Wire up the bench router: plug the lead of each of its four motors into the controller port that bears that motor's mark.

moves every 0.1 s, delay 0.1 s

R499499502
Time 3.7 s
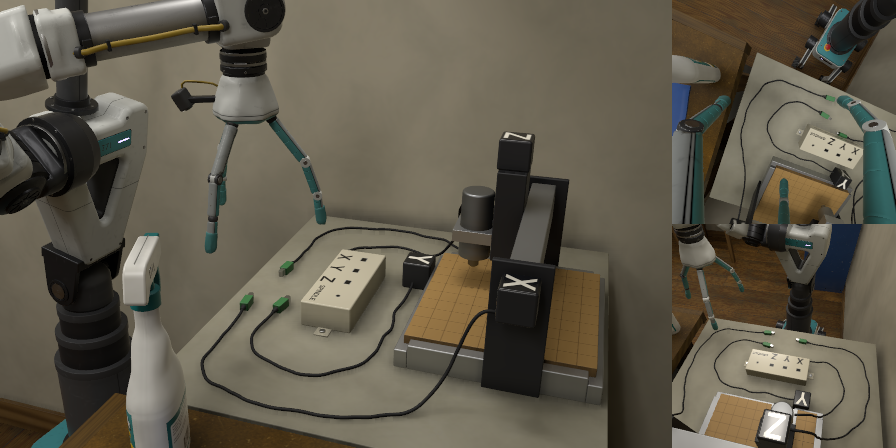C523 R469594486500600500544500590175t500404700i583548700m417548700e391536445

B495500503
B482501511
R498498502 B466501520
B454502527
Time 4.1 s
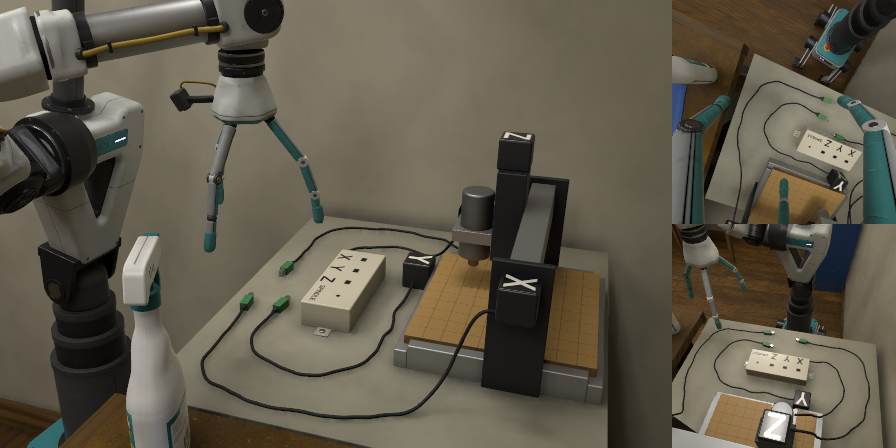C523 R467594490500600501542500591175t500404700i583548700m417548700e390536446

B448502531
B449502530
B458501525
B473501516
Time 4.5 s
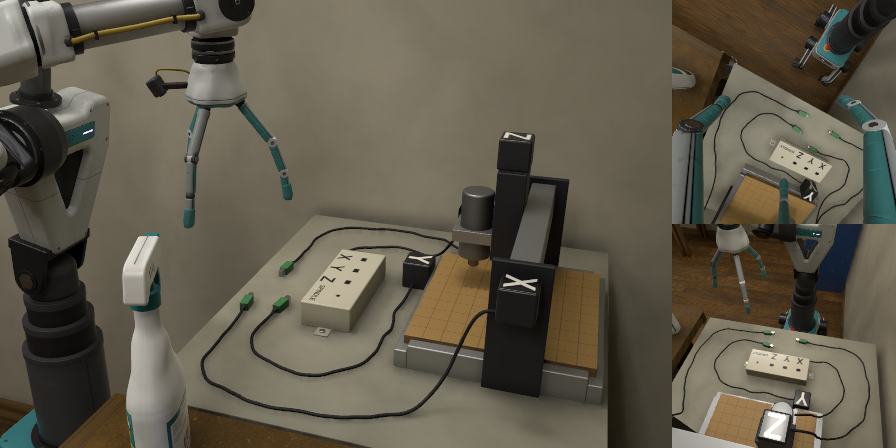C523 R454594509500600500534500594175t500404700i583548700m417548700e383536458

hold
hold
hold
hold
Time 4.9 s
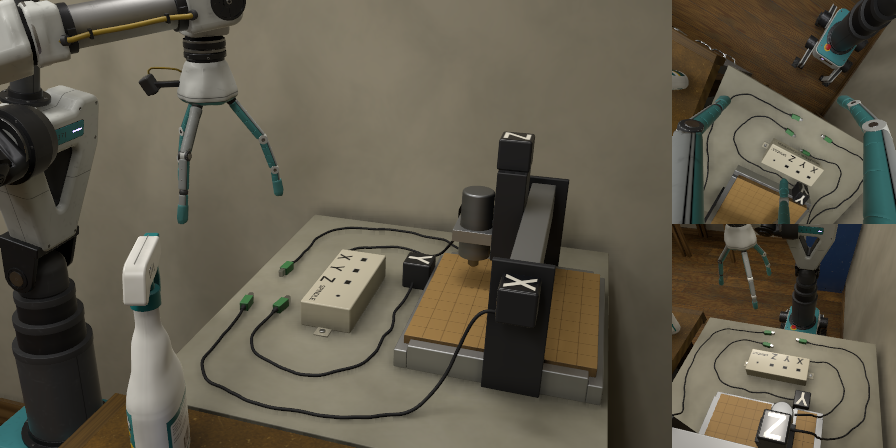C523 R452594512500600500532500595175t500404700i583548700m417548700e380536461

hold
hold
hold
hold
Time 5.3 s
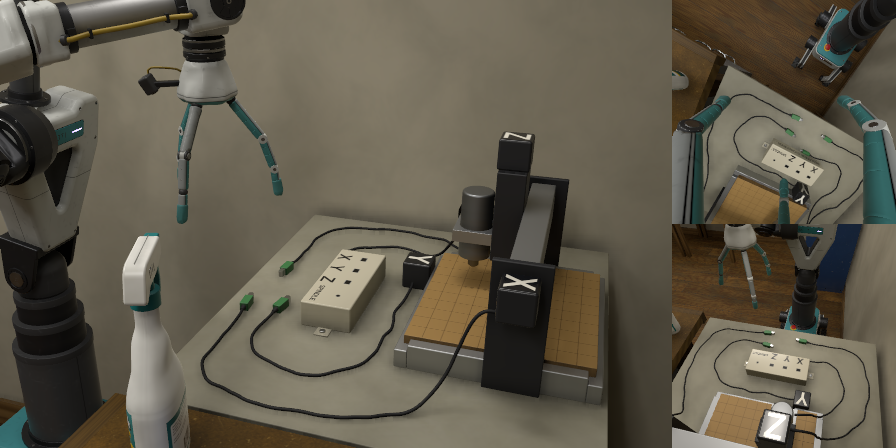C523 R452594512500600500532500595175t500404700i583548700m417548700e380536461

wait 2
R500499502500498500500
R501499503500495500500
R503500504500492500500
R504500506500489500500
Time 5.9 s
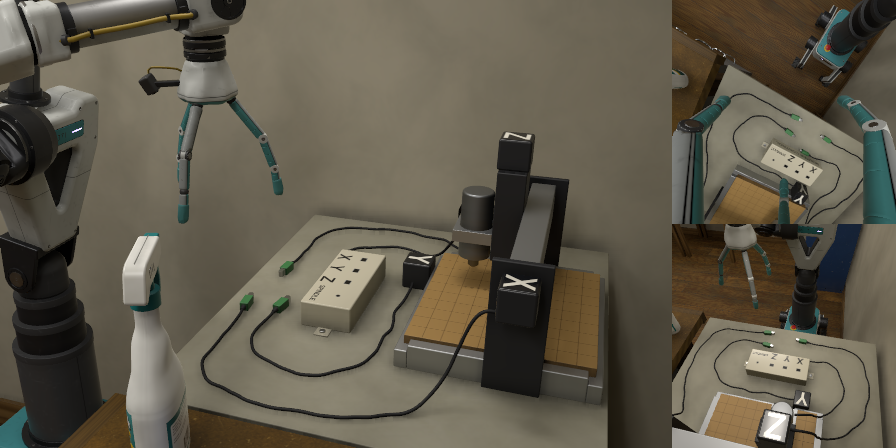C523 R452594512500600500531500595175t500404700i583548700m417548700e381536461

R506501507500485501500e508500504
R507501508500481501500e509499505
R509501510500478501500e511499506
R510502511500474501500e513501506
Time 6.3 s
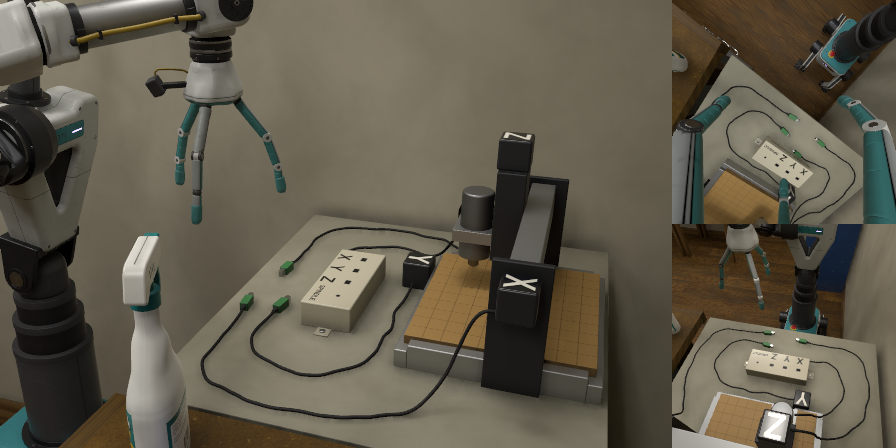C523 R454594514499600500516500599175t500404700i583548700m417548700e383536462

R511503513500471501500e515502507
R512504514500468501500e516502508
R513504515501465501500e517502509
R514504517501462501500e520502511
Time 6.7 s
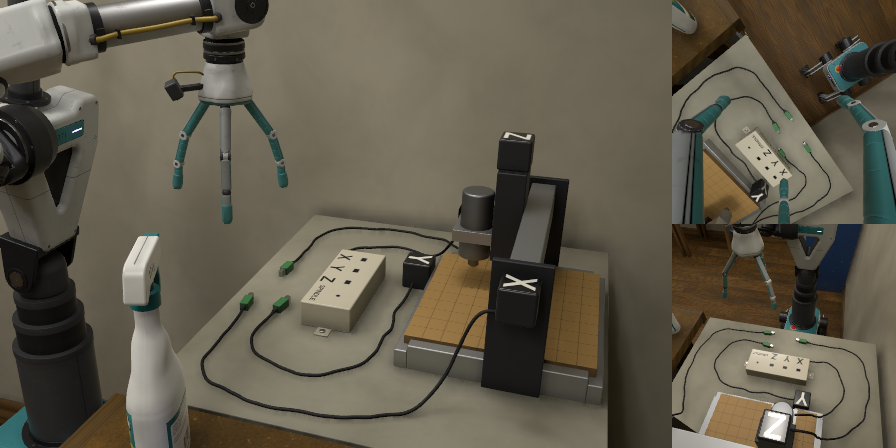C523 R457596517498600500485500599175t500404700i583548700m417548700e388536465

R515505519501460501500e520503511
R516506520502458502500e523504513
R516507521502456502500e523505513
R516507522503454502500e524506514
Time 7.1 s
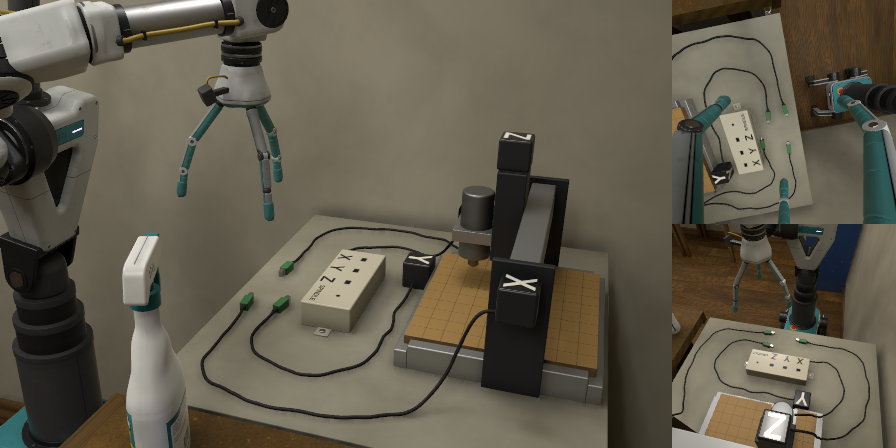C523 R462598522496600500445498583175t500404700i583548700m417548700e394536469

R516508524503452501500e524506515
R516509525504451501500e524508515
R516510526504450501500e524507517
R515510527504450501500e525508518
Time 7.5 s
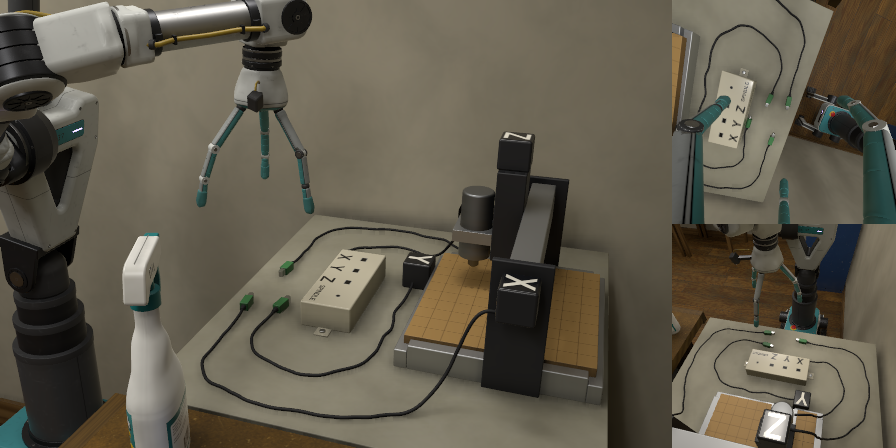C523 R468600529493600500411494545175t500404700i583548700m417548700e402537475

R515510528505450501500e524508518
R514511529505450501500e524510518
R514512529506450501500e523509519
R513513529506450501500e523511519
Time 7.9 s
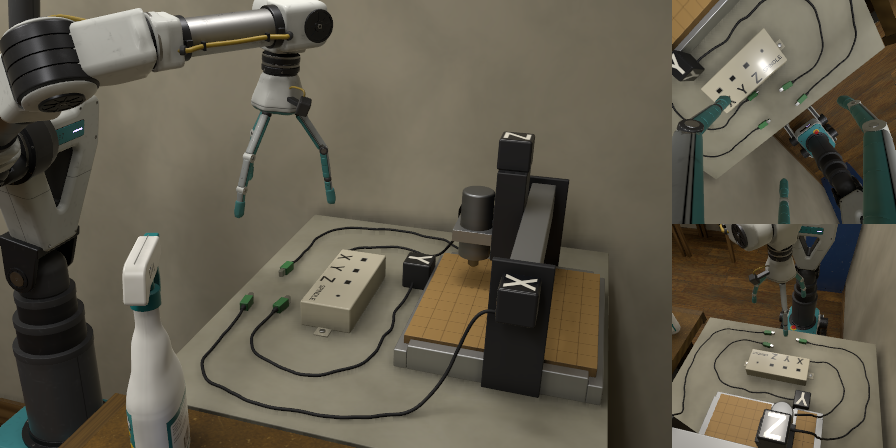C523 R473604538491600501401491490175t500404700i583548700m417548700e410539481

R512512529507451501500e521511518
R511512528507453501500e520511518
R510511528507454501500e520513518
R509511527507456500500e519512518
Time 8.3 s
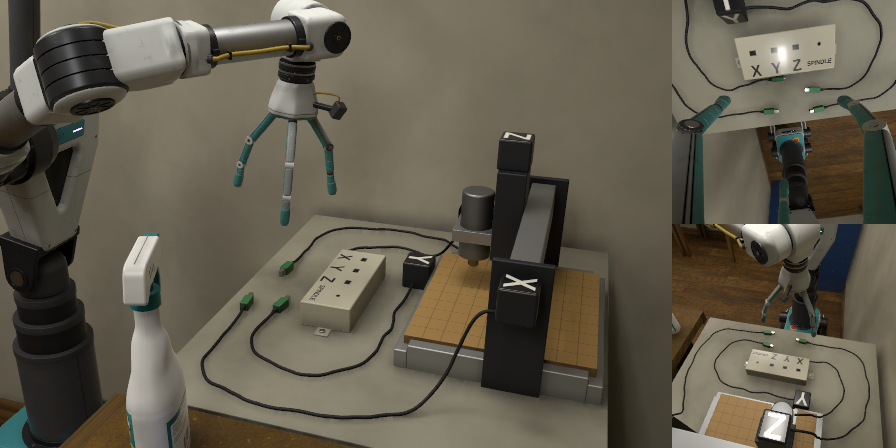C523 R477608547488599503421492439175t500404700i583548700m417548700e417542487

R508511527507458500500e518512518
R507510526506461500500e515511516
R505510524506464500500e514511515
R505509523506466500500e513511514
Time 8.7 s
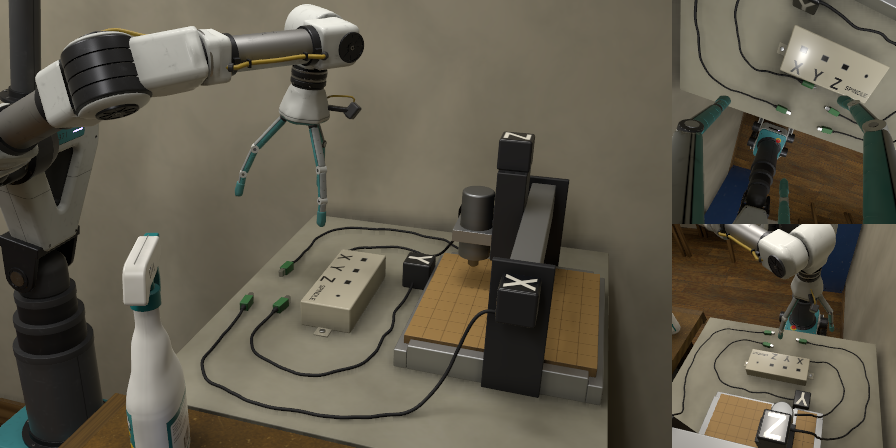C523 R480612555486599504458497409175t500404700i583548700m417548700e423545493

R504509521506469500500e511509513
R503507519506472500500
R502507517505476500500
R502505515504480500500
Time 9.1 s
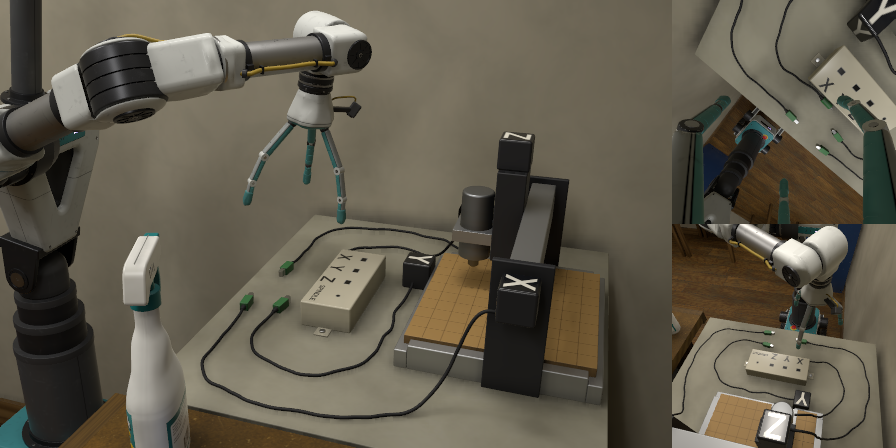C523 R481615562484599505492504400175t500404700i583548700m417548700e426548498

R502504512503483499500e506505507
R501503511503487499500e505505505
R500502508502490500500e504502504
hold
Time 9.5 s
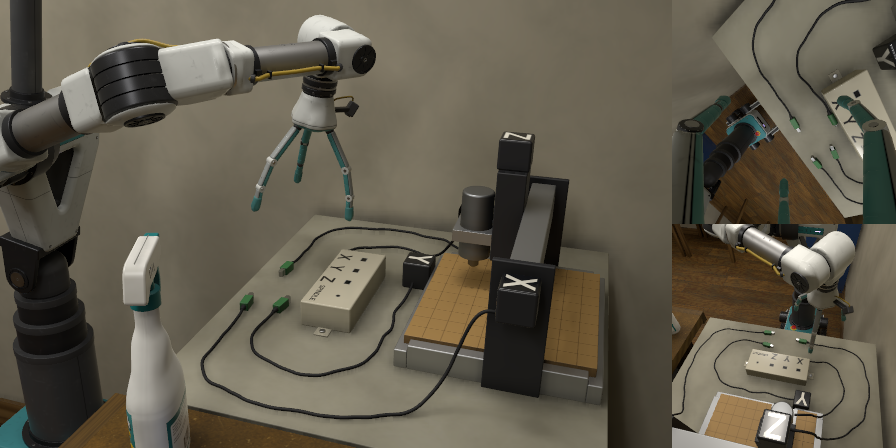C523 R482617566483598506513508401175t500404700i583548700m417548700e428549501

R500500503501497500500
R500499502
hold
hold
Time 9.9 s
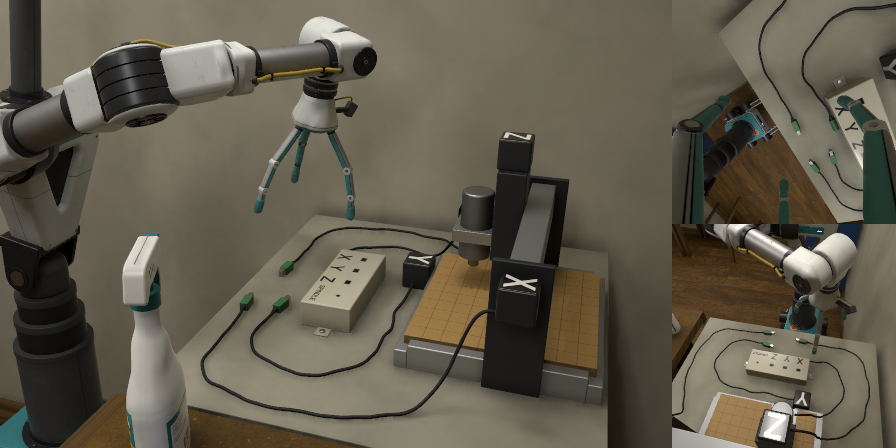C523 R482617567483598506518509402175t500404700i583548700m417548700e429550501

hold
hold
hold
R498498502
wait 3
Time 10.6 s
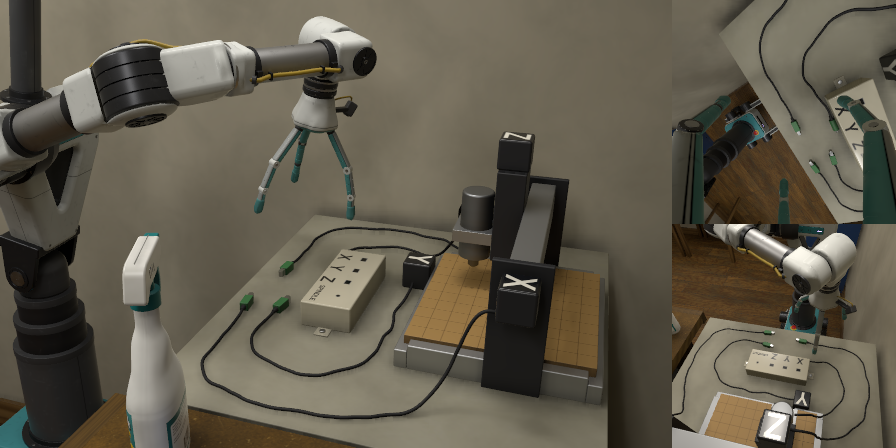C523 R482617567483598506518510402175t500404700i583548700m417548700e429550501

R499499502
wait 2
R499507502
R499519502499500500500
R499532502
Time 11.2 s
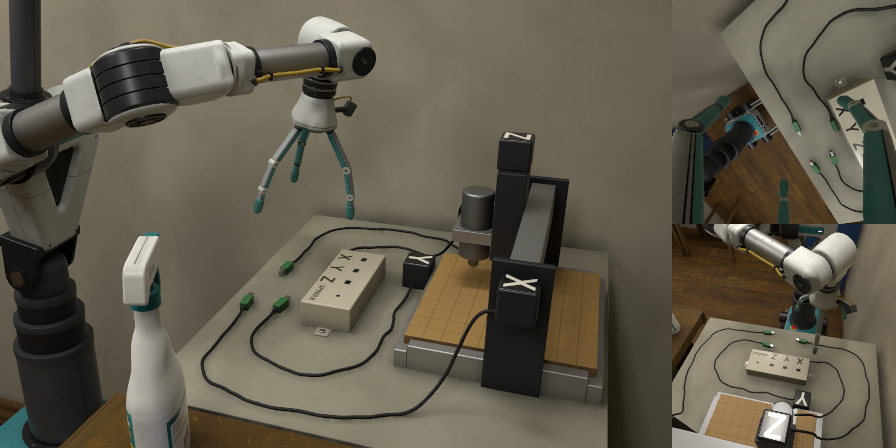C523 R482618567483598506518509402175t500404700i583548700m417548700e429550501

R500541502
R500543501
R499542501
R499537501
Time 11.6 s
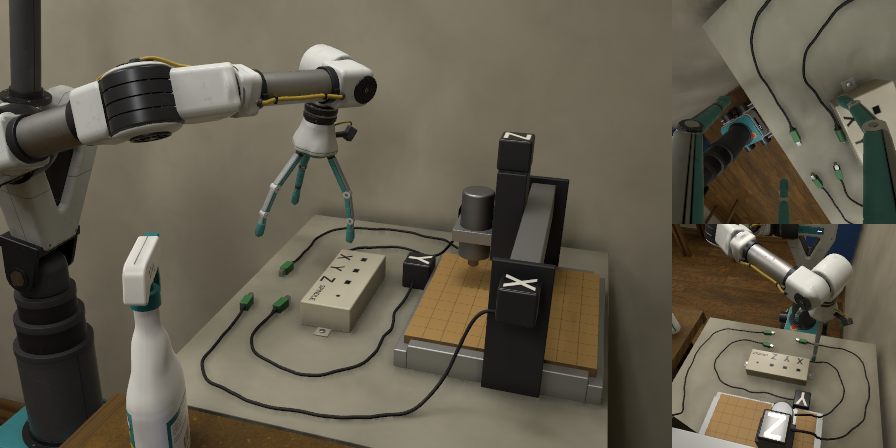C523 R482631567483598506518509402175t500404700i583548700m417548700e431555500

R499531501
R499523501
R499516501e501507498
R498510502
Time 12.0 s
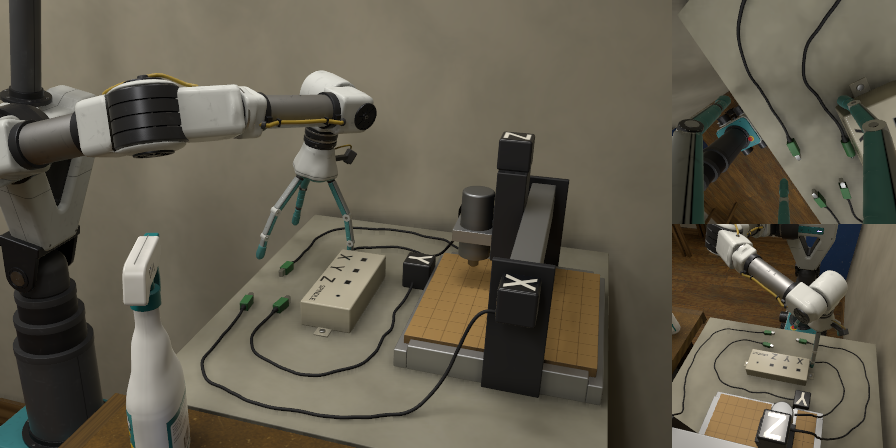C523 R482641567483598506518509402175t500404700i583548700m417548700e432561499

R498504502
R494501503
R490499504
R486499505
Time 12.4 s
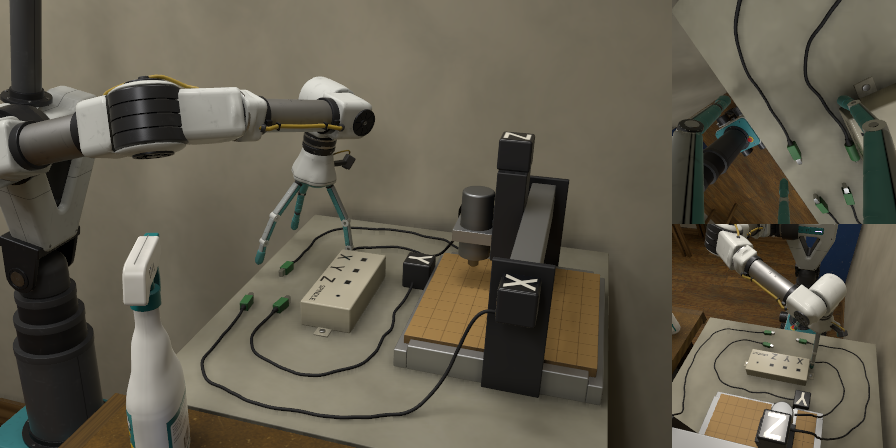C523 R481643568483598506518509402175t500404700i583548700m417548700e432561499

R484499506
R483499501
R483499493
R483499485
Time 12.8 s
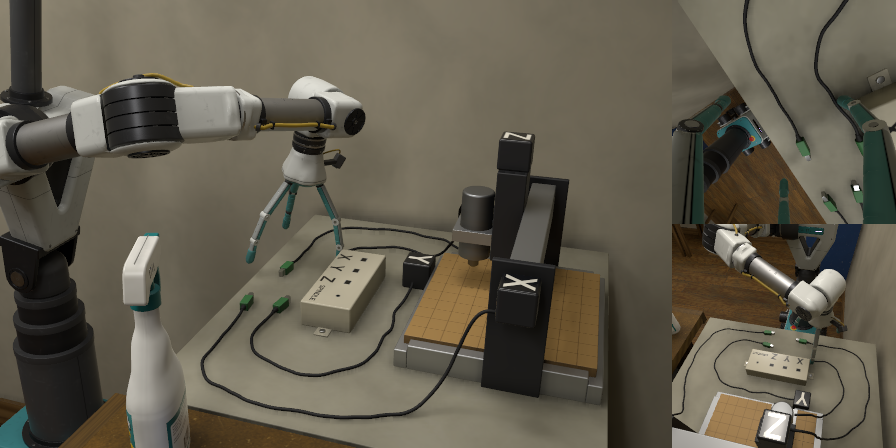C523 R476643568483598506518509402175t500404700i583548700m417548700e431560497

R484499481
R484499480
R484499480
R483499480
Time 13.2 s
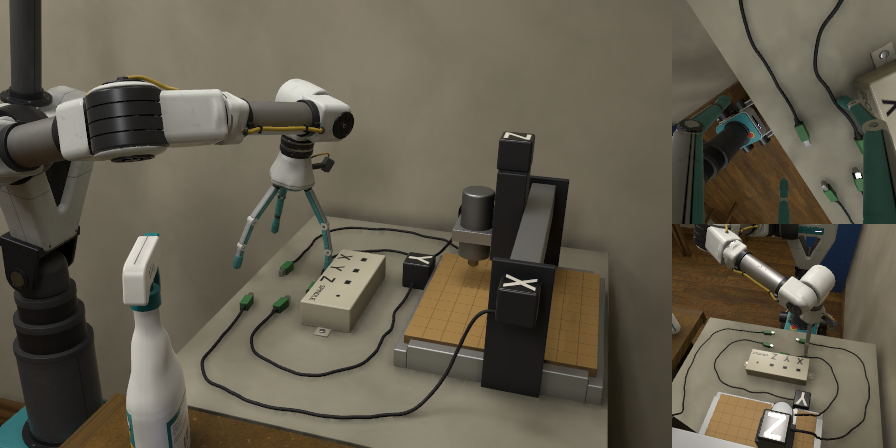C523 R471643562483598506518509402175t500404700i583548700m417548700e428559490

R483499480e486496480
R486499485e488496484
R490498492e494498492
R494493498
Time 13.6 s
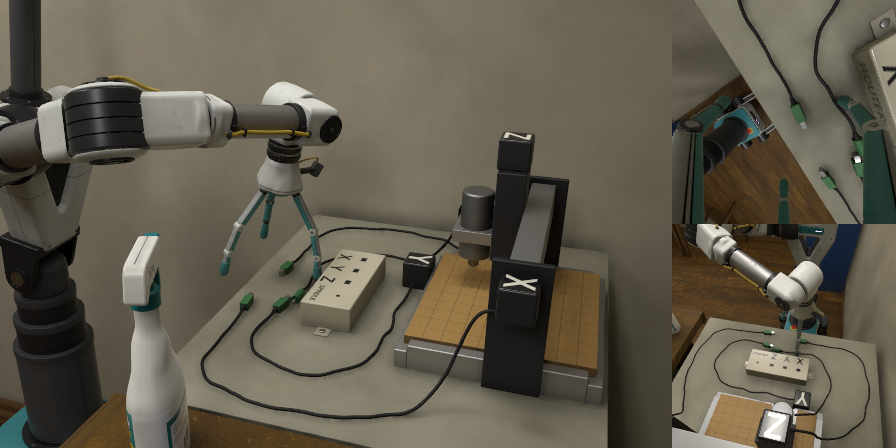C523 R466643556483598506518509402175t500404700i583548700m417548700e423558484

R498486501
R500478501
R503473500
R504476500
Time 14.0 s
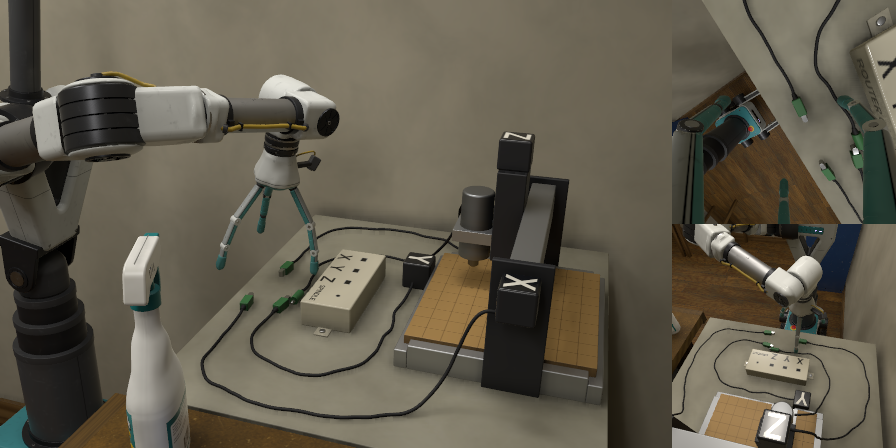C523 R466639556483598506518509402175t500404700i583548700m417548700e422557483

hold
hold
hold
hold
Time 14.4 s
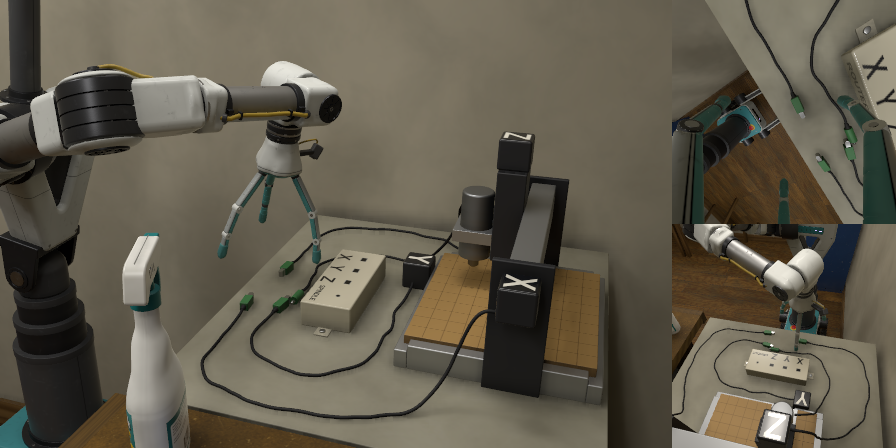C523 R467634555483598506518509402175t500404700i583548700m417548700e421555483

Rt500504500i496498500m504498500
Rt500507500i493496501m507496501
Rt500526506i477487506m523487506
Rt500526506i477487506m523487506
Rt500526504i477487504m523487504
Rt500524501i477487502m523487502
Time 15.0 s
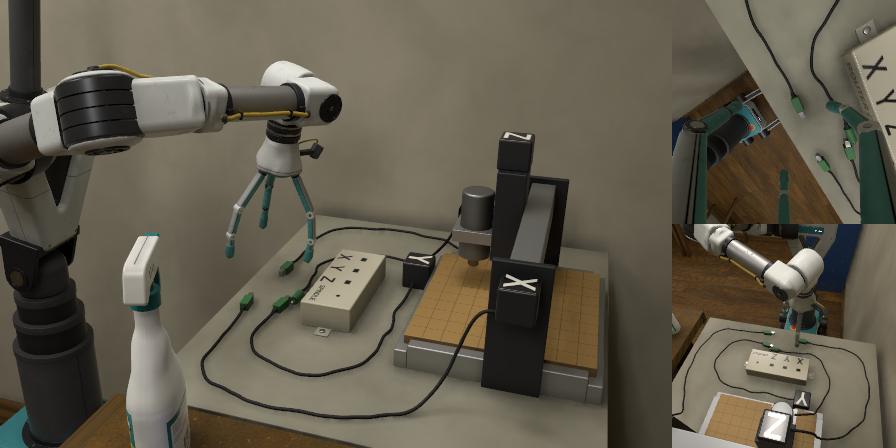C523 R467634555483598506518509402134t500427705i564537705m436537705e421555484

Rt500520500i477487501m523487501
Rt500518498i477487499m523487499
Rt500513498i477487498m523487498
Rt500511497i478487496m522487496
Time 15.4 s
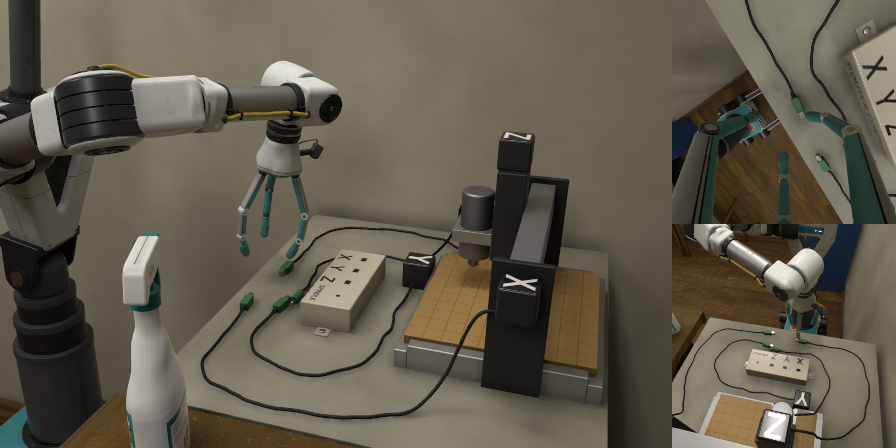C523 R467634555483598506518509402073t500454705i536521706m464521706e421555484

Rt500511497i478487495m522487495
Rt500509496i484490495m516491495
hold
Ri497498499m503498499
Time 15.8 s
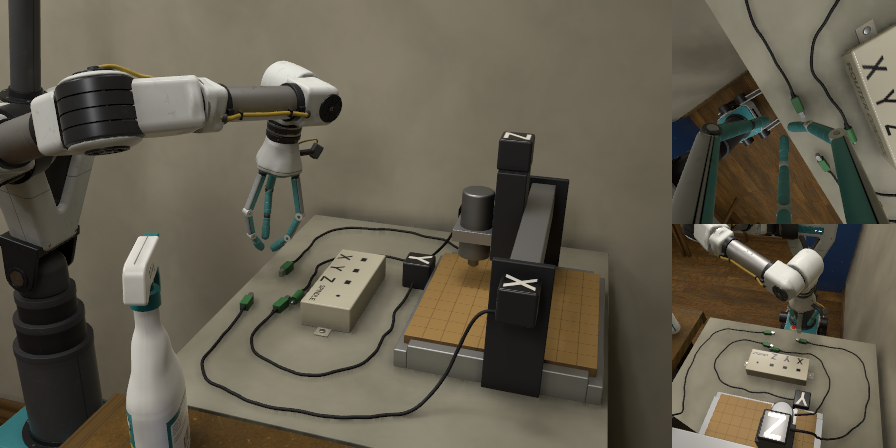C523 R467634555483598506518509402022t500469701i509505701m491505701e421555484

R502498498498495499500
R507497491495487498500
R512496486491477496500
R515496484488470496500e507490518
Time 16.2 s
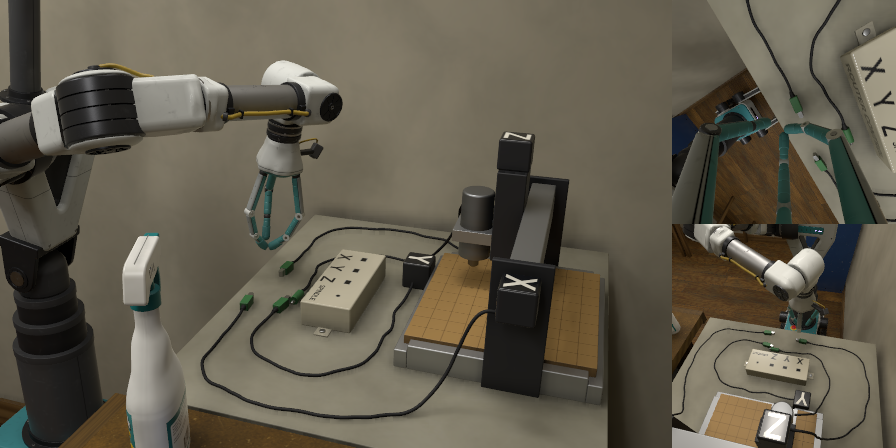C523 R467634554483599503523507403016t500471699i506503700m494504700e422554484

R514497485486466497500e508488521
R514498486484465499500e509488524
R513500486484465500500e509491524
R512500486483465502500e509492525
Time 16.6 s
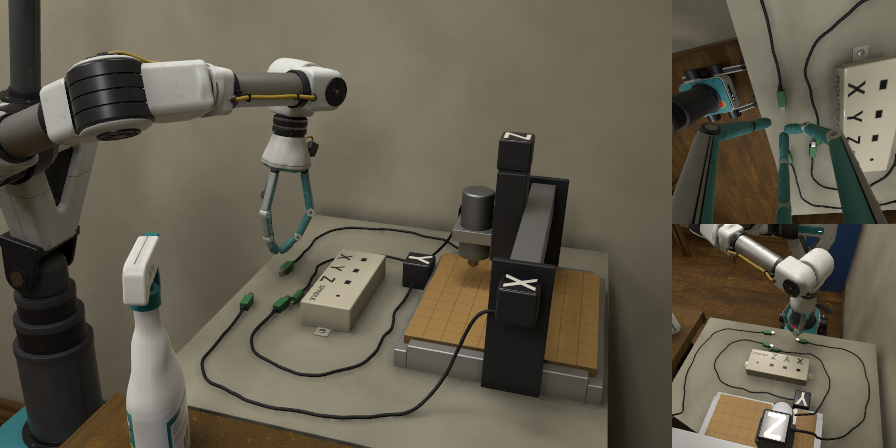C523 R473633548489598485555493417016t500471699i506503700m494503700e424551490

R512501486482465504500e509494524
R512503486482465506500e509495525
R514504484481466507500
R515507483481467508500
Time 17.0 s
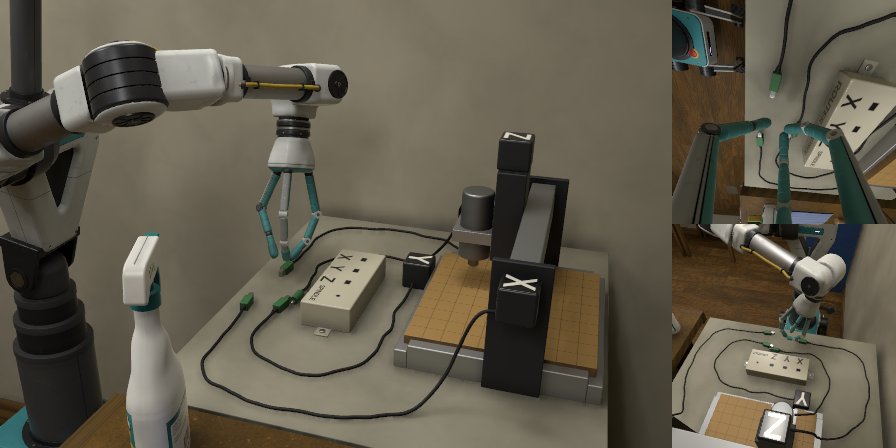C523 R477634541496593464583483446016t500471699i506503700m494503700e427548498

R516514481483472508500
R516523481489481506500
R512527484494490503500
R508528489
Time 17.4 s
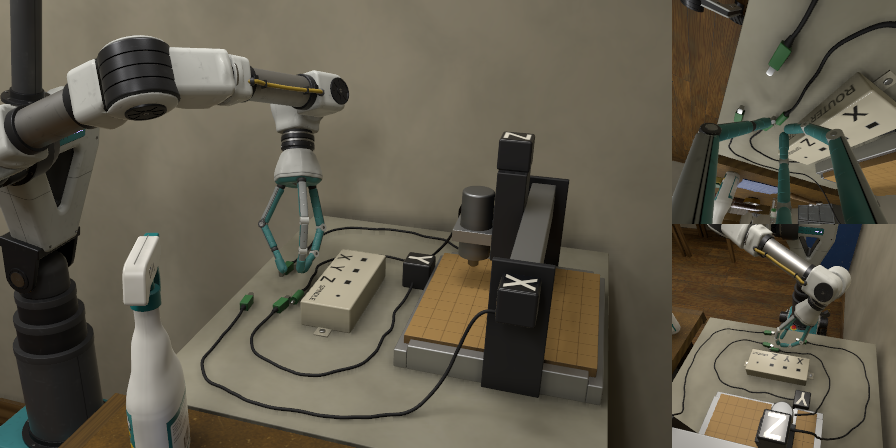C523 R483637534502585447596484479016t500471699i506503700m494503700e429549505

R503523495
R501517499
R500509501
hold
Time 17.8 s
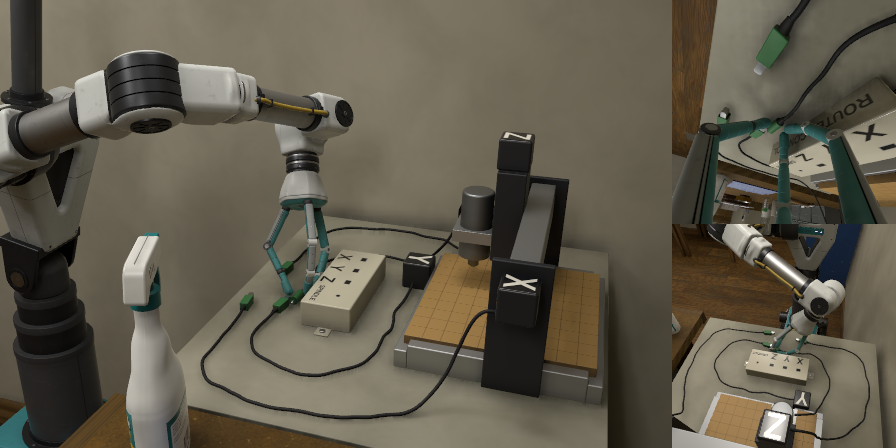C523 R485645531504584445597484482016t500471699i506503700m494503700e431553504

hold
Rt500502501i497499500m503498500
Rt500504501i496498500m504498500
hold
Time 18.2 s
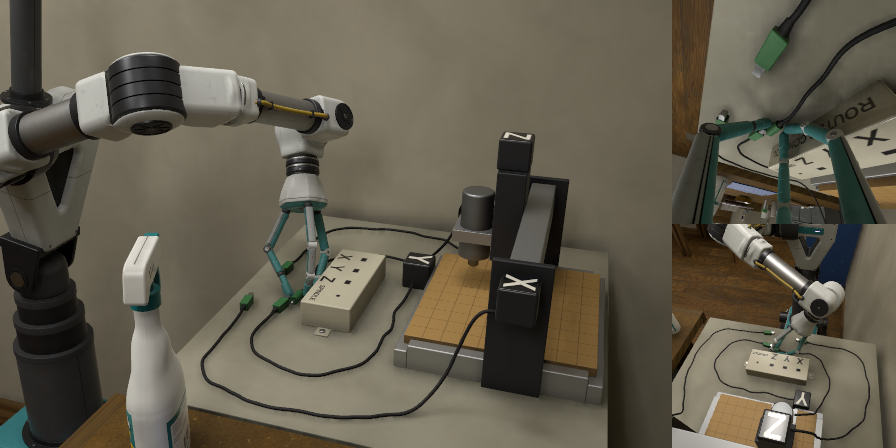C523 R485646531503584445597484482014t500472699i506503700m494503700e432553504

R500502501t500506500
Rt500506500
Rt500501500
Rt500509497i485492493m515492493
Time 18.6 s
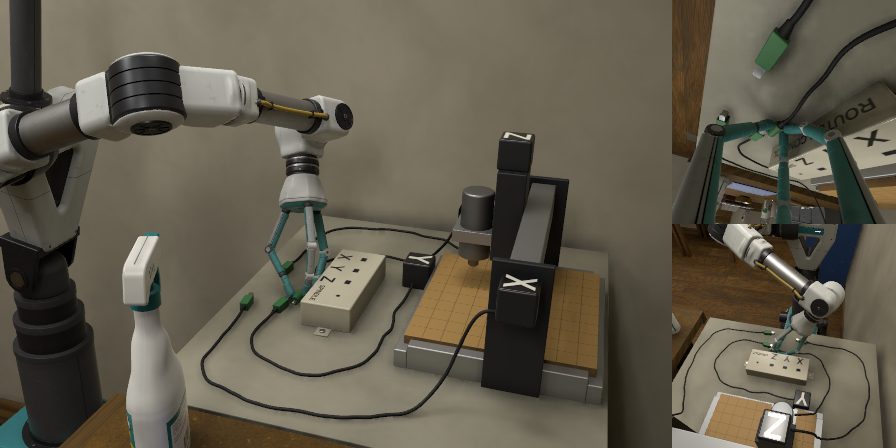C523 R485646531503584445597485482011t500477700i505503701m495502701e432554504

Rt500519493i473485486m527485486
Rt500528489i464480478m536480478
Rt500526491
R500499501
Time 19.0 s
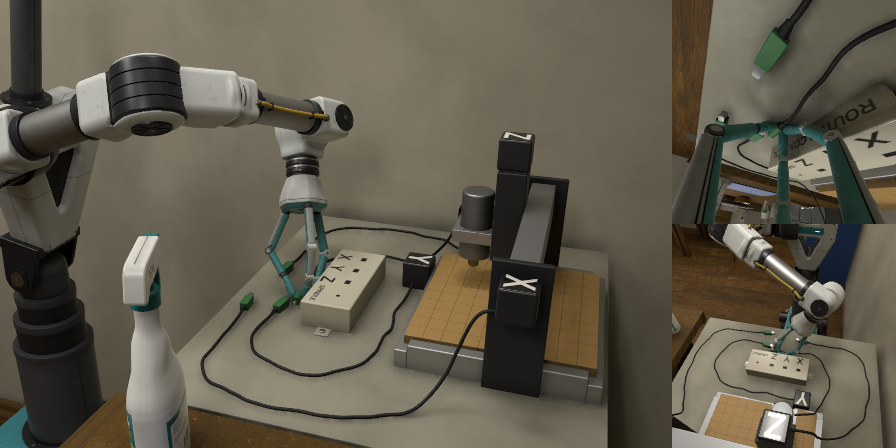C523 R485646531503584445597484482006t500480698i504502700m497501700e432554504

R500493501
R499487501
R492477501t500521493i469482482m531483482
R485470500500502498500t500516496i474485487m525487487
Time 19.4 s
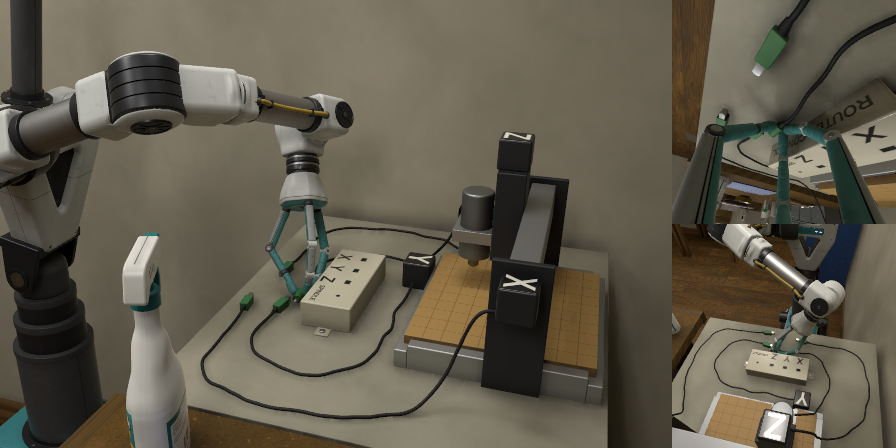C523 R485644531504584445597484482006t500480698i504502700m497501699e431553504

R480469497499510490500
R478472494499519480500t500516495i474485486
R480478492500526471500e481474489
R483482491501530467500t500518494i472485485m527486485
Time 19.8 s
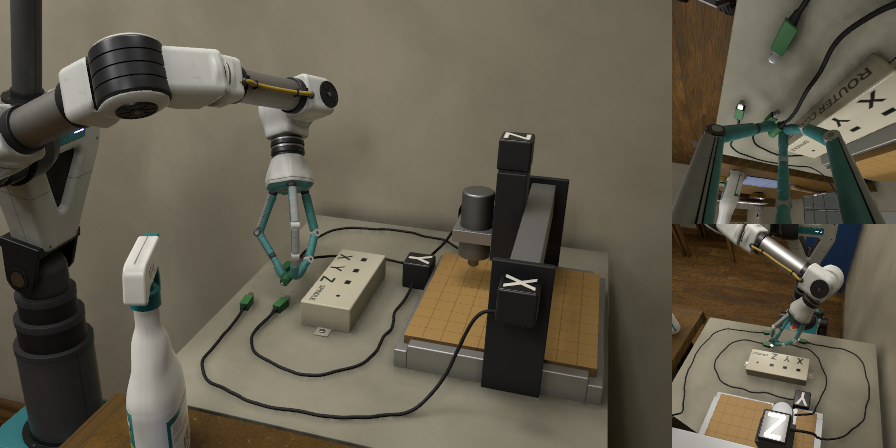C523 R480635529508583444592472471006t500479698i504502700m497501700e427547501

R487484490502531466500t500520493i469483482m530484483
R491486489504530465500t500523492i466481480m533482481
R495487489505530465500t500524491i465480478m534481479
R497488489506529464500
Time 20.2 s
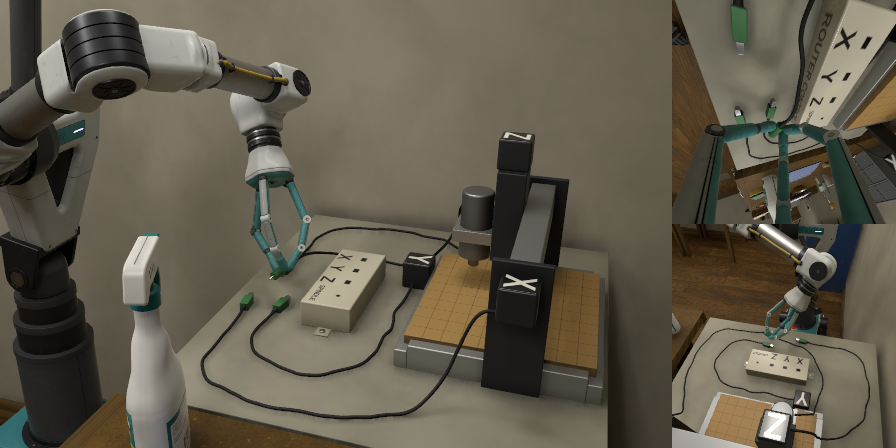C523 R477630525520579442560443444006t500480698i504502700m497500699e421539498

R500488490508529464500t500521493i468482482m530484483
R502489490509528464500t500522492i466481480m533482481
R504489491510527464500t500520493i468482482m530484483
R506489491512526463500t500516495i474485486m525487487
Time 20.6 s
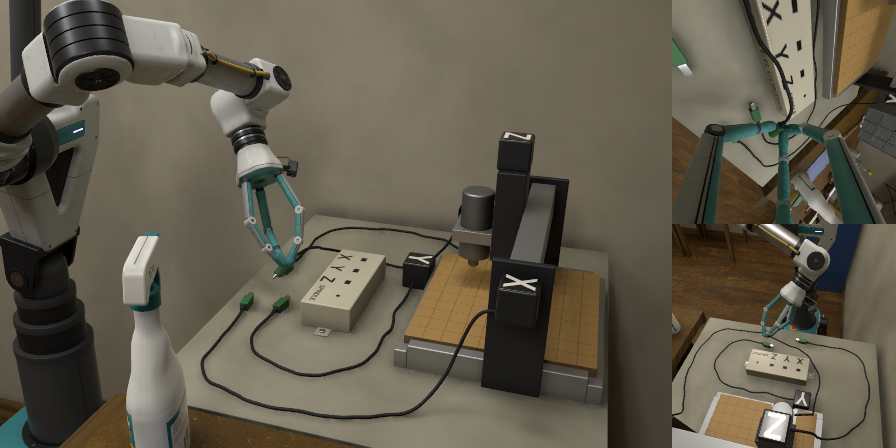C523 R478627522532573440514434426006t500480698i504502700m497501699e417535495

R508490492513525463500t500517495i472485485m526486486
R509491492514524463500t500516495i474486486m525487487
R511492492515524463500
R513493491516523463500t500517495i472485485m527486486e496502490
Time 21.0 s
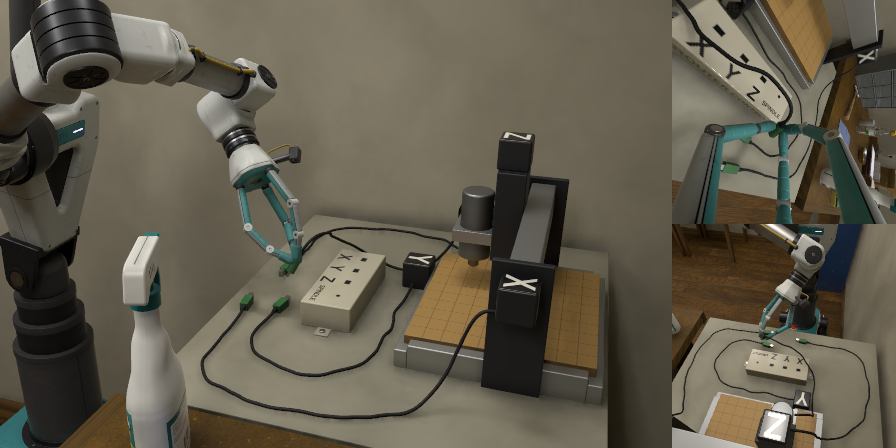C523 R481623518544567440468449420006t500480698i504502700m497501699e414534492

R515494491518521462500t500516495i474486486m525487487e497505490
R518495491518519463500
R524498490514514469500
R530501489510508478500
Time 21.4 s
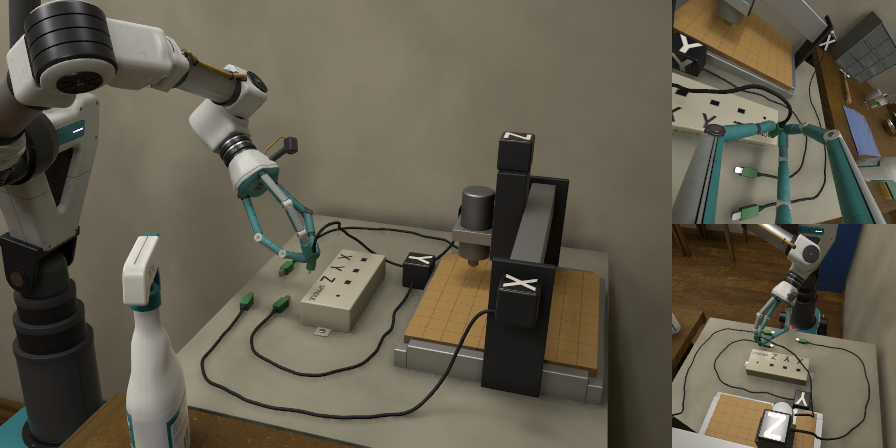C523 R487621515555558440435485425006t500480698i504502700m497501699e413535489

R528507491505503487500
R522511494
R512510497
hold
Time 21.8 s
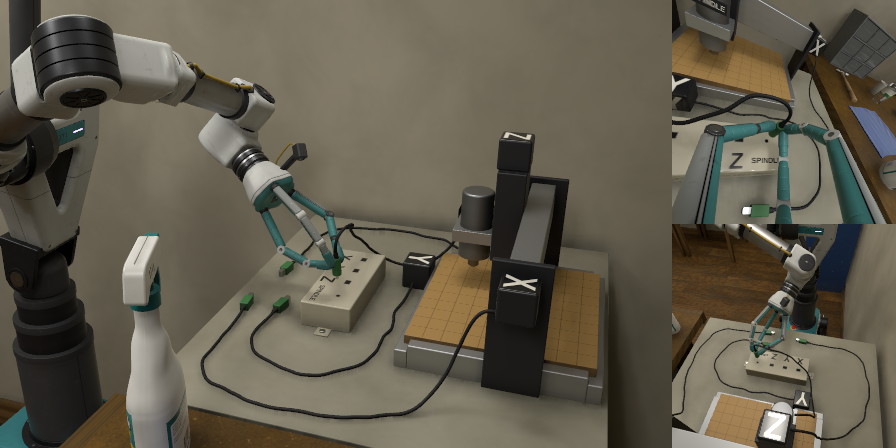C523 R496623512561553441431499428006t500480698i504502700m497501699e415539487

hold
hold
R498505502496500503500
R497511503492500506500
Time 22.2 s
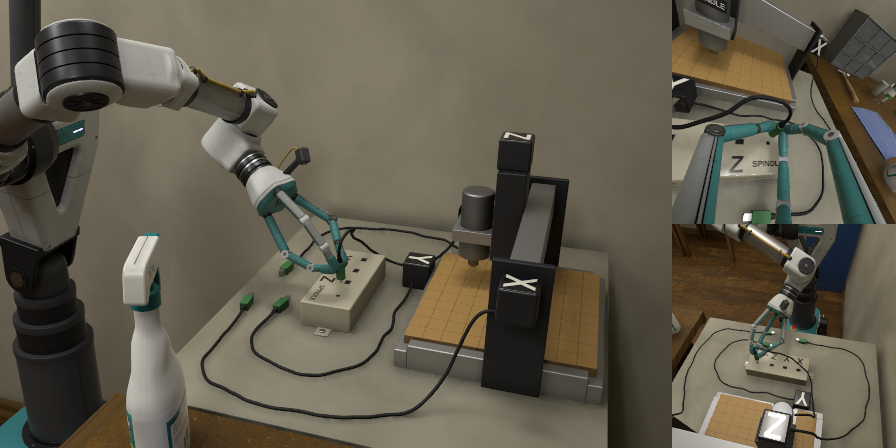C523 R497624512561553441431500428006t500480698i504502700m497501699e416540487

R497513503492500507500
R498511502
R499507501
R499506501
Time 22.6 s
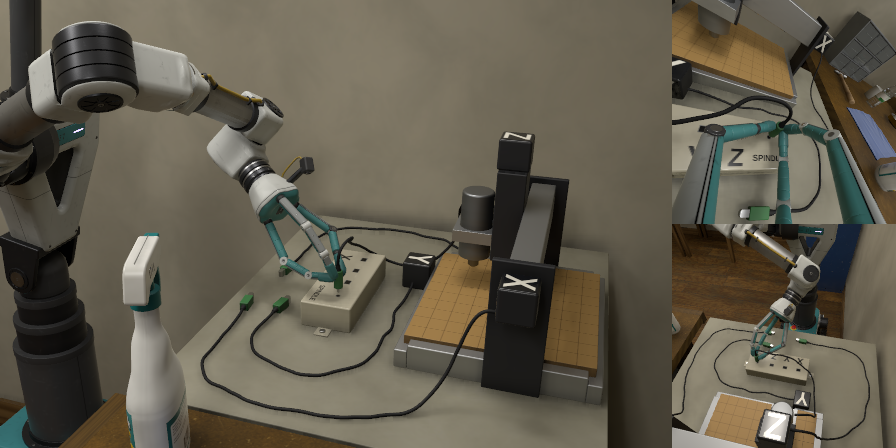C523 R496629512558552437431490428006t500480698i504502700m497501699e419542491

R499505501
R499505501
R499503501
hold
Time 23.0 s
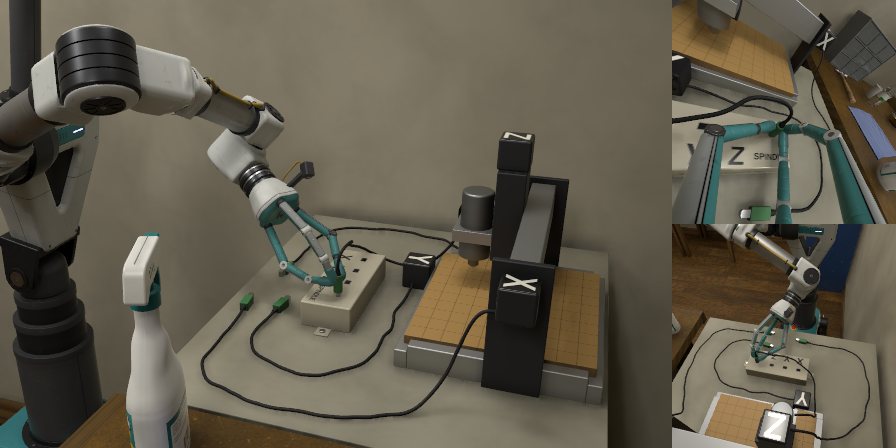C523 R496630512558552437431490428006t500480698i504502700m497501699e420543491

Rt500519494i471484484m528485485
Rt500522493i467482481m531483482
Rt500524492i464480479m534481480
hold
R500502501t500533486i455475469m543476470
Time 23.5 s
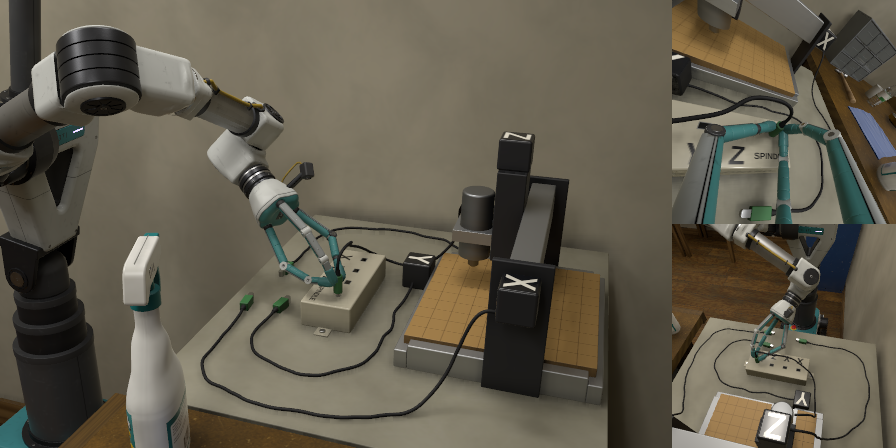C523 R496630512558552437431490428006t500480698i504502700m498500699e420543491

R500504501t500535486i453474467m545475468
R500506501t500535485i452473466m545475467
R499508500m545474467
R499509500t500533486
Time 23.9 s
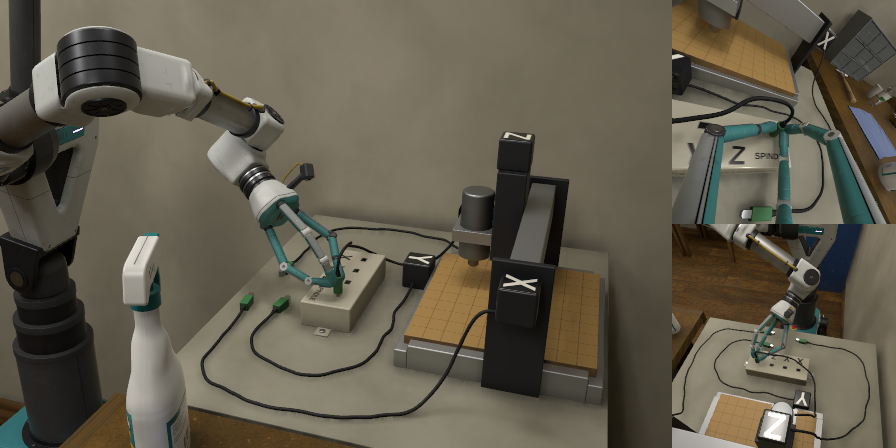C523 R496631512558552437431490428004t500482697i504502700m498501699e420543491

R499510500
R499510500t500532487
R500511500
R500509499i451472465
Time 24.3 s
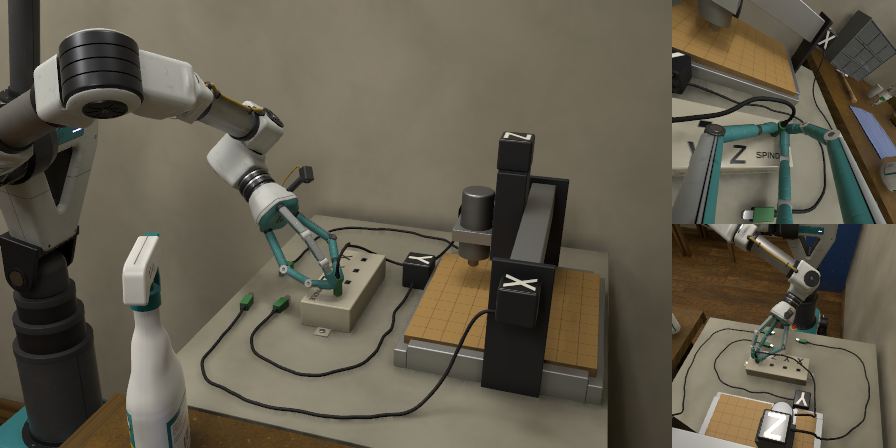C523 R496632512558551437431490428004t500483696i505503701m499502699e421544492

Rt500530489i453473467m542475470e502502502
R499507499t500525492i458476473m536478476
Rt500519494i464480478m530481481
Rt500515496i468483483m525484485
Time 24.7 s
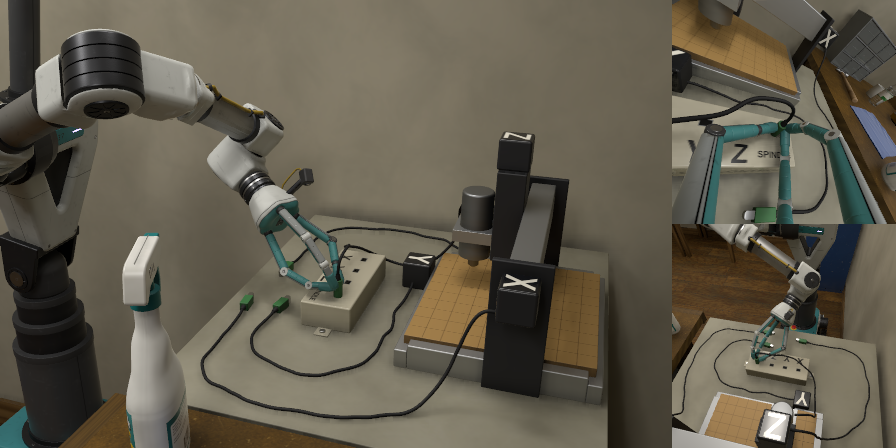C523 R496633512559551437431491428004t500483696i506503701m500502699e422544492

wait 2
R500502499
R500499499
R500497499
R500496500t500516496i469483483
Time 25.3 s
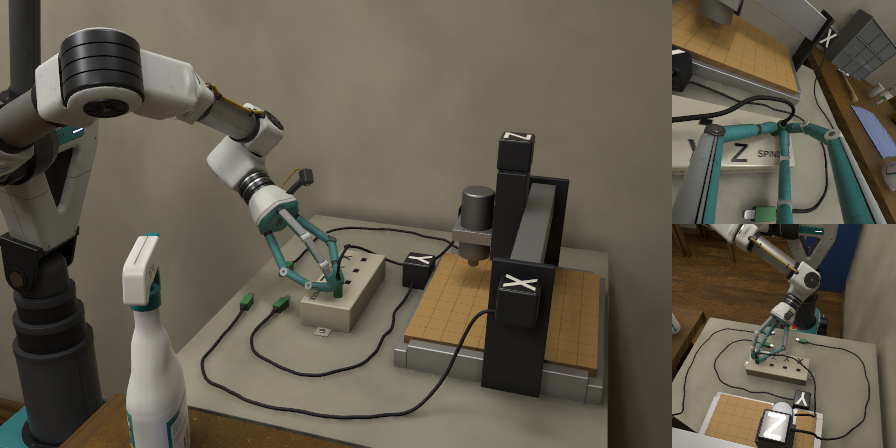C523 R496633512558552437431490428005t500482696i506503701m500501699e421544492

Rt500511498i475487488m519488490
Rt500509499i478488490m516490492
R500497500
Rt500510498
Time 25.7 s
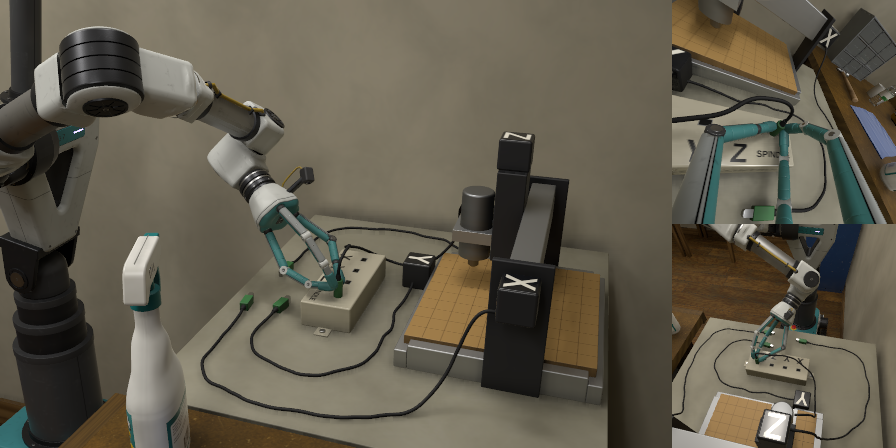C523 R496633512558552437431490428006t500481697i506502701m499501699e421544492

R500498500
hold
hold
hold
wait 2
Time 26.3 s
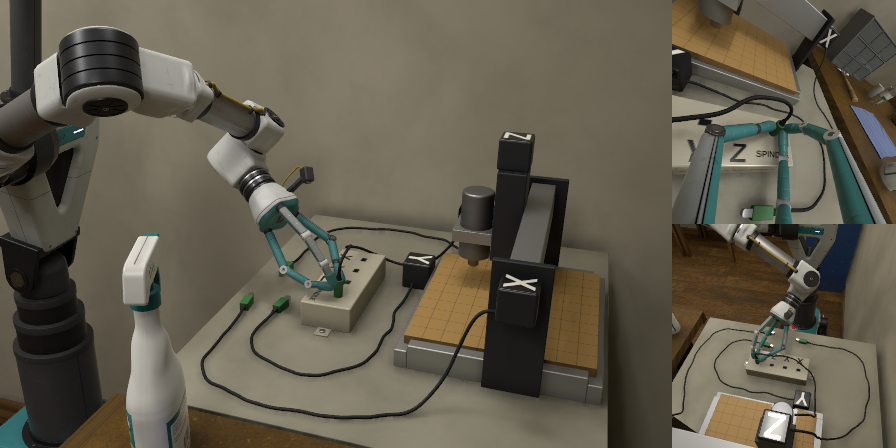C523 R496632512558552437431490428006t500480698i505502701m498500699e421543492

R500497501
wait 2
R500499501t500505499i489495496m509495496
R500501501t500501500i501500500m501500500
Rt500499500m500501500
R500500500t500498500i502501500m499501500
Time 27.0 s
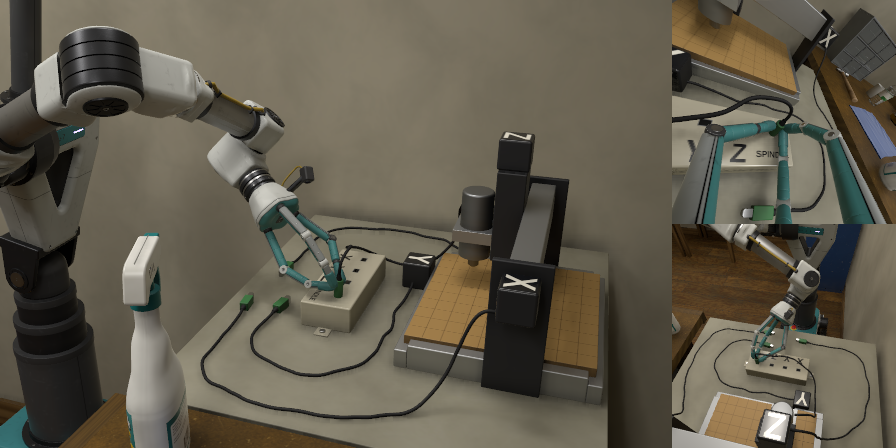C523 R496632512558552437431490428008t500479698i506503701m497501700e421543492

R500496501t500498500m498501500
R499492502t500497500i502501500
R496486505t500490501i509505499m490506500
R493482508t500484501i518511499m481512500
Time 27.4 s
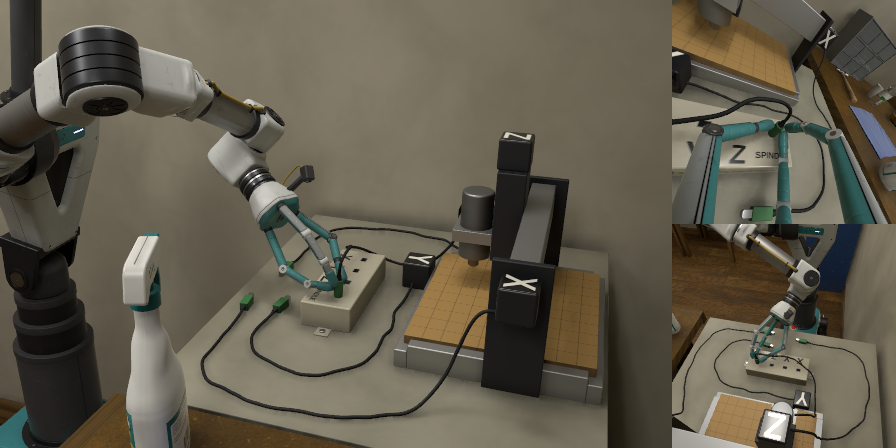C523 R496631512558552437431490428013t500476698i508504701m495502700e421543492

R489478513t500481501i521513499m477514500
R486476520501502500500t500486500i516510499m481511499
R481474533507508500500t500494500
R478474544514516501500t500501500m496503500
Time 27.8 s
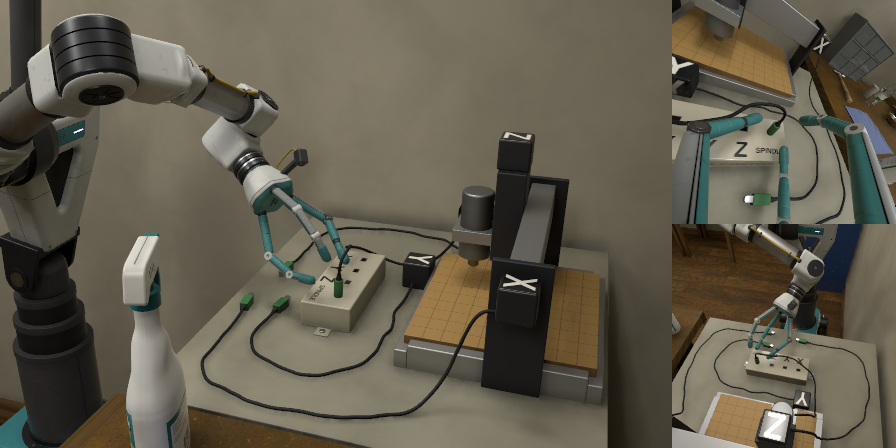C523 R493625516557553437431490429063t500455699i530517700m471516699e419540493

R479478549521525501500t500503500
R481485548525531502500t500504500e514505521
R484492545525536502500t500504500e513501526
R486497542524539502500t500504500e513501529
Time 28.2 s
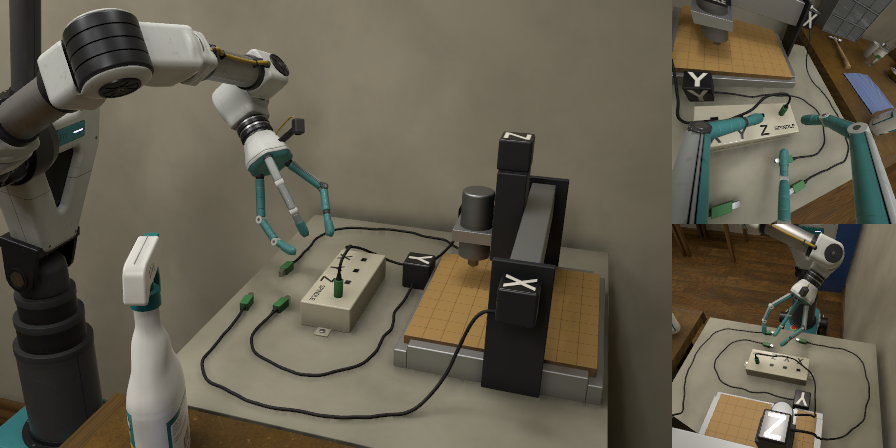C523 R485619531540567438414503449064t500458699i532518699m468518700e422539499

R488500541522541502500t500504500e512499533
R489503539520542503500t500503500e514505531
R489507540517543504500e515509531
R489512541514542505500e516513531
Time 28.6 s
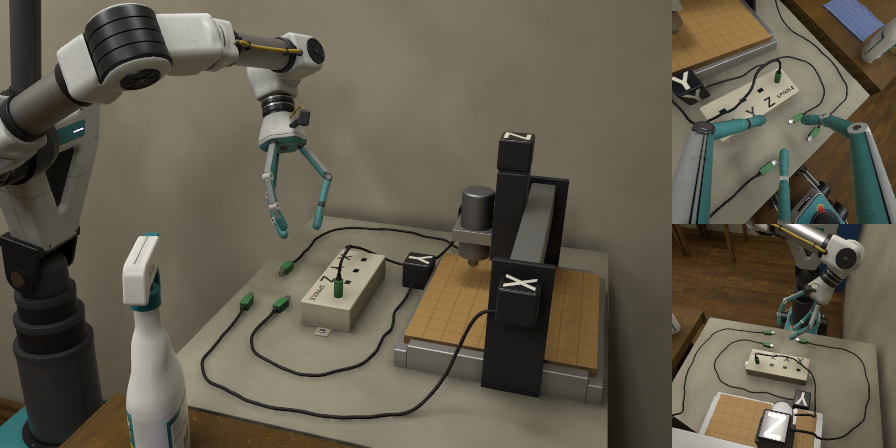C523 R479621544510583445401508494061t500463699i532518699m468518700e425538509

R489519541511537505500e518519529
R490523537507530504500
R491525529504519503500
R493524519
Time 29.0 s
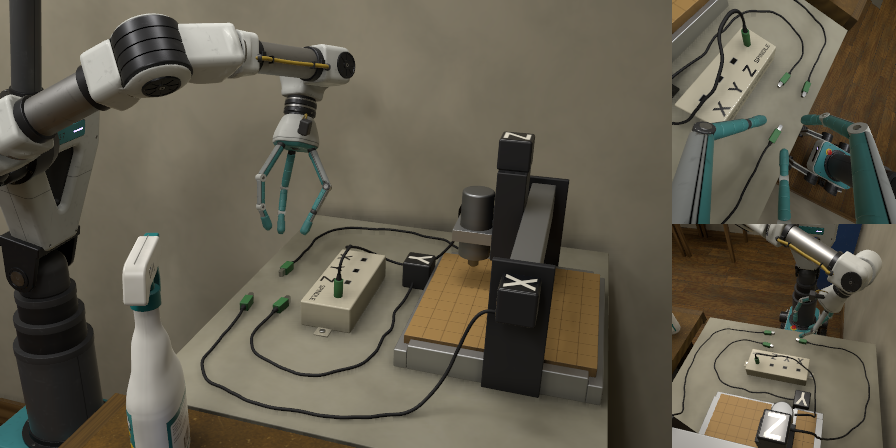C523 R474628557486588456406501534061t500463699i532518699m468518700e431543519

R495517511
R497508505501501500500
hold
hold
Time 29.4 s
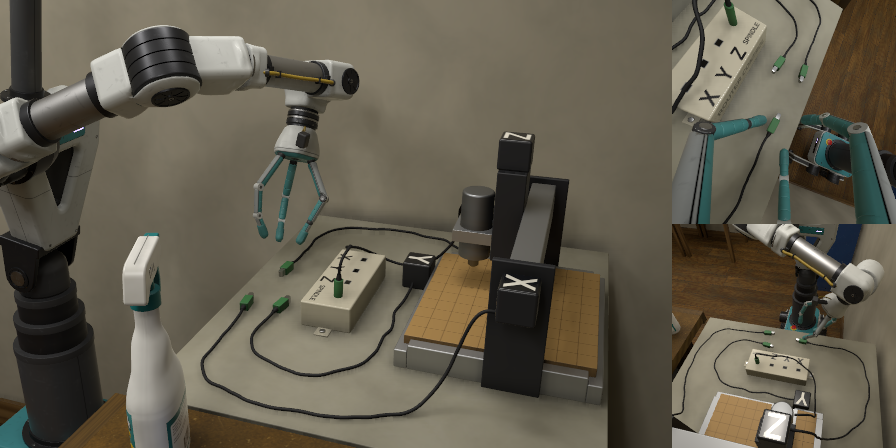C523 R473633560482589458408500539061t500463699i532518699m468518700e433547521

R500500501
hold
Rt500504500i488493501m513492501
Ri489494502m512493502
R499499501t500503500i488494502m512493501
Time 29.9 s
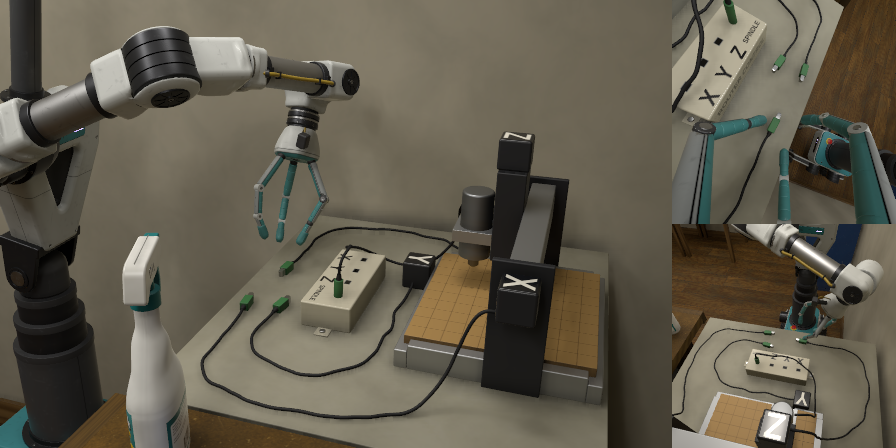C523 R473633560482589458408500539057t500464699i530517700m471517700e433548521

Ri487493500m514492499
Ri485491498m514492498
Ri488493498
hold
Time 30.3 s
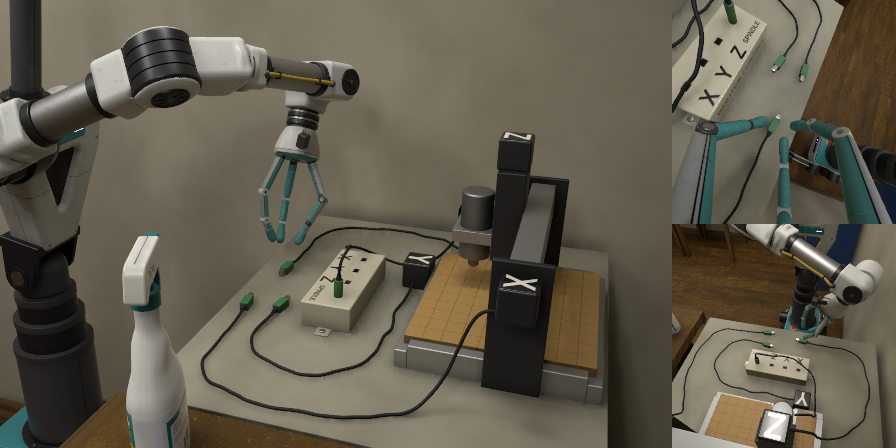C523 R473633560482589458408500539027t500467699i512507701m489506700e433548521

hold
hold
hold
R500507501
R500516500
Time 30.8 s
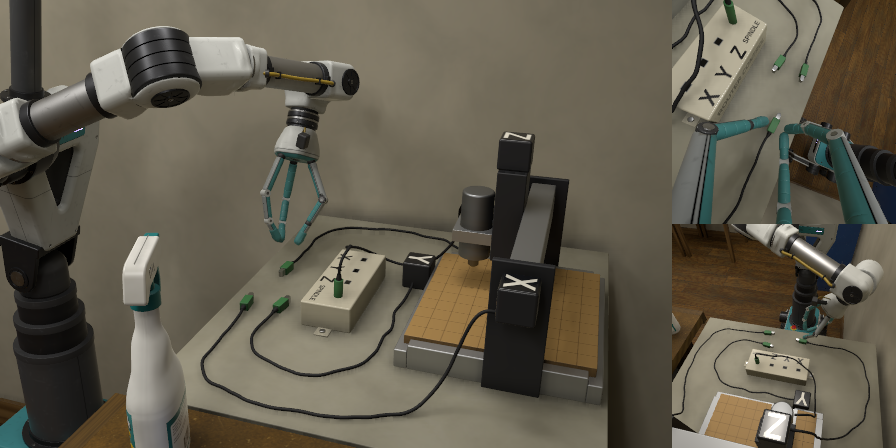C523 R473633560482589458408500539019t500467699i506503700m494504700e433548521

R500525500
R500528500
R499526500
R499522501
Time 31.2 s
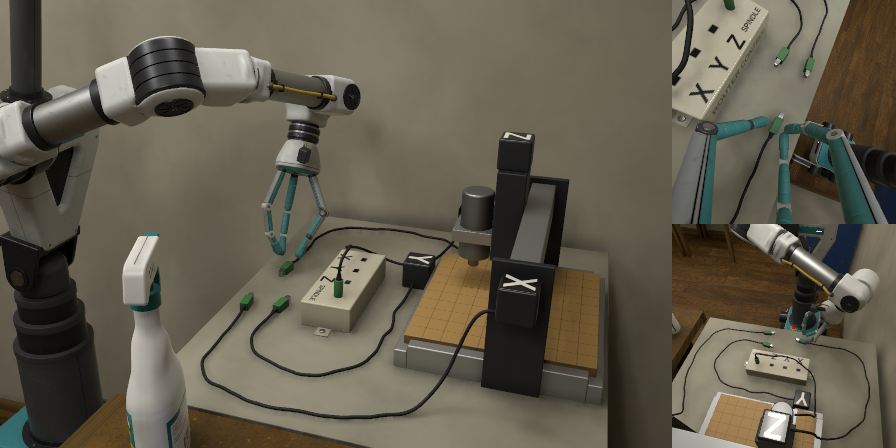C523 R473641560482589458408500539019t500467699i506503700m494504700e435551521

R499515501
R499511501
hold
hold
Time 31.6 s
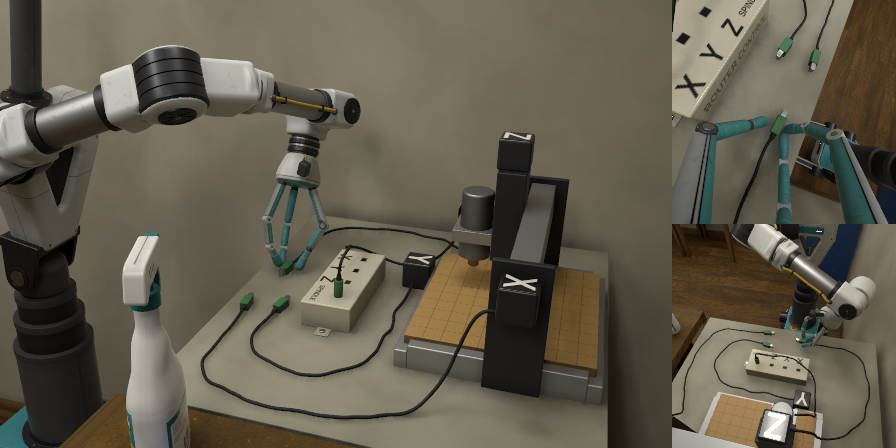C523 R473646560482589458408500539019t500467699i506503700m494504700e436554521

R500500501m501499500
hold
Rm501499501
Rm500499501
Rt500505500i496498500m503498500
R499500501
Rt500505500
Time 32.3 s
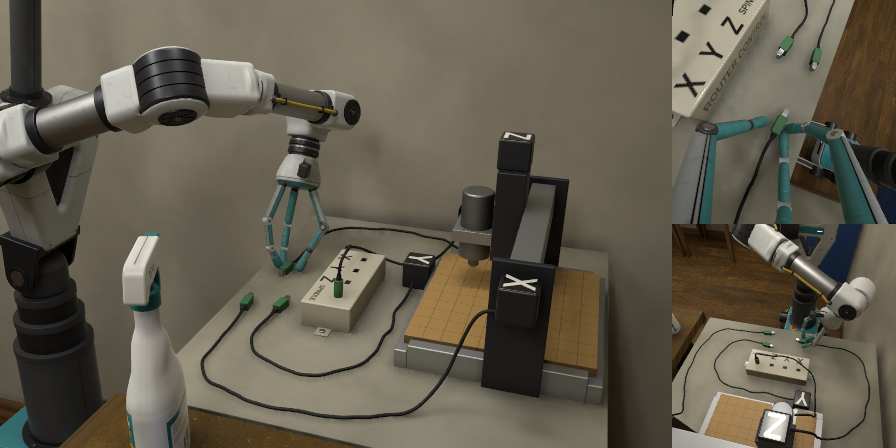C523 R473647560482589458408500539017t500468699i506503700m496503700e436555521

Rt500505500
Rt500505500
Rt500505500
Rt500505500
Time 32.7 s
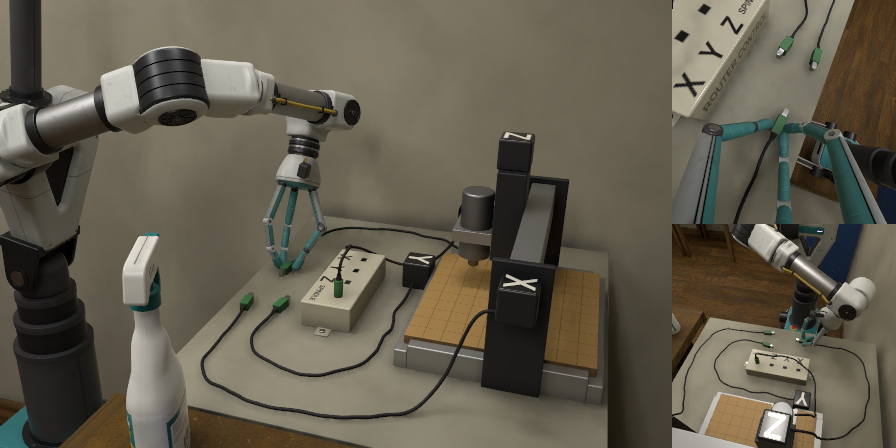C523 R473647560482589458408500539011t500475699i506502701m496502700e436555521

Rt500509497i485493493m512493494
Rt500519493i473486486m524486487
Rt500522491i468483482m530483483
Rt500517494i474486486m524486487
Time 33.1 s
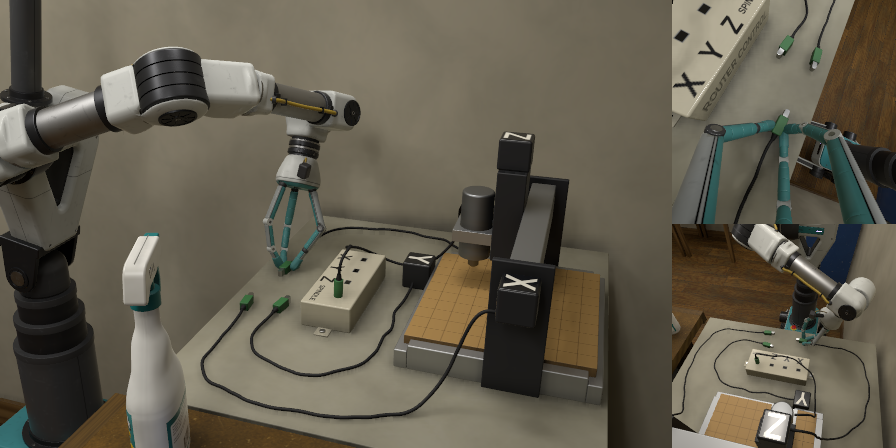C523 R473647560482589458408500539007t500479698i504502700m497501699e436555521

Rt500516495
R499496501
R499492501
R504485507501500499500
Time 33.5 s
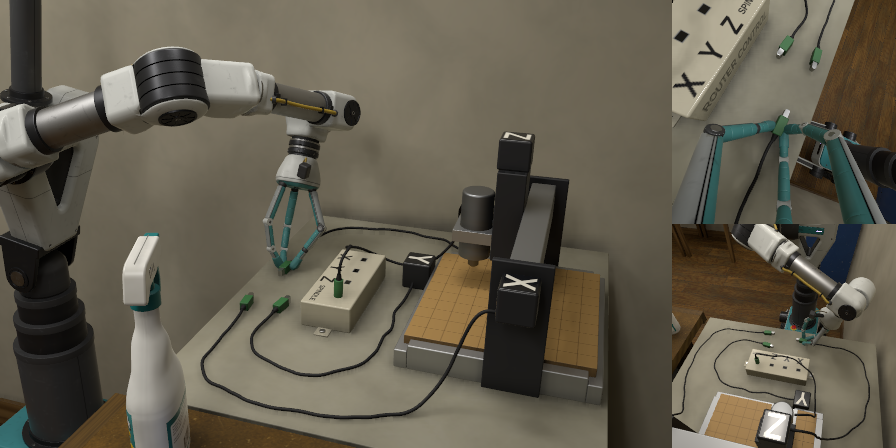C523 R473647560482589458408500539007t500479698i504502700m497502699e436555521

R512479516504500498500
R520477522509499496500
R526478522514498495500
R529482516519498493500
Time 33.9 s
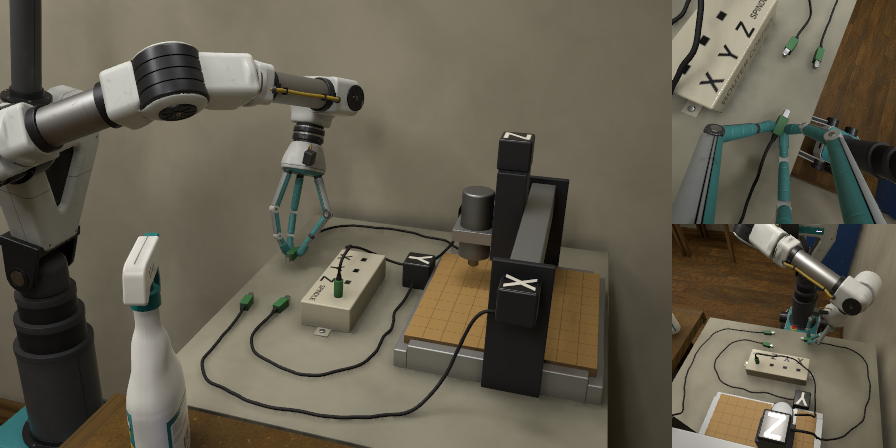C523 R477641565485592463408500538007t500479698i504502700m497502699e436553522

R530485510521498492500
R530488506522497492500
R530489503522497491500
R532490500522497491500
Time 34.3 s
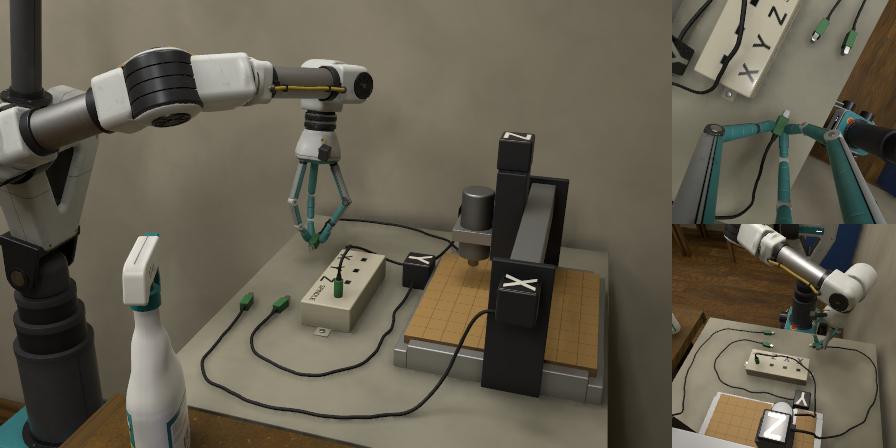C523 R488637569493599484407499536007t500479698i504502700m497502699e435554515

R536492497522498491500
R537496493519498492500
R535500488514499494500
R526502488509499496500
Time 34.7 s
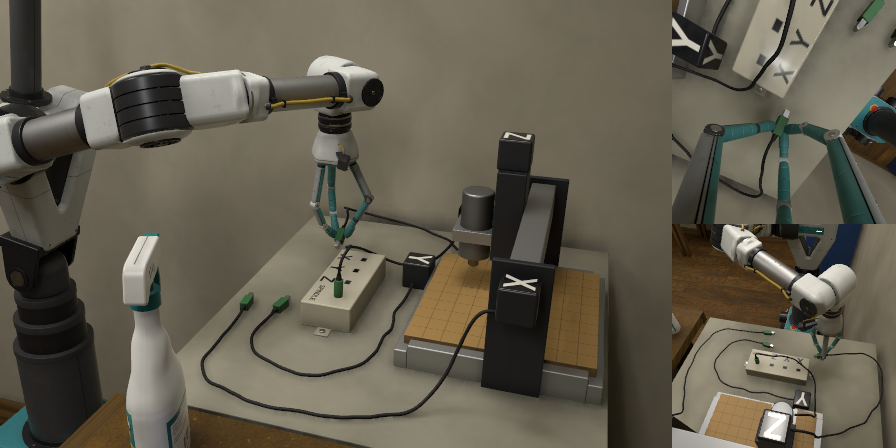C523 R500635569502600507406499533007t500479698i504502700m497502699e433558504

R515502491
hold
R502500500500500499500
R500499501
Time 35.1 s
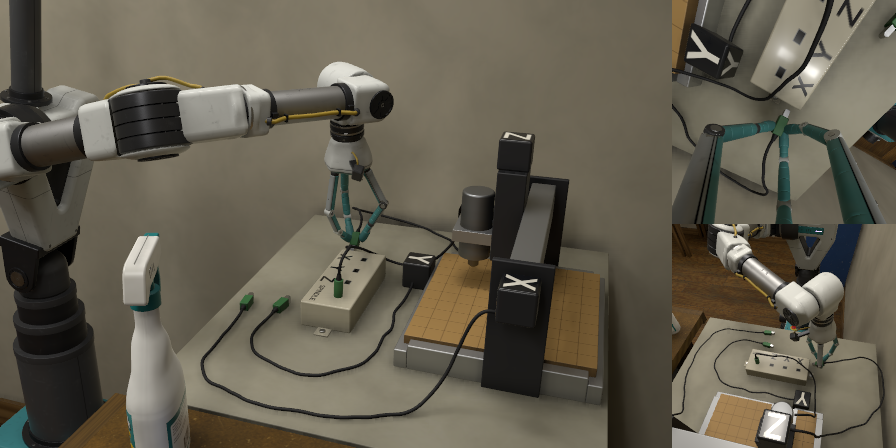C523 R505636567504599513405500532007t500479698i504502700m497502699e433562500

hold
hold
R498499500
R496499498
R495497494499500500500
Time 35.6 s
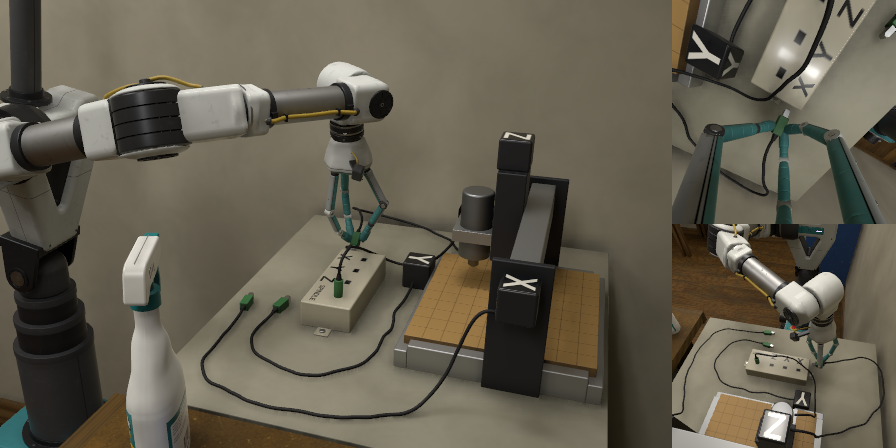C523 R505636567505599513405500532007t500479698i504502700m497502699e433562500

R495495492498500501500
R496493493497500501500
R497493495496500501500
R498494496496500501500
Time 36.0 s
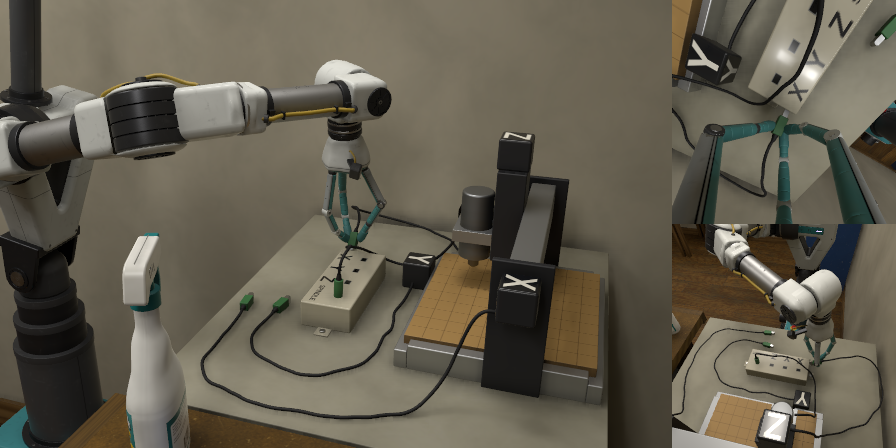C523 R504635564504599512405500532007t500479698i504502700m497502699e432561499

R498494495496500501500t500519494i471484484m528484485
R497494495496500501500t500522493i468482482m531483483
R497495494496501501500t500524491i465480479m534481480
R497495495496501501500t500521493i469483482m530483483
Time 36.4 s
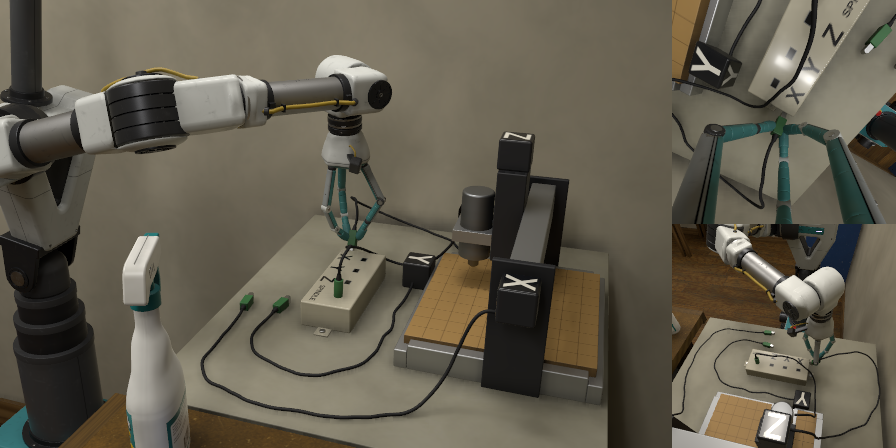C523 R503633563503600507405500532006t500480698i504501700m497501699e432559500

R498496495496500502500t500522493i467482481m532482482
R497496494496500502500t500524492i466481479m534481480
R497497494496500502500
R497497494496500501500t500521493i469483482m530483483
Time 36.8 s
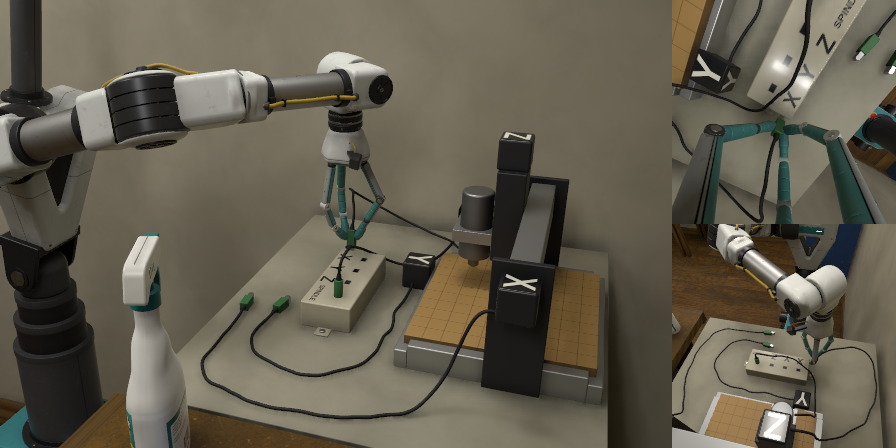C523 R503632561501600504405500532006t500480698i503502700m497502699e432558501

R497497495496500501500t500518495i472485485m527485486e500496505
Rt500516496i475486487m524486488e501497505
R499496501
R500492505t500519494i472484484m528485485
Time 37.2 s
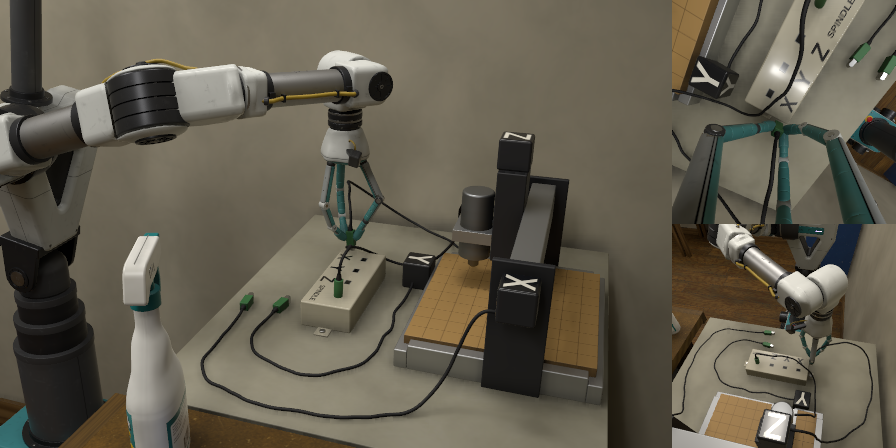C523 R502631559500600500405500532006t500479698i504501700m497501699e432557502

R500485507t500522493i469483482m531483483
R496475502501500500500t500525491i466481479m534481480
R490467493503500499500t500521493i469483483m530483483
R483463478505500499500t500516495i475486487m524487487
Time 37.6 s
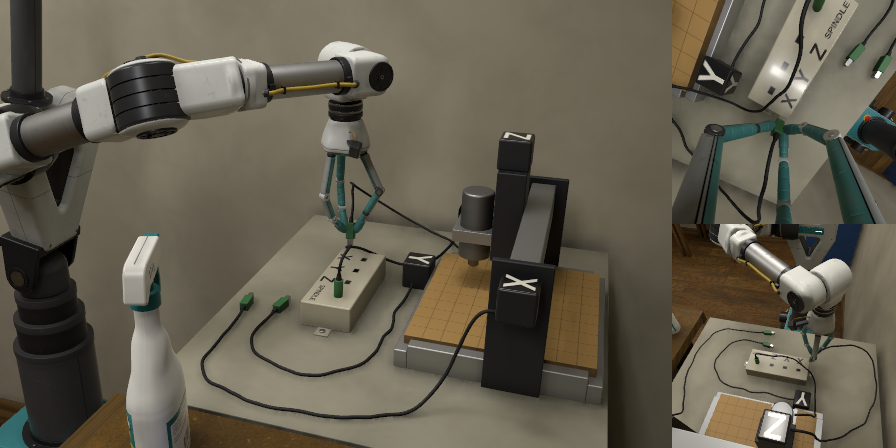C523 R502626560500600500405500532006t500479698i504501700m497501699e432555504

R479462463507500498500
R480465452509500498500
R484469444511500498500
R493476440512501498500
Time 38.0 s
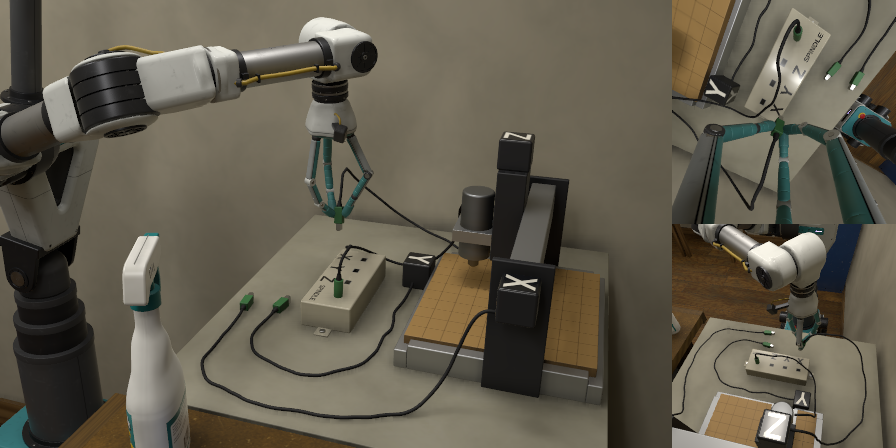C523 R496615548503600508405500532007t500479698i504501700m497501699e424551491

R503485439512500498500e476512458
R514501444511500498500
R522517453510500498500
R520531468508500499500
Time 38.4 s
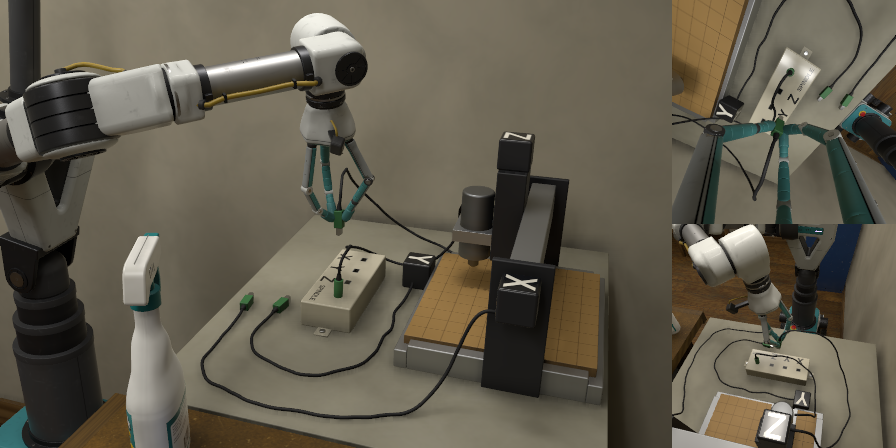C523 R498611530505598522405498532007t500479698i504501700m497501699e415554476

R514538483507500499500
R502535495505500499500
R494527502
R492516504
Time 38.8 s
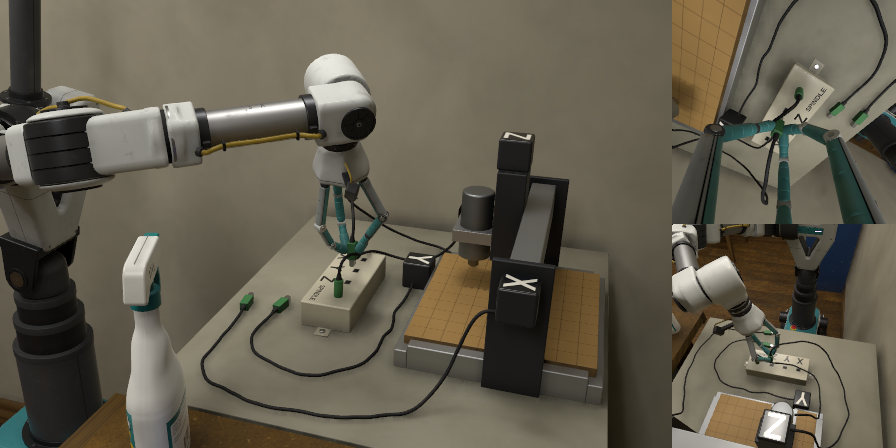C523 R502623524506596529405496532007t500479698i504501700m497501699e415563471

R494507504501501499500
hold
hold
R499499501500500500500
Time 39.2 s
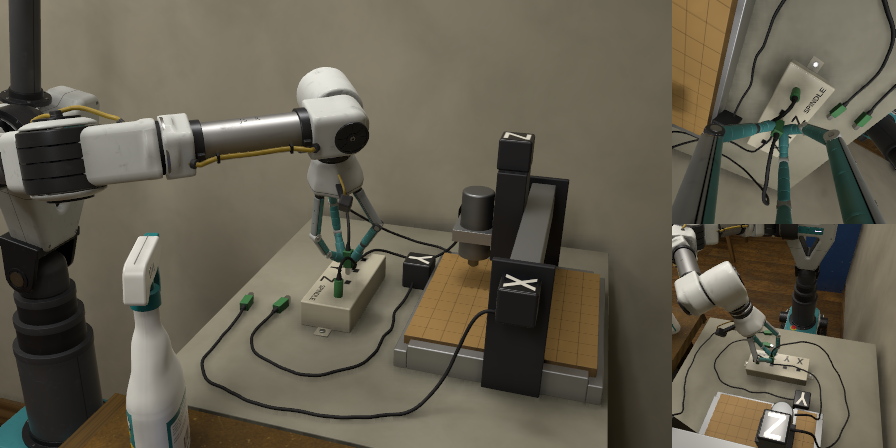C523 R500626525507595530406496533007t500479698i504501700m497501699e413565469

hold
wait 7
R500503500502500501500
R500506499503500502500
R500509499503500502500
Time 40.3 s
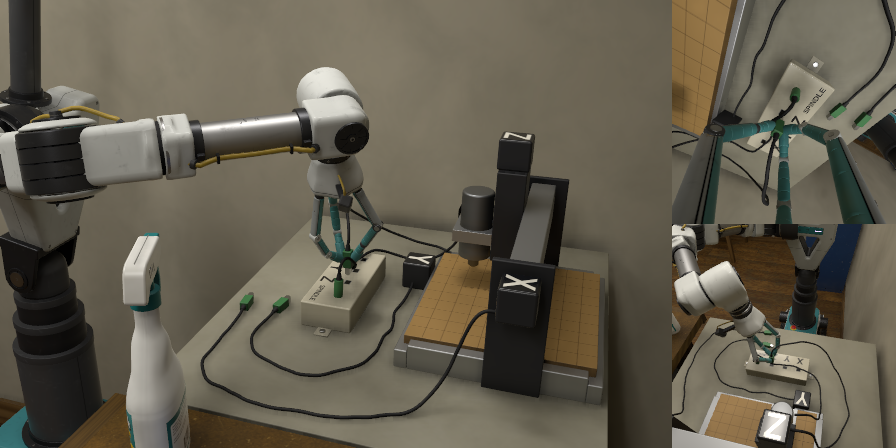C523 R500626525506595530405496532007t500479698i504501700m497501699e413565468

R500508500
R499506501
R499506501
R499506501
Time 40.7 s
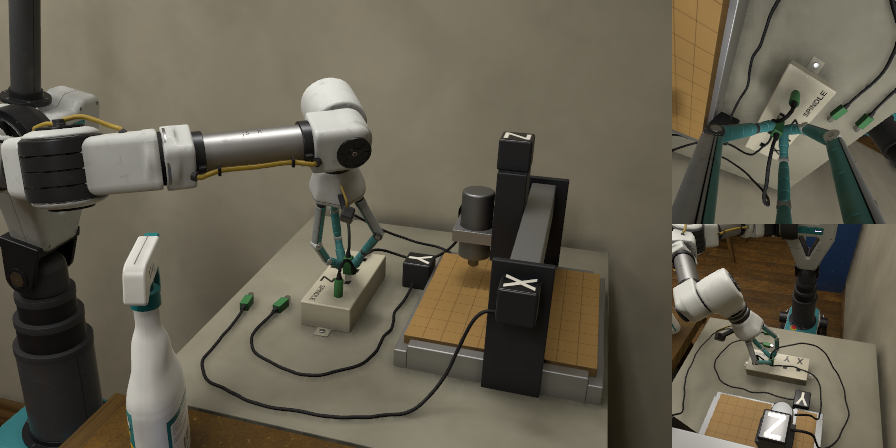C523 R500628524505594533406494532007t500479698i504501700m497501699e414568468

R499506501
hold
Rt500518494i473485485m526485486
Rt500521493i470483483m529484484
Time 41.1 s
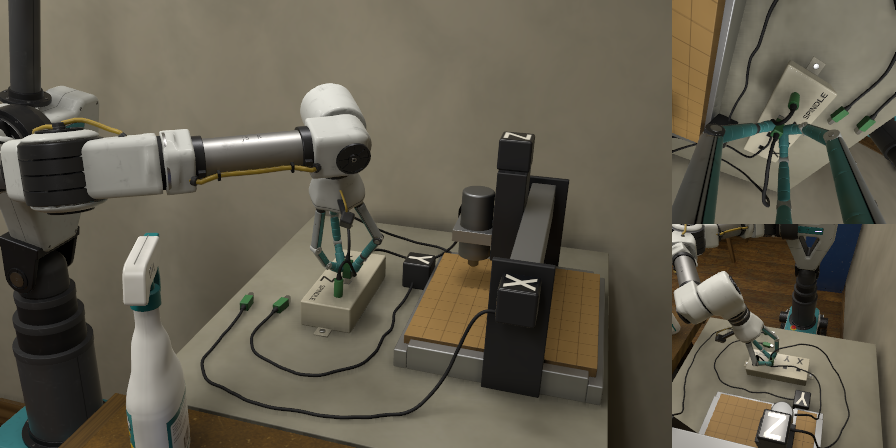C523 R500630524505594533406494532007t500479698i504501700m497501699e414569468

Rt500523492i467482480m532482481
Rt500524492i466481480m534481480
hold
R500502502t500533487i456475470m543475471
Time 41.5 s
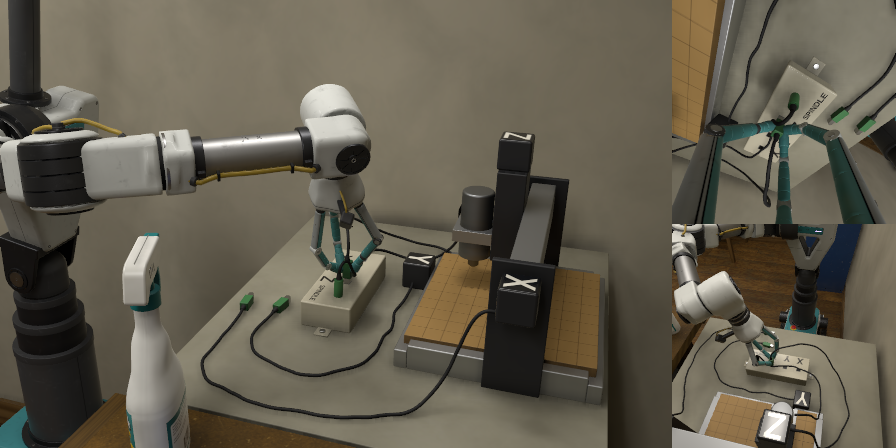C523 R500630524505594533406494532006t500480698i504502700m497502699e414569468

R500505502t500535485i454474467m545474468
R500509501
R500511501i454473467m546473468
R500512501
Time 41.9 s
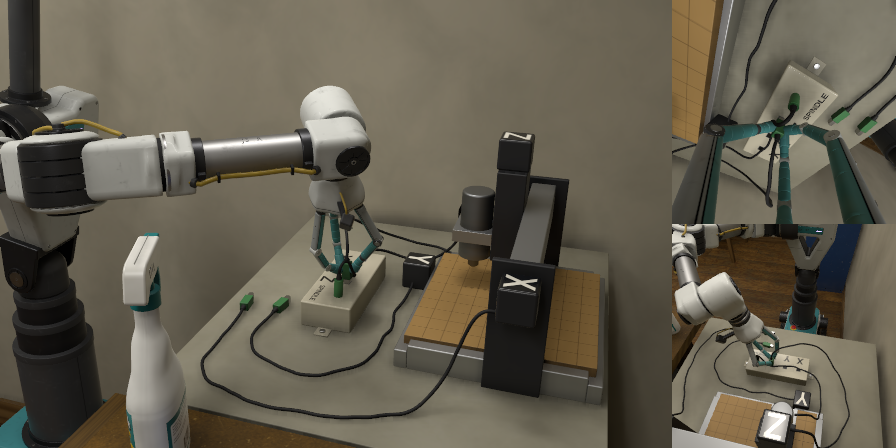C523 R500631524505594533406494532005t500481697i503502699m497502699e414569468

R500512501
R500513501
R500515500
R500515500
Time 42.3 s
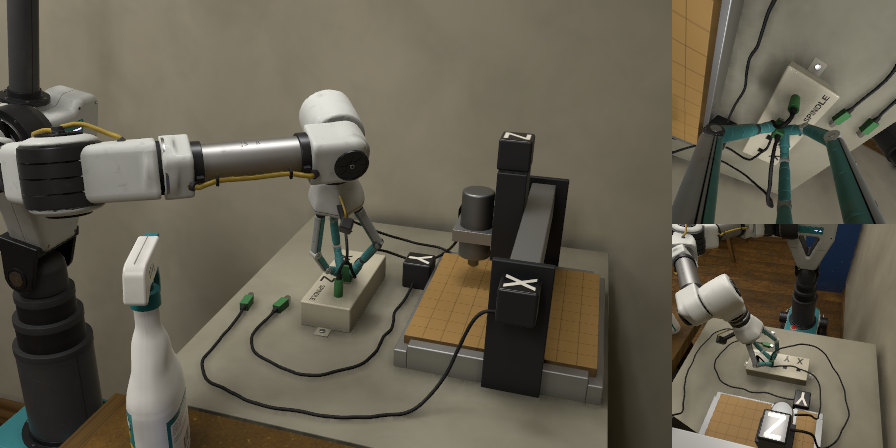C523 R500632524506594533405494532005t500482696i503502699m497503699e414570467

hold
hold
hold
R500505501
R499500502
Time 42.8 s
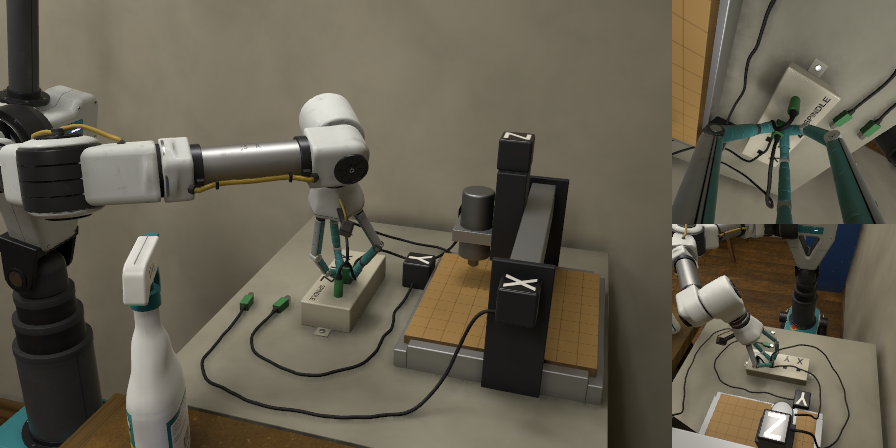C523 R500633524506594534405494532005t500482696i503503699m497503699e414571467

R499498502
R499496502
R499496502
hold
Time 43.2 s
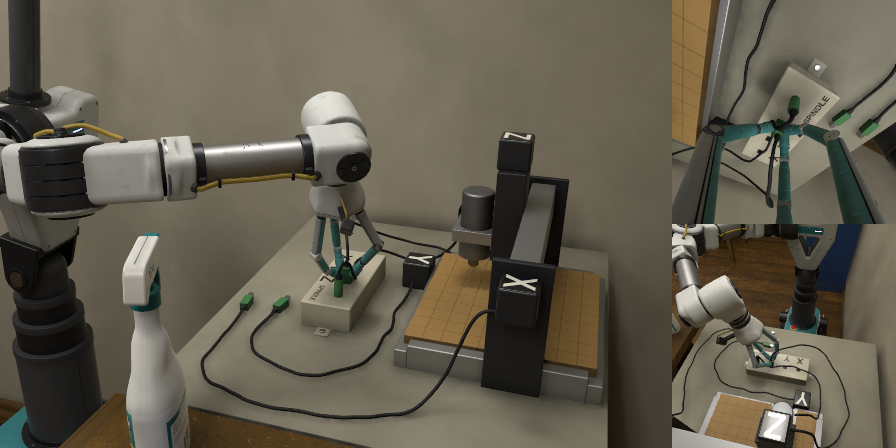C523 R500633524505594533406493532005t500481696i503502699m497502699e414570468

Rt500527490i461477474m538477475
Rt500524492i463479477m536479478
Rt500528490i459476473m540476474
Rt500532487i455474469m544474470
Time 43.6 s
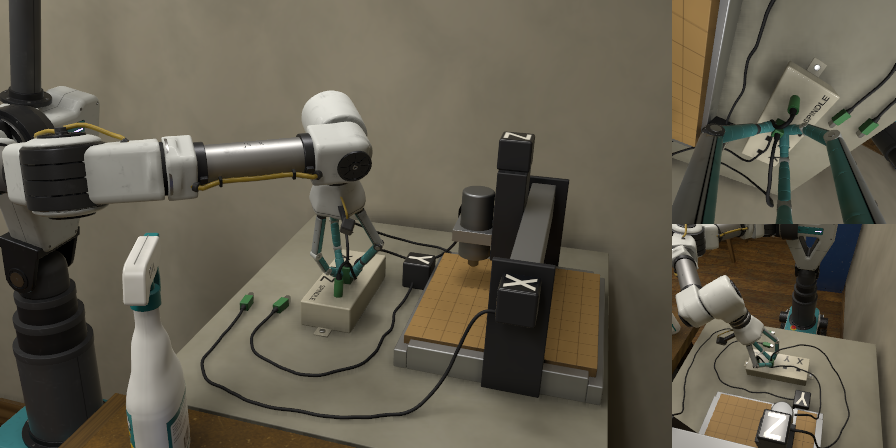C523 R500633524504594533406493532006t500480697i504502700m497502699e414570468

R499498501t500529489i461478474m538478475
R499500501t500511496i486492489m513492490
Rt500491502i516510499m483510500
Rt500483502i528516500m471516500
R499497501t500481503
R500495501t500484502m483509501
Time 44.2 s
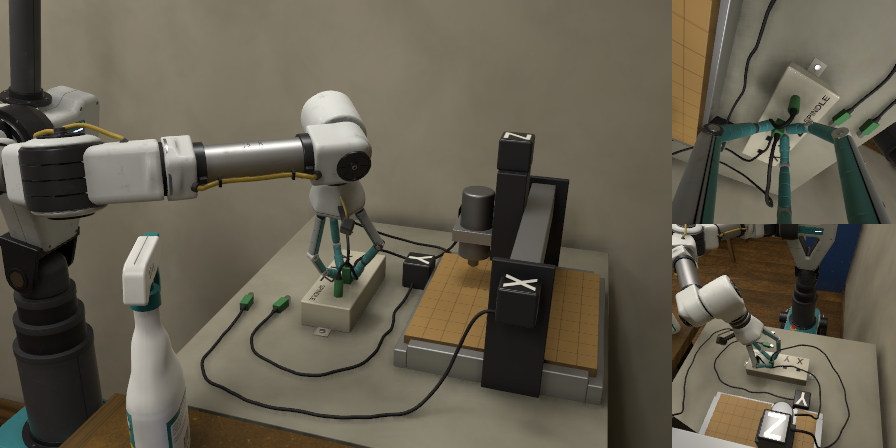C523 R500632524505594533406494532029t500474698i515509698m485509698e414570467

R500489500t500489501
R500482499t500493501
R498469497
R496453496t500499500
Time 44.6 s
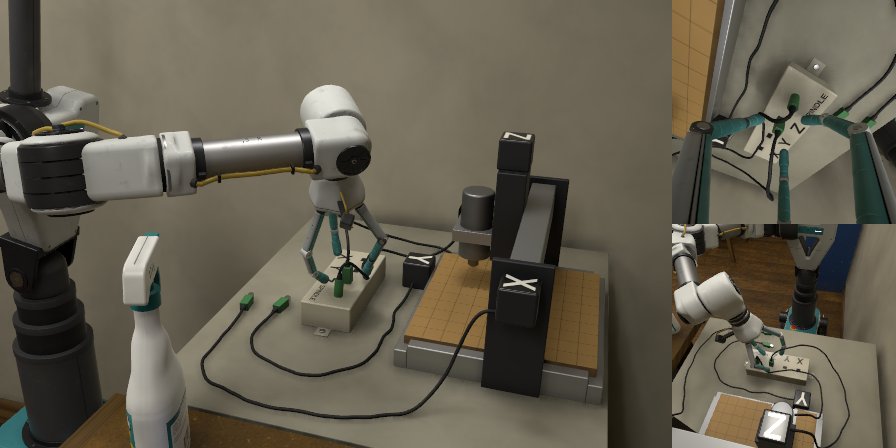C523 R500630524505594533406494532064t500459700i531518699m468518699e413569468

R492439495501500499500t500501500e493475502
R486432495501499497500t500504500e486471498
R481438495501492493500t500505500
R478452495500479489500t500505499
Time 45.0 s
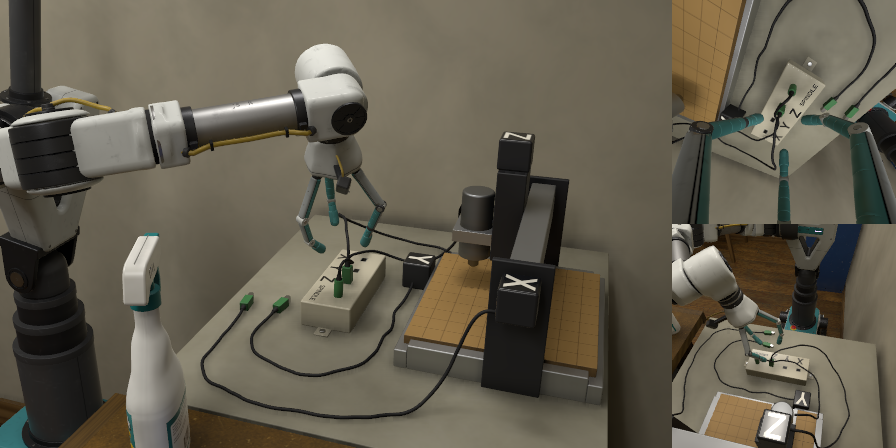C523 R499613522506594534405495532064t500459700i532518699m468518699e411561468

R478467495499468485500
R477480496498461483500t500501500
R477490497497459482500
R477498498496458481500
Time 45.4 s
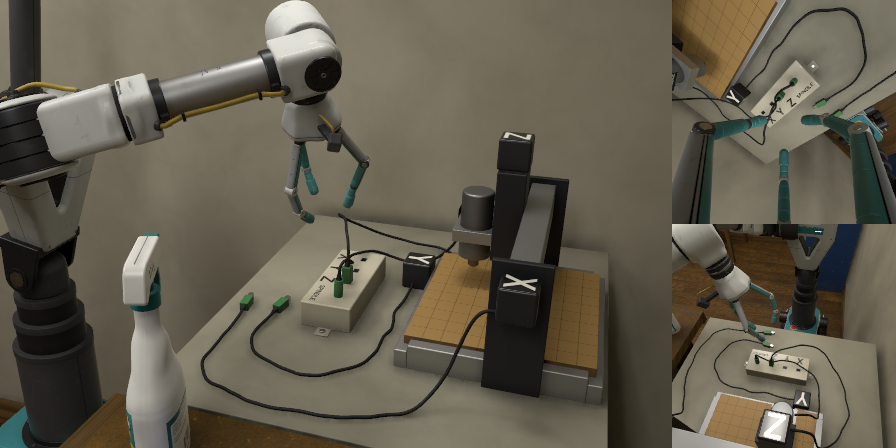C523 R492600520510593535400509504061t500464699i532518699m468518699e405558464

R479504499496458481500
R482509499496458481500
R484511500495458482500e486515486
R486514500495458481500
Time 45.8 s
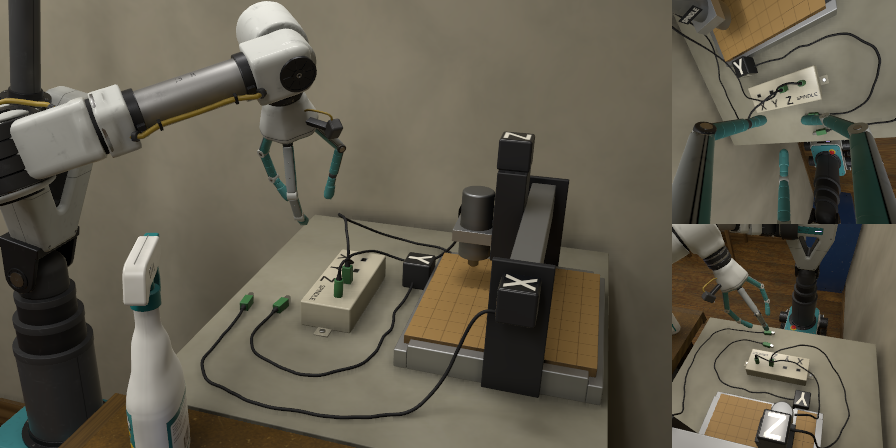C523 R486601519513592537413528459061t500463700i532518699m468518699e399562458

R488514500495459481500
R489516500495459481500
R491516500494459481500
R492517501494458481500
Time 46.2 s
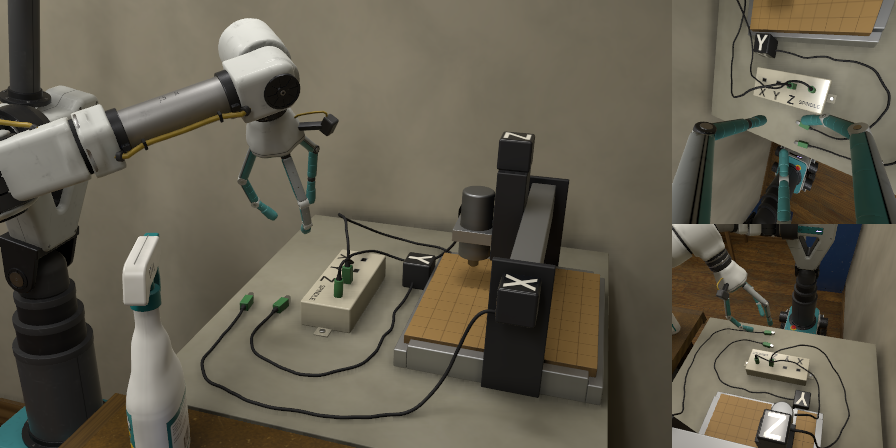C523 R482606519515591538448540424061t500463700i532518699m468518699e395567454

R492516501493458481500
R493517501493459481500e491516492
R493518500493459481500
R494518500493459480500
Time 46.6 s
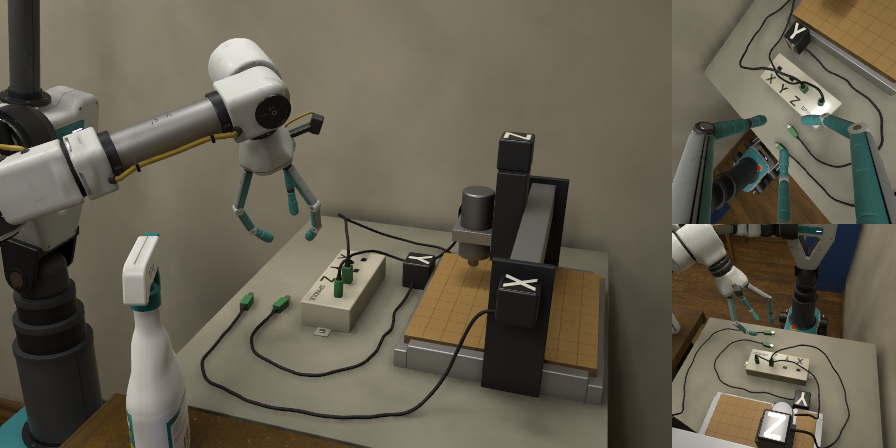C523 R480611519517591539496540408061t500463700i532518699m468518699e393573451

R494519501493459480500
R495520501493459480500
R495521501492459480500
R496523501492459480500e491517494
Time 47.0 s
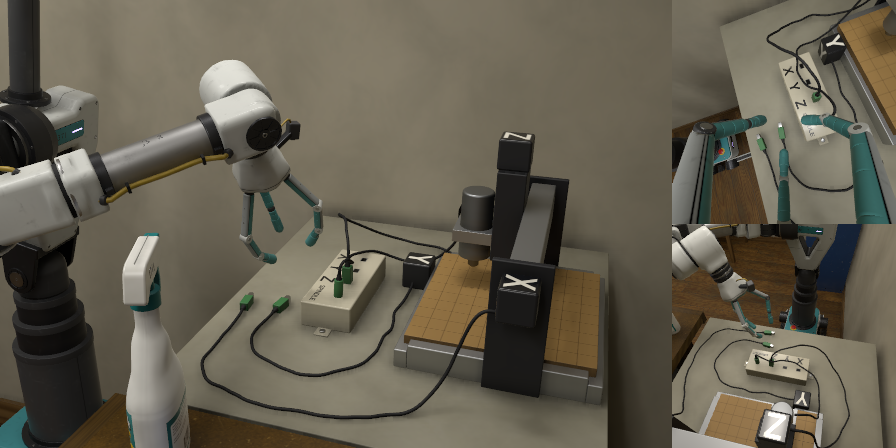C523 R478618519519590540545528415061t500463700i532518699m468518699e390578449

R496524501492461481500
R497524501492465484500
R497524501494472487500
R498524501496482492500
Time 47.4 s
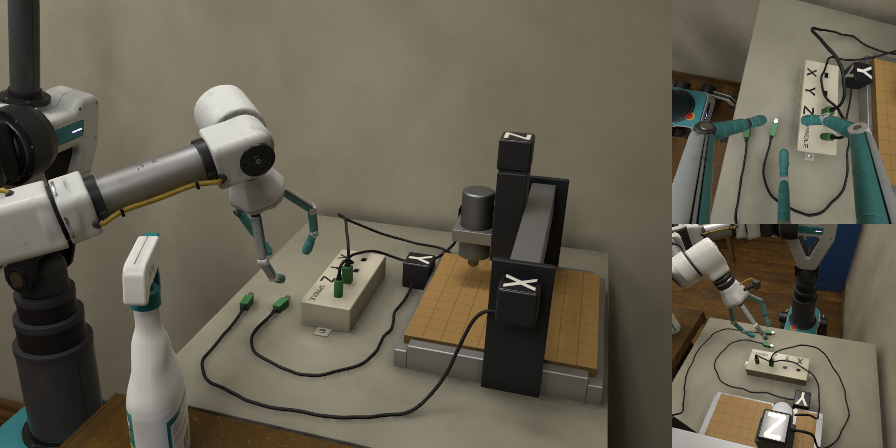C523 R477626518520589540581508442061t500463700i532518699m468518699e387583447

R499520501
R499512501499496498500
hold
hold
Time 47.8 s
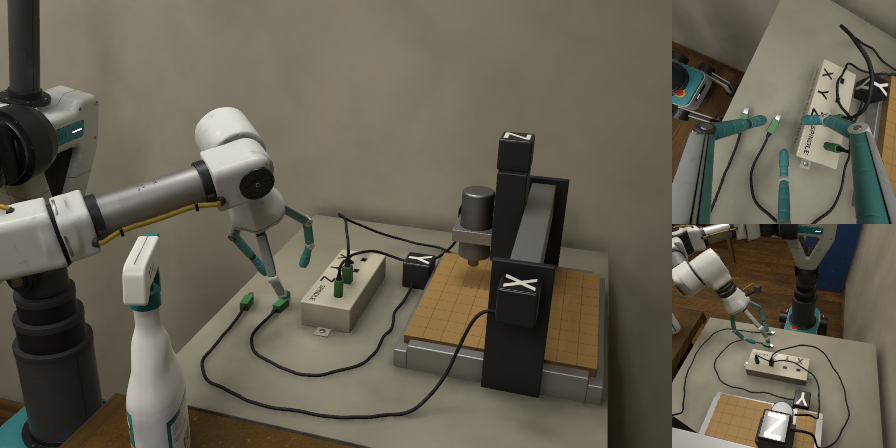C523 R477632518520589541589500455061t500463700i532518699m468518699e386587447

hold
Rt500503500i490494500m511494500
Ri489494502m511494502
Rt500503500i489494502m511494502
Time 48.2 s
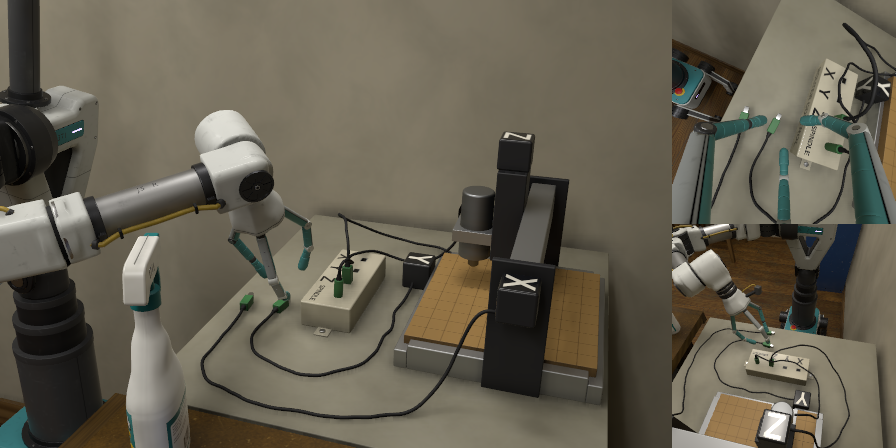C523 R477633518520589540590500456052t500465700i527515699m473515699e386587447

Ri488493501m512493501
Ri486492499m514492499
Ri487492498m513492498
hold
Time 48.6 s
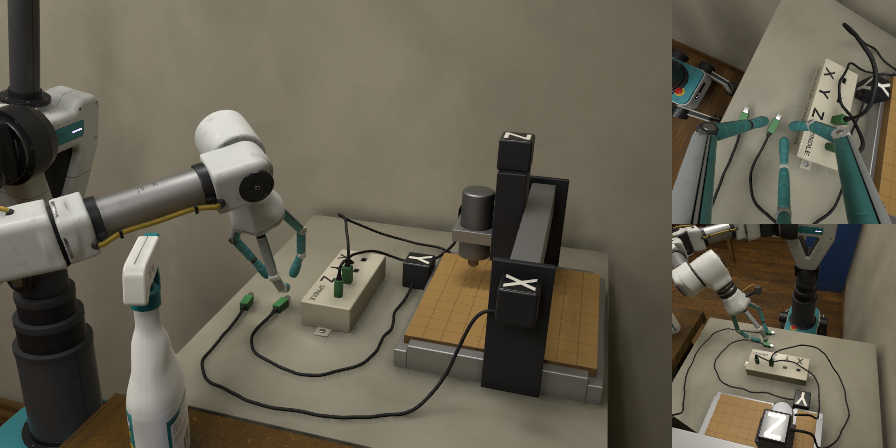C523 R477633518520589540590500456027t500467700i511506700m489507700e386587447

hold
hold
R500514502
R500529503500501500500
R500536503
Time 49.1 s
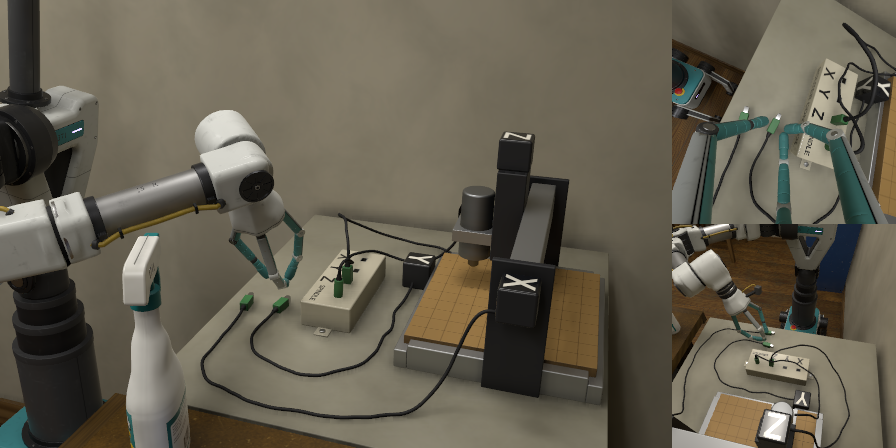C523 R477634518520589540590500456019t500467700i506503699m494503699e386587447

R499532502
R499522502
R499515502
hold
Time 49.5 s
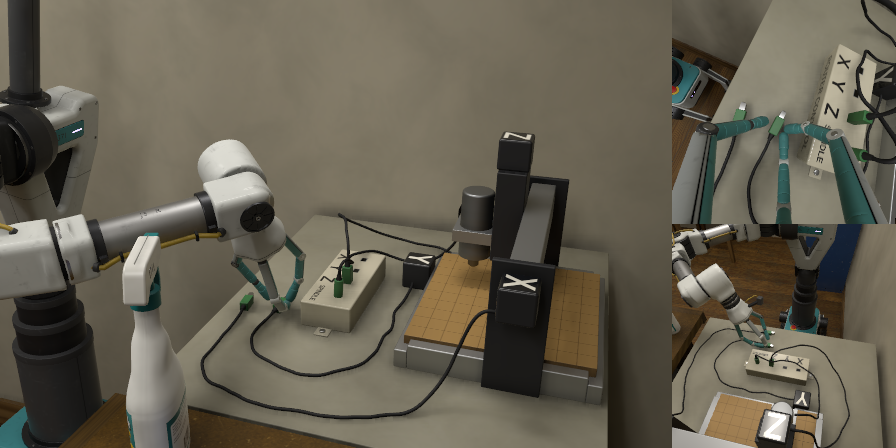C523 R477644519520589540589500455019t500467700i506503699m494503699e385592446

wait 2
R499500501m501500500
hold
Rm502500501
Rm501500501
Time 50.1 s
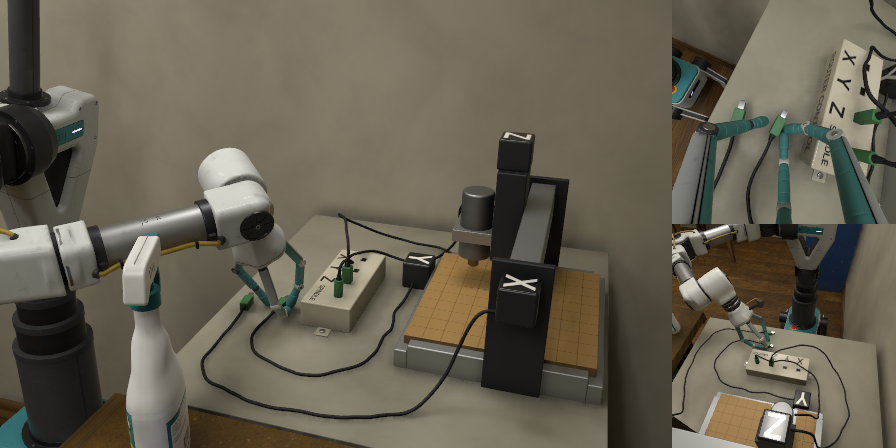C523 R477647519521589540589500455019t500467700i506503699m495503699e385593446

Rt500503500i498499500m501499500
Rt500506500i495498500m502498500
hold
Rt500506500
Rt500506500
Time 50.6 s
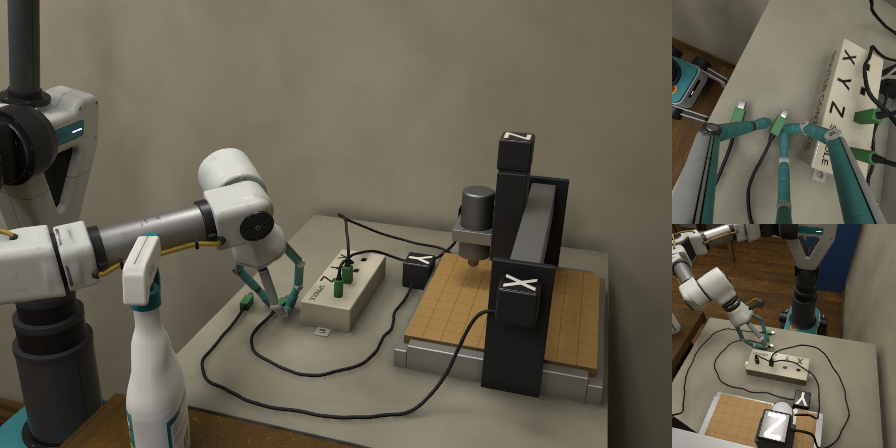C523 R477647519521589540589500455013t500472700i506502700m496502700e385593446

Rt500506500
Rt500506500
Rt500510497i485493493m513493494
Rt500519493i473485486m525485487
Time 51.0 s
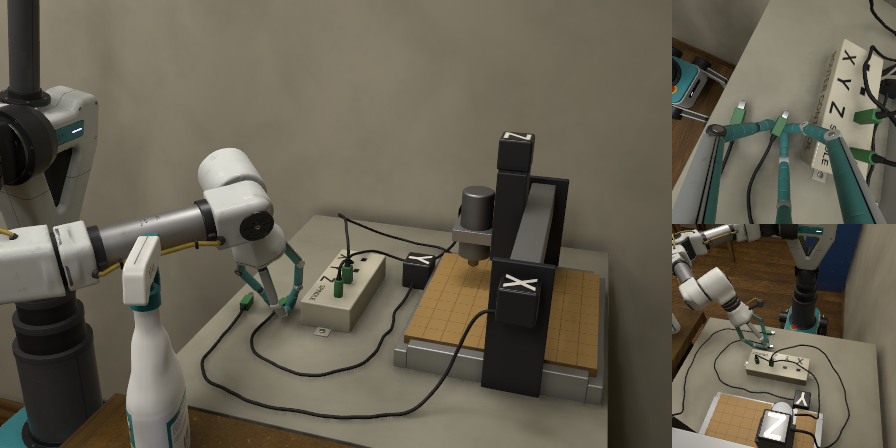C523 R477646519521589540589500455010t500477700i506502701m496502700e385593446

Rt500527489i464480478m535480479
Rt500519493i473485485m526485486
Rt500517494i474486486m524486487
R500497501
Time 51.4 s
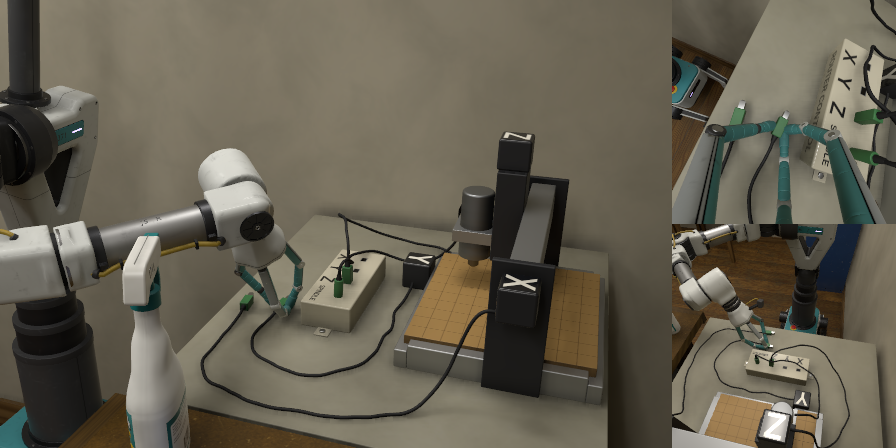C523 R477647519521589540589500455006t500480698i504502700m497502699e385593446

R500493501
R499488500499500500500
R498483491496499501500e501488500
R497480482493498503500
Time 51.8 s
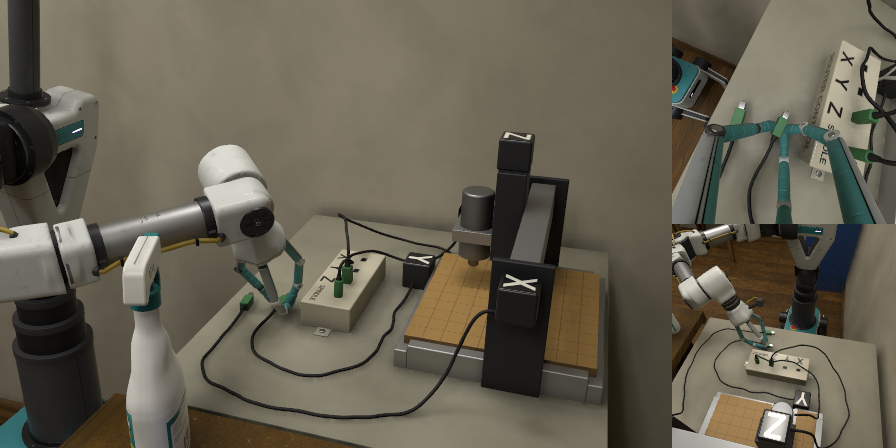C523 R477645519520589540589500455007t500479698i504502700m497502699e385593446

R498479477487497505500
R501481478483497506500
R504483481480496507500
R507486482479496508500
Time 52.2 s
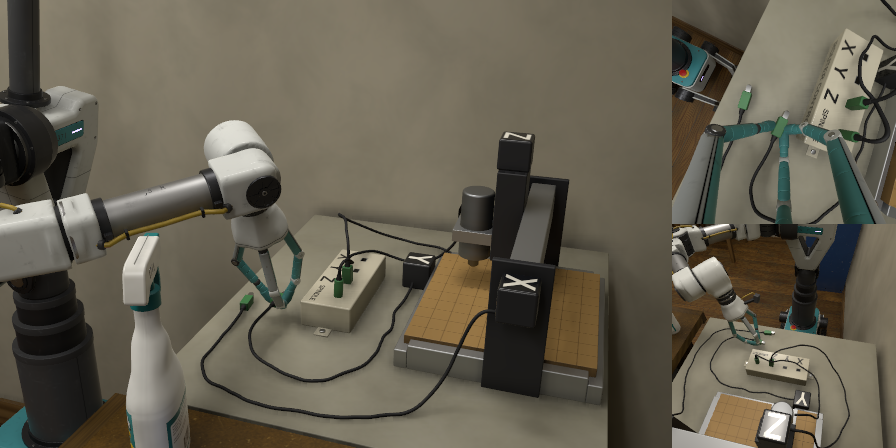C523 R476639511515595528591498458007t500480698i504502700m497502700e388586447

R509488483478495509500t500518494i473485485m526485486
R511488484478495509500t500517495i474486487m525486487
R514490483478495510500t500518494i473485485m526485486
R517491484480496509500
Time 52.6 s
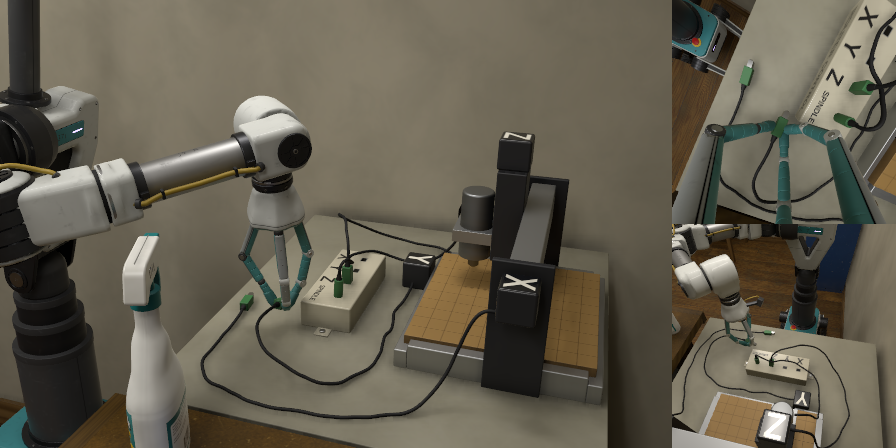C523 R479636503504600506593498463007t500480698i504502700m497502700e398579454

R520495488483497508500t500517495i474486487m525486487
R522499494488497505500
R516500498492498503500
R509500500496499501500
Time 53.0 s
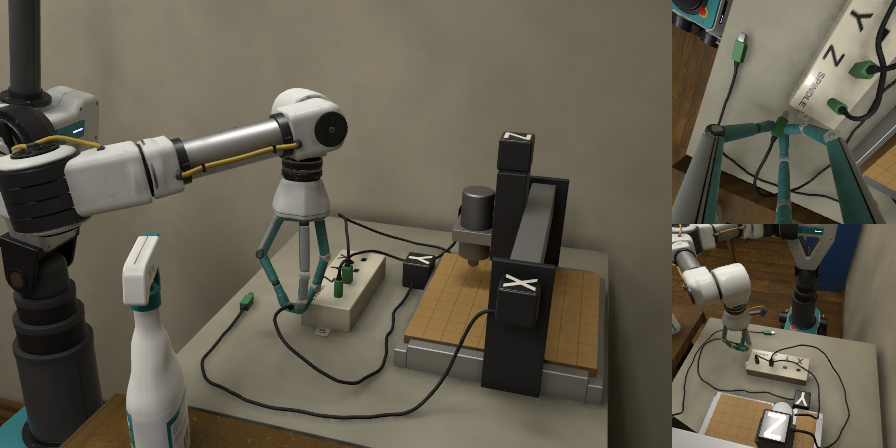C523 R485635498496599489594500467007t500480698i504502700m497502700e409573463

hold
R500499501
hold
hold
hold
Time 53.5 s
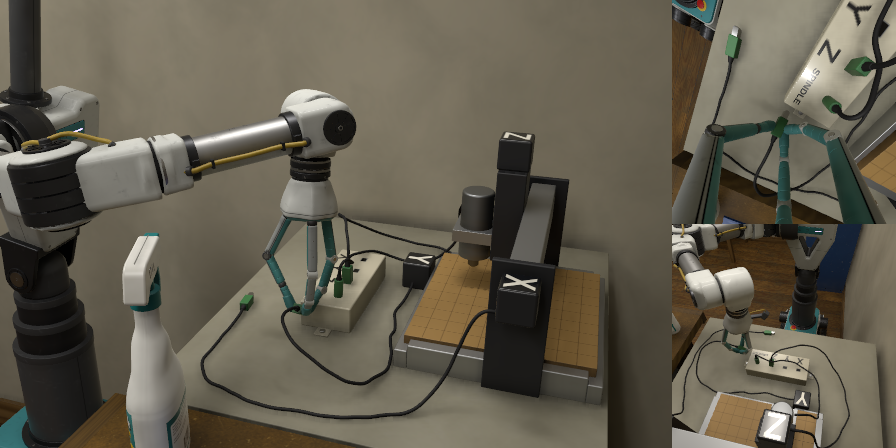C523 R486635498495599487595500468007t500480698i504502700m497502700e412572465

hold
R500499504
R501499506
R503497509501500499500
R503495510502500499500
R502493509503500499500
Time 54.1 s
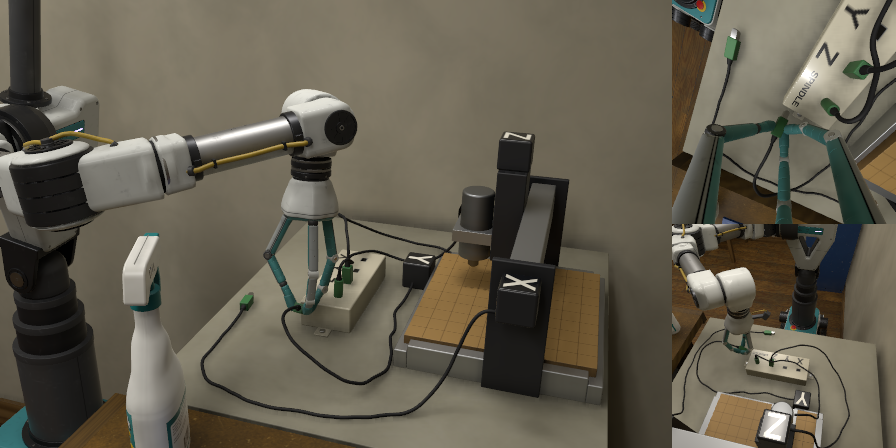C523 R487636499496599487595500468007t500480698i504502700m497502700e412573466

R501493508503500499500
R501493507503500499500t500518494i473485485m526485486
R501494507503500499500t500521493i470483483m529483483
R502494507504500499500t500524491i467481480m533481480
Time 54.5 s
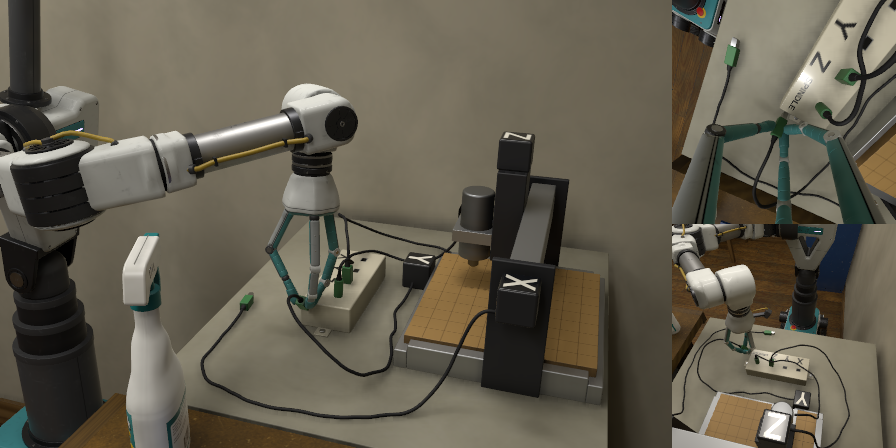C523 R488634501497599490595500468007t500480698i504502700m497502700e413572466

R502494508504500498500t500525491i465480479m534480480
R502495508504500498500
R501495508504500498500t500520493i469483482m530483483
R501495508t500522492i467481480m532482481
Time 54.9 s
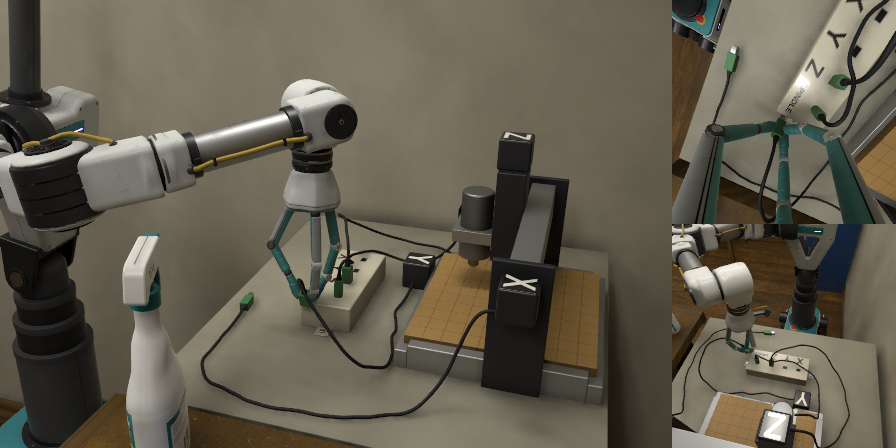C523 R488632503498600494595500468005t500481697i504502700m497502699e412573465

R501496508504500499500t500524492i465480479m534480480
R502496508504500499500
R501497508t500524492
R501497505503500499500
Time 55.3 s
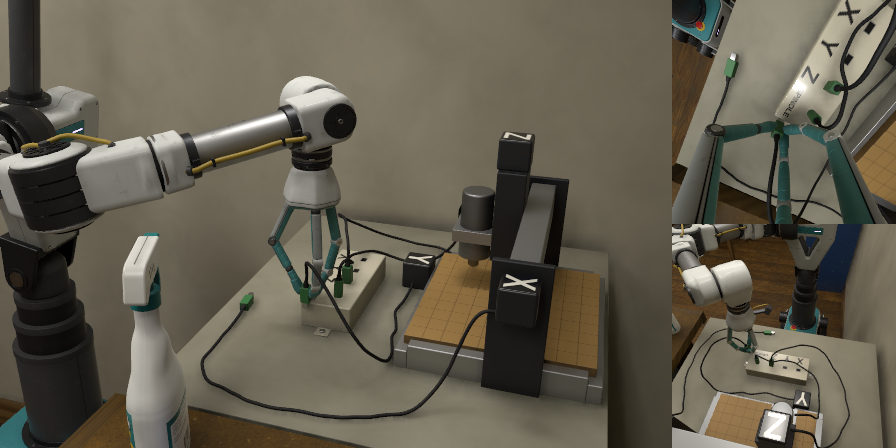C523 R489632505499600497595500468005t500481697i504502700m497502699e412573465

R500496503
R499491499
R497484498
R496474505499500500500e499485503
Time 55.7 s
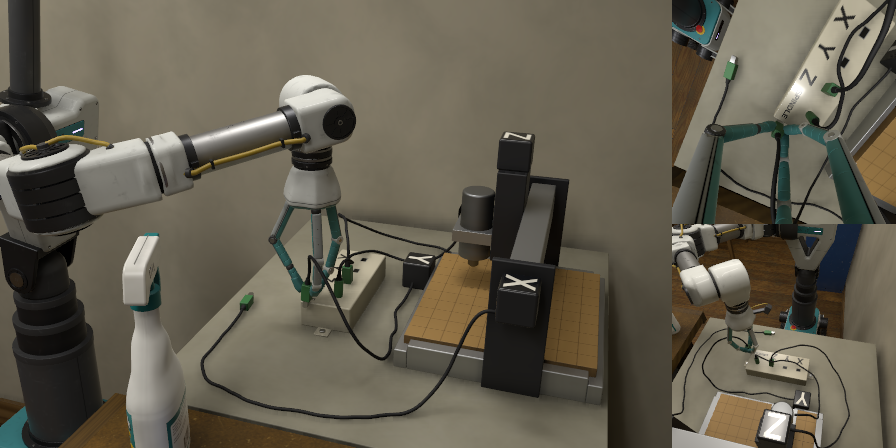C523 R489631505500600500595500468006t500480698i504502700m497502699e412573465

R496466515497500500500
R501463531494500501500t500517495i474485486m525485486
R506462546492500501500t500516495i475485486m524486487e525469537
R514466555490500502500e532463552
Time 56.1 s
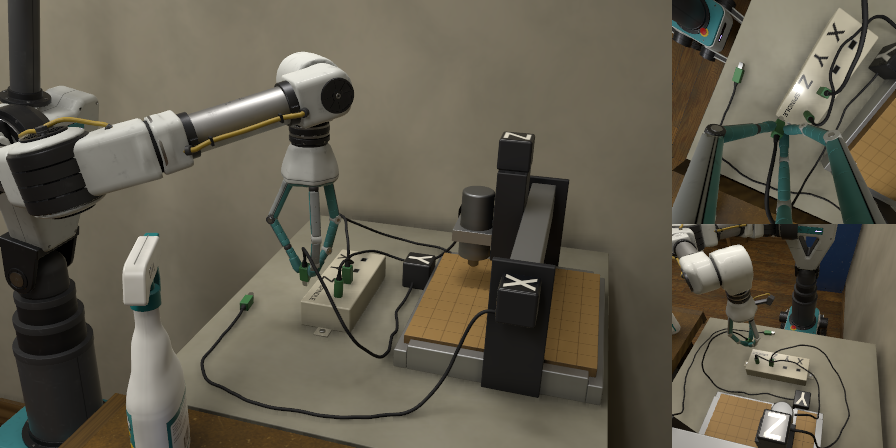C523 R489622508500600497595499468006t500480698i504502700m497502700e413567468

R522470558489501502500e533458564
R532476556488501502500e536465576
R540484551488501502500
R546499540488500502500
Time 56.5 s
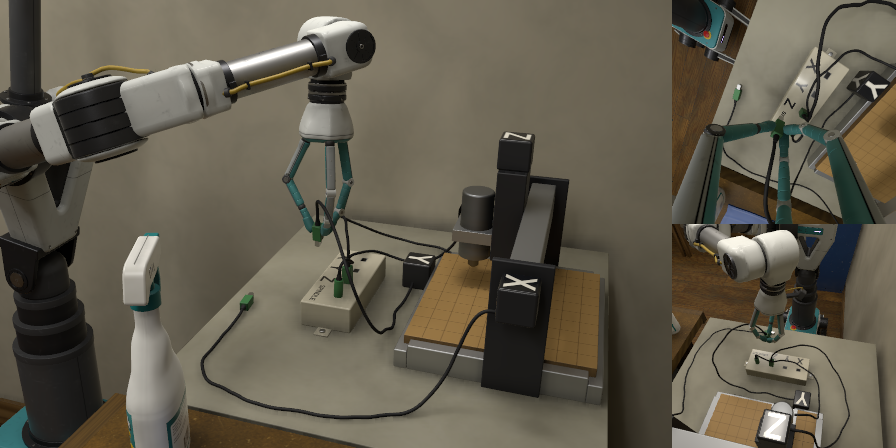C523 R495612525497599486595499467006t500480698i504502700m497502700e424555487

R547516528489500501500t500518494i473485485m526485485
R536531516491500501500t500521493i470483483m529483483
R522538507492500500500t500524492i467481480m532481481
R505535503t500525491i465480479m534480479
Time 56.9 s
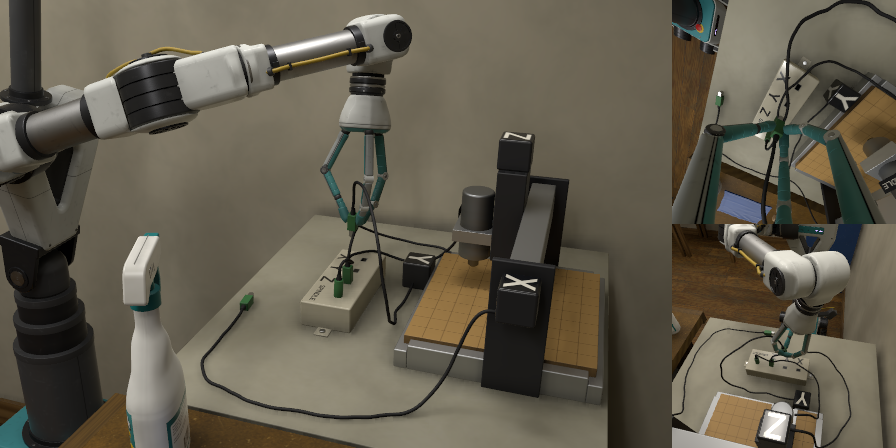C523 R509615535494596474594498467006t500480698i504502700m497502699e435556512

R495528502496499500500t500517495i474485486m525485486
R492517502m524486487
Ri475486486
Rt500517495
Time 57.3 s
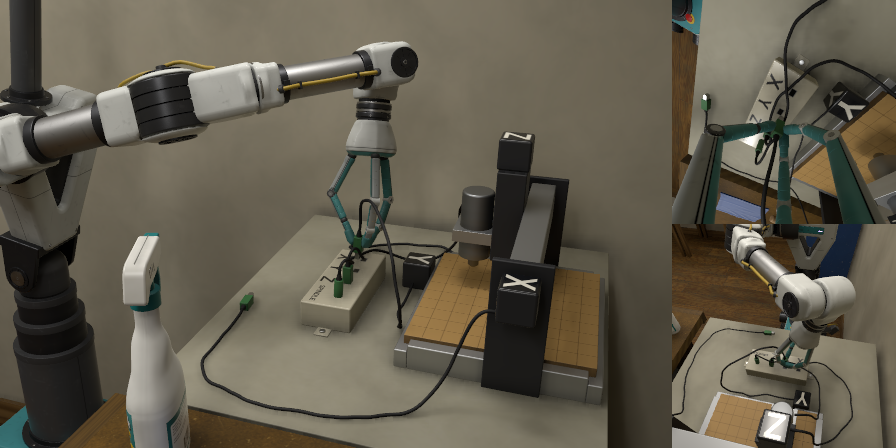C523 R510625535493595470595496468006t500480698i504502700m497502699e437560513

R498500502
hold
hold
hold
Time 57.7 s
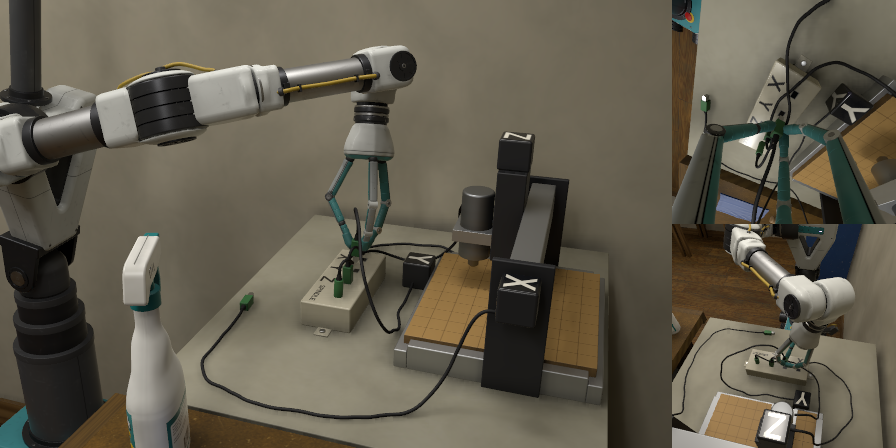C523 R509626535494595469595496468006t500480698i504502700m497502699e437560513

hold
hold
hold
hold
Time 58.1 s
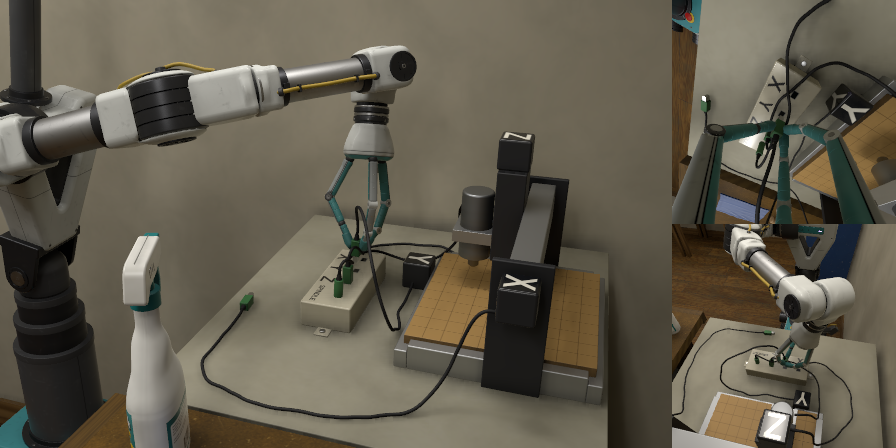C523 R509626536493595469595496468006t500480698i504502700m497502700e437560513

hold
hold
hold
Rm525486487
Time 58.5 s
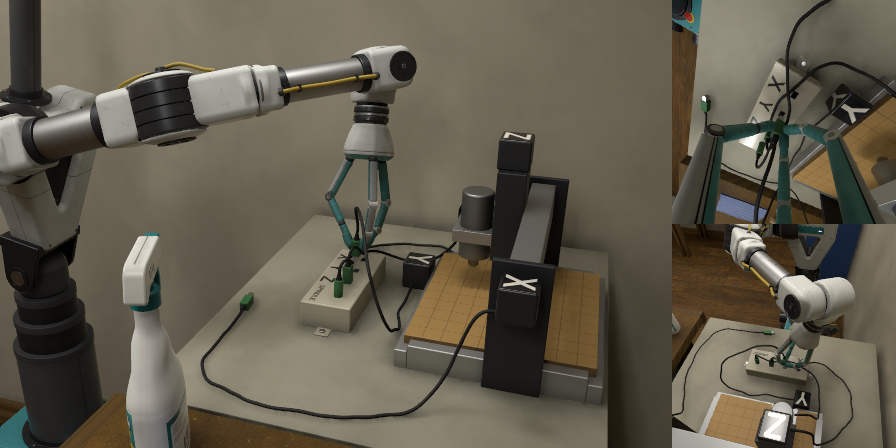C523 R509626536493595469595496468006t500480698i504502700m497502700e437560513

hold
R499502502496499499500
R499507503492497499500
R499509503491497499500
R499509503
R499508501
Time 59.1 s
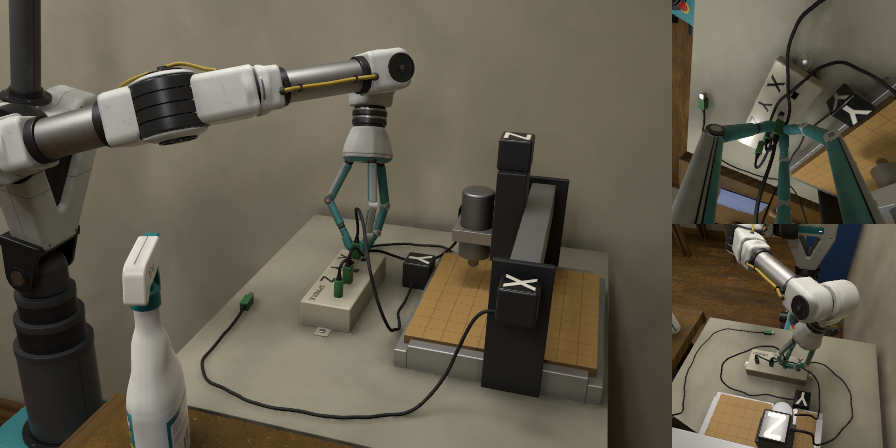C523 R509627536495593464595494471006t500480698i504502700m497502700e437560514

R498507501
R499506501
R499505501
R499504501
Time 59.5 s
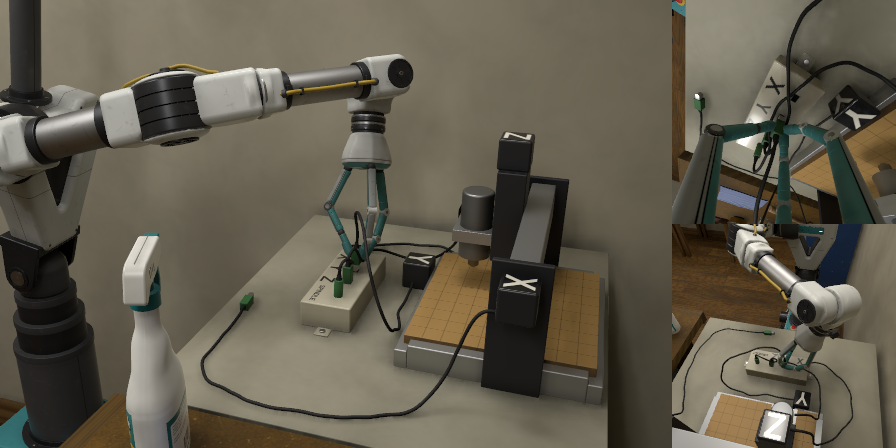C523 R509630535495592461595493471006t500480698i504502700m497502700e437561515

hold
Rt500519494i472484485m527484485
Rt500522493i469482482m530482482
Rt500525492i466480480m534481480
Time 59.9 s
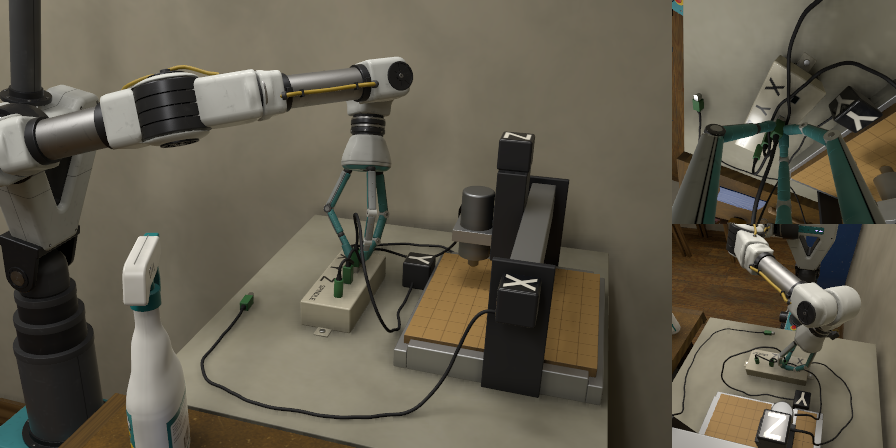C523 R509631536495592461595493471006t500480698i504502700m497502699e437562515

Rt500525491i466480479
R499502501t500532487i458476472m542476472
R499505500t500535485i454474467m546474468
R499508499t500536485i453473467m546473467
R498510499
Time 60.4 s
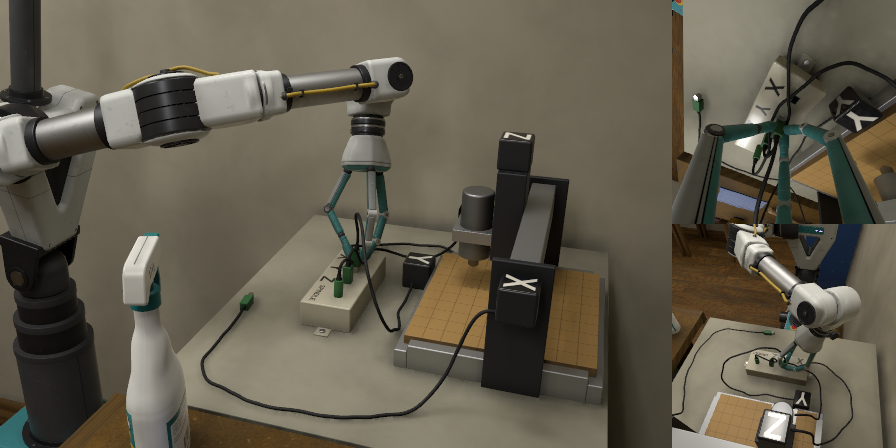C523 R509631536495592461595493471005t500481697i503502700m497502699e437562515

R498512499
R498511499
R498513498
R499514497t500534486
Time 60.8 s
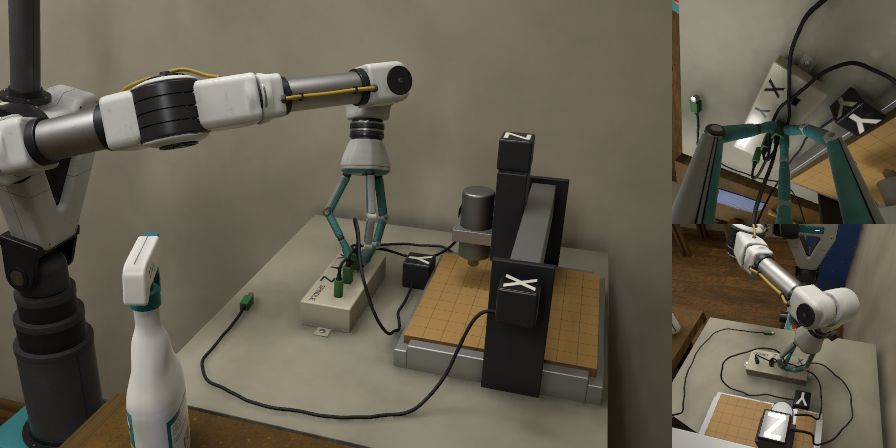C523 R509632535496592461595492471005t500482697i503503700m497503699e438563514

R499514497
hold
hold
hold
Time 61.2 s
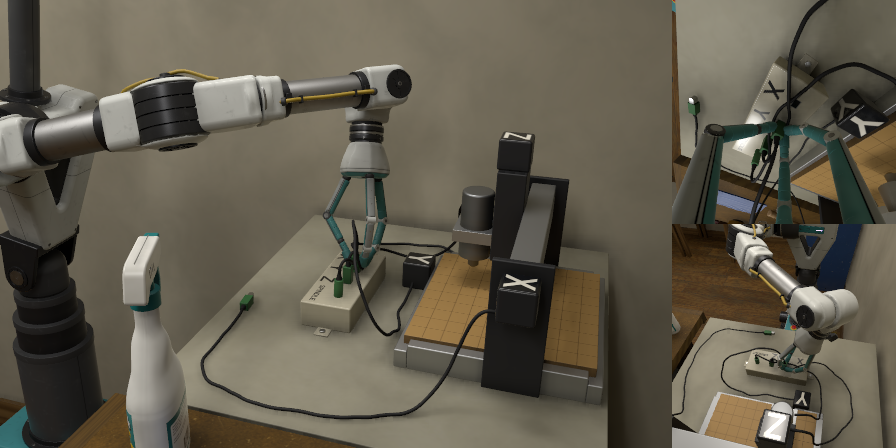C523 R509634535496592461595492471005t500482697i503503699m497503699e438563514

hold
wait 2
R499505498
R500500499
R500498500
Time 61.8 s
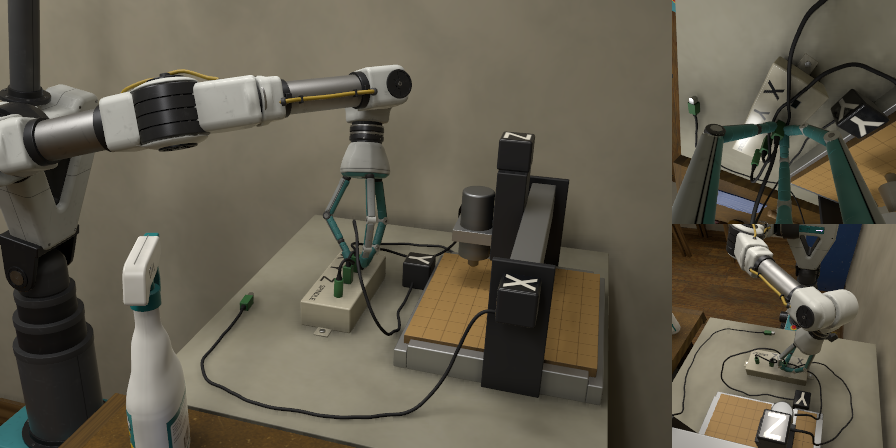C523 R509634535496592461595492471005t500482697i503503700m497503699e438563514

R500496500
R499496500
hold
hold
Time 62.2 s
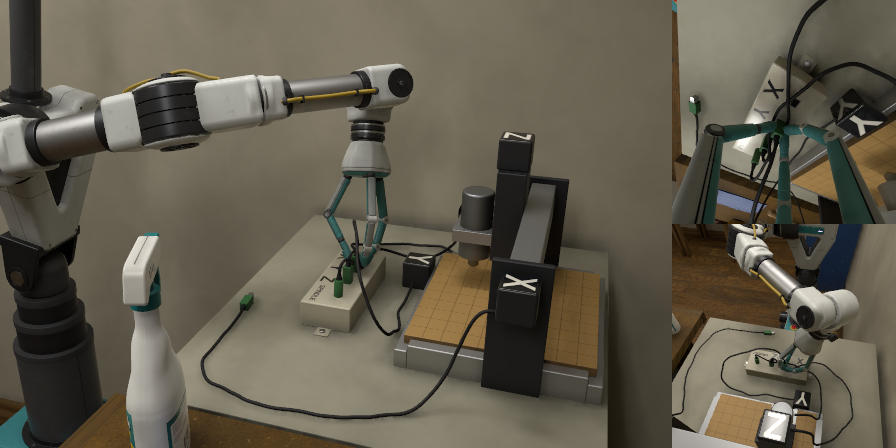C523 R509633535495592461596493471005t500481697i503502700m497502699e438563514

hold
hold
R499499501t500530488i459476472m540476472
R499500501t500512496i484491489m515491489
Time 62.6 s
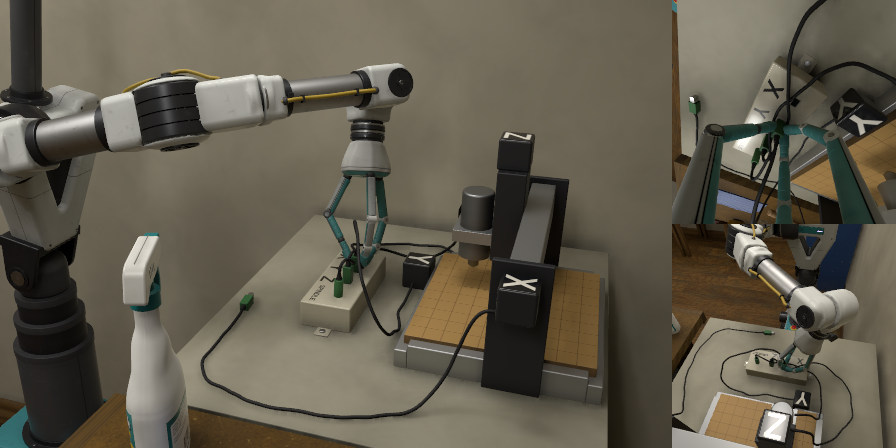C523 R509633535495592461595493471005t500481697i503502700m497502699e437563514

Rt500491502i516509499m483509499
R499499501t500483503i528516500m471516501
R499496501t500481503m468518502
R499492502m472515501
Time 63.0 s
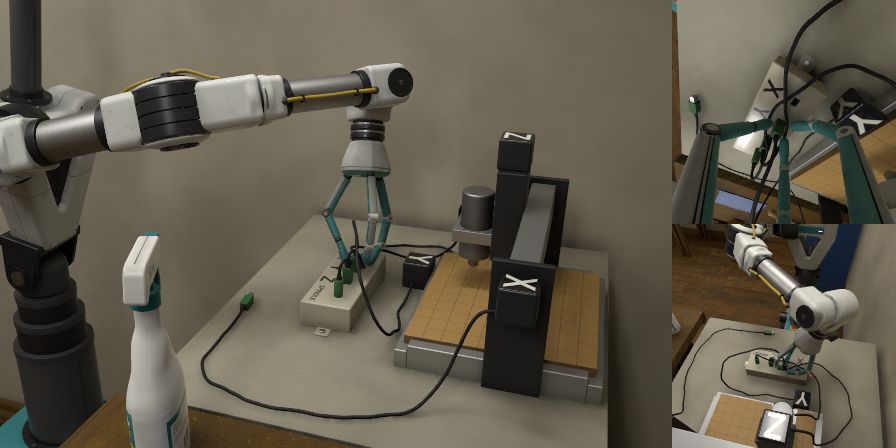C523 R509633535495592461595493471040t500469699i522513699m480512699e438563514

R499485503t500493500m481509499
R499478505t500496500
R498472506m494501500
R495466505t500502500m498498501
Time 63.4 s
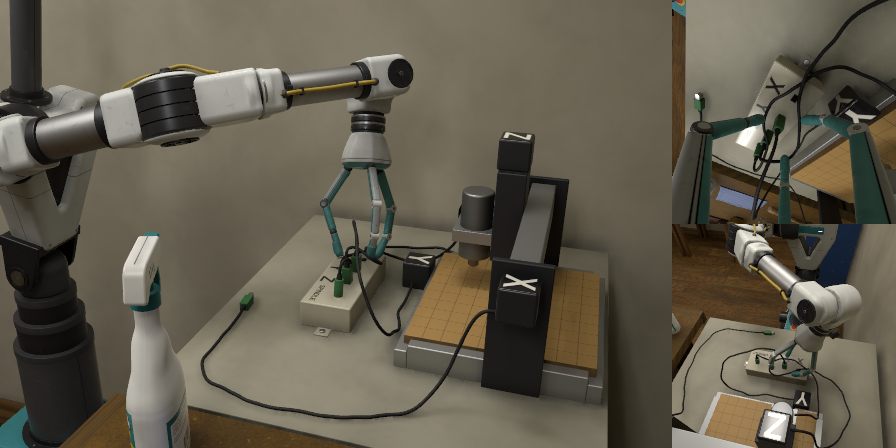C523 R509629536495592462596493471071t500460700i531518700m459525698e437561515

R486456501503500499500t500504500m501496501
R475449497507500498500m503495501e483471473
R460450487515499497500m504495501e467466444
R447459481523498497500m507497501e456474419
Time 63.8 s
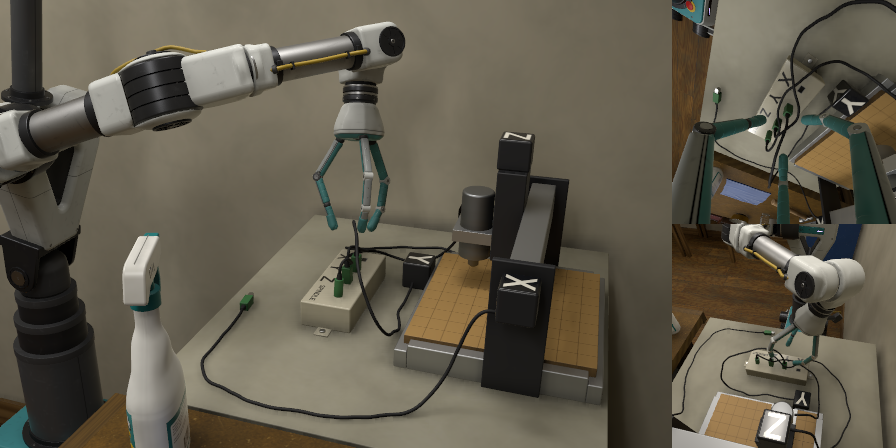C523 R505615536497594465596493471066t500463700i532518700m461521699e434554512

R437475474530497496500m506498500
R432490470535496495500
R432506469537496495500
R434519469538496495500m501500500
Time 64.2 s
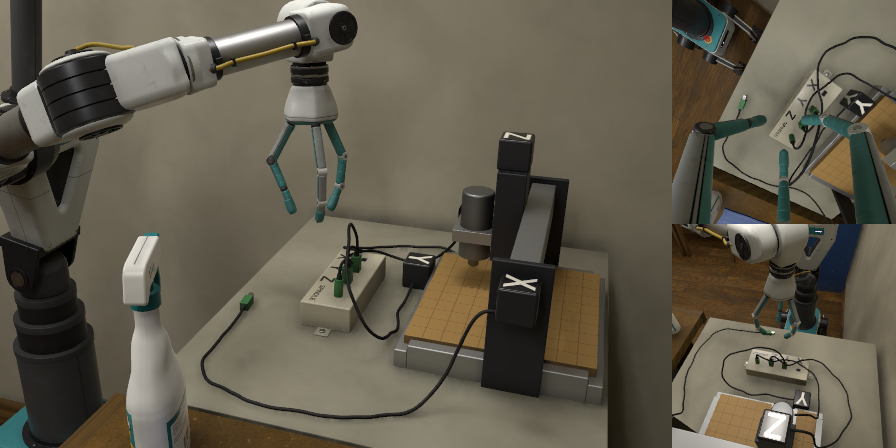C523 R486608530503600496596496473062t500463700i532518700m467519700e418549482

R440534473536496495500
R448545476532497495500
R460550483524497496500
R473549489516498497500
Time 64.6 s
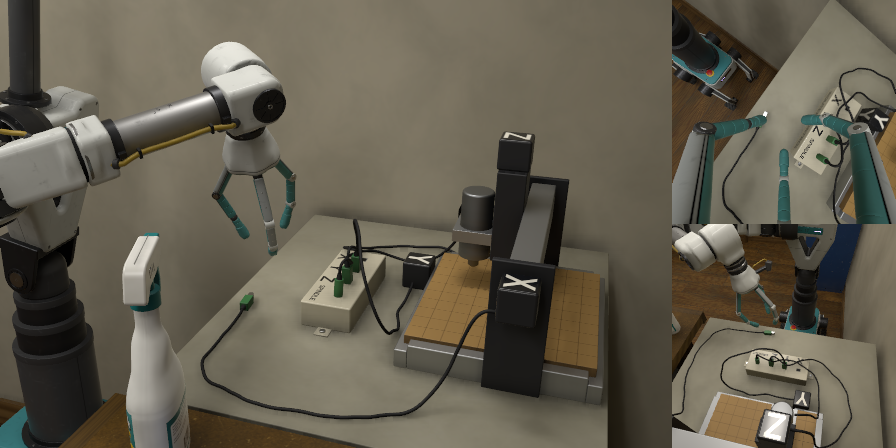C523 R468618523509594534597499477061t500463700i532518700m468519700e393568452

R484541495
R492533499504499500500
R496520500
R498510501
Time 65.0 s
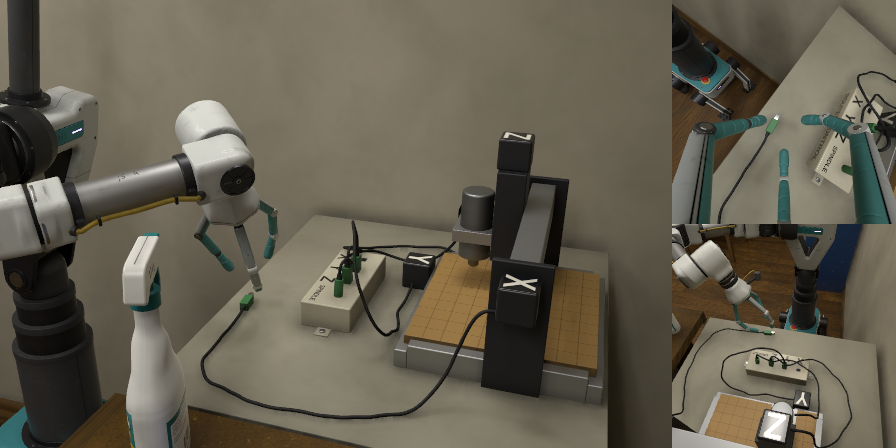C523 R463631521510589544598499478061t500463700i532518700m468519700e381581445

hold
hold
hold
Rt500504500i489494500m511494500
Ri489493502m511493502
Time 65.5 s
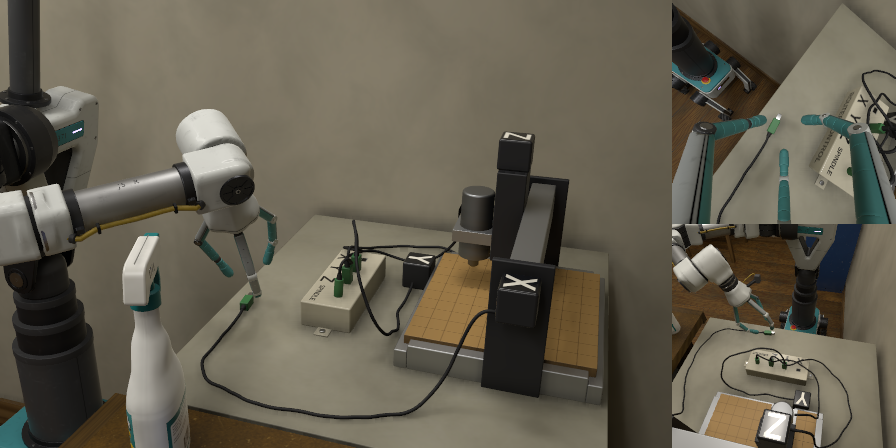C523 R463633521510589544598500479061t500463700i532518700m468519700e380582444

Rt500503500i489493502m511493502
Ri488493501m512493501
Ri485492499m515492499
Ri487493498m513493498
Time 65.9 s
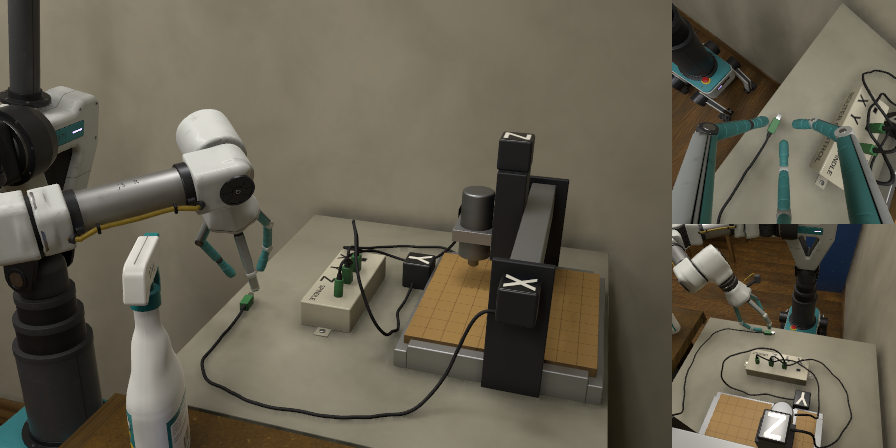C523 R463633521510589544598500479034t500467700i516509701m484509701e380582444

hold
Rm503498499
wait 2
R500514502
R500529503
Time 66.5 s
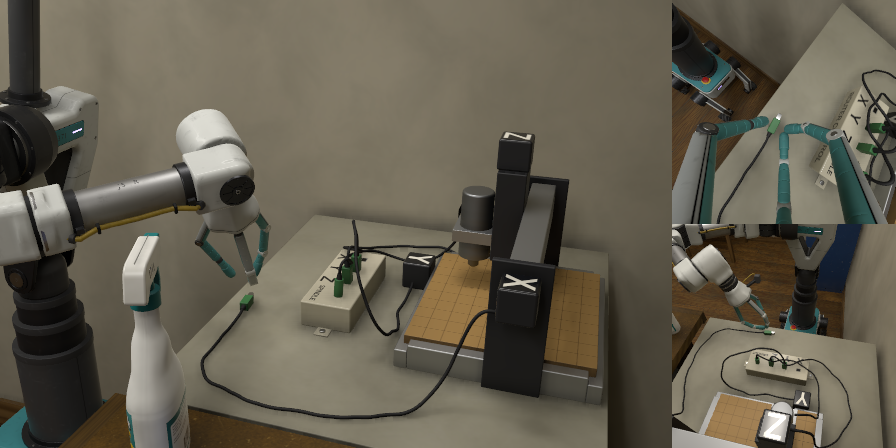C523 R463633521510589544598500479019t500467700i506504700m494504700e380582444

R500536503
R500532502
R499522502
R499515501
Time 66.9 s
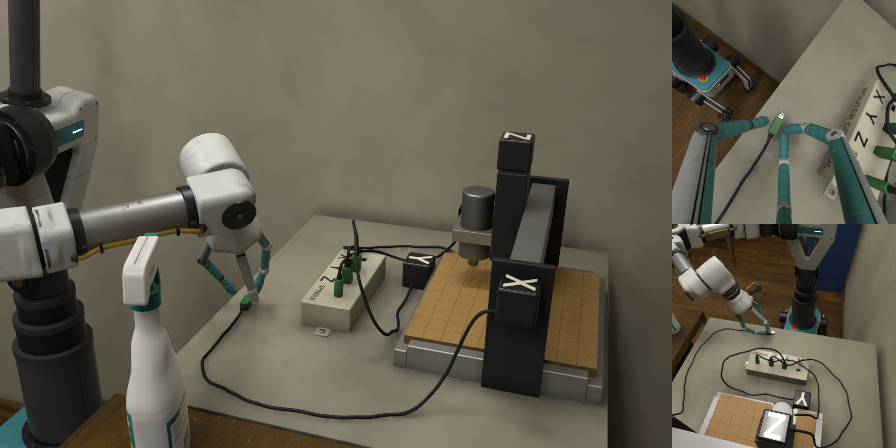C523 R463642522509589544598500479019t500467700i506504700m494504700e380586444

hold
hold
hold
hold
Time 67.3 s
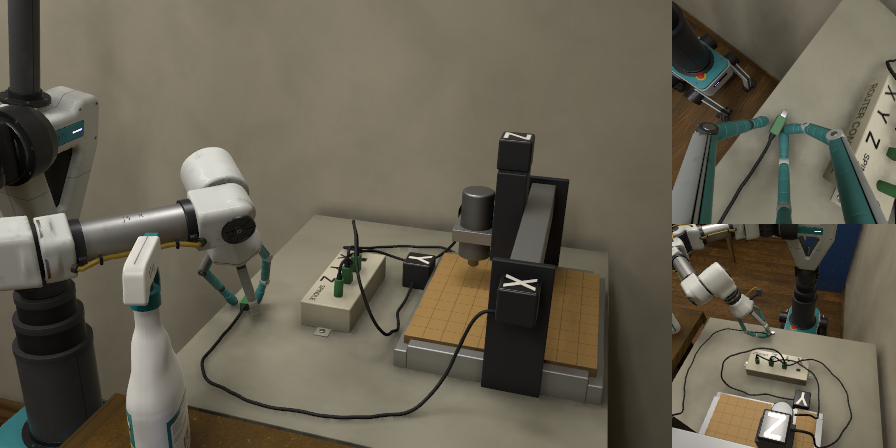C523 R463646521510589544598500479019t500467700i506503700m494503699e380588444

R500499502500501500500t500506500i496498500m504498500
hold
R499499502t500506500
Rt500506500
Rt500506500
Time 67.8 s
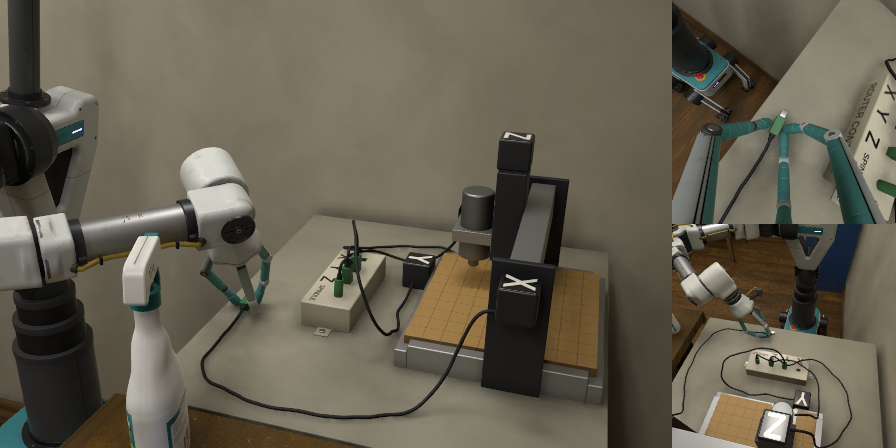C523 R463646522510589544598500478013t500473700i506502701m496502700e380588444

Rt500506500
Rt500505498i491496496m507496497
Rt500515495i479488490m520489490
Rt500524491i467482482m531482482
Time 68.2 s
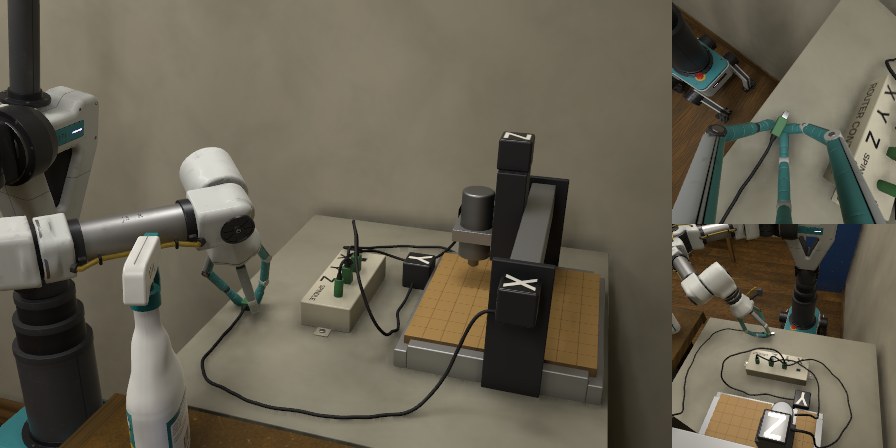C523 R463646522510589544597500478010t500477700i505503701m496503700e380588444

R500499501t500519493i473485485m527485485
Rt500518494i474486486m525486487
hold
R499496501t500517495
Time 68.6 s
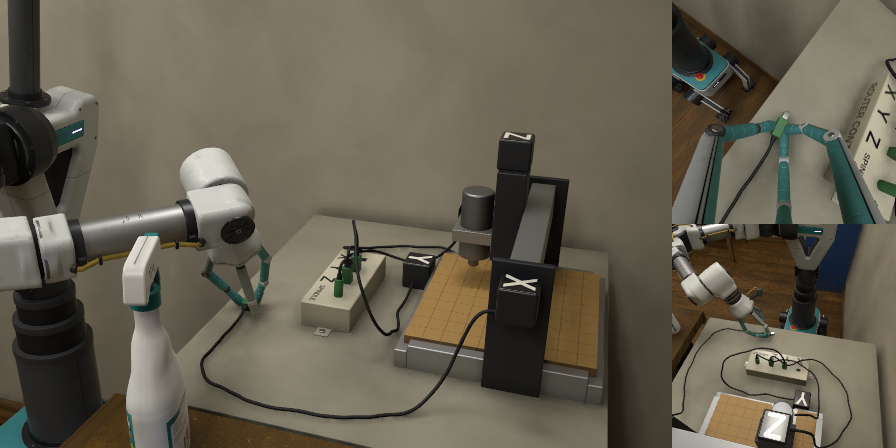C523 R463647522510589544597500478007t500480698i504502700m496502700e380588444

R499492501
R500485494498500500500e499491500
R501478483495500501500
R506475473491501503500
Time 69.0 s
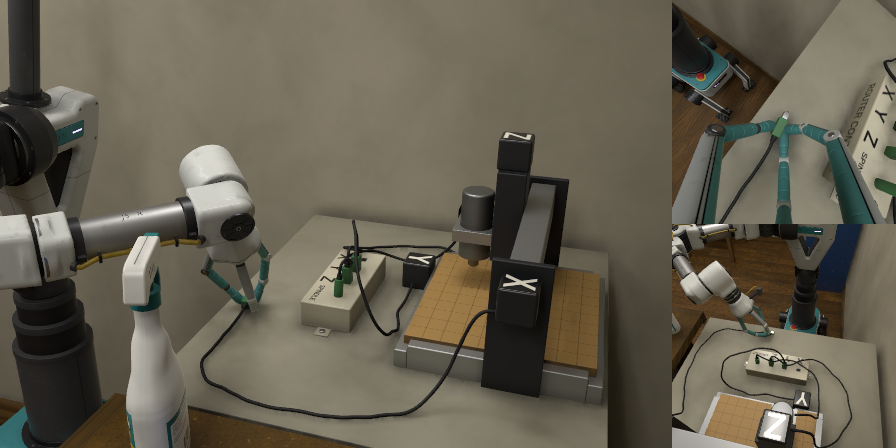C523 R463645521510589544598500478007t500479698i504502700m496502700e380587444

R511477470485502505500
R517481473481503506500
R521485477478504507500
R523487480477504507500
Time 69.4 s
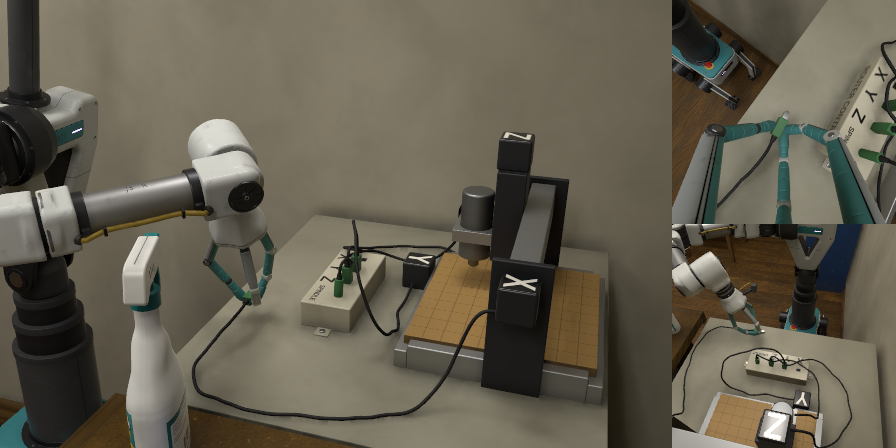C523 R466638511507595532597501476007t500480698i504502700m496502700e384580446

R524489482476504506500
R527491483476504506500t500520493i471484484m528484484
R531492484476504505500t500517495i475485487m525486487e542474533
R535495487479504504500
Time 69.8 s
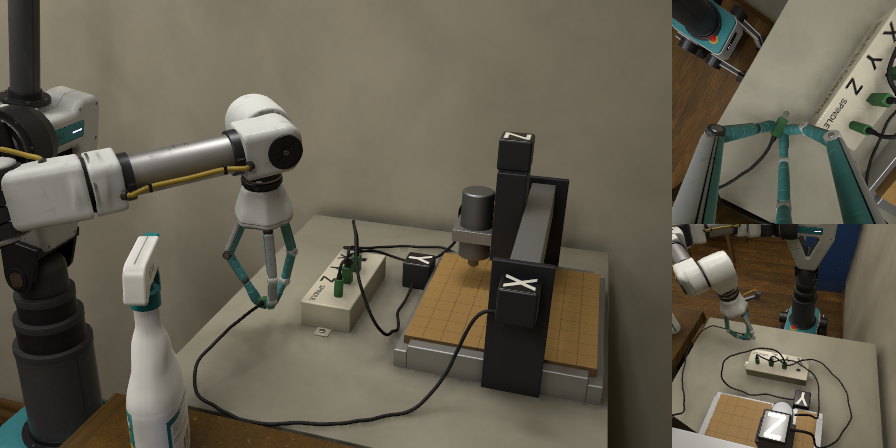C523 R473636503500600507596502472007t500480698i504502700m496502700e396572453

R536499492484503503500
R530501496
R519501499
hold
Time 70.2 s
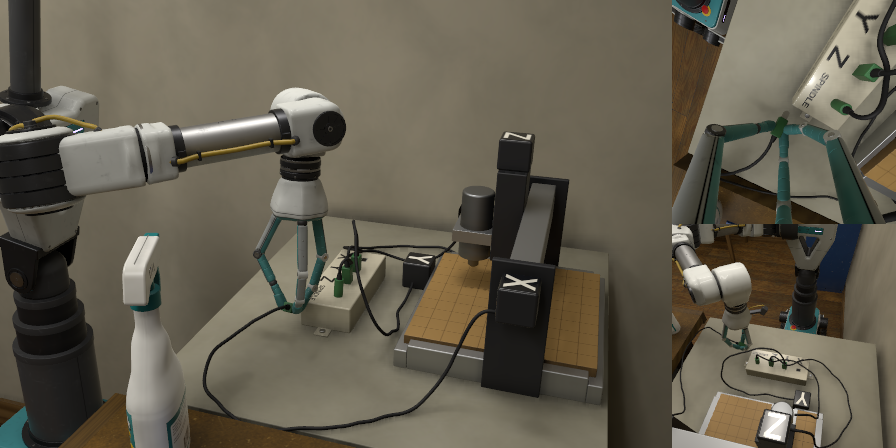C523 R484635498495599488595501468007t500479698i504502700m496502700e409567464

R501499501499500499500
hold
hold
hold
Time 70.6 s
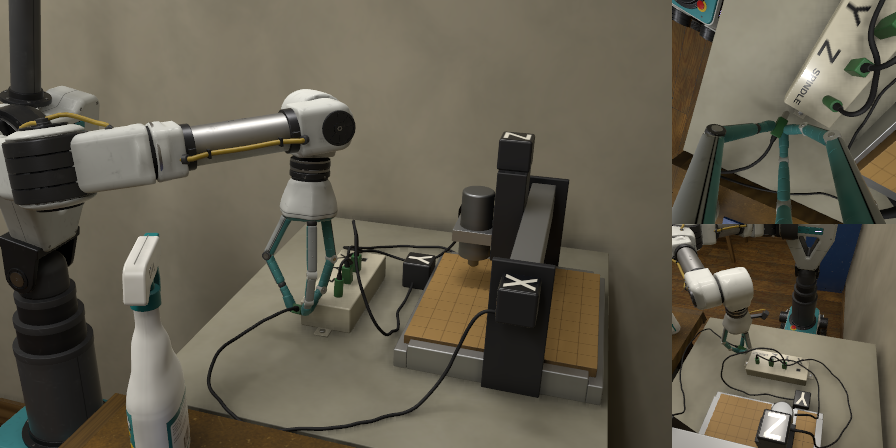C523 R486635498496599487595500468007t500479698i504502700m496502700e410567465

R501499504
R502499506
R503497510501500500500
R503495511
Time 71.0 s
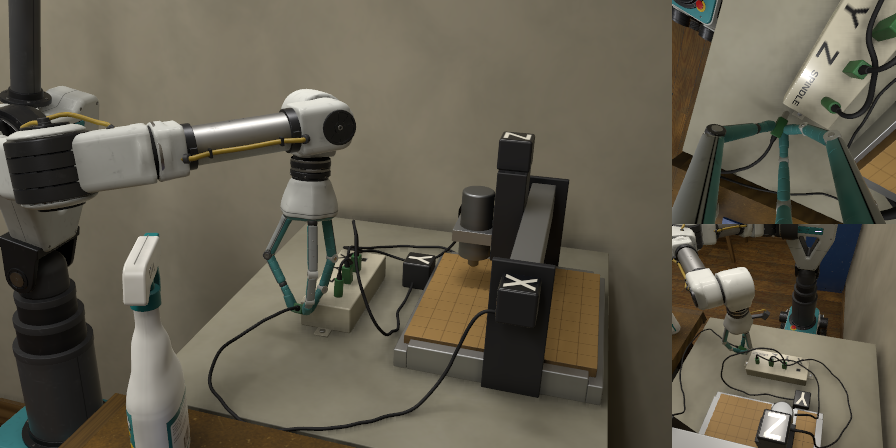C523 R487635499496599487595500468007t500479698i504502700m496502700e411567466

R502494510503500499500
R502493508503500499500
R501493507504500498500t500519494i473485485m527485486
R501493507t500521493i470483483m530483483
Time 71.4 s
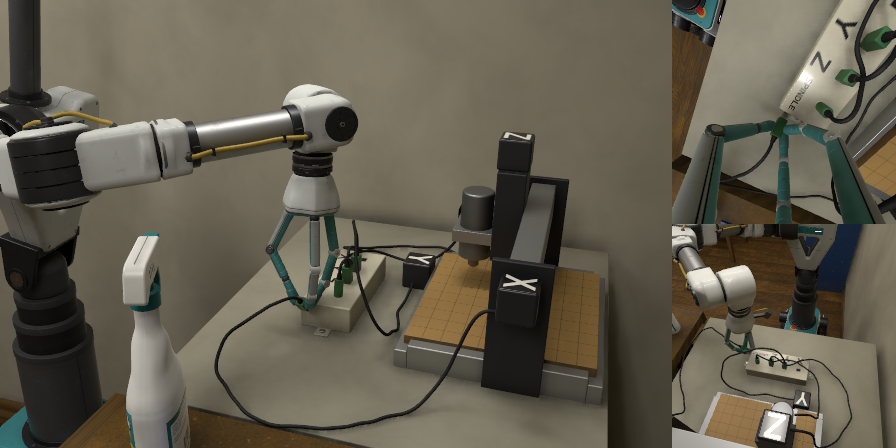C523 R488634501496599489595500468007t500479698i504502700m496502700e412566467

R501494507504500498500t500524491i467481480m533481480
R502494507t500525491i466480479m535481479
R502495507504500499500
R502495508504500499500
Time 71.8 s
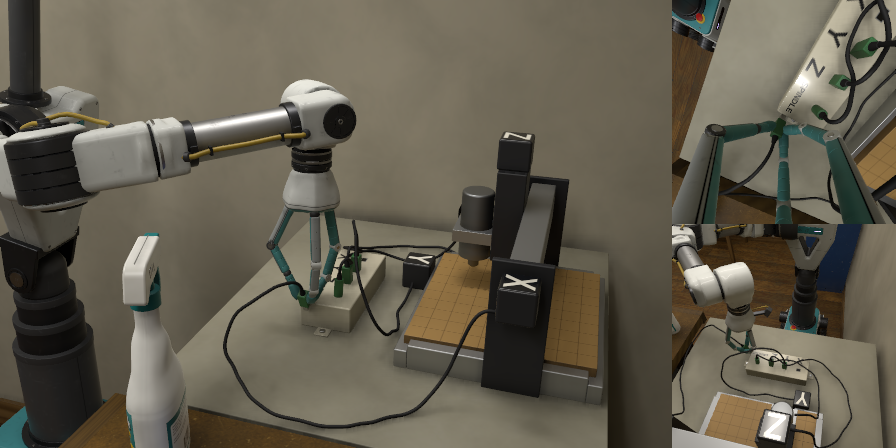C523 R488633503498600493595500468006t500480698i503502700m497502699e411567466

R501495508504500499500
R501496508504500499500
R501496508504500498500t500522492i469482481m531482482
R501497509t500524492i466480479m534480480
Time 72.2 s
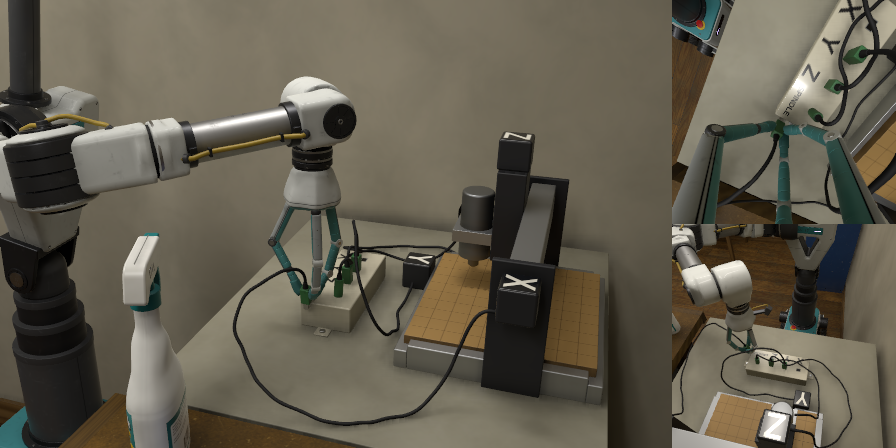C523 R489632504499600497595500468006t500480698i503502700m497502699e411567466

R501497507503500499500t500524491
R500497502t500516495i474485486m526486486
R498491498t500515496i475486487m525487487
R497484498500500500500t500519494i472484484m528485484
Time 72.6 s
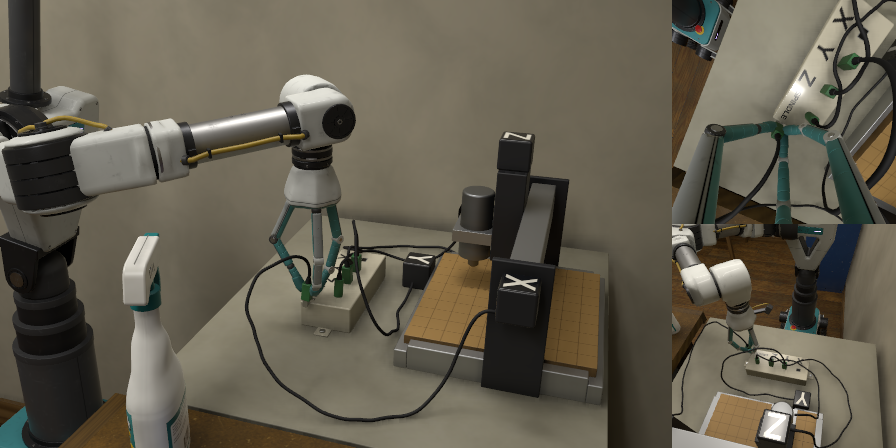C523 R489631506500600499595500468006t500481697i503502700m496501699e411568465

R498471512498500500500t500517495i474485486m526486486
R500461529496500501500t500517495i475485486m525486487
R506458548493500501500e525472537
R512462560491500502500e533471551
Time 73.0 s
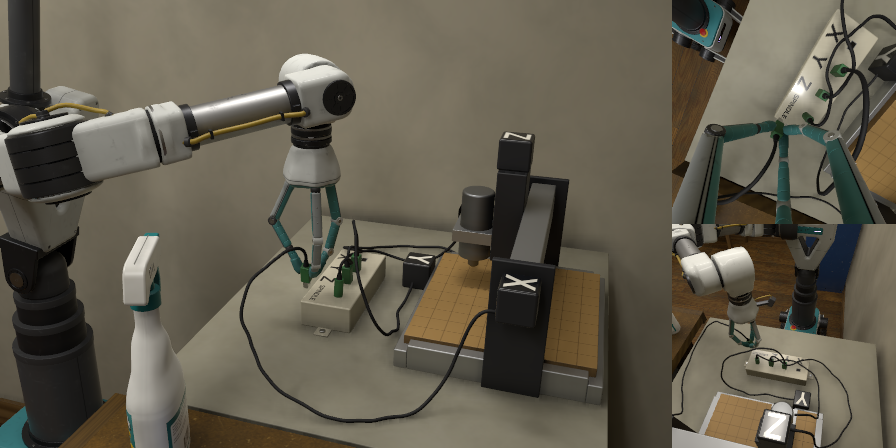C523 R489622510499600498595500468006t500480698i503502700m496502699e412564467

R520469566490499502500
R526475567489499503500
R534480565489499503500
R541486561489500502500
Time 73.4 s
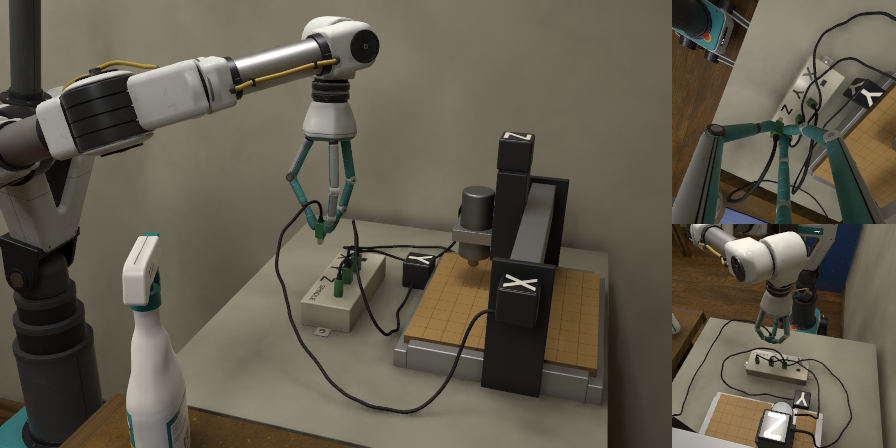C523 R496613529496599487595499469006t500480698i503502700m496502700e423555486

R547499551489500502500
R549513540490499502500t500520493i472484484m528484484
R539528526491499501500t500523492i469482482m532482482
R526537514493499500500t500525491i466480479m535480479
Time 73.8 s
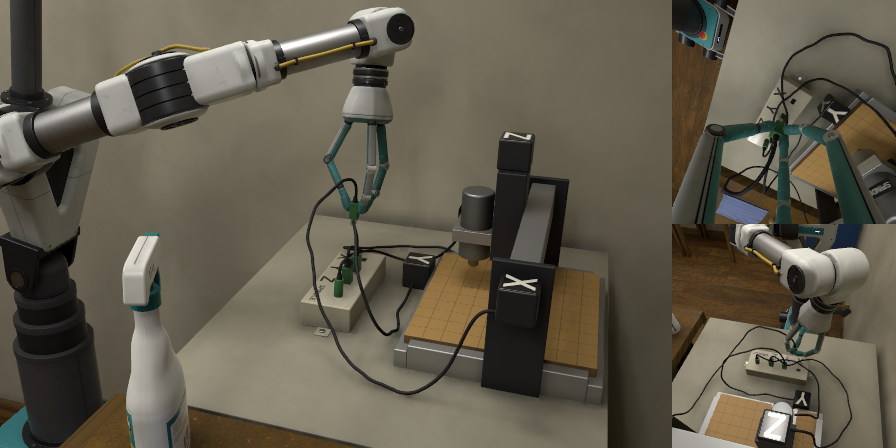C523 R511613544493597476595499469006t500480698i503502700m496502699e436555517

R509537506495499499500
R497531502496500499500t500518494i473484485m527485485
R492520502t500517495i475486487m525486487
hold
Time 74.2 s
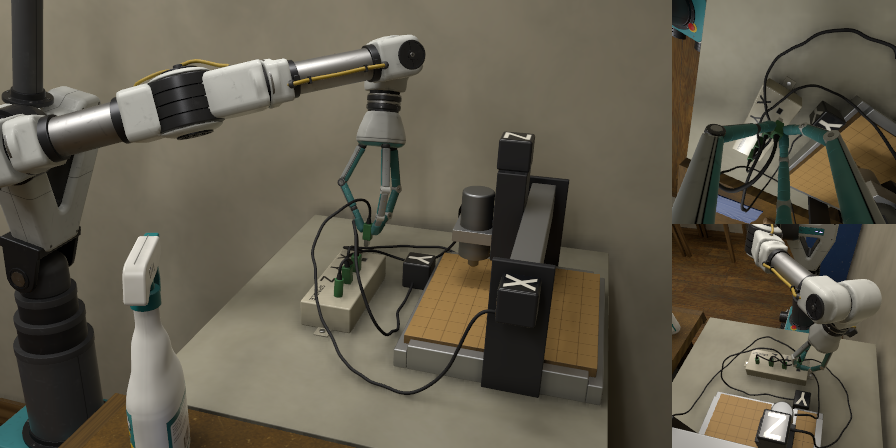C523 R514624546493595470595498469006t500480698i503502700m496502699e440562528

R496503501
hold
hold
hold
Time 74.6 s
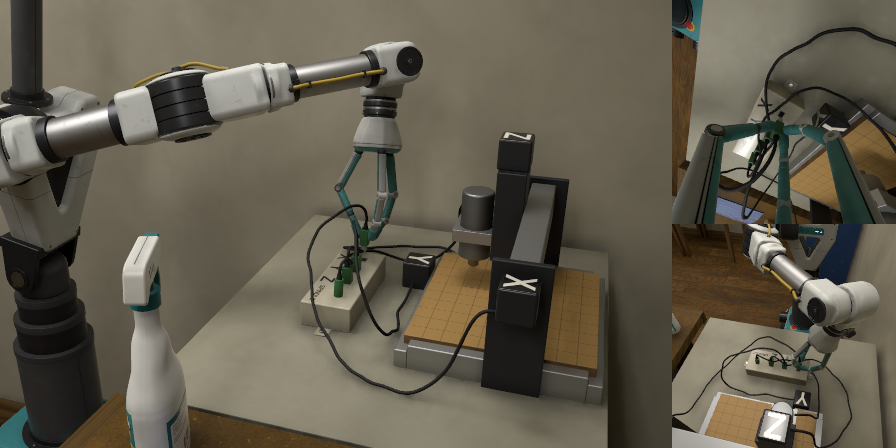C523 R513626546493595470595497469006t500480698i503502700m496502700e440563526

hold
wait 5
R498503501500498497500
R496507501501497495500
R496508501501497495500
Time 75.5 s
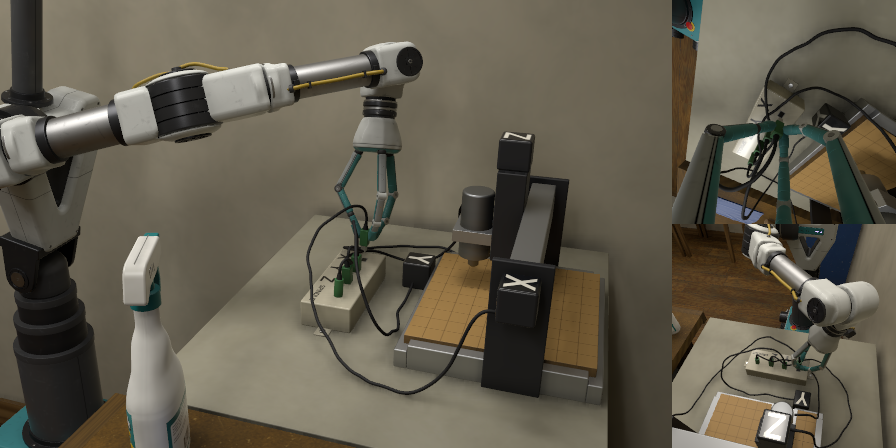C523 R513626547494595470595497470006t500480698i503502700m496502700e440563525

R497507501
R498506502501499498500
R499506502
R499506501
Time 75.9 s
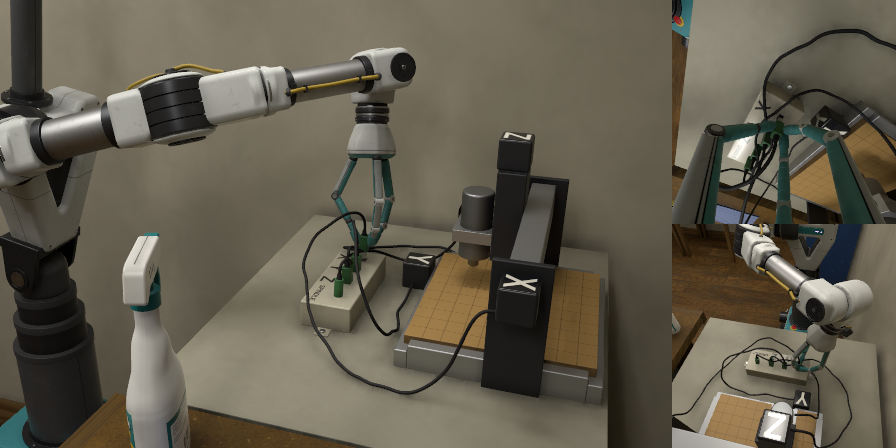C523 R513629547499595470596493472006t500480698i503502700m496502700e439562519

R499505501
hold
hold
R499501501t500518494i473484485m527485485
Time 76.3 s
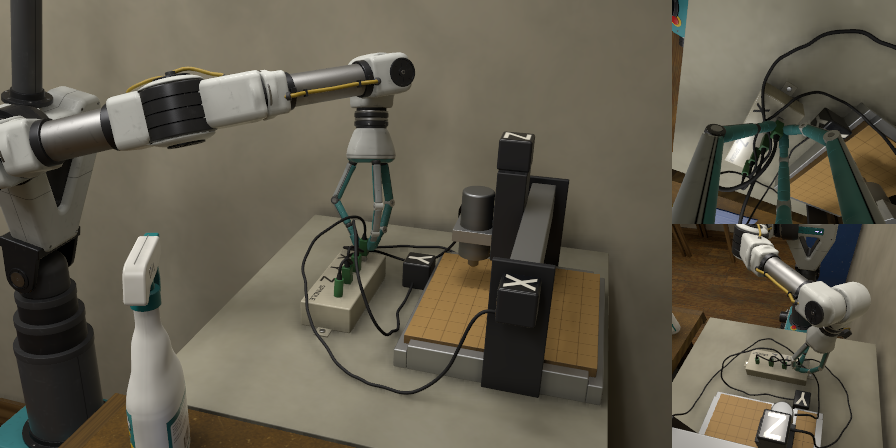C523 R513631547499596471596492472006t500480698i503502700m496502700e439563518

Rt500521493i470483483m530483483
Rt500524492i467481481m533481481
Rt500525491i466480479m534480479
R499502501t500534486i456475470m544475470
R498505500t500536485i454473467m546474468
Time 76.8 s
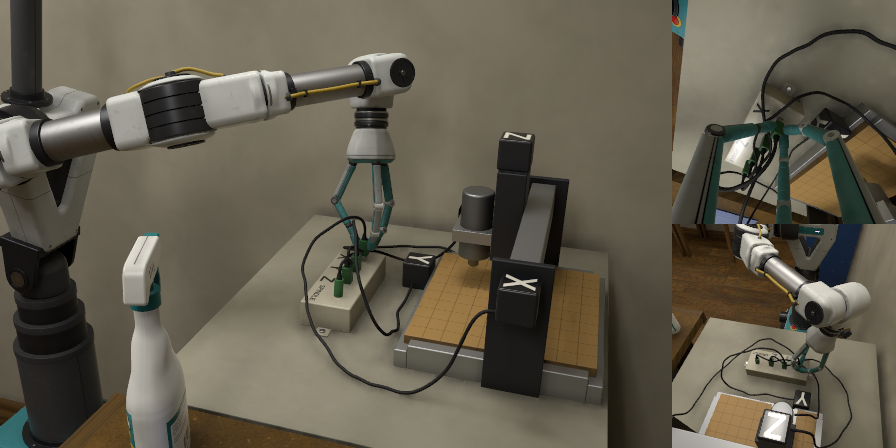C523 R513631547499596471596492472006t500480698i503502700m496502699e439563518

R498508500m546473467
R498510499
R498511499
R498511498
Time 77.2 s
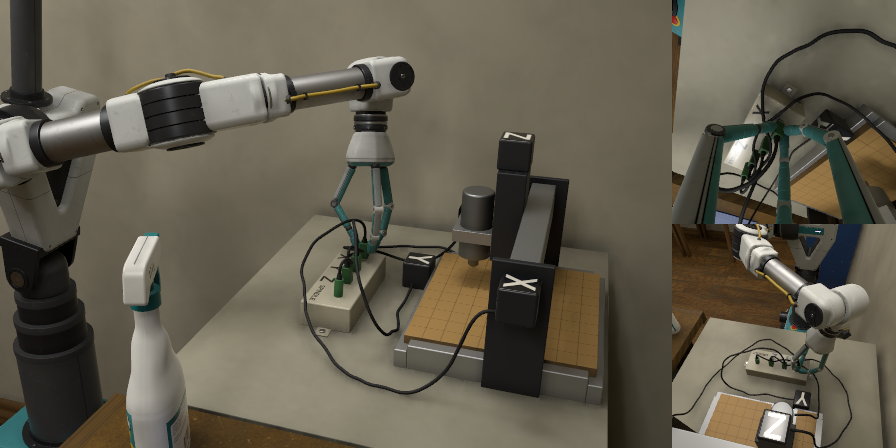C523 R513632546499596471596492472005t500482697i503503700m497503699e439564518

R498513498
R498514498
R498511498
Ri454472467
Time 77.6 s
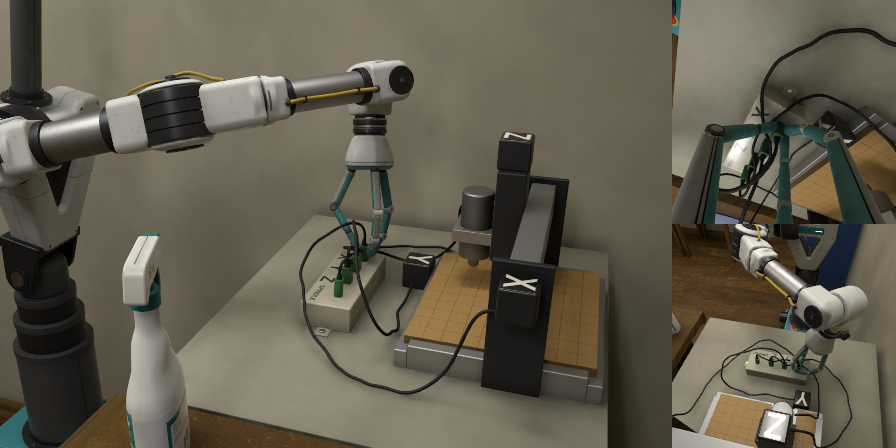C523 R513634546500596471596492472005t500482697i503503700m497503699e439565517

hold
hold
R499505498
R500500499
R500498500
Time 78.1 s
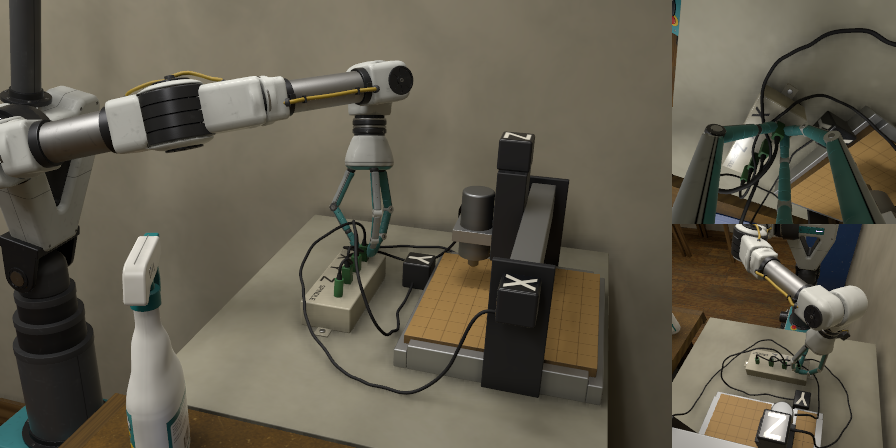C523 R513634546500596471596492472005t500482697i503503700m497503699e439565517

R500496500
hold
hold
hold
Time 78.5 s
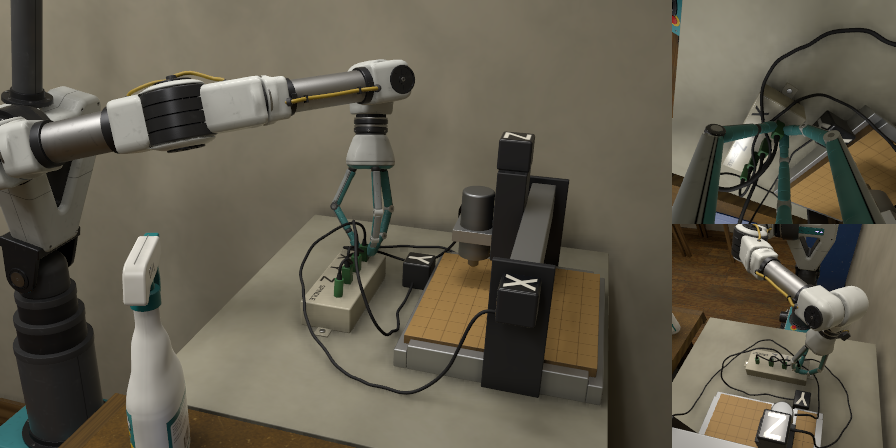C523 R513633546499596471596492472005t500481697i503503700m497502699e439565517

R499499500t500527490i464478477m537479477
R499500500t500509497i487492494m513492494
Rt500499500i501500500m499500500
R499499500t500499500i501501500m499501500
R499496501t500499500i501501500m499501500
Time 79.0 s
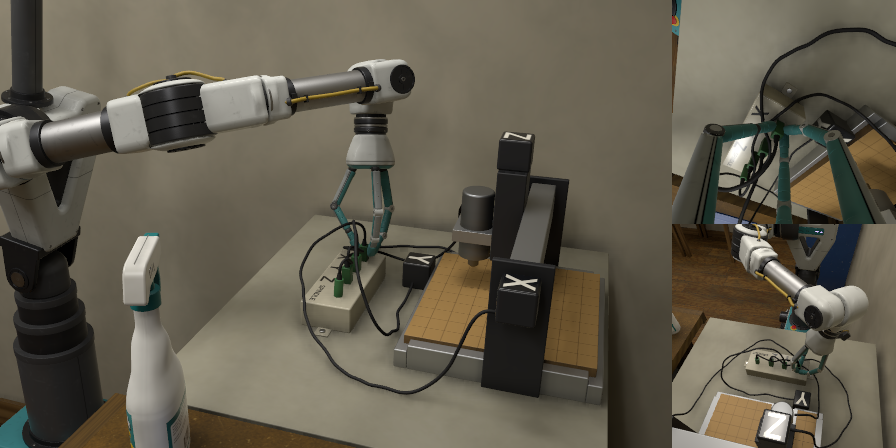C523 R513633546499596471596492472008t500480697i504503700m496503700e439564517

R499491501t500499500i501501500m499501500
R499484503t500495500i505502499m495503499
R499477505t500485501i514507499m485508499
R498472505501500500500t500480502i521512500m479512500
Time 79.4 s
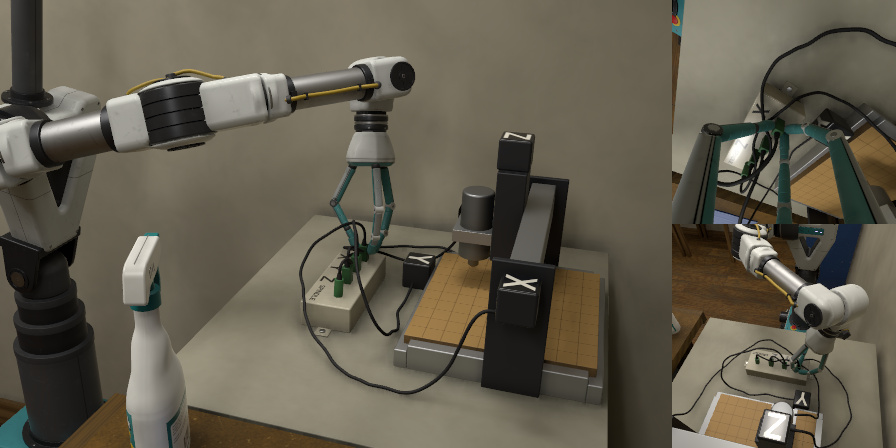C523 R513631546499596471596492472014t500477697i507505700m493505700e439563517

R498467505502500500500t500481502i521512500m479511500
R496457505505500500500t500491501
R492446506508500500500t500499500
R487439507511501500500t500503500
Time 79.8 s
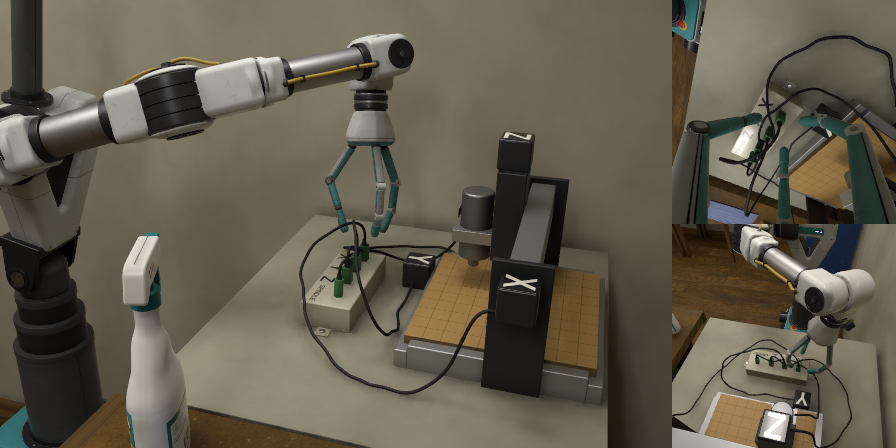C523 R513622547499596473596493472064t500455700i530518700m470517699e438559519

R480437507513501500500t500504500
R473439508514501499500t500504500
R466444509513500499500t500504500e482477471
R462453509511500500500t500504500e480478470
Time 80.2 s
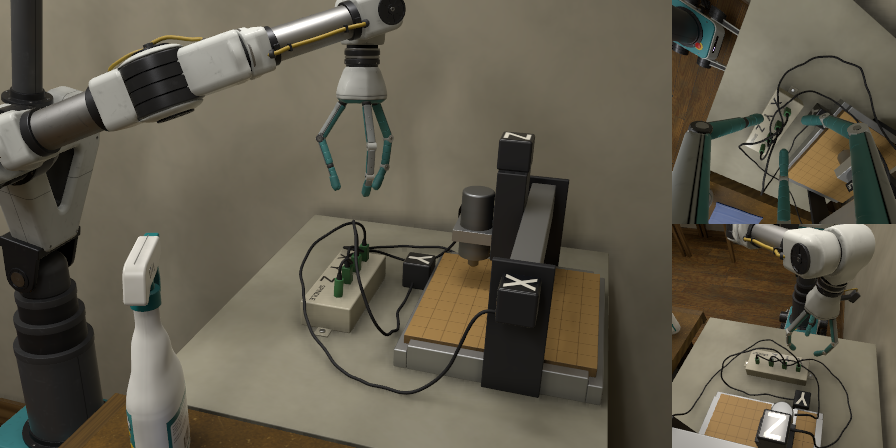C523 R507602550500599486595496470064t500459699i531519700m468518699e434551514

R461464509509500500500t500504500e479477472
R465475508507500501500
R472484506t500501500
R482491505503500501500
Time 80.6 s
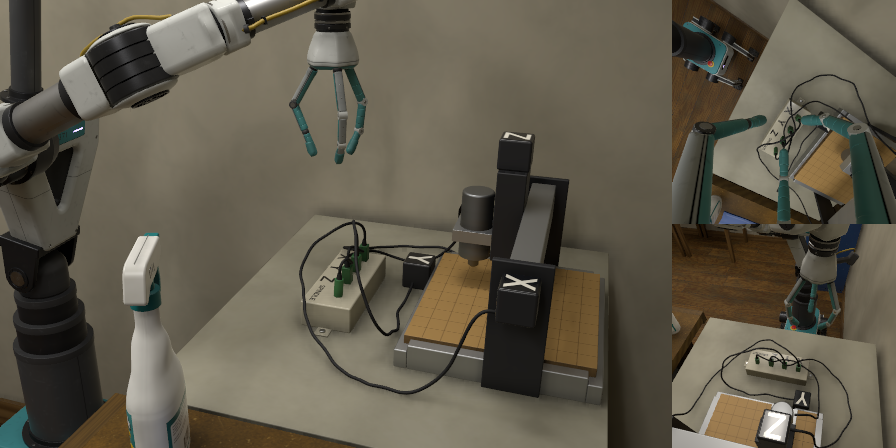C523 R496589554501600497596498470061t500463699i531519700m468518699e427543505

hold
hold
hold
hold
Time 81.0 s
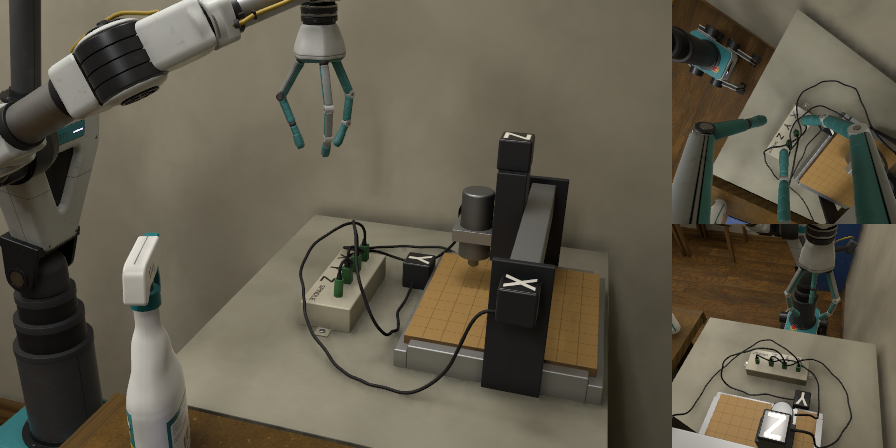C523 R491587555500600500595500470060t500464699i531519700m468518699e425542502

hold
hold
hold
hold
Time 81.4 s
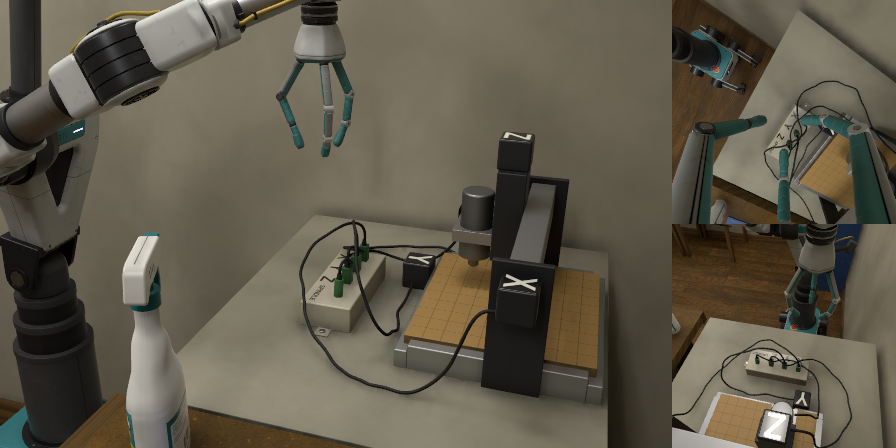C523 R491587555500600500596500470060t500464699i531519700m468518699e425542502

hold
hold
hold
hold
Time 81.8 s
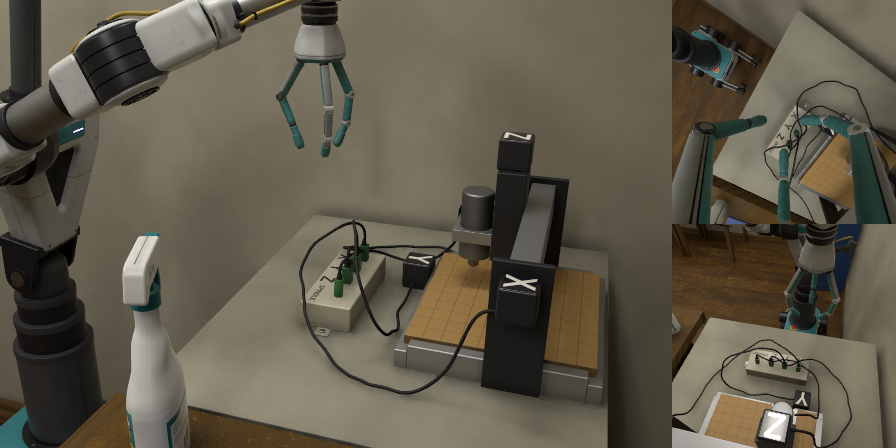C523 R491587555500600500596500470060t500464699i531519700m468518699e425542502

done
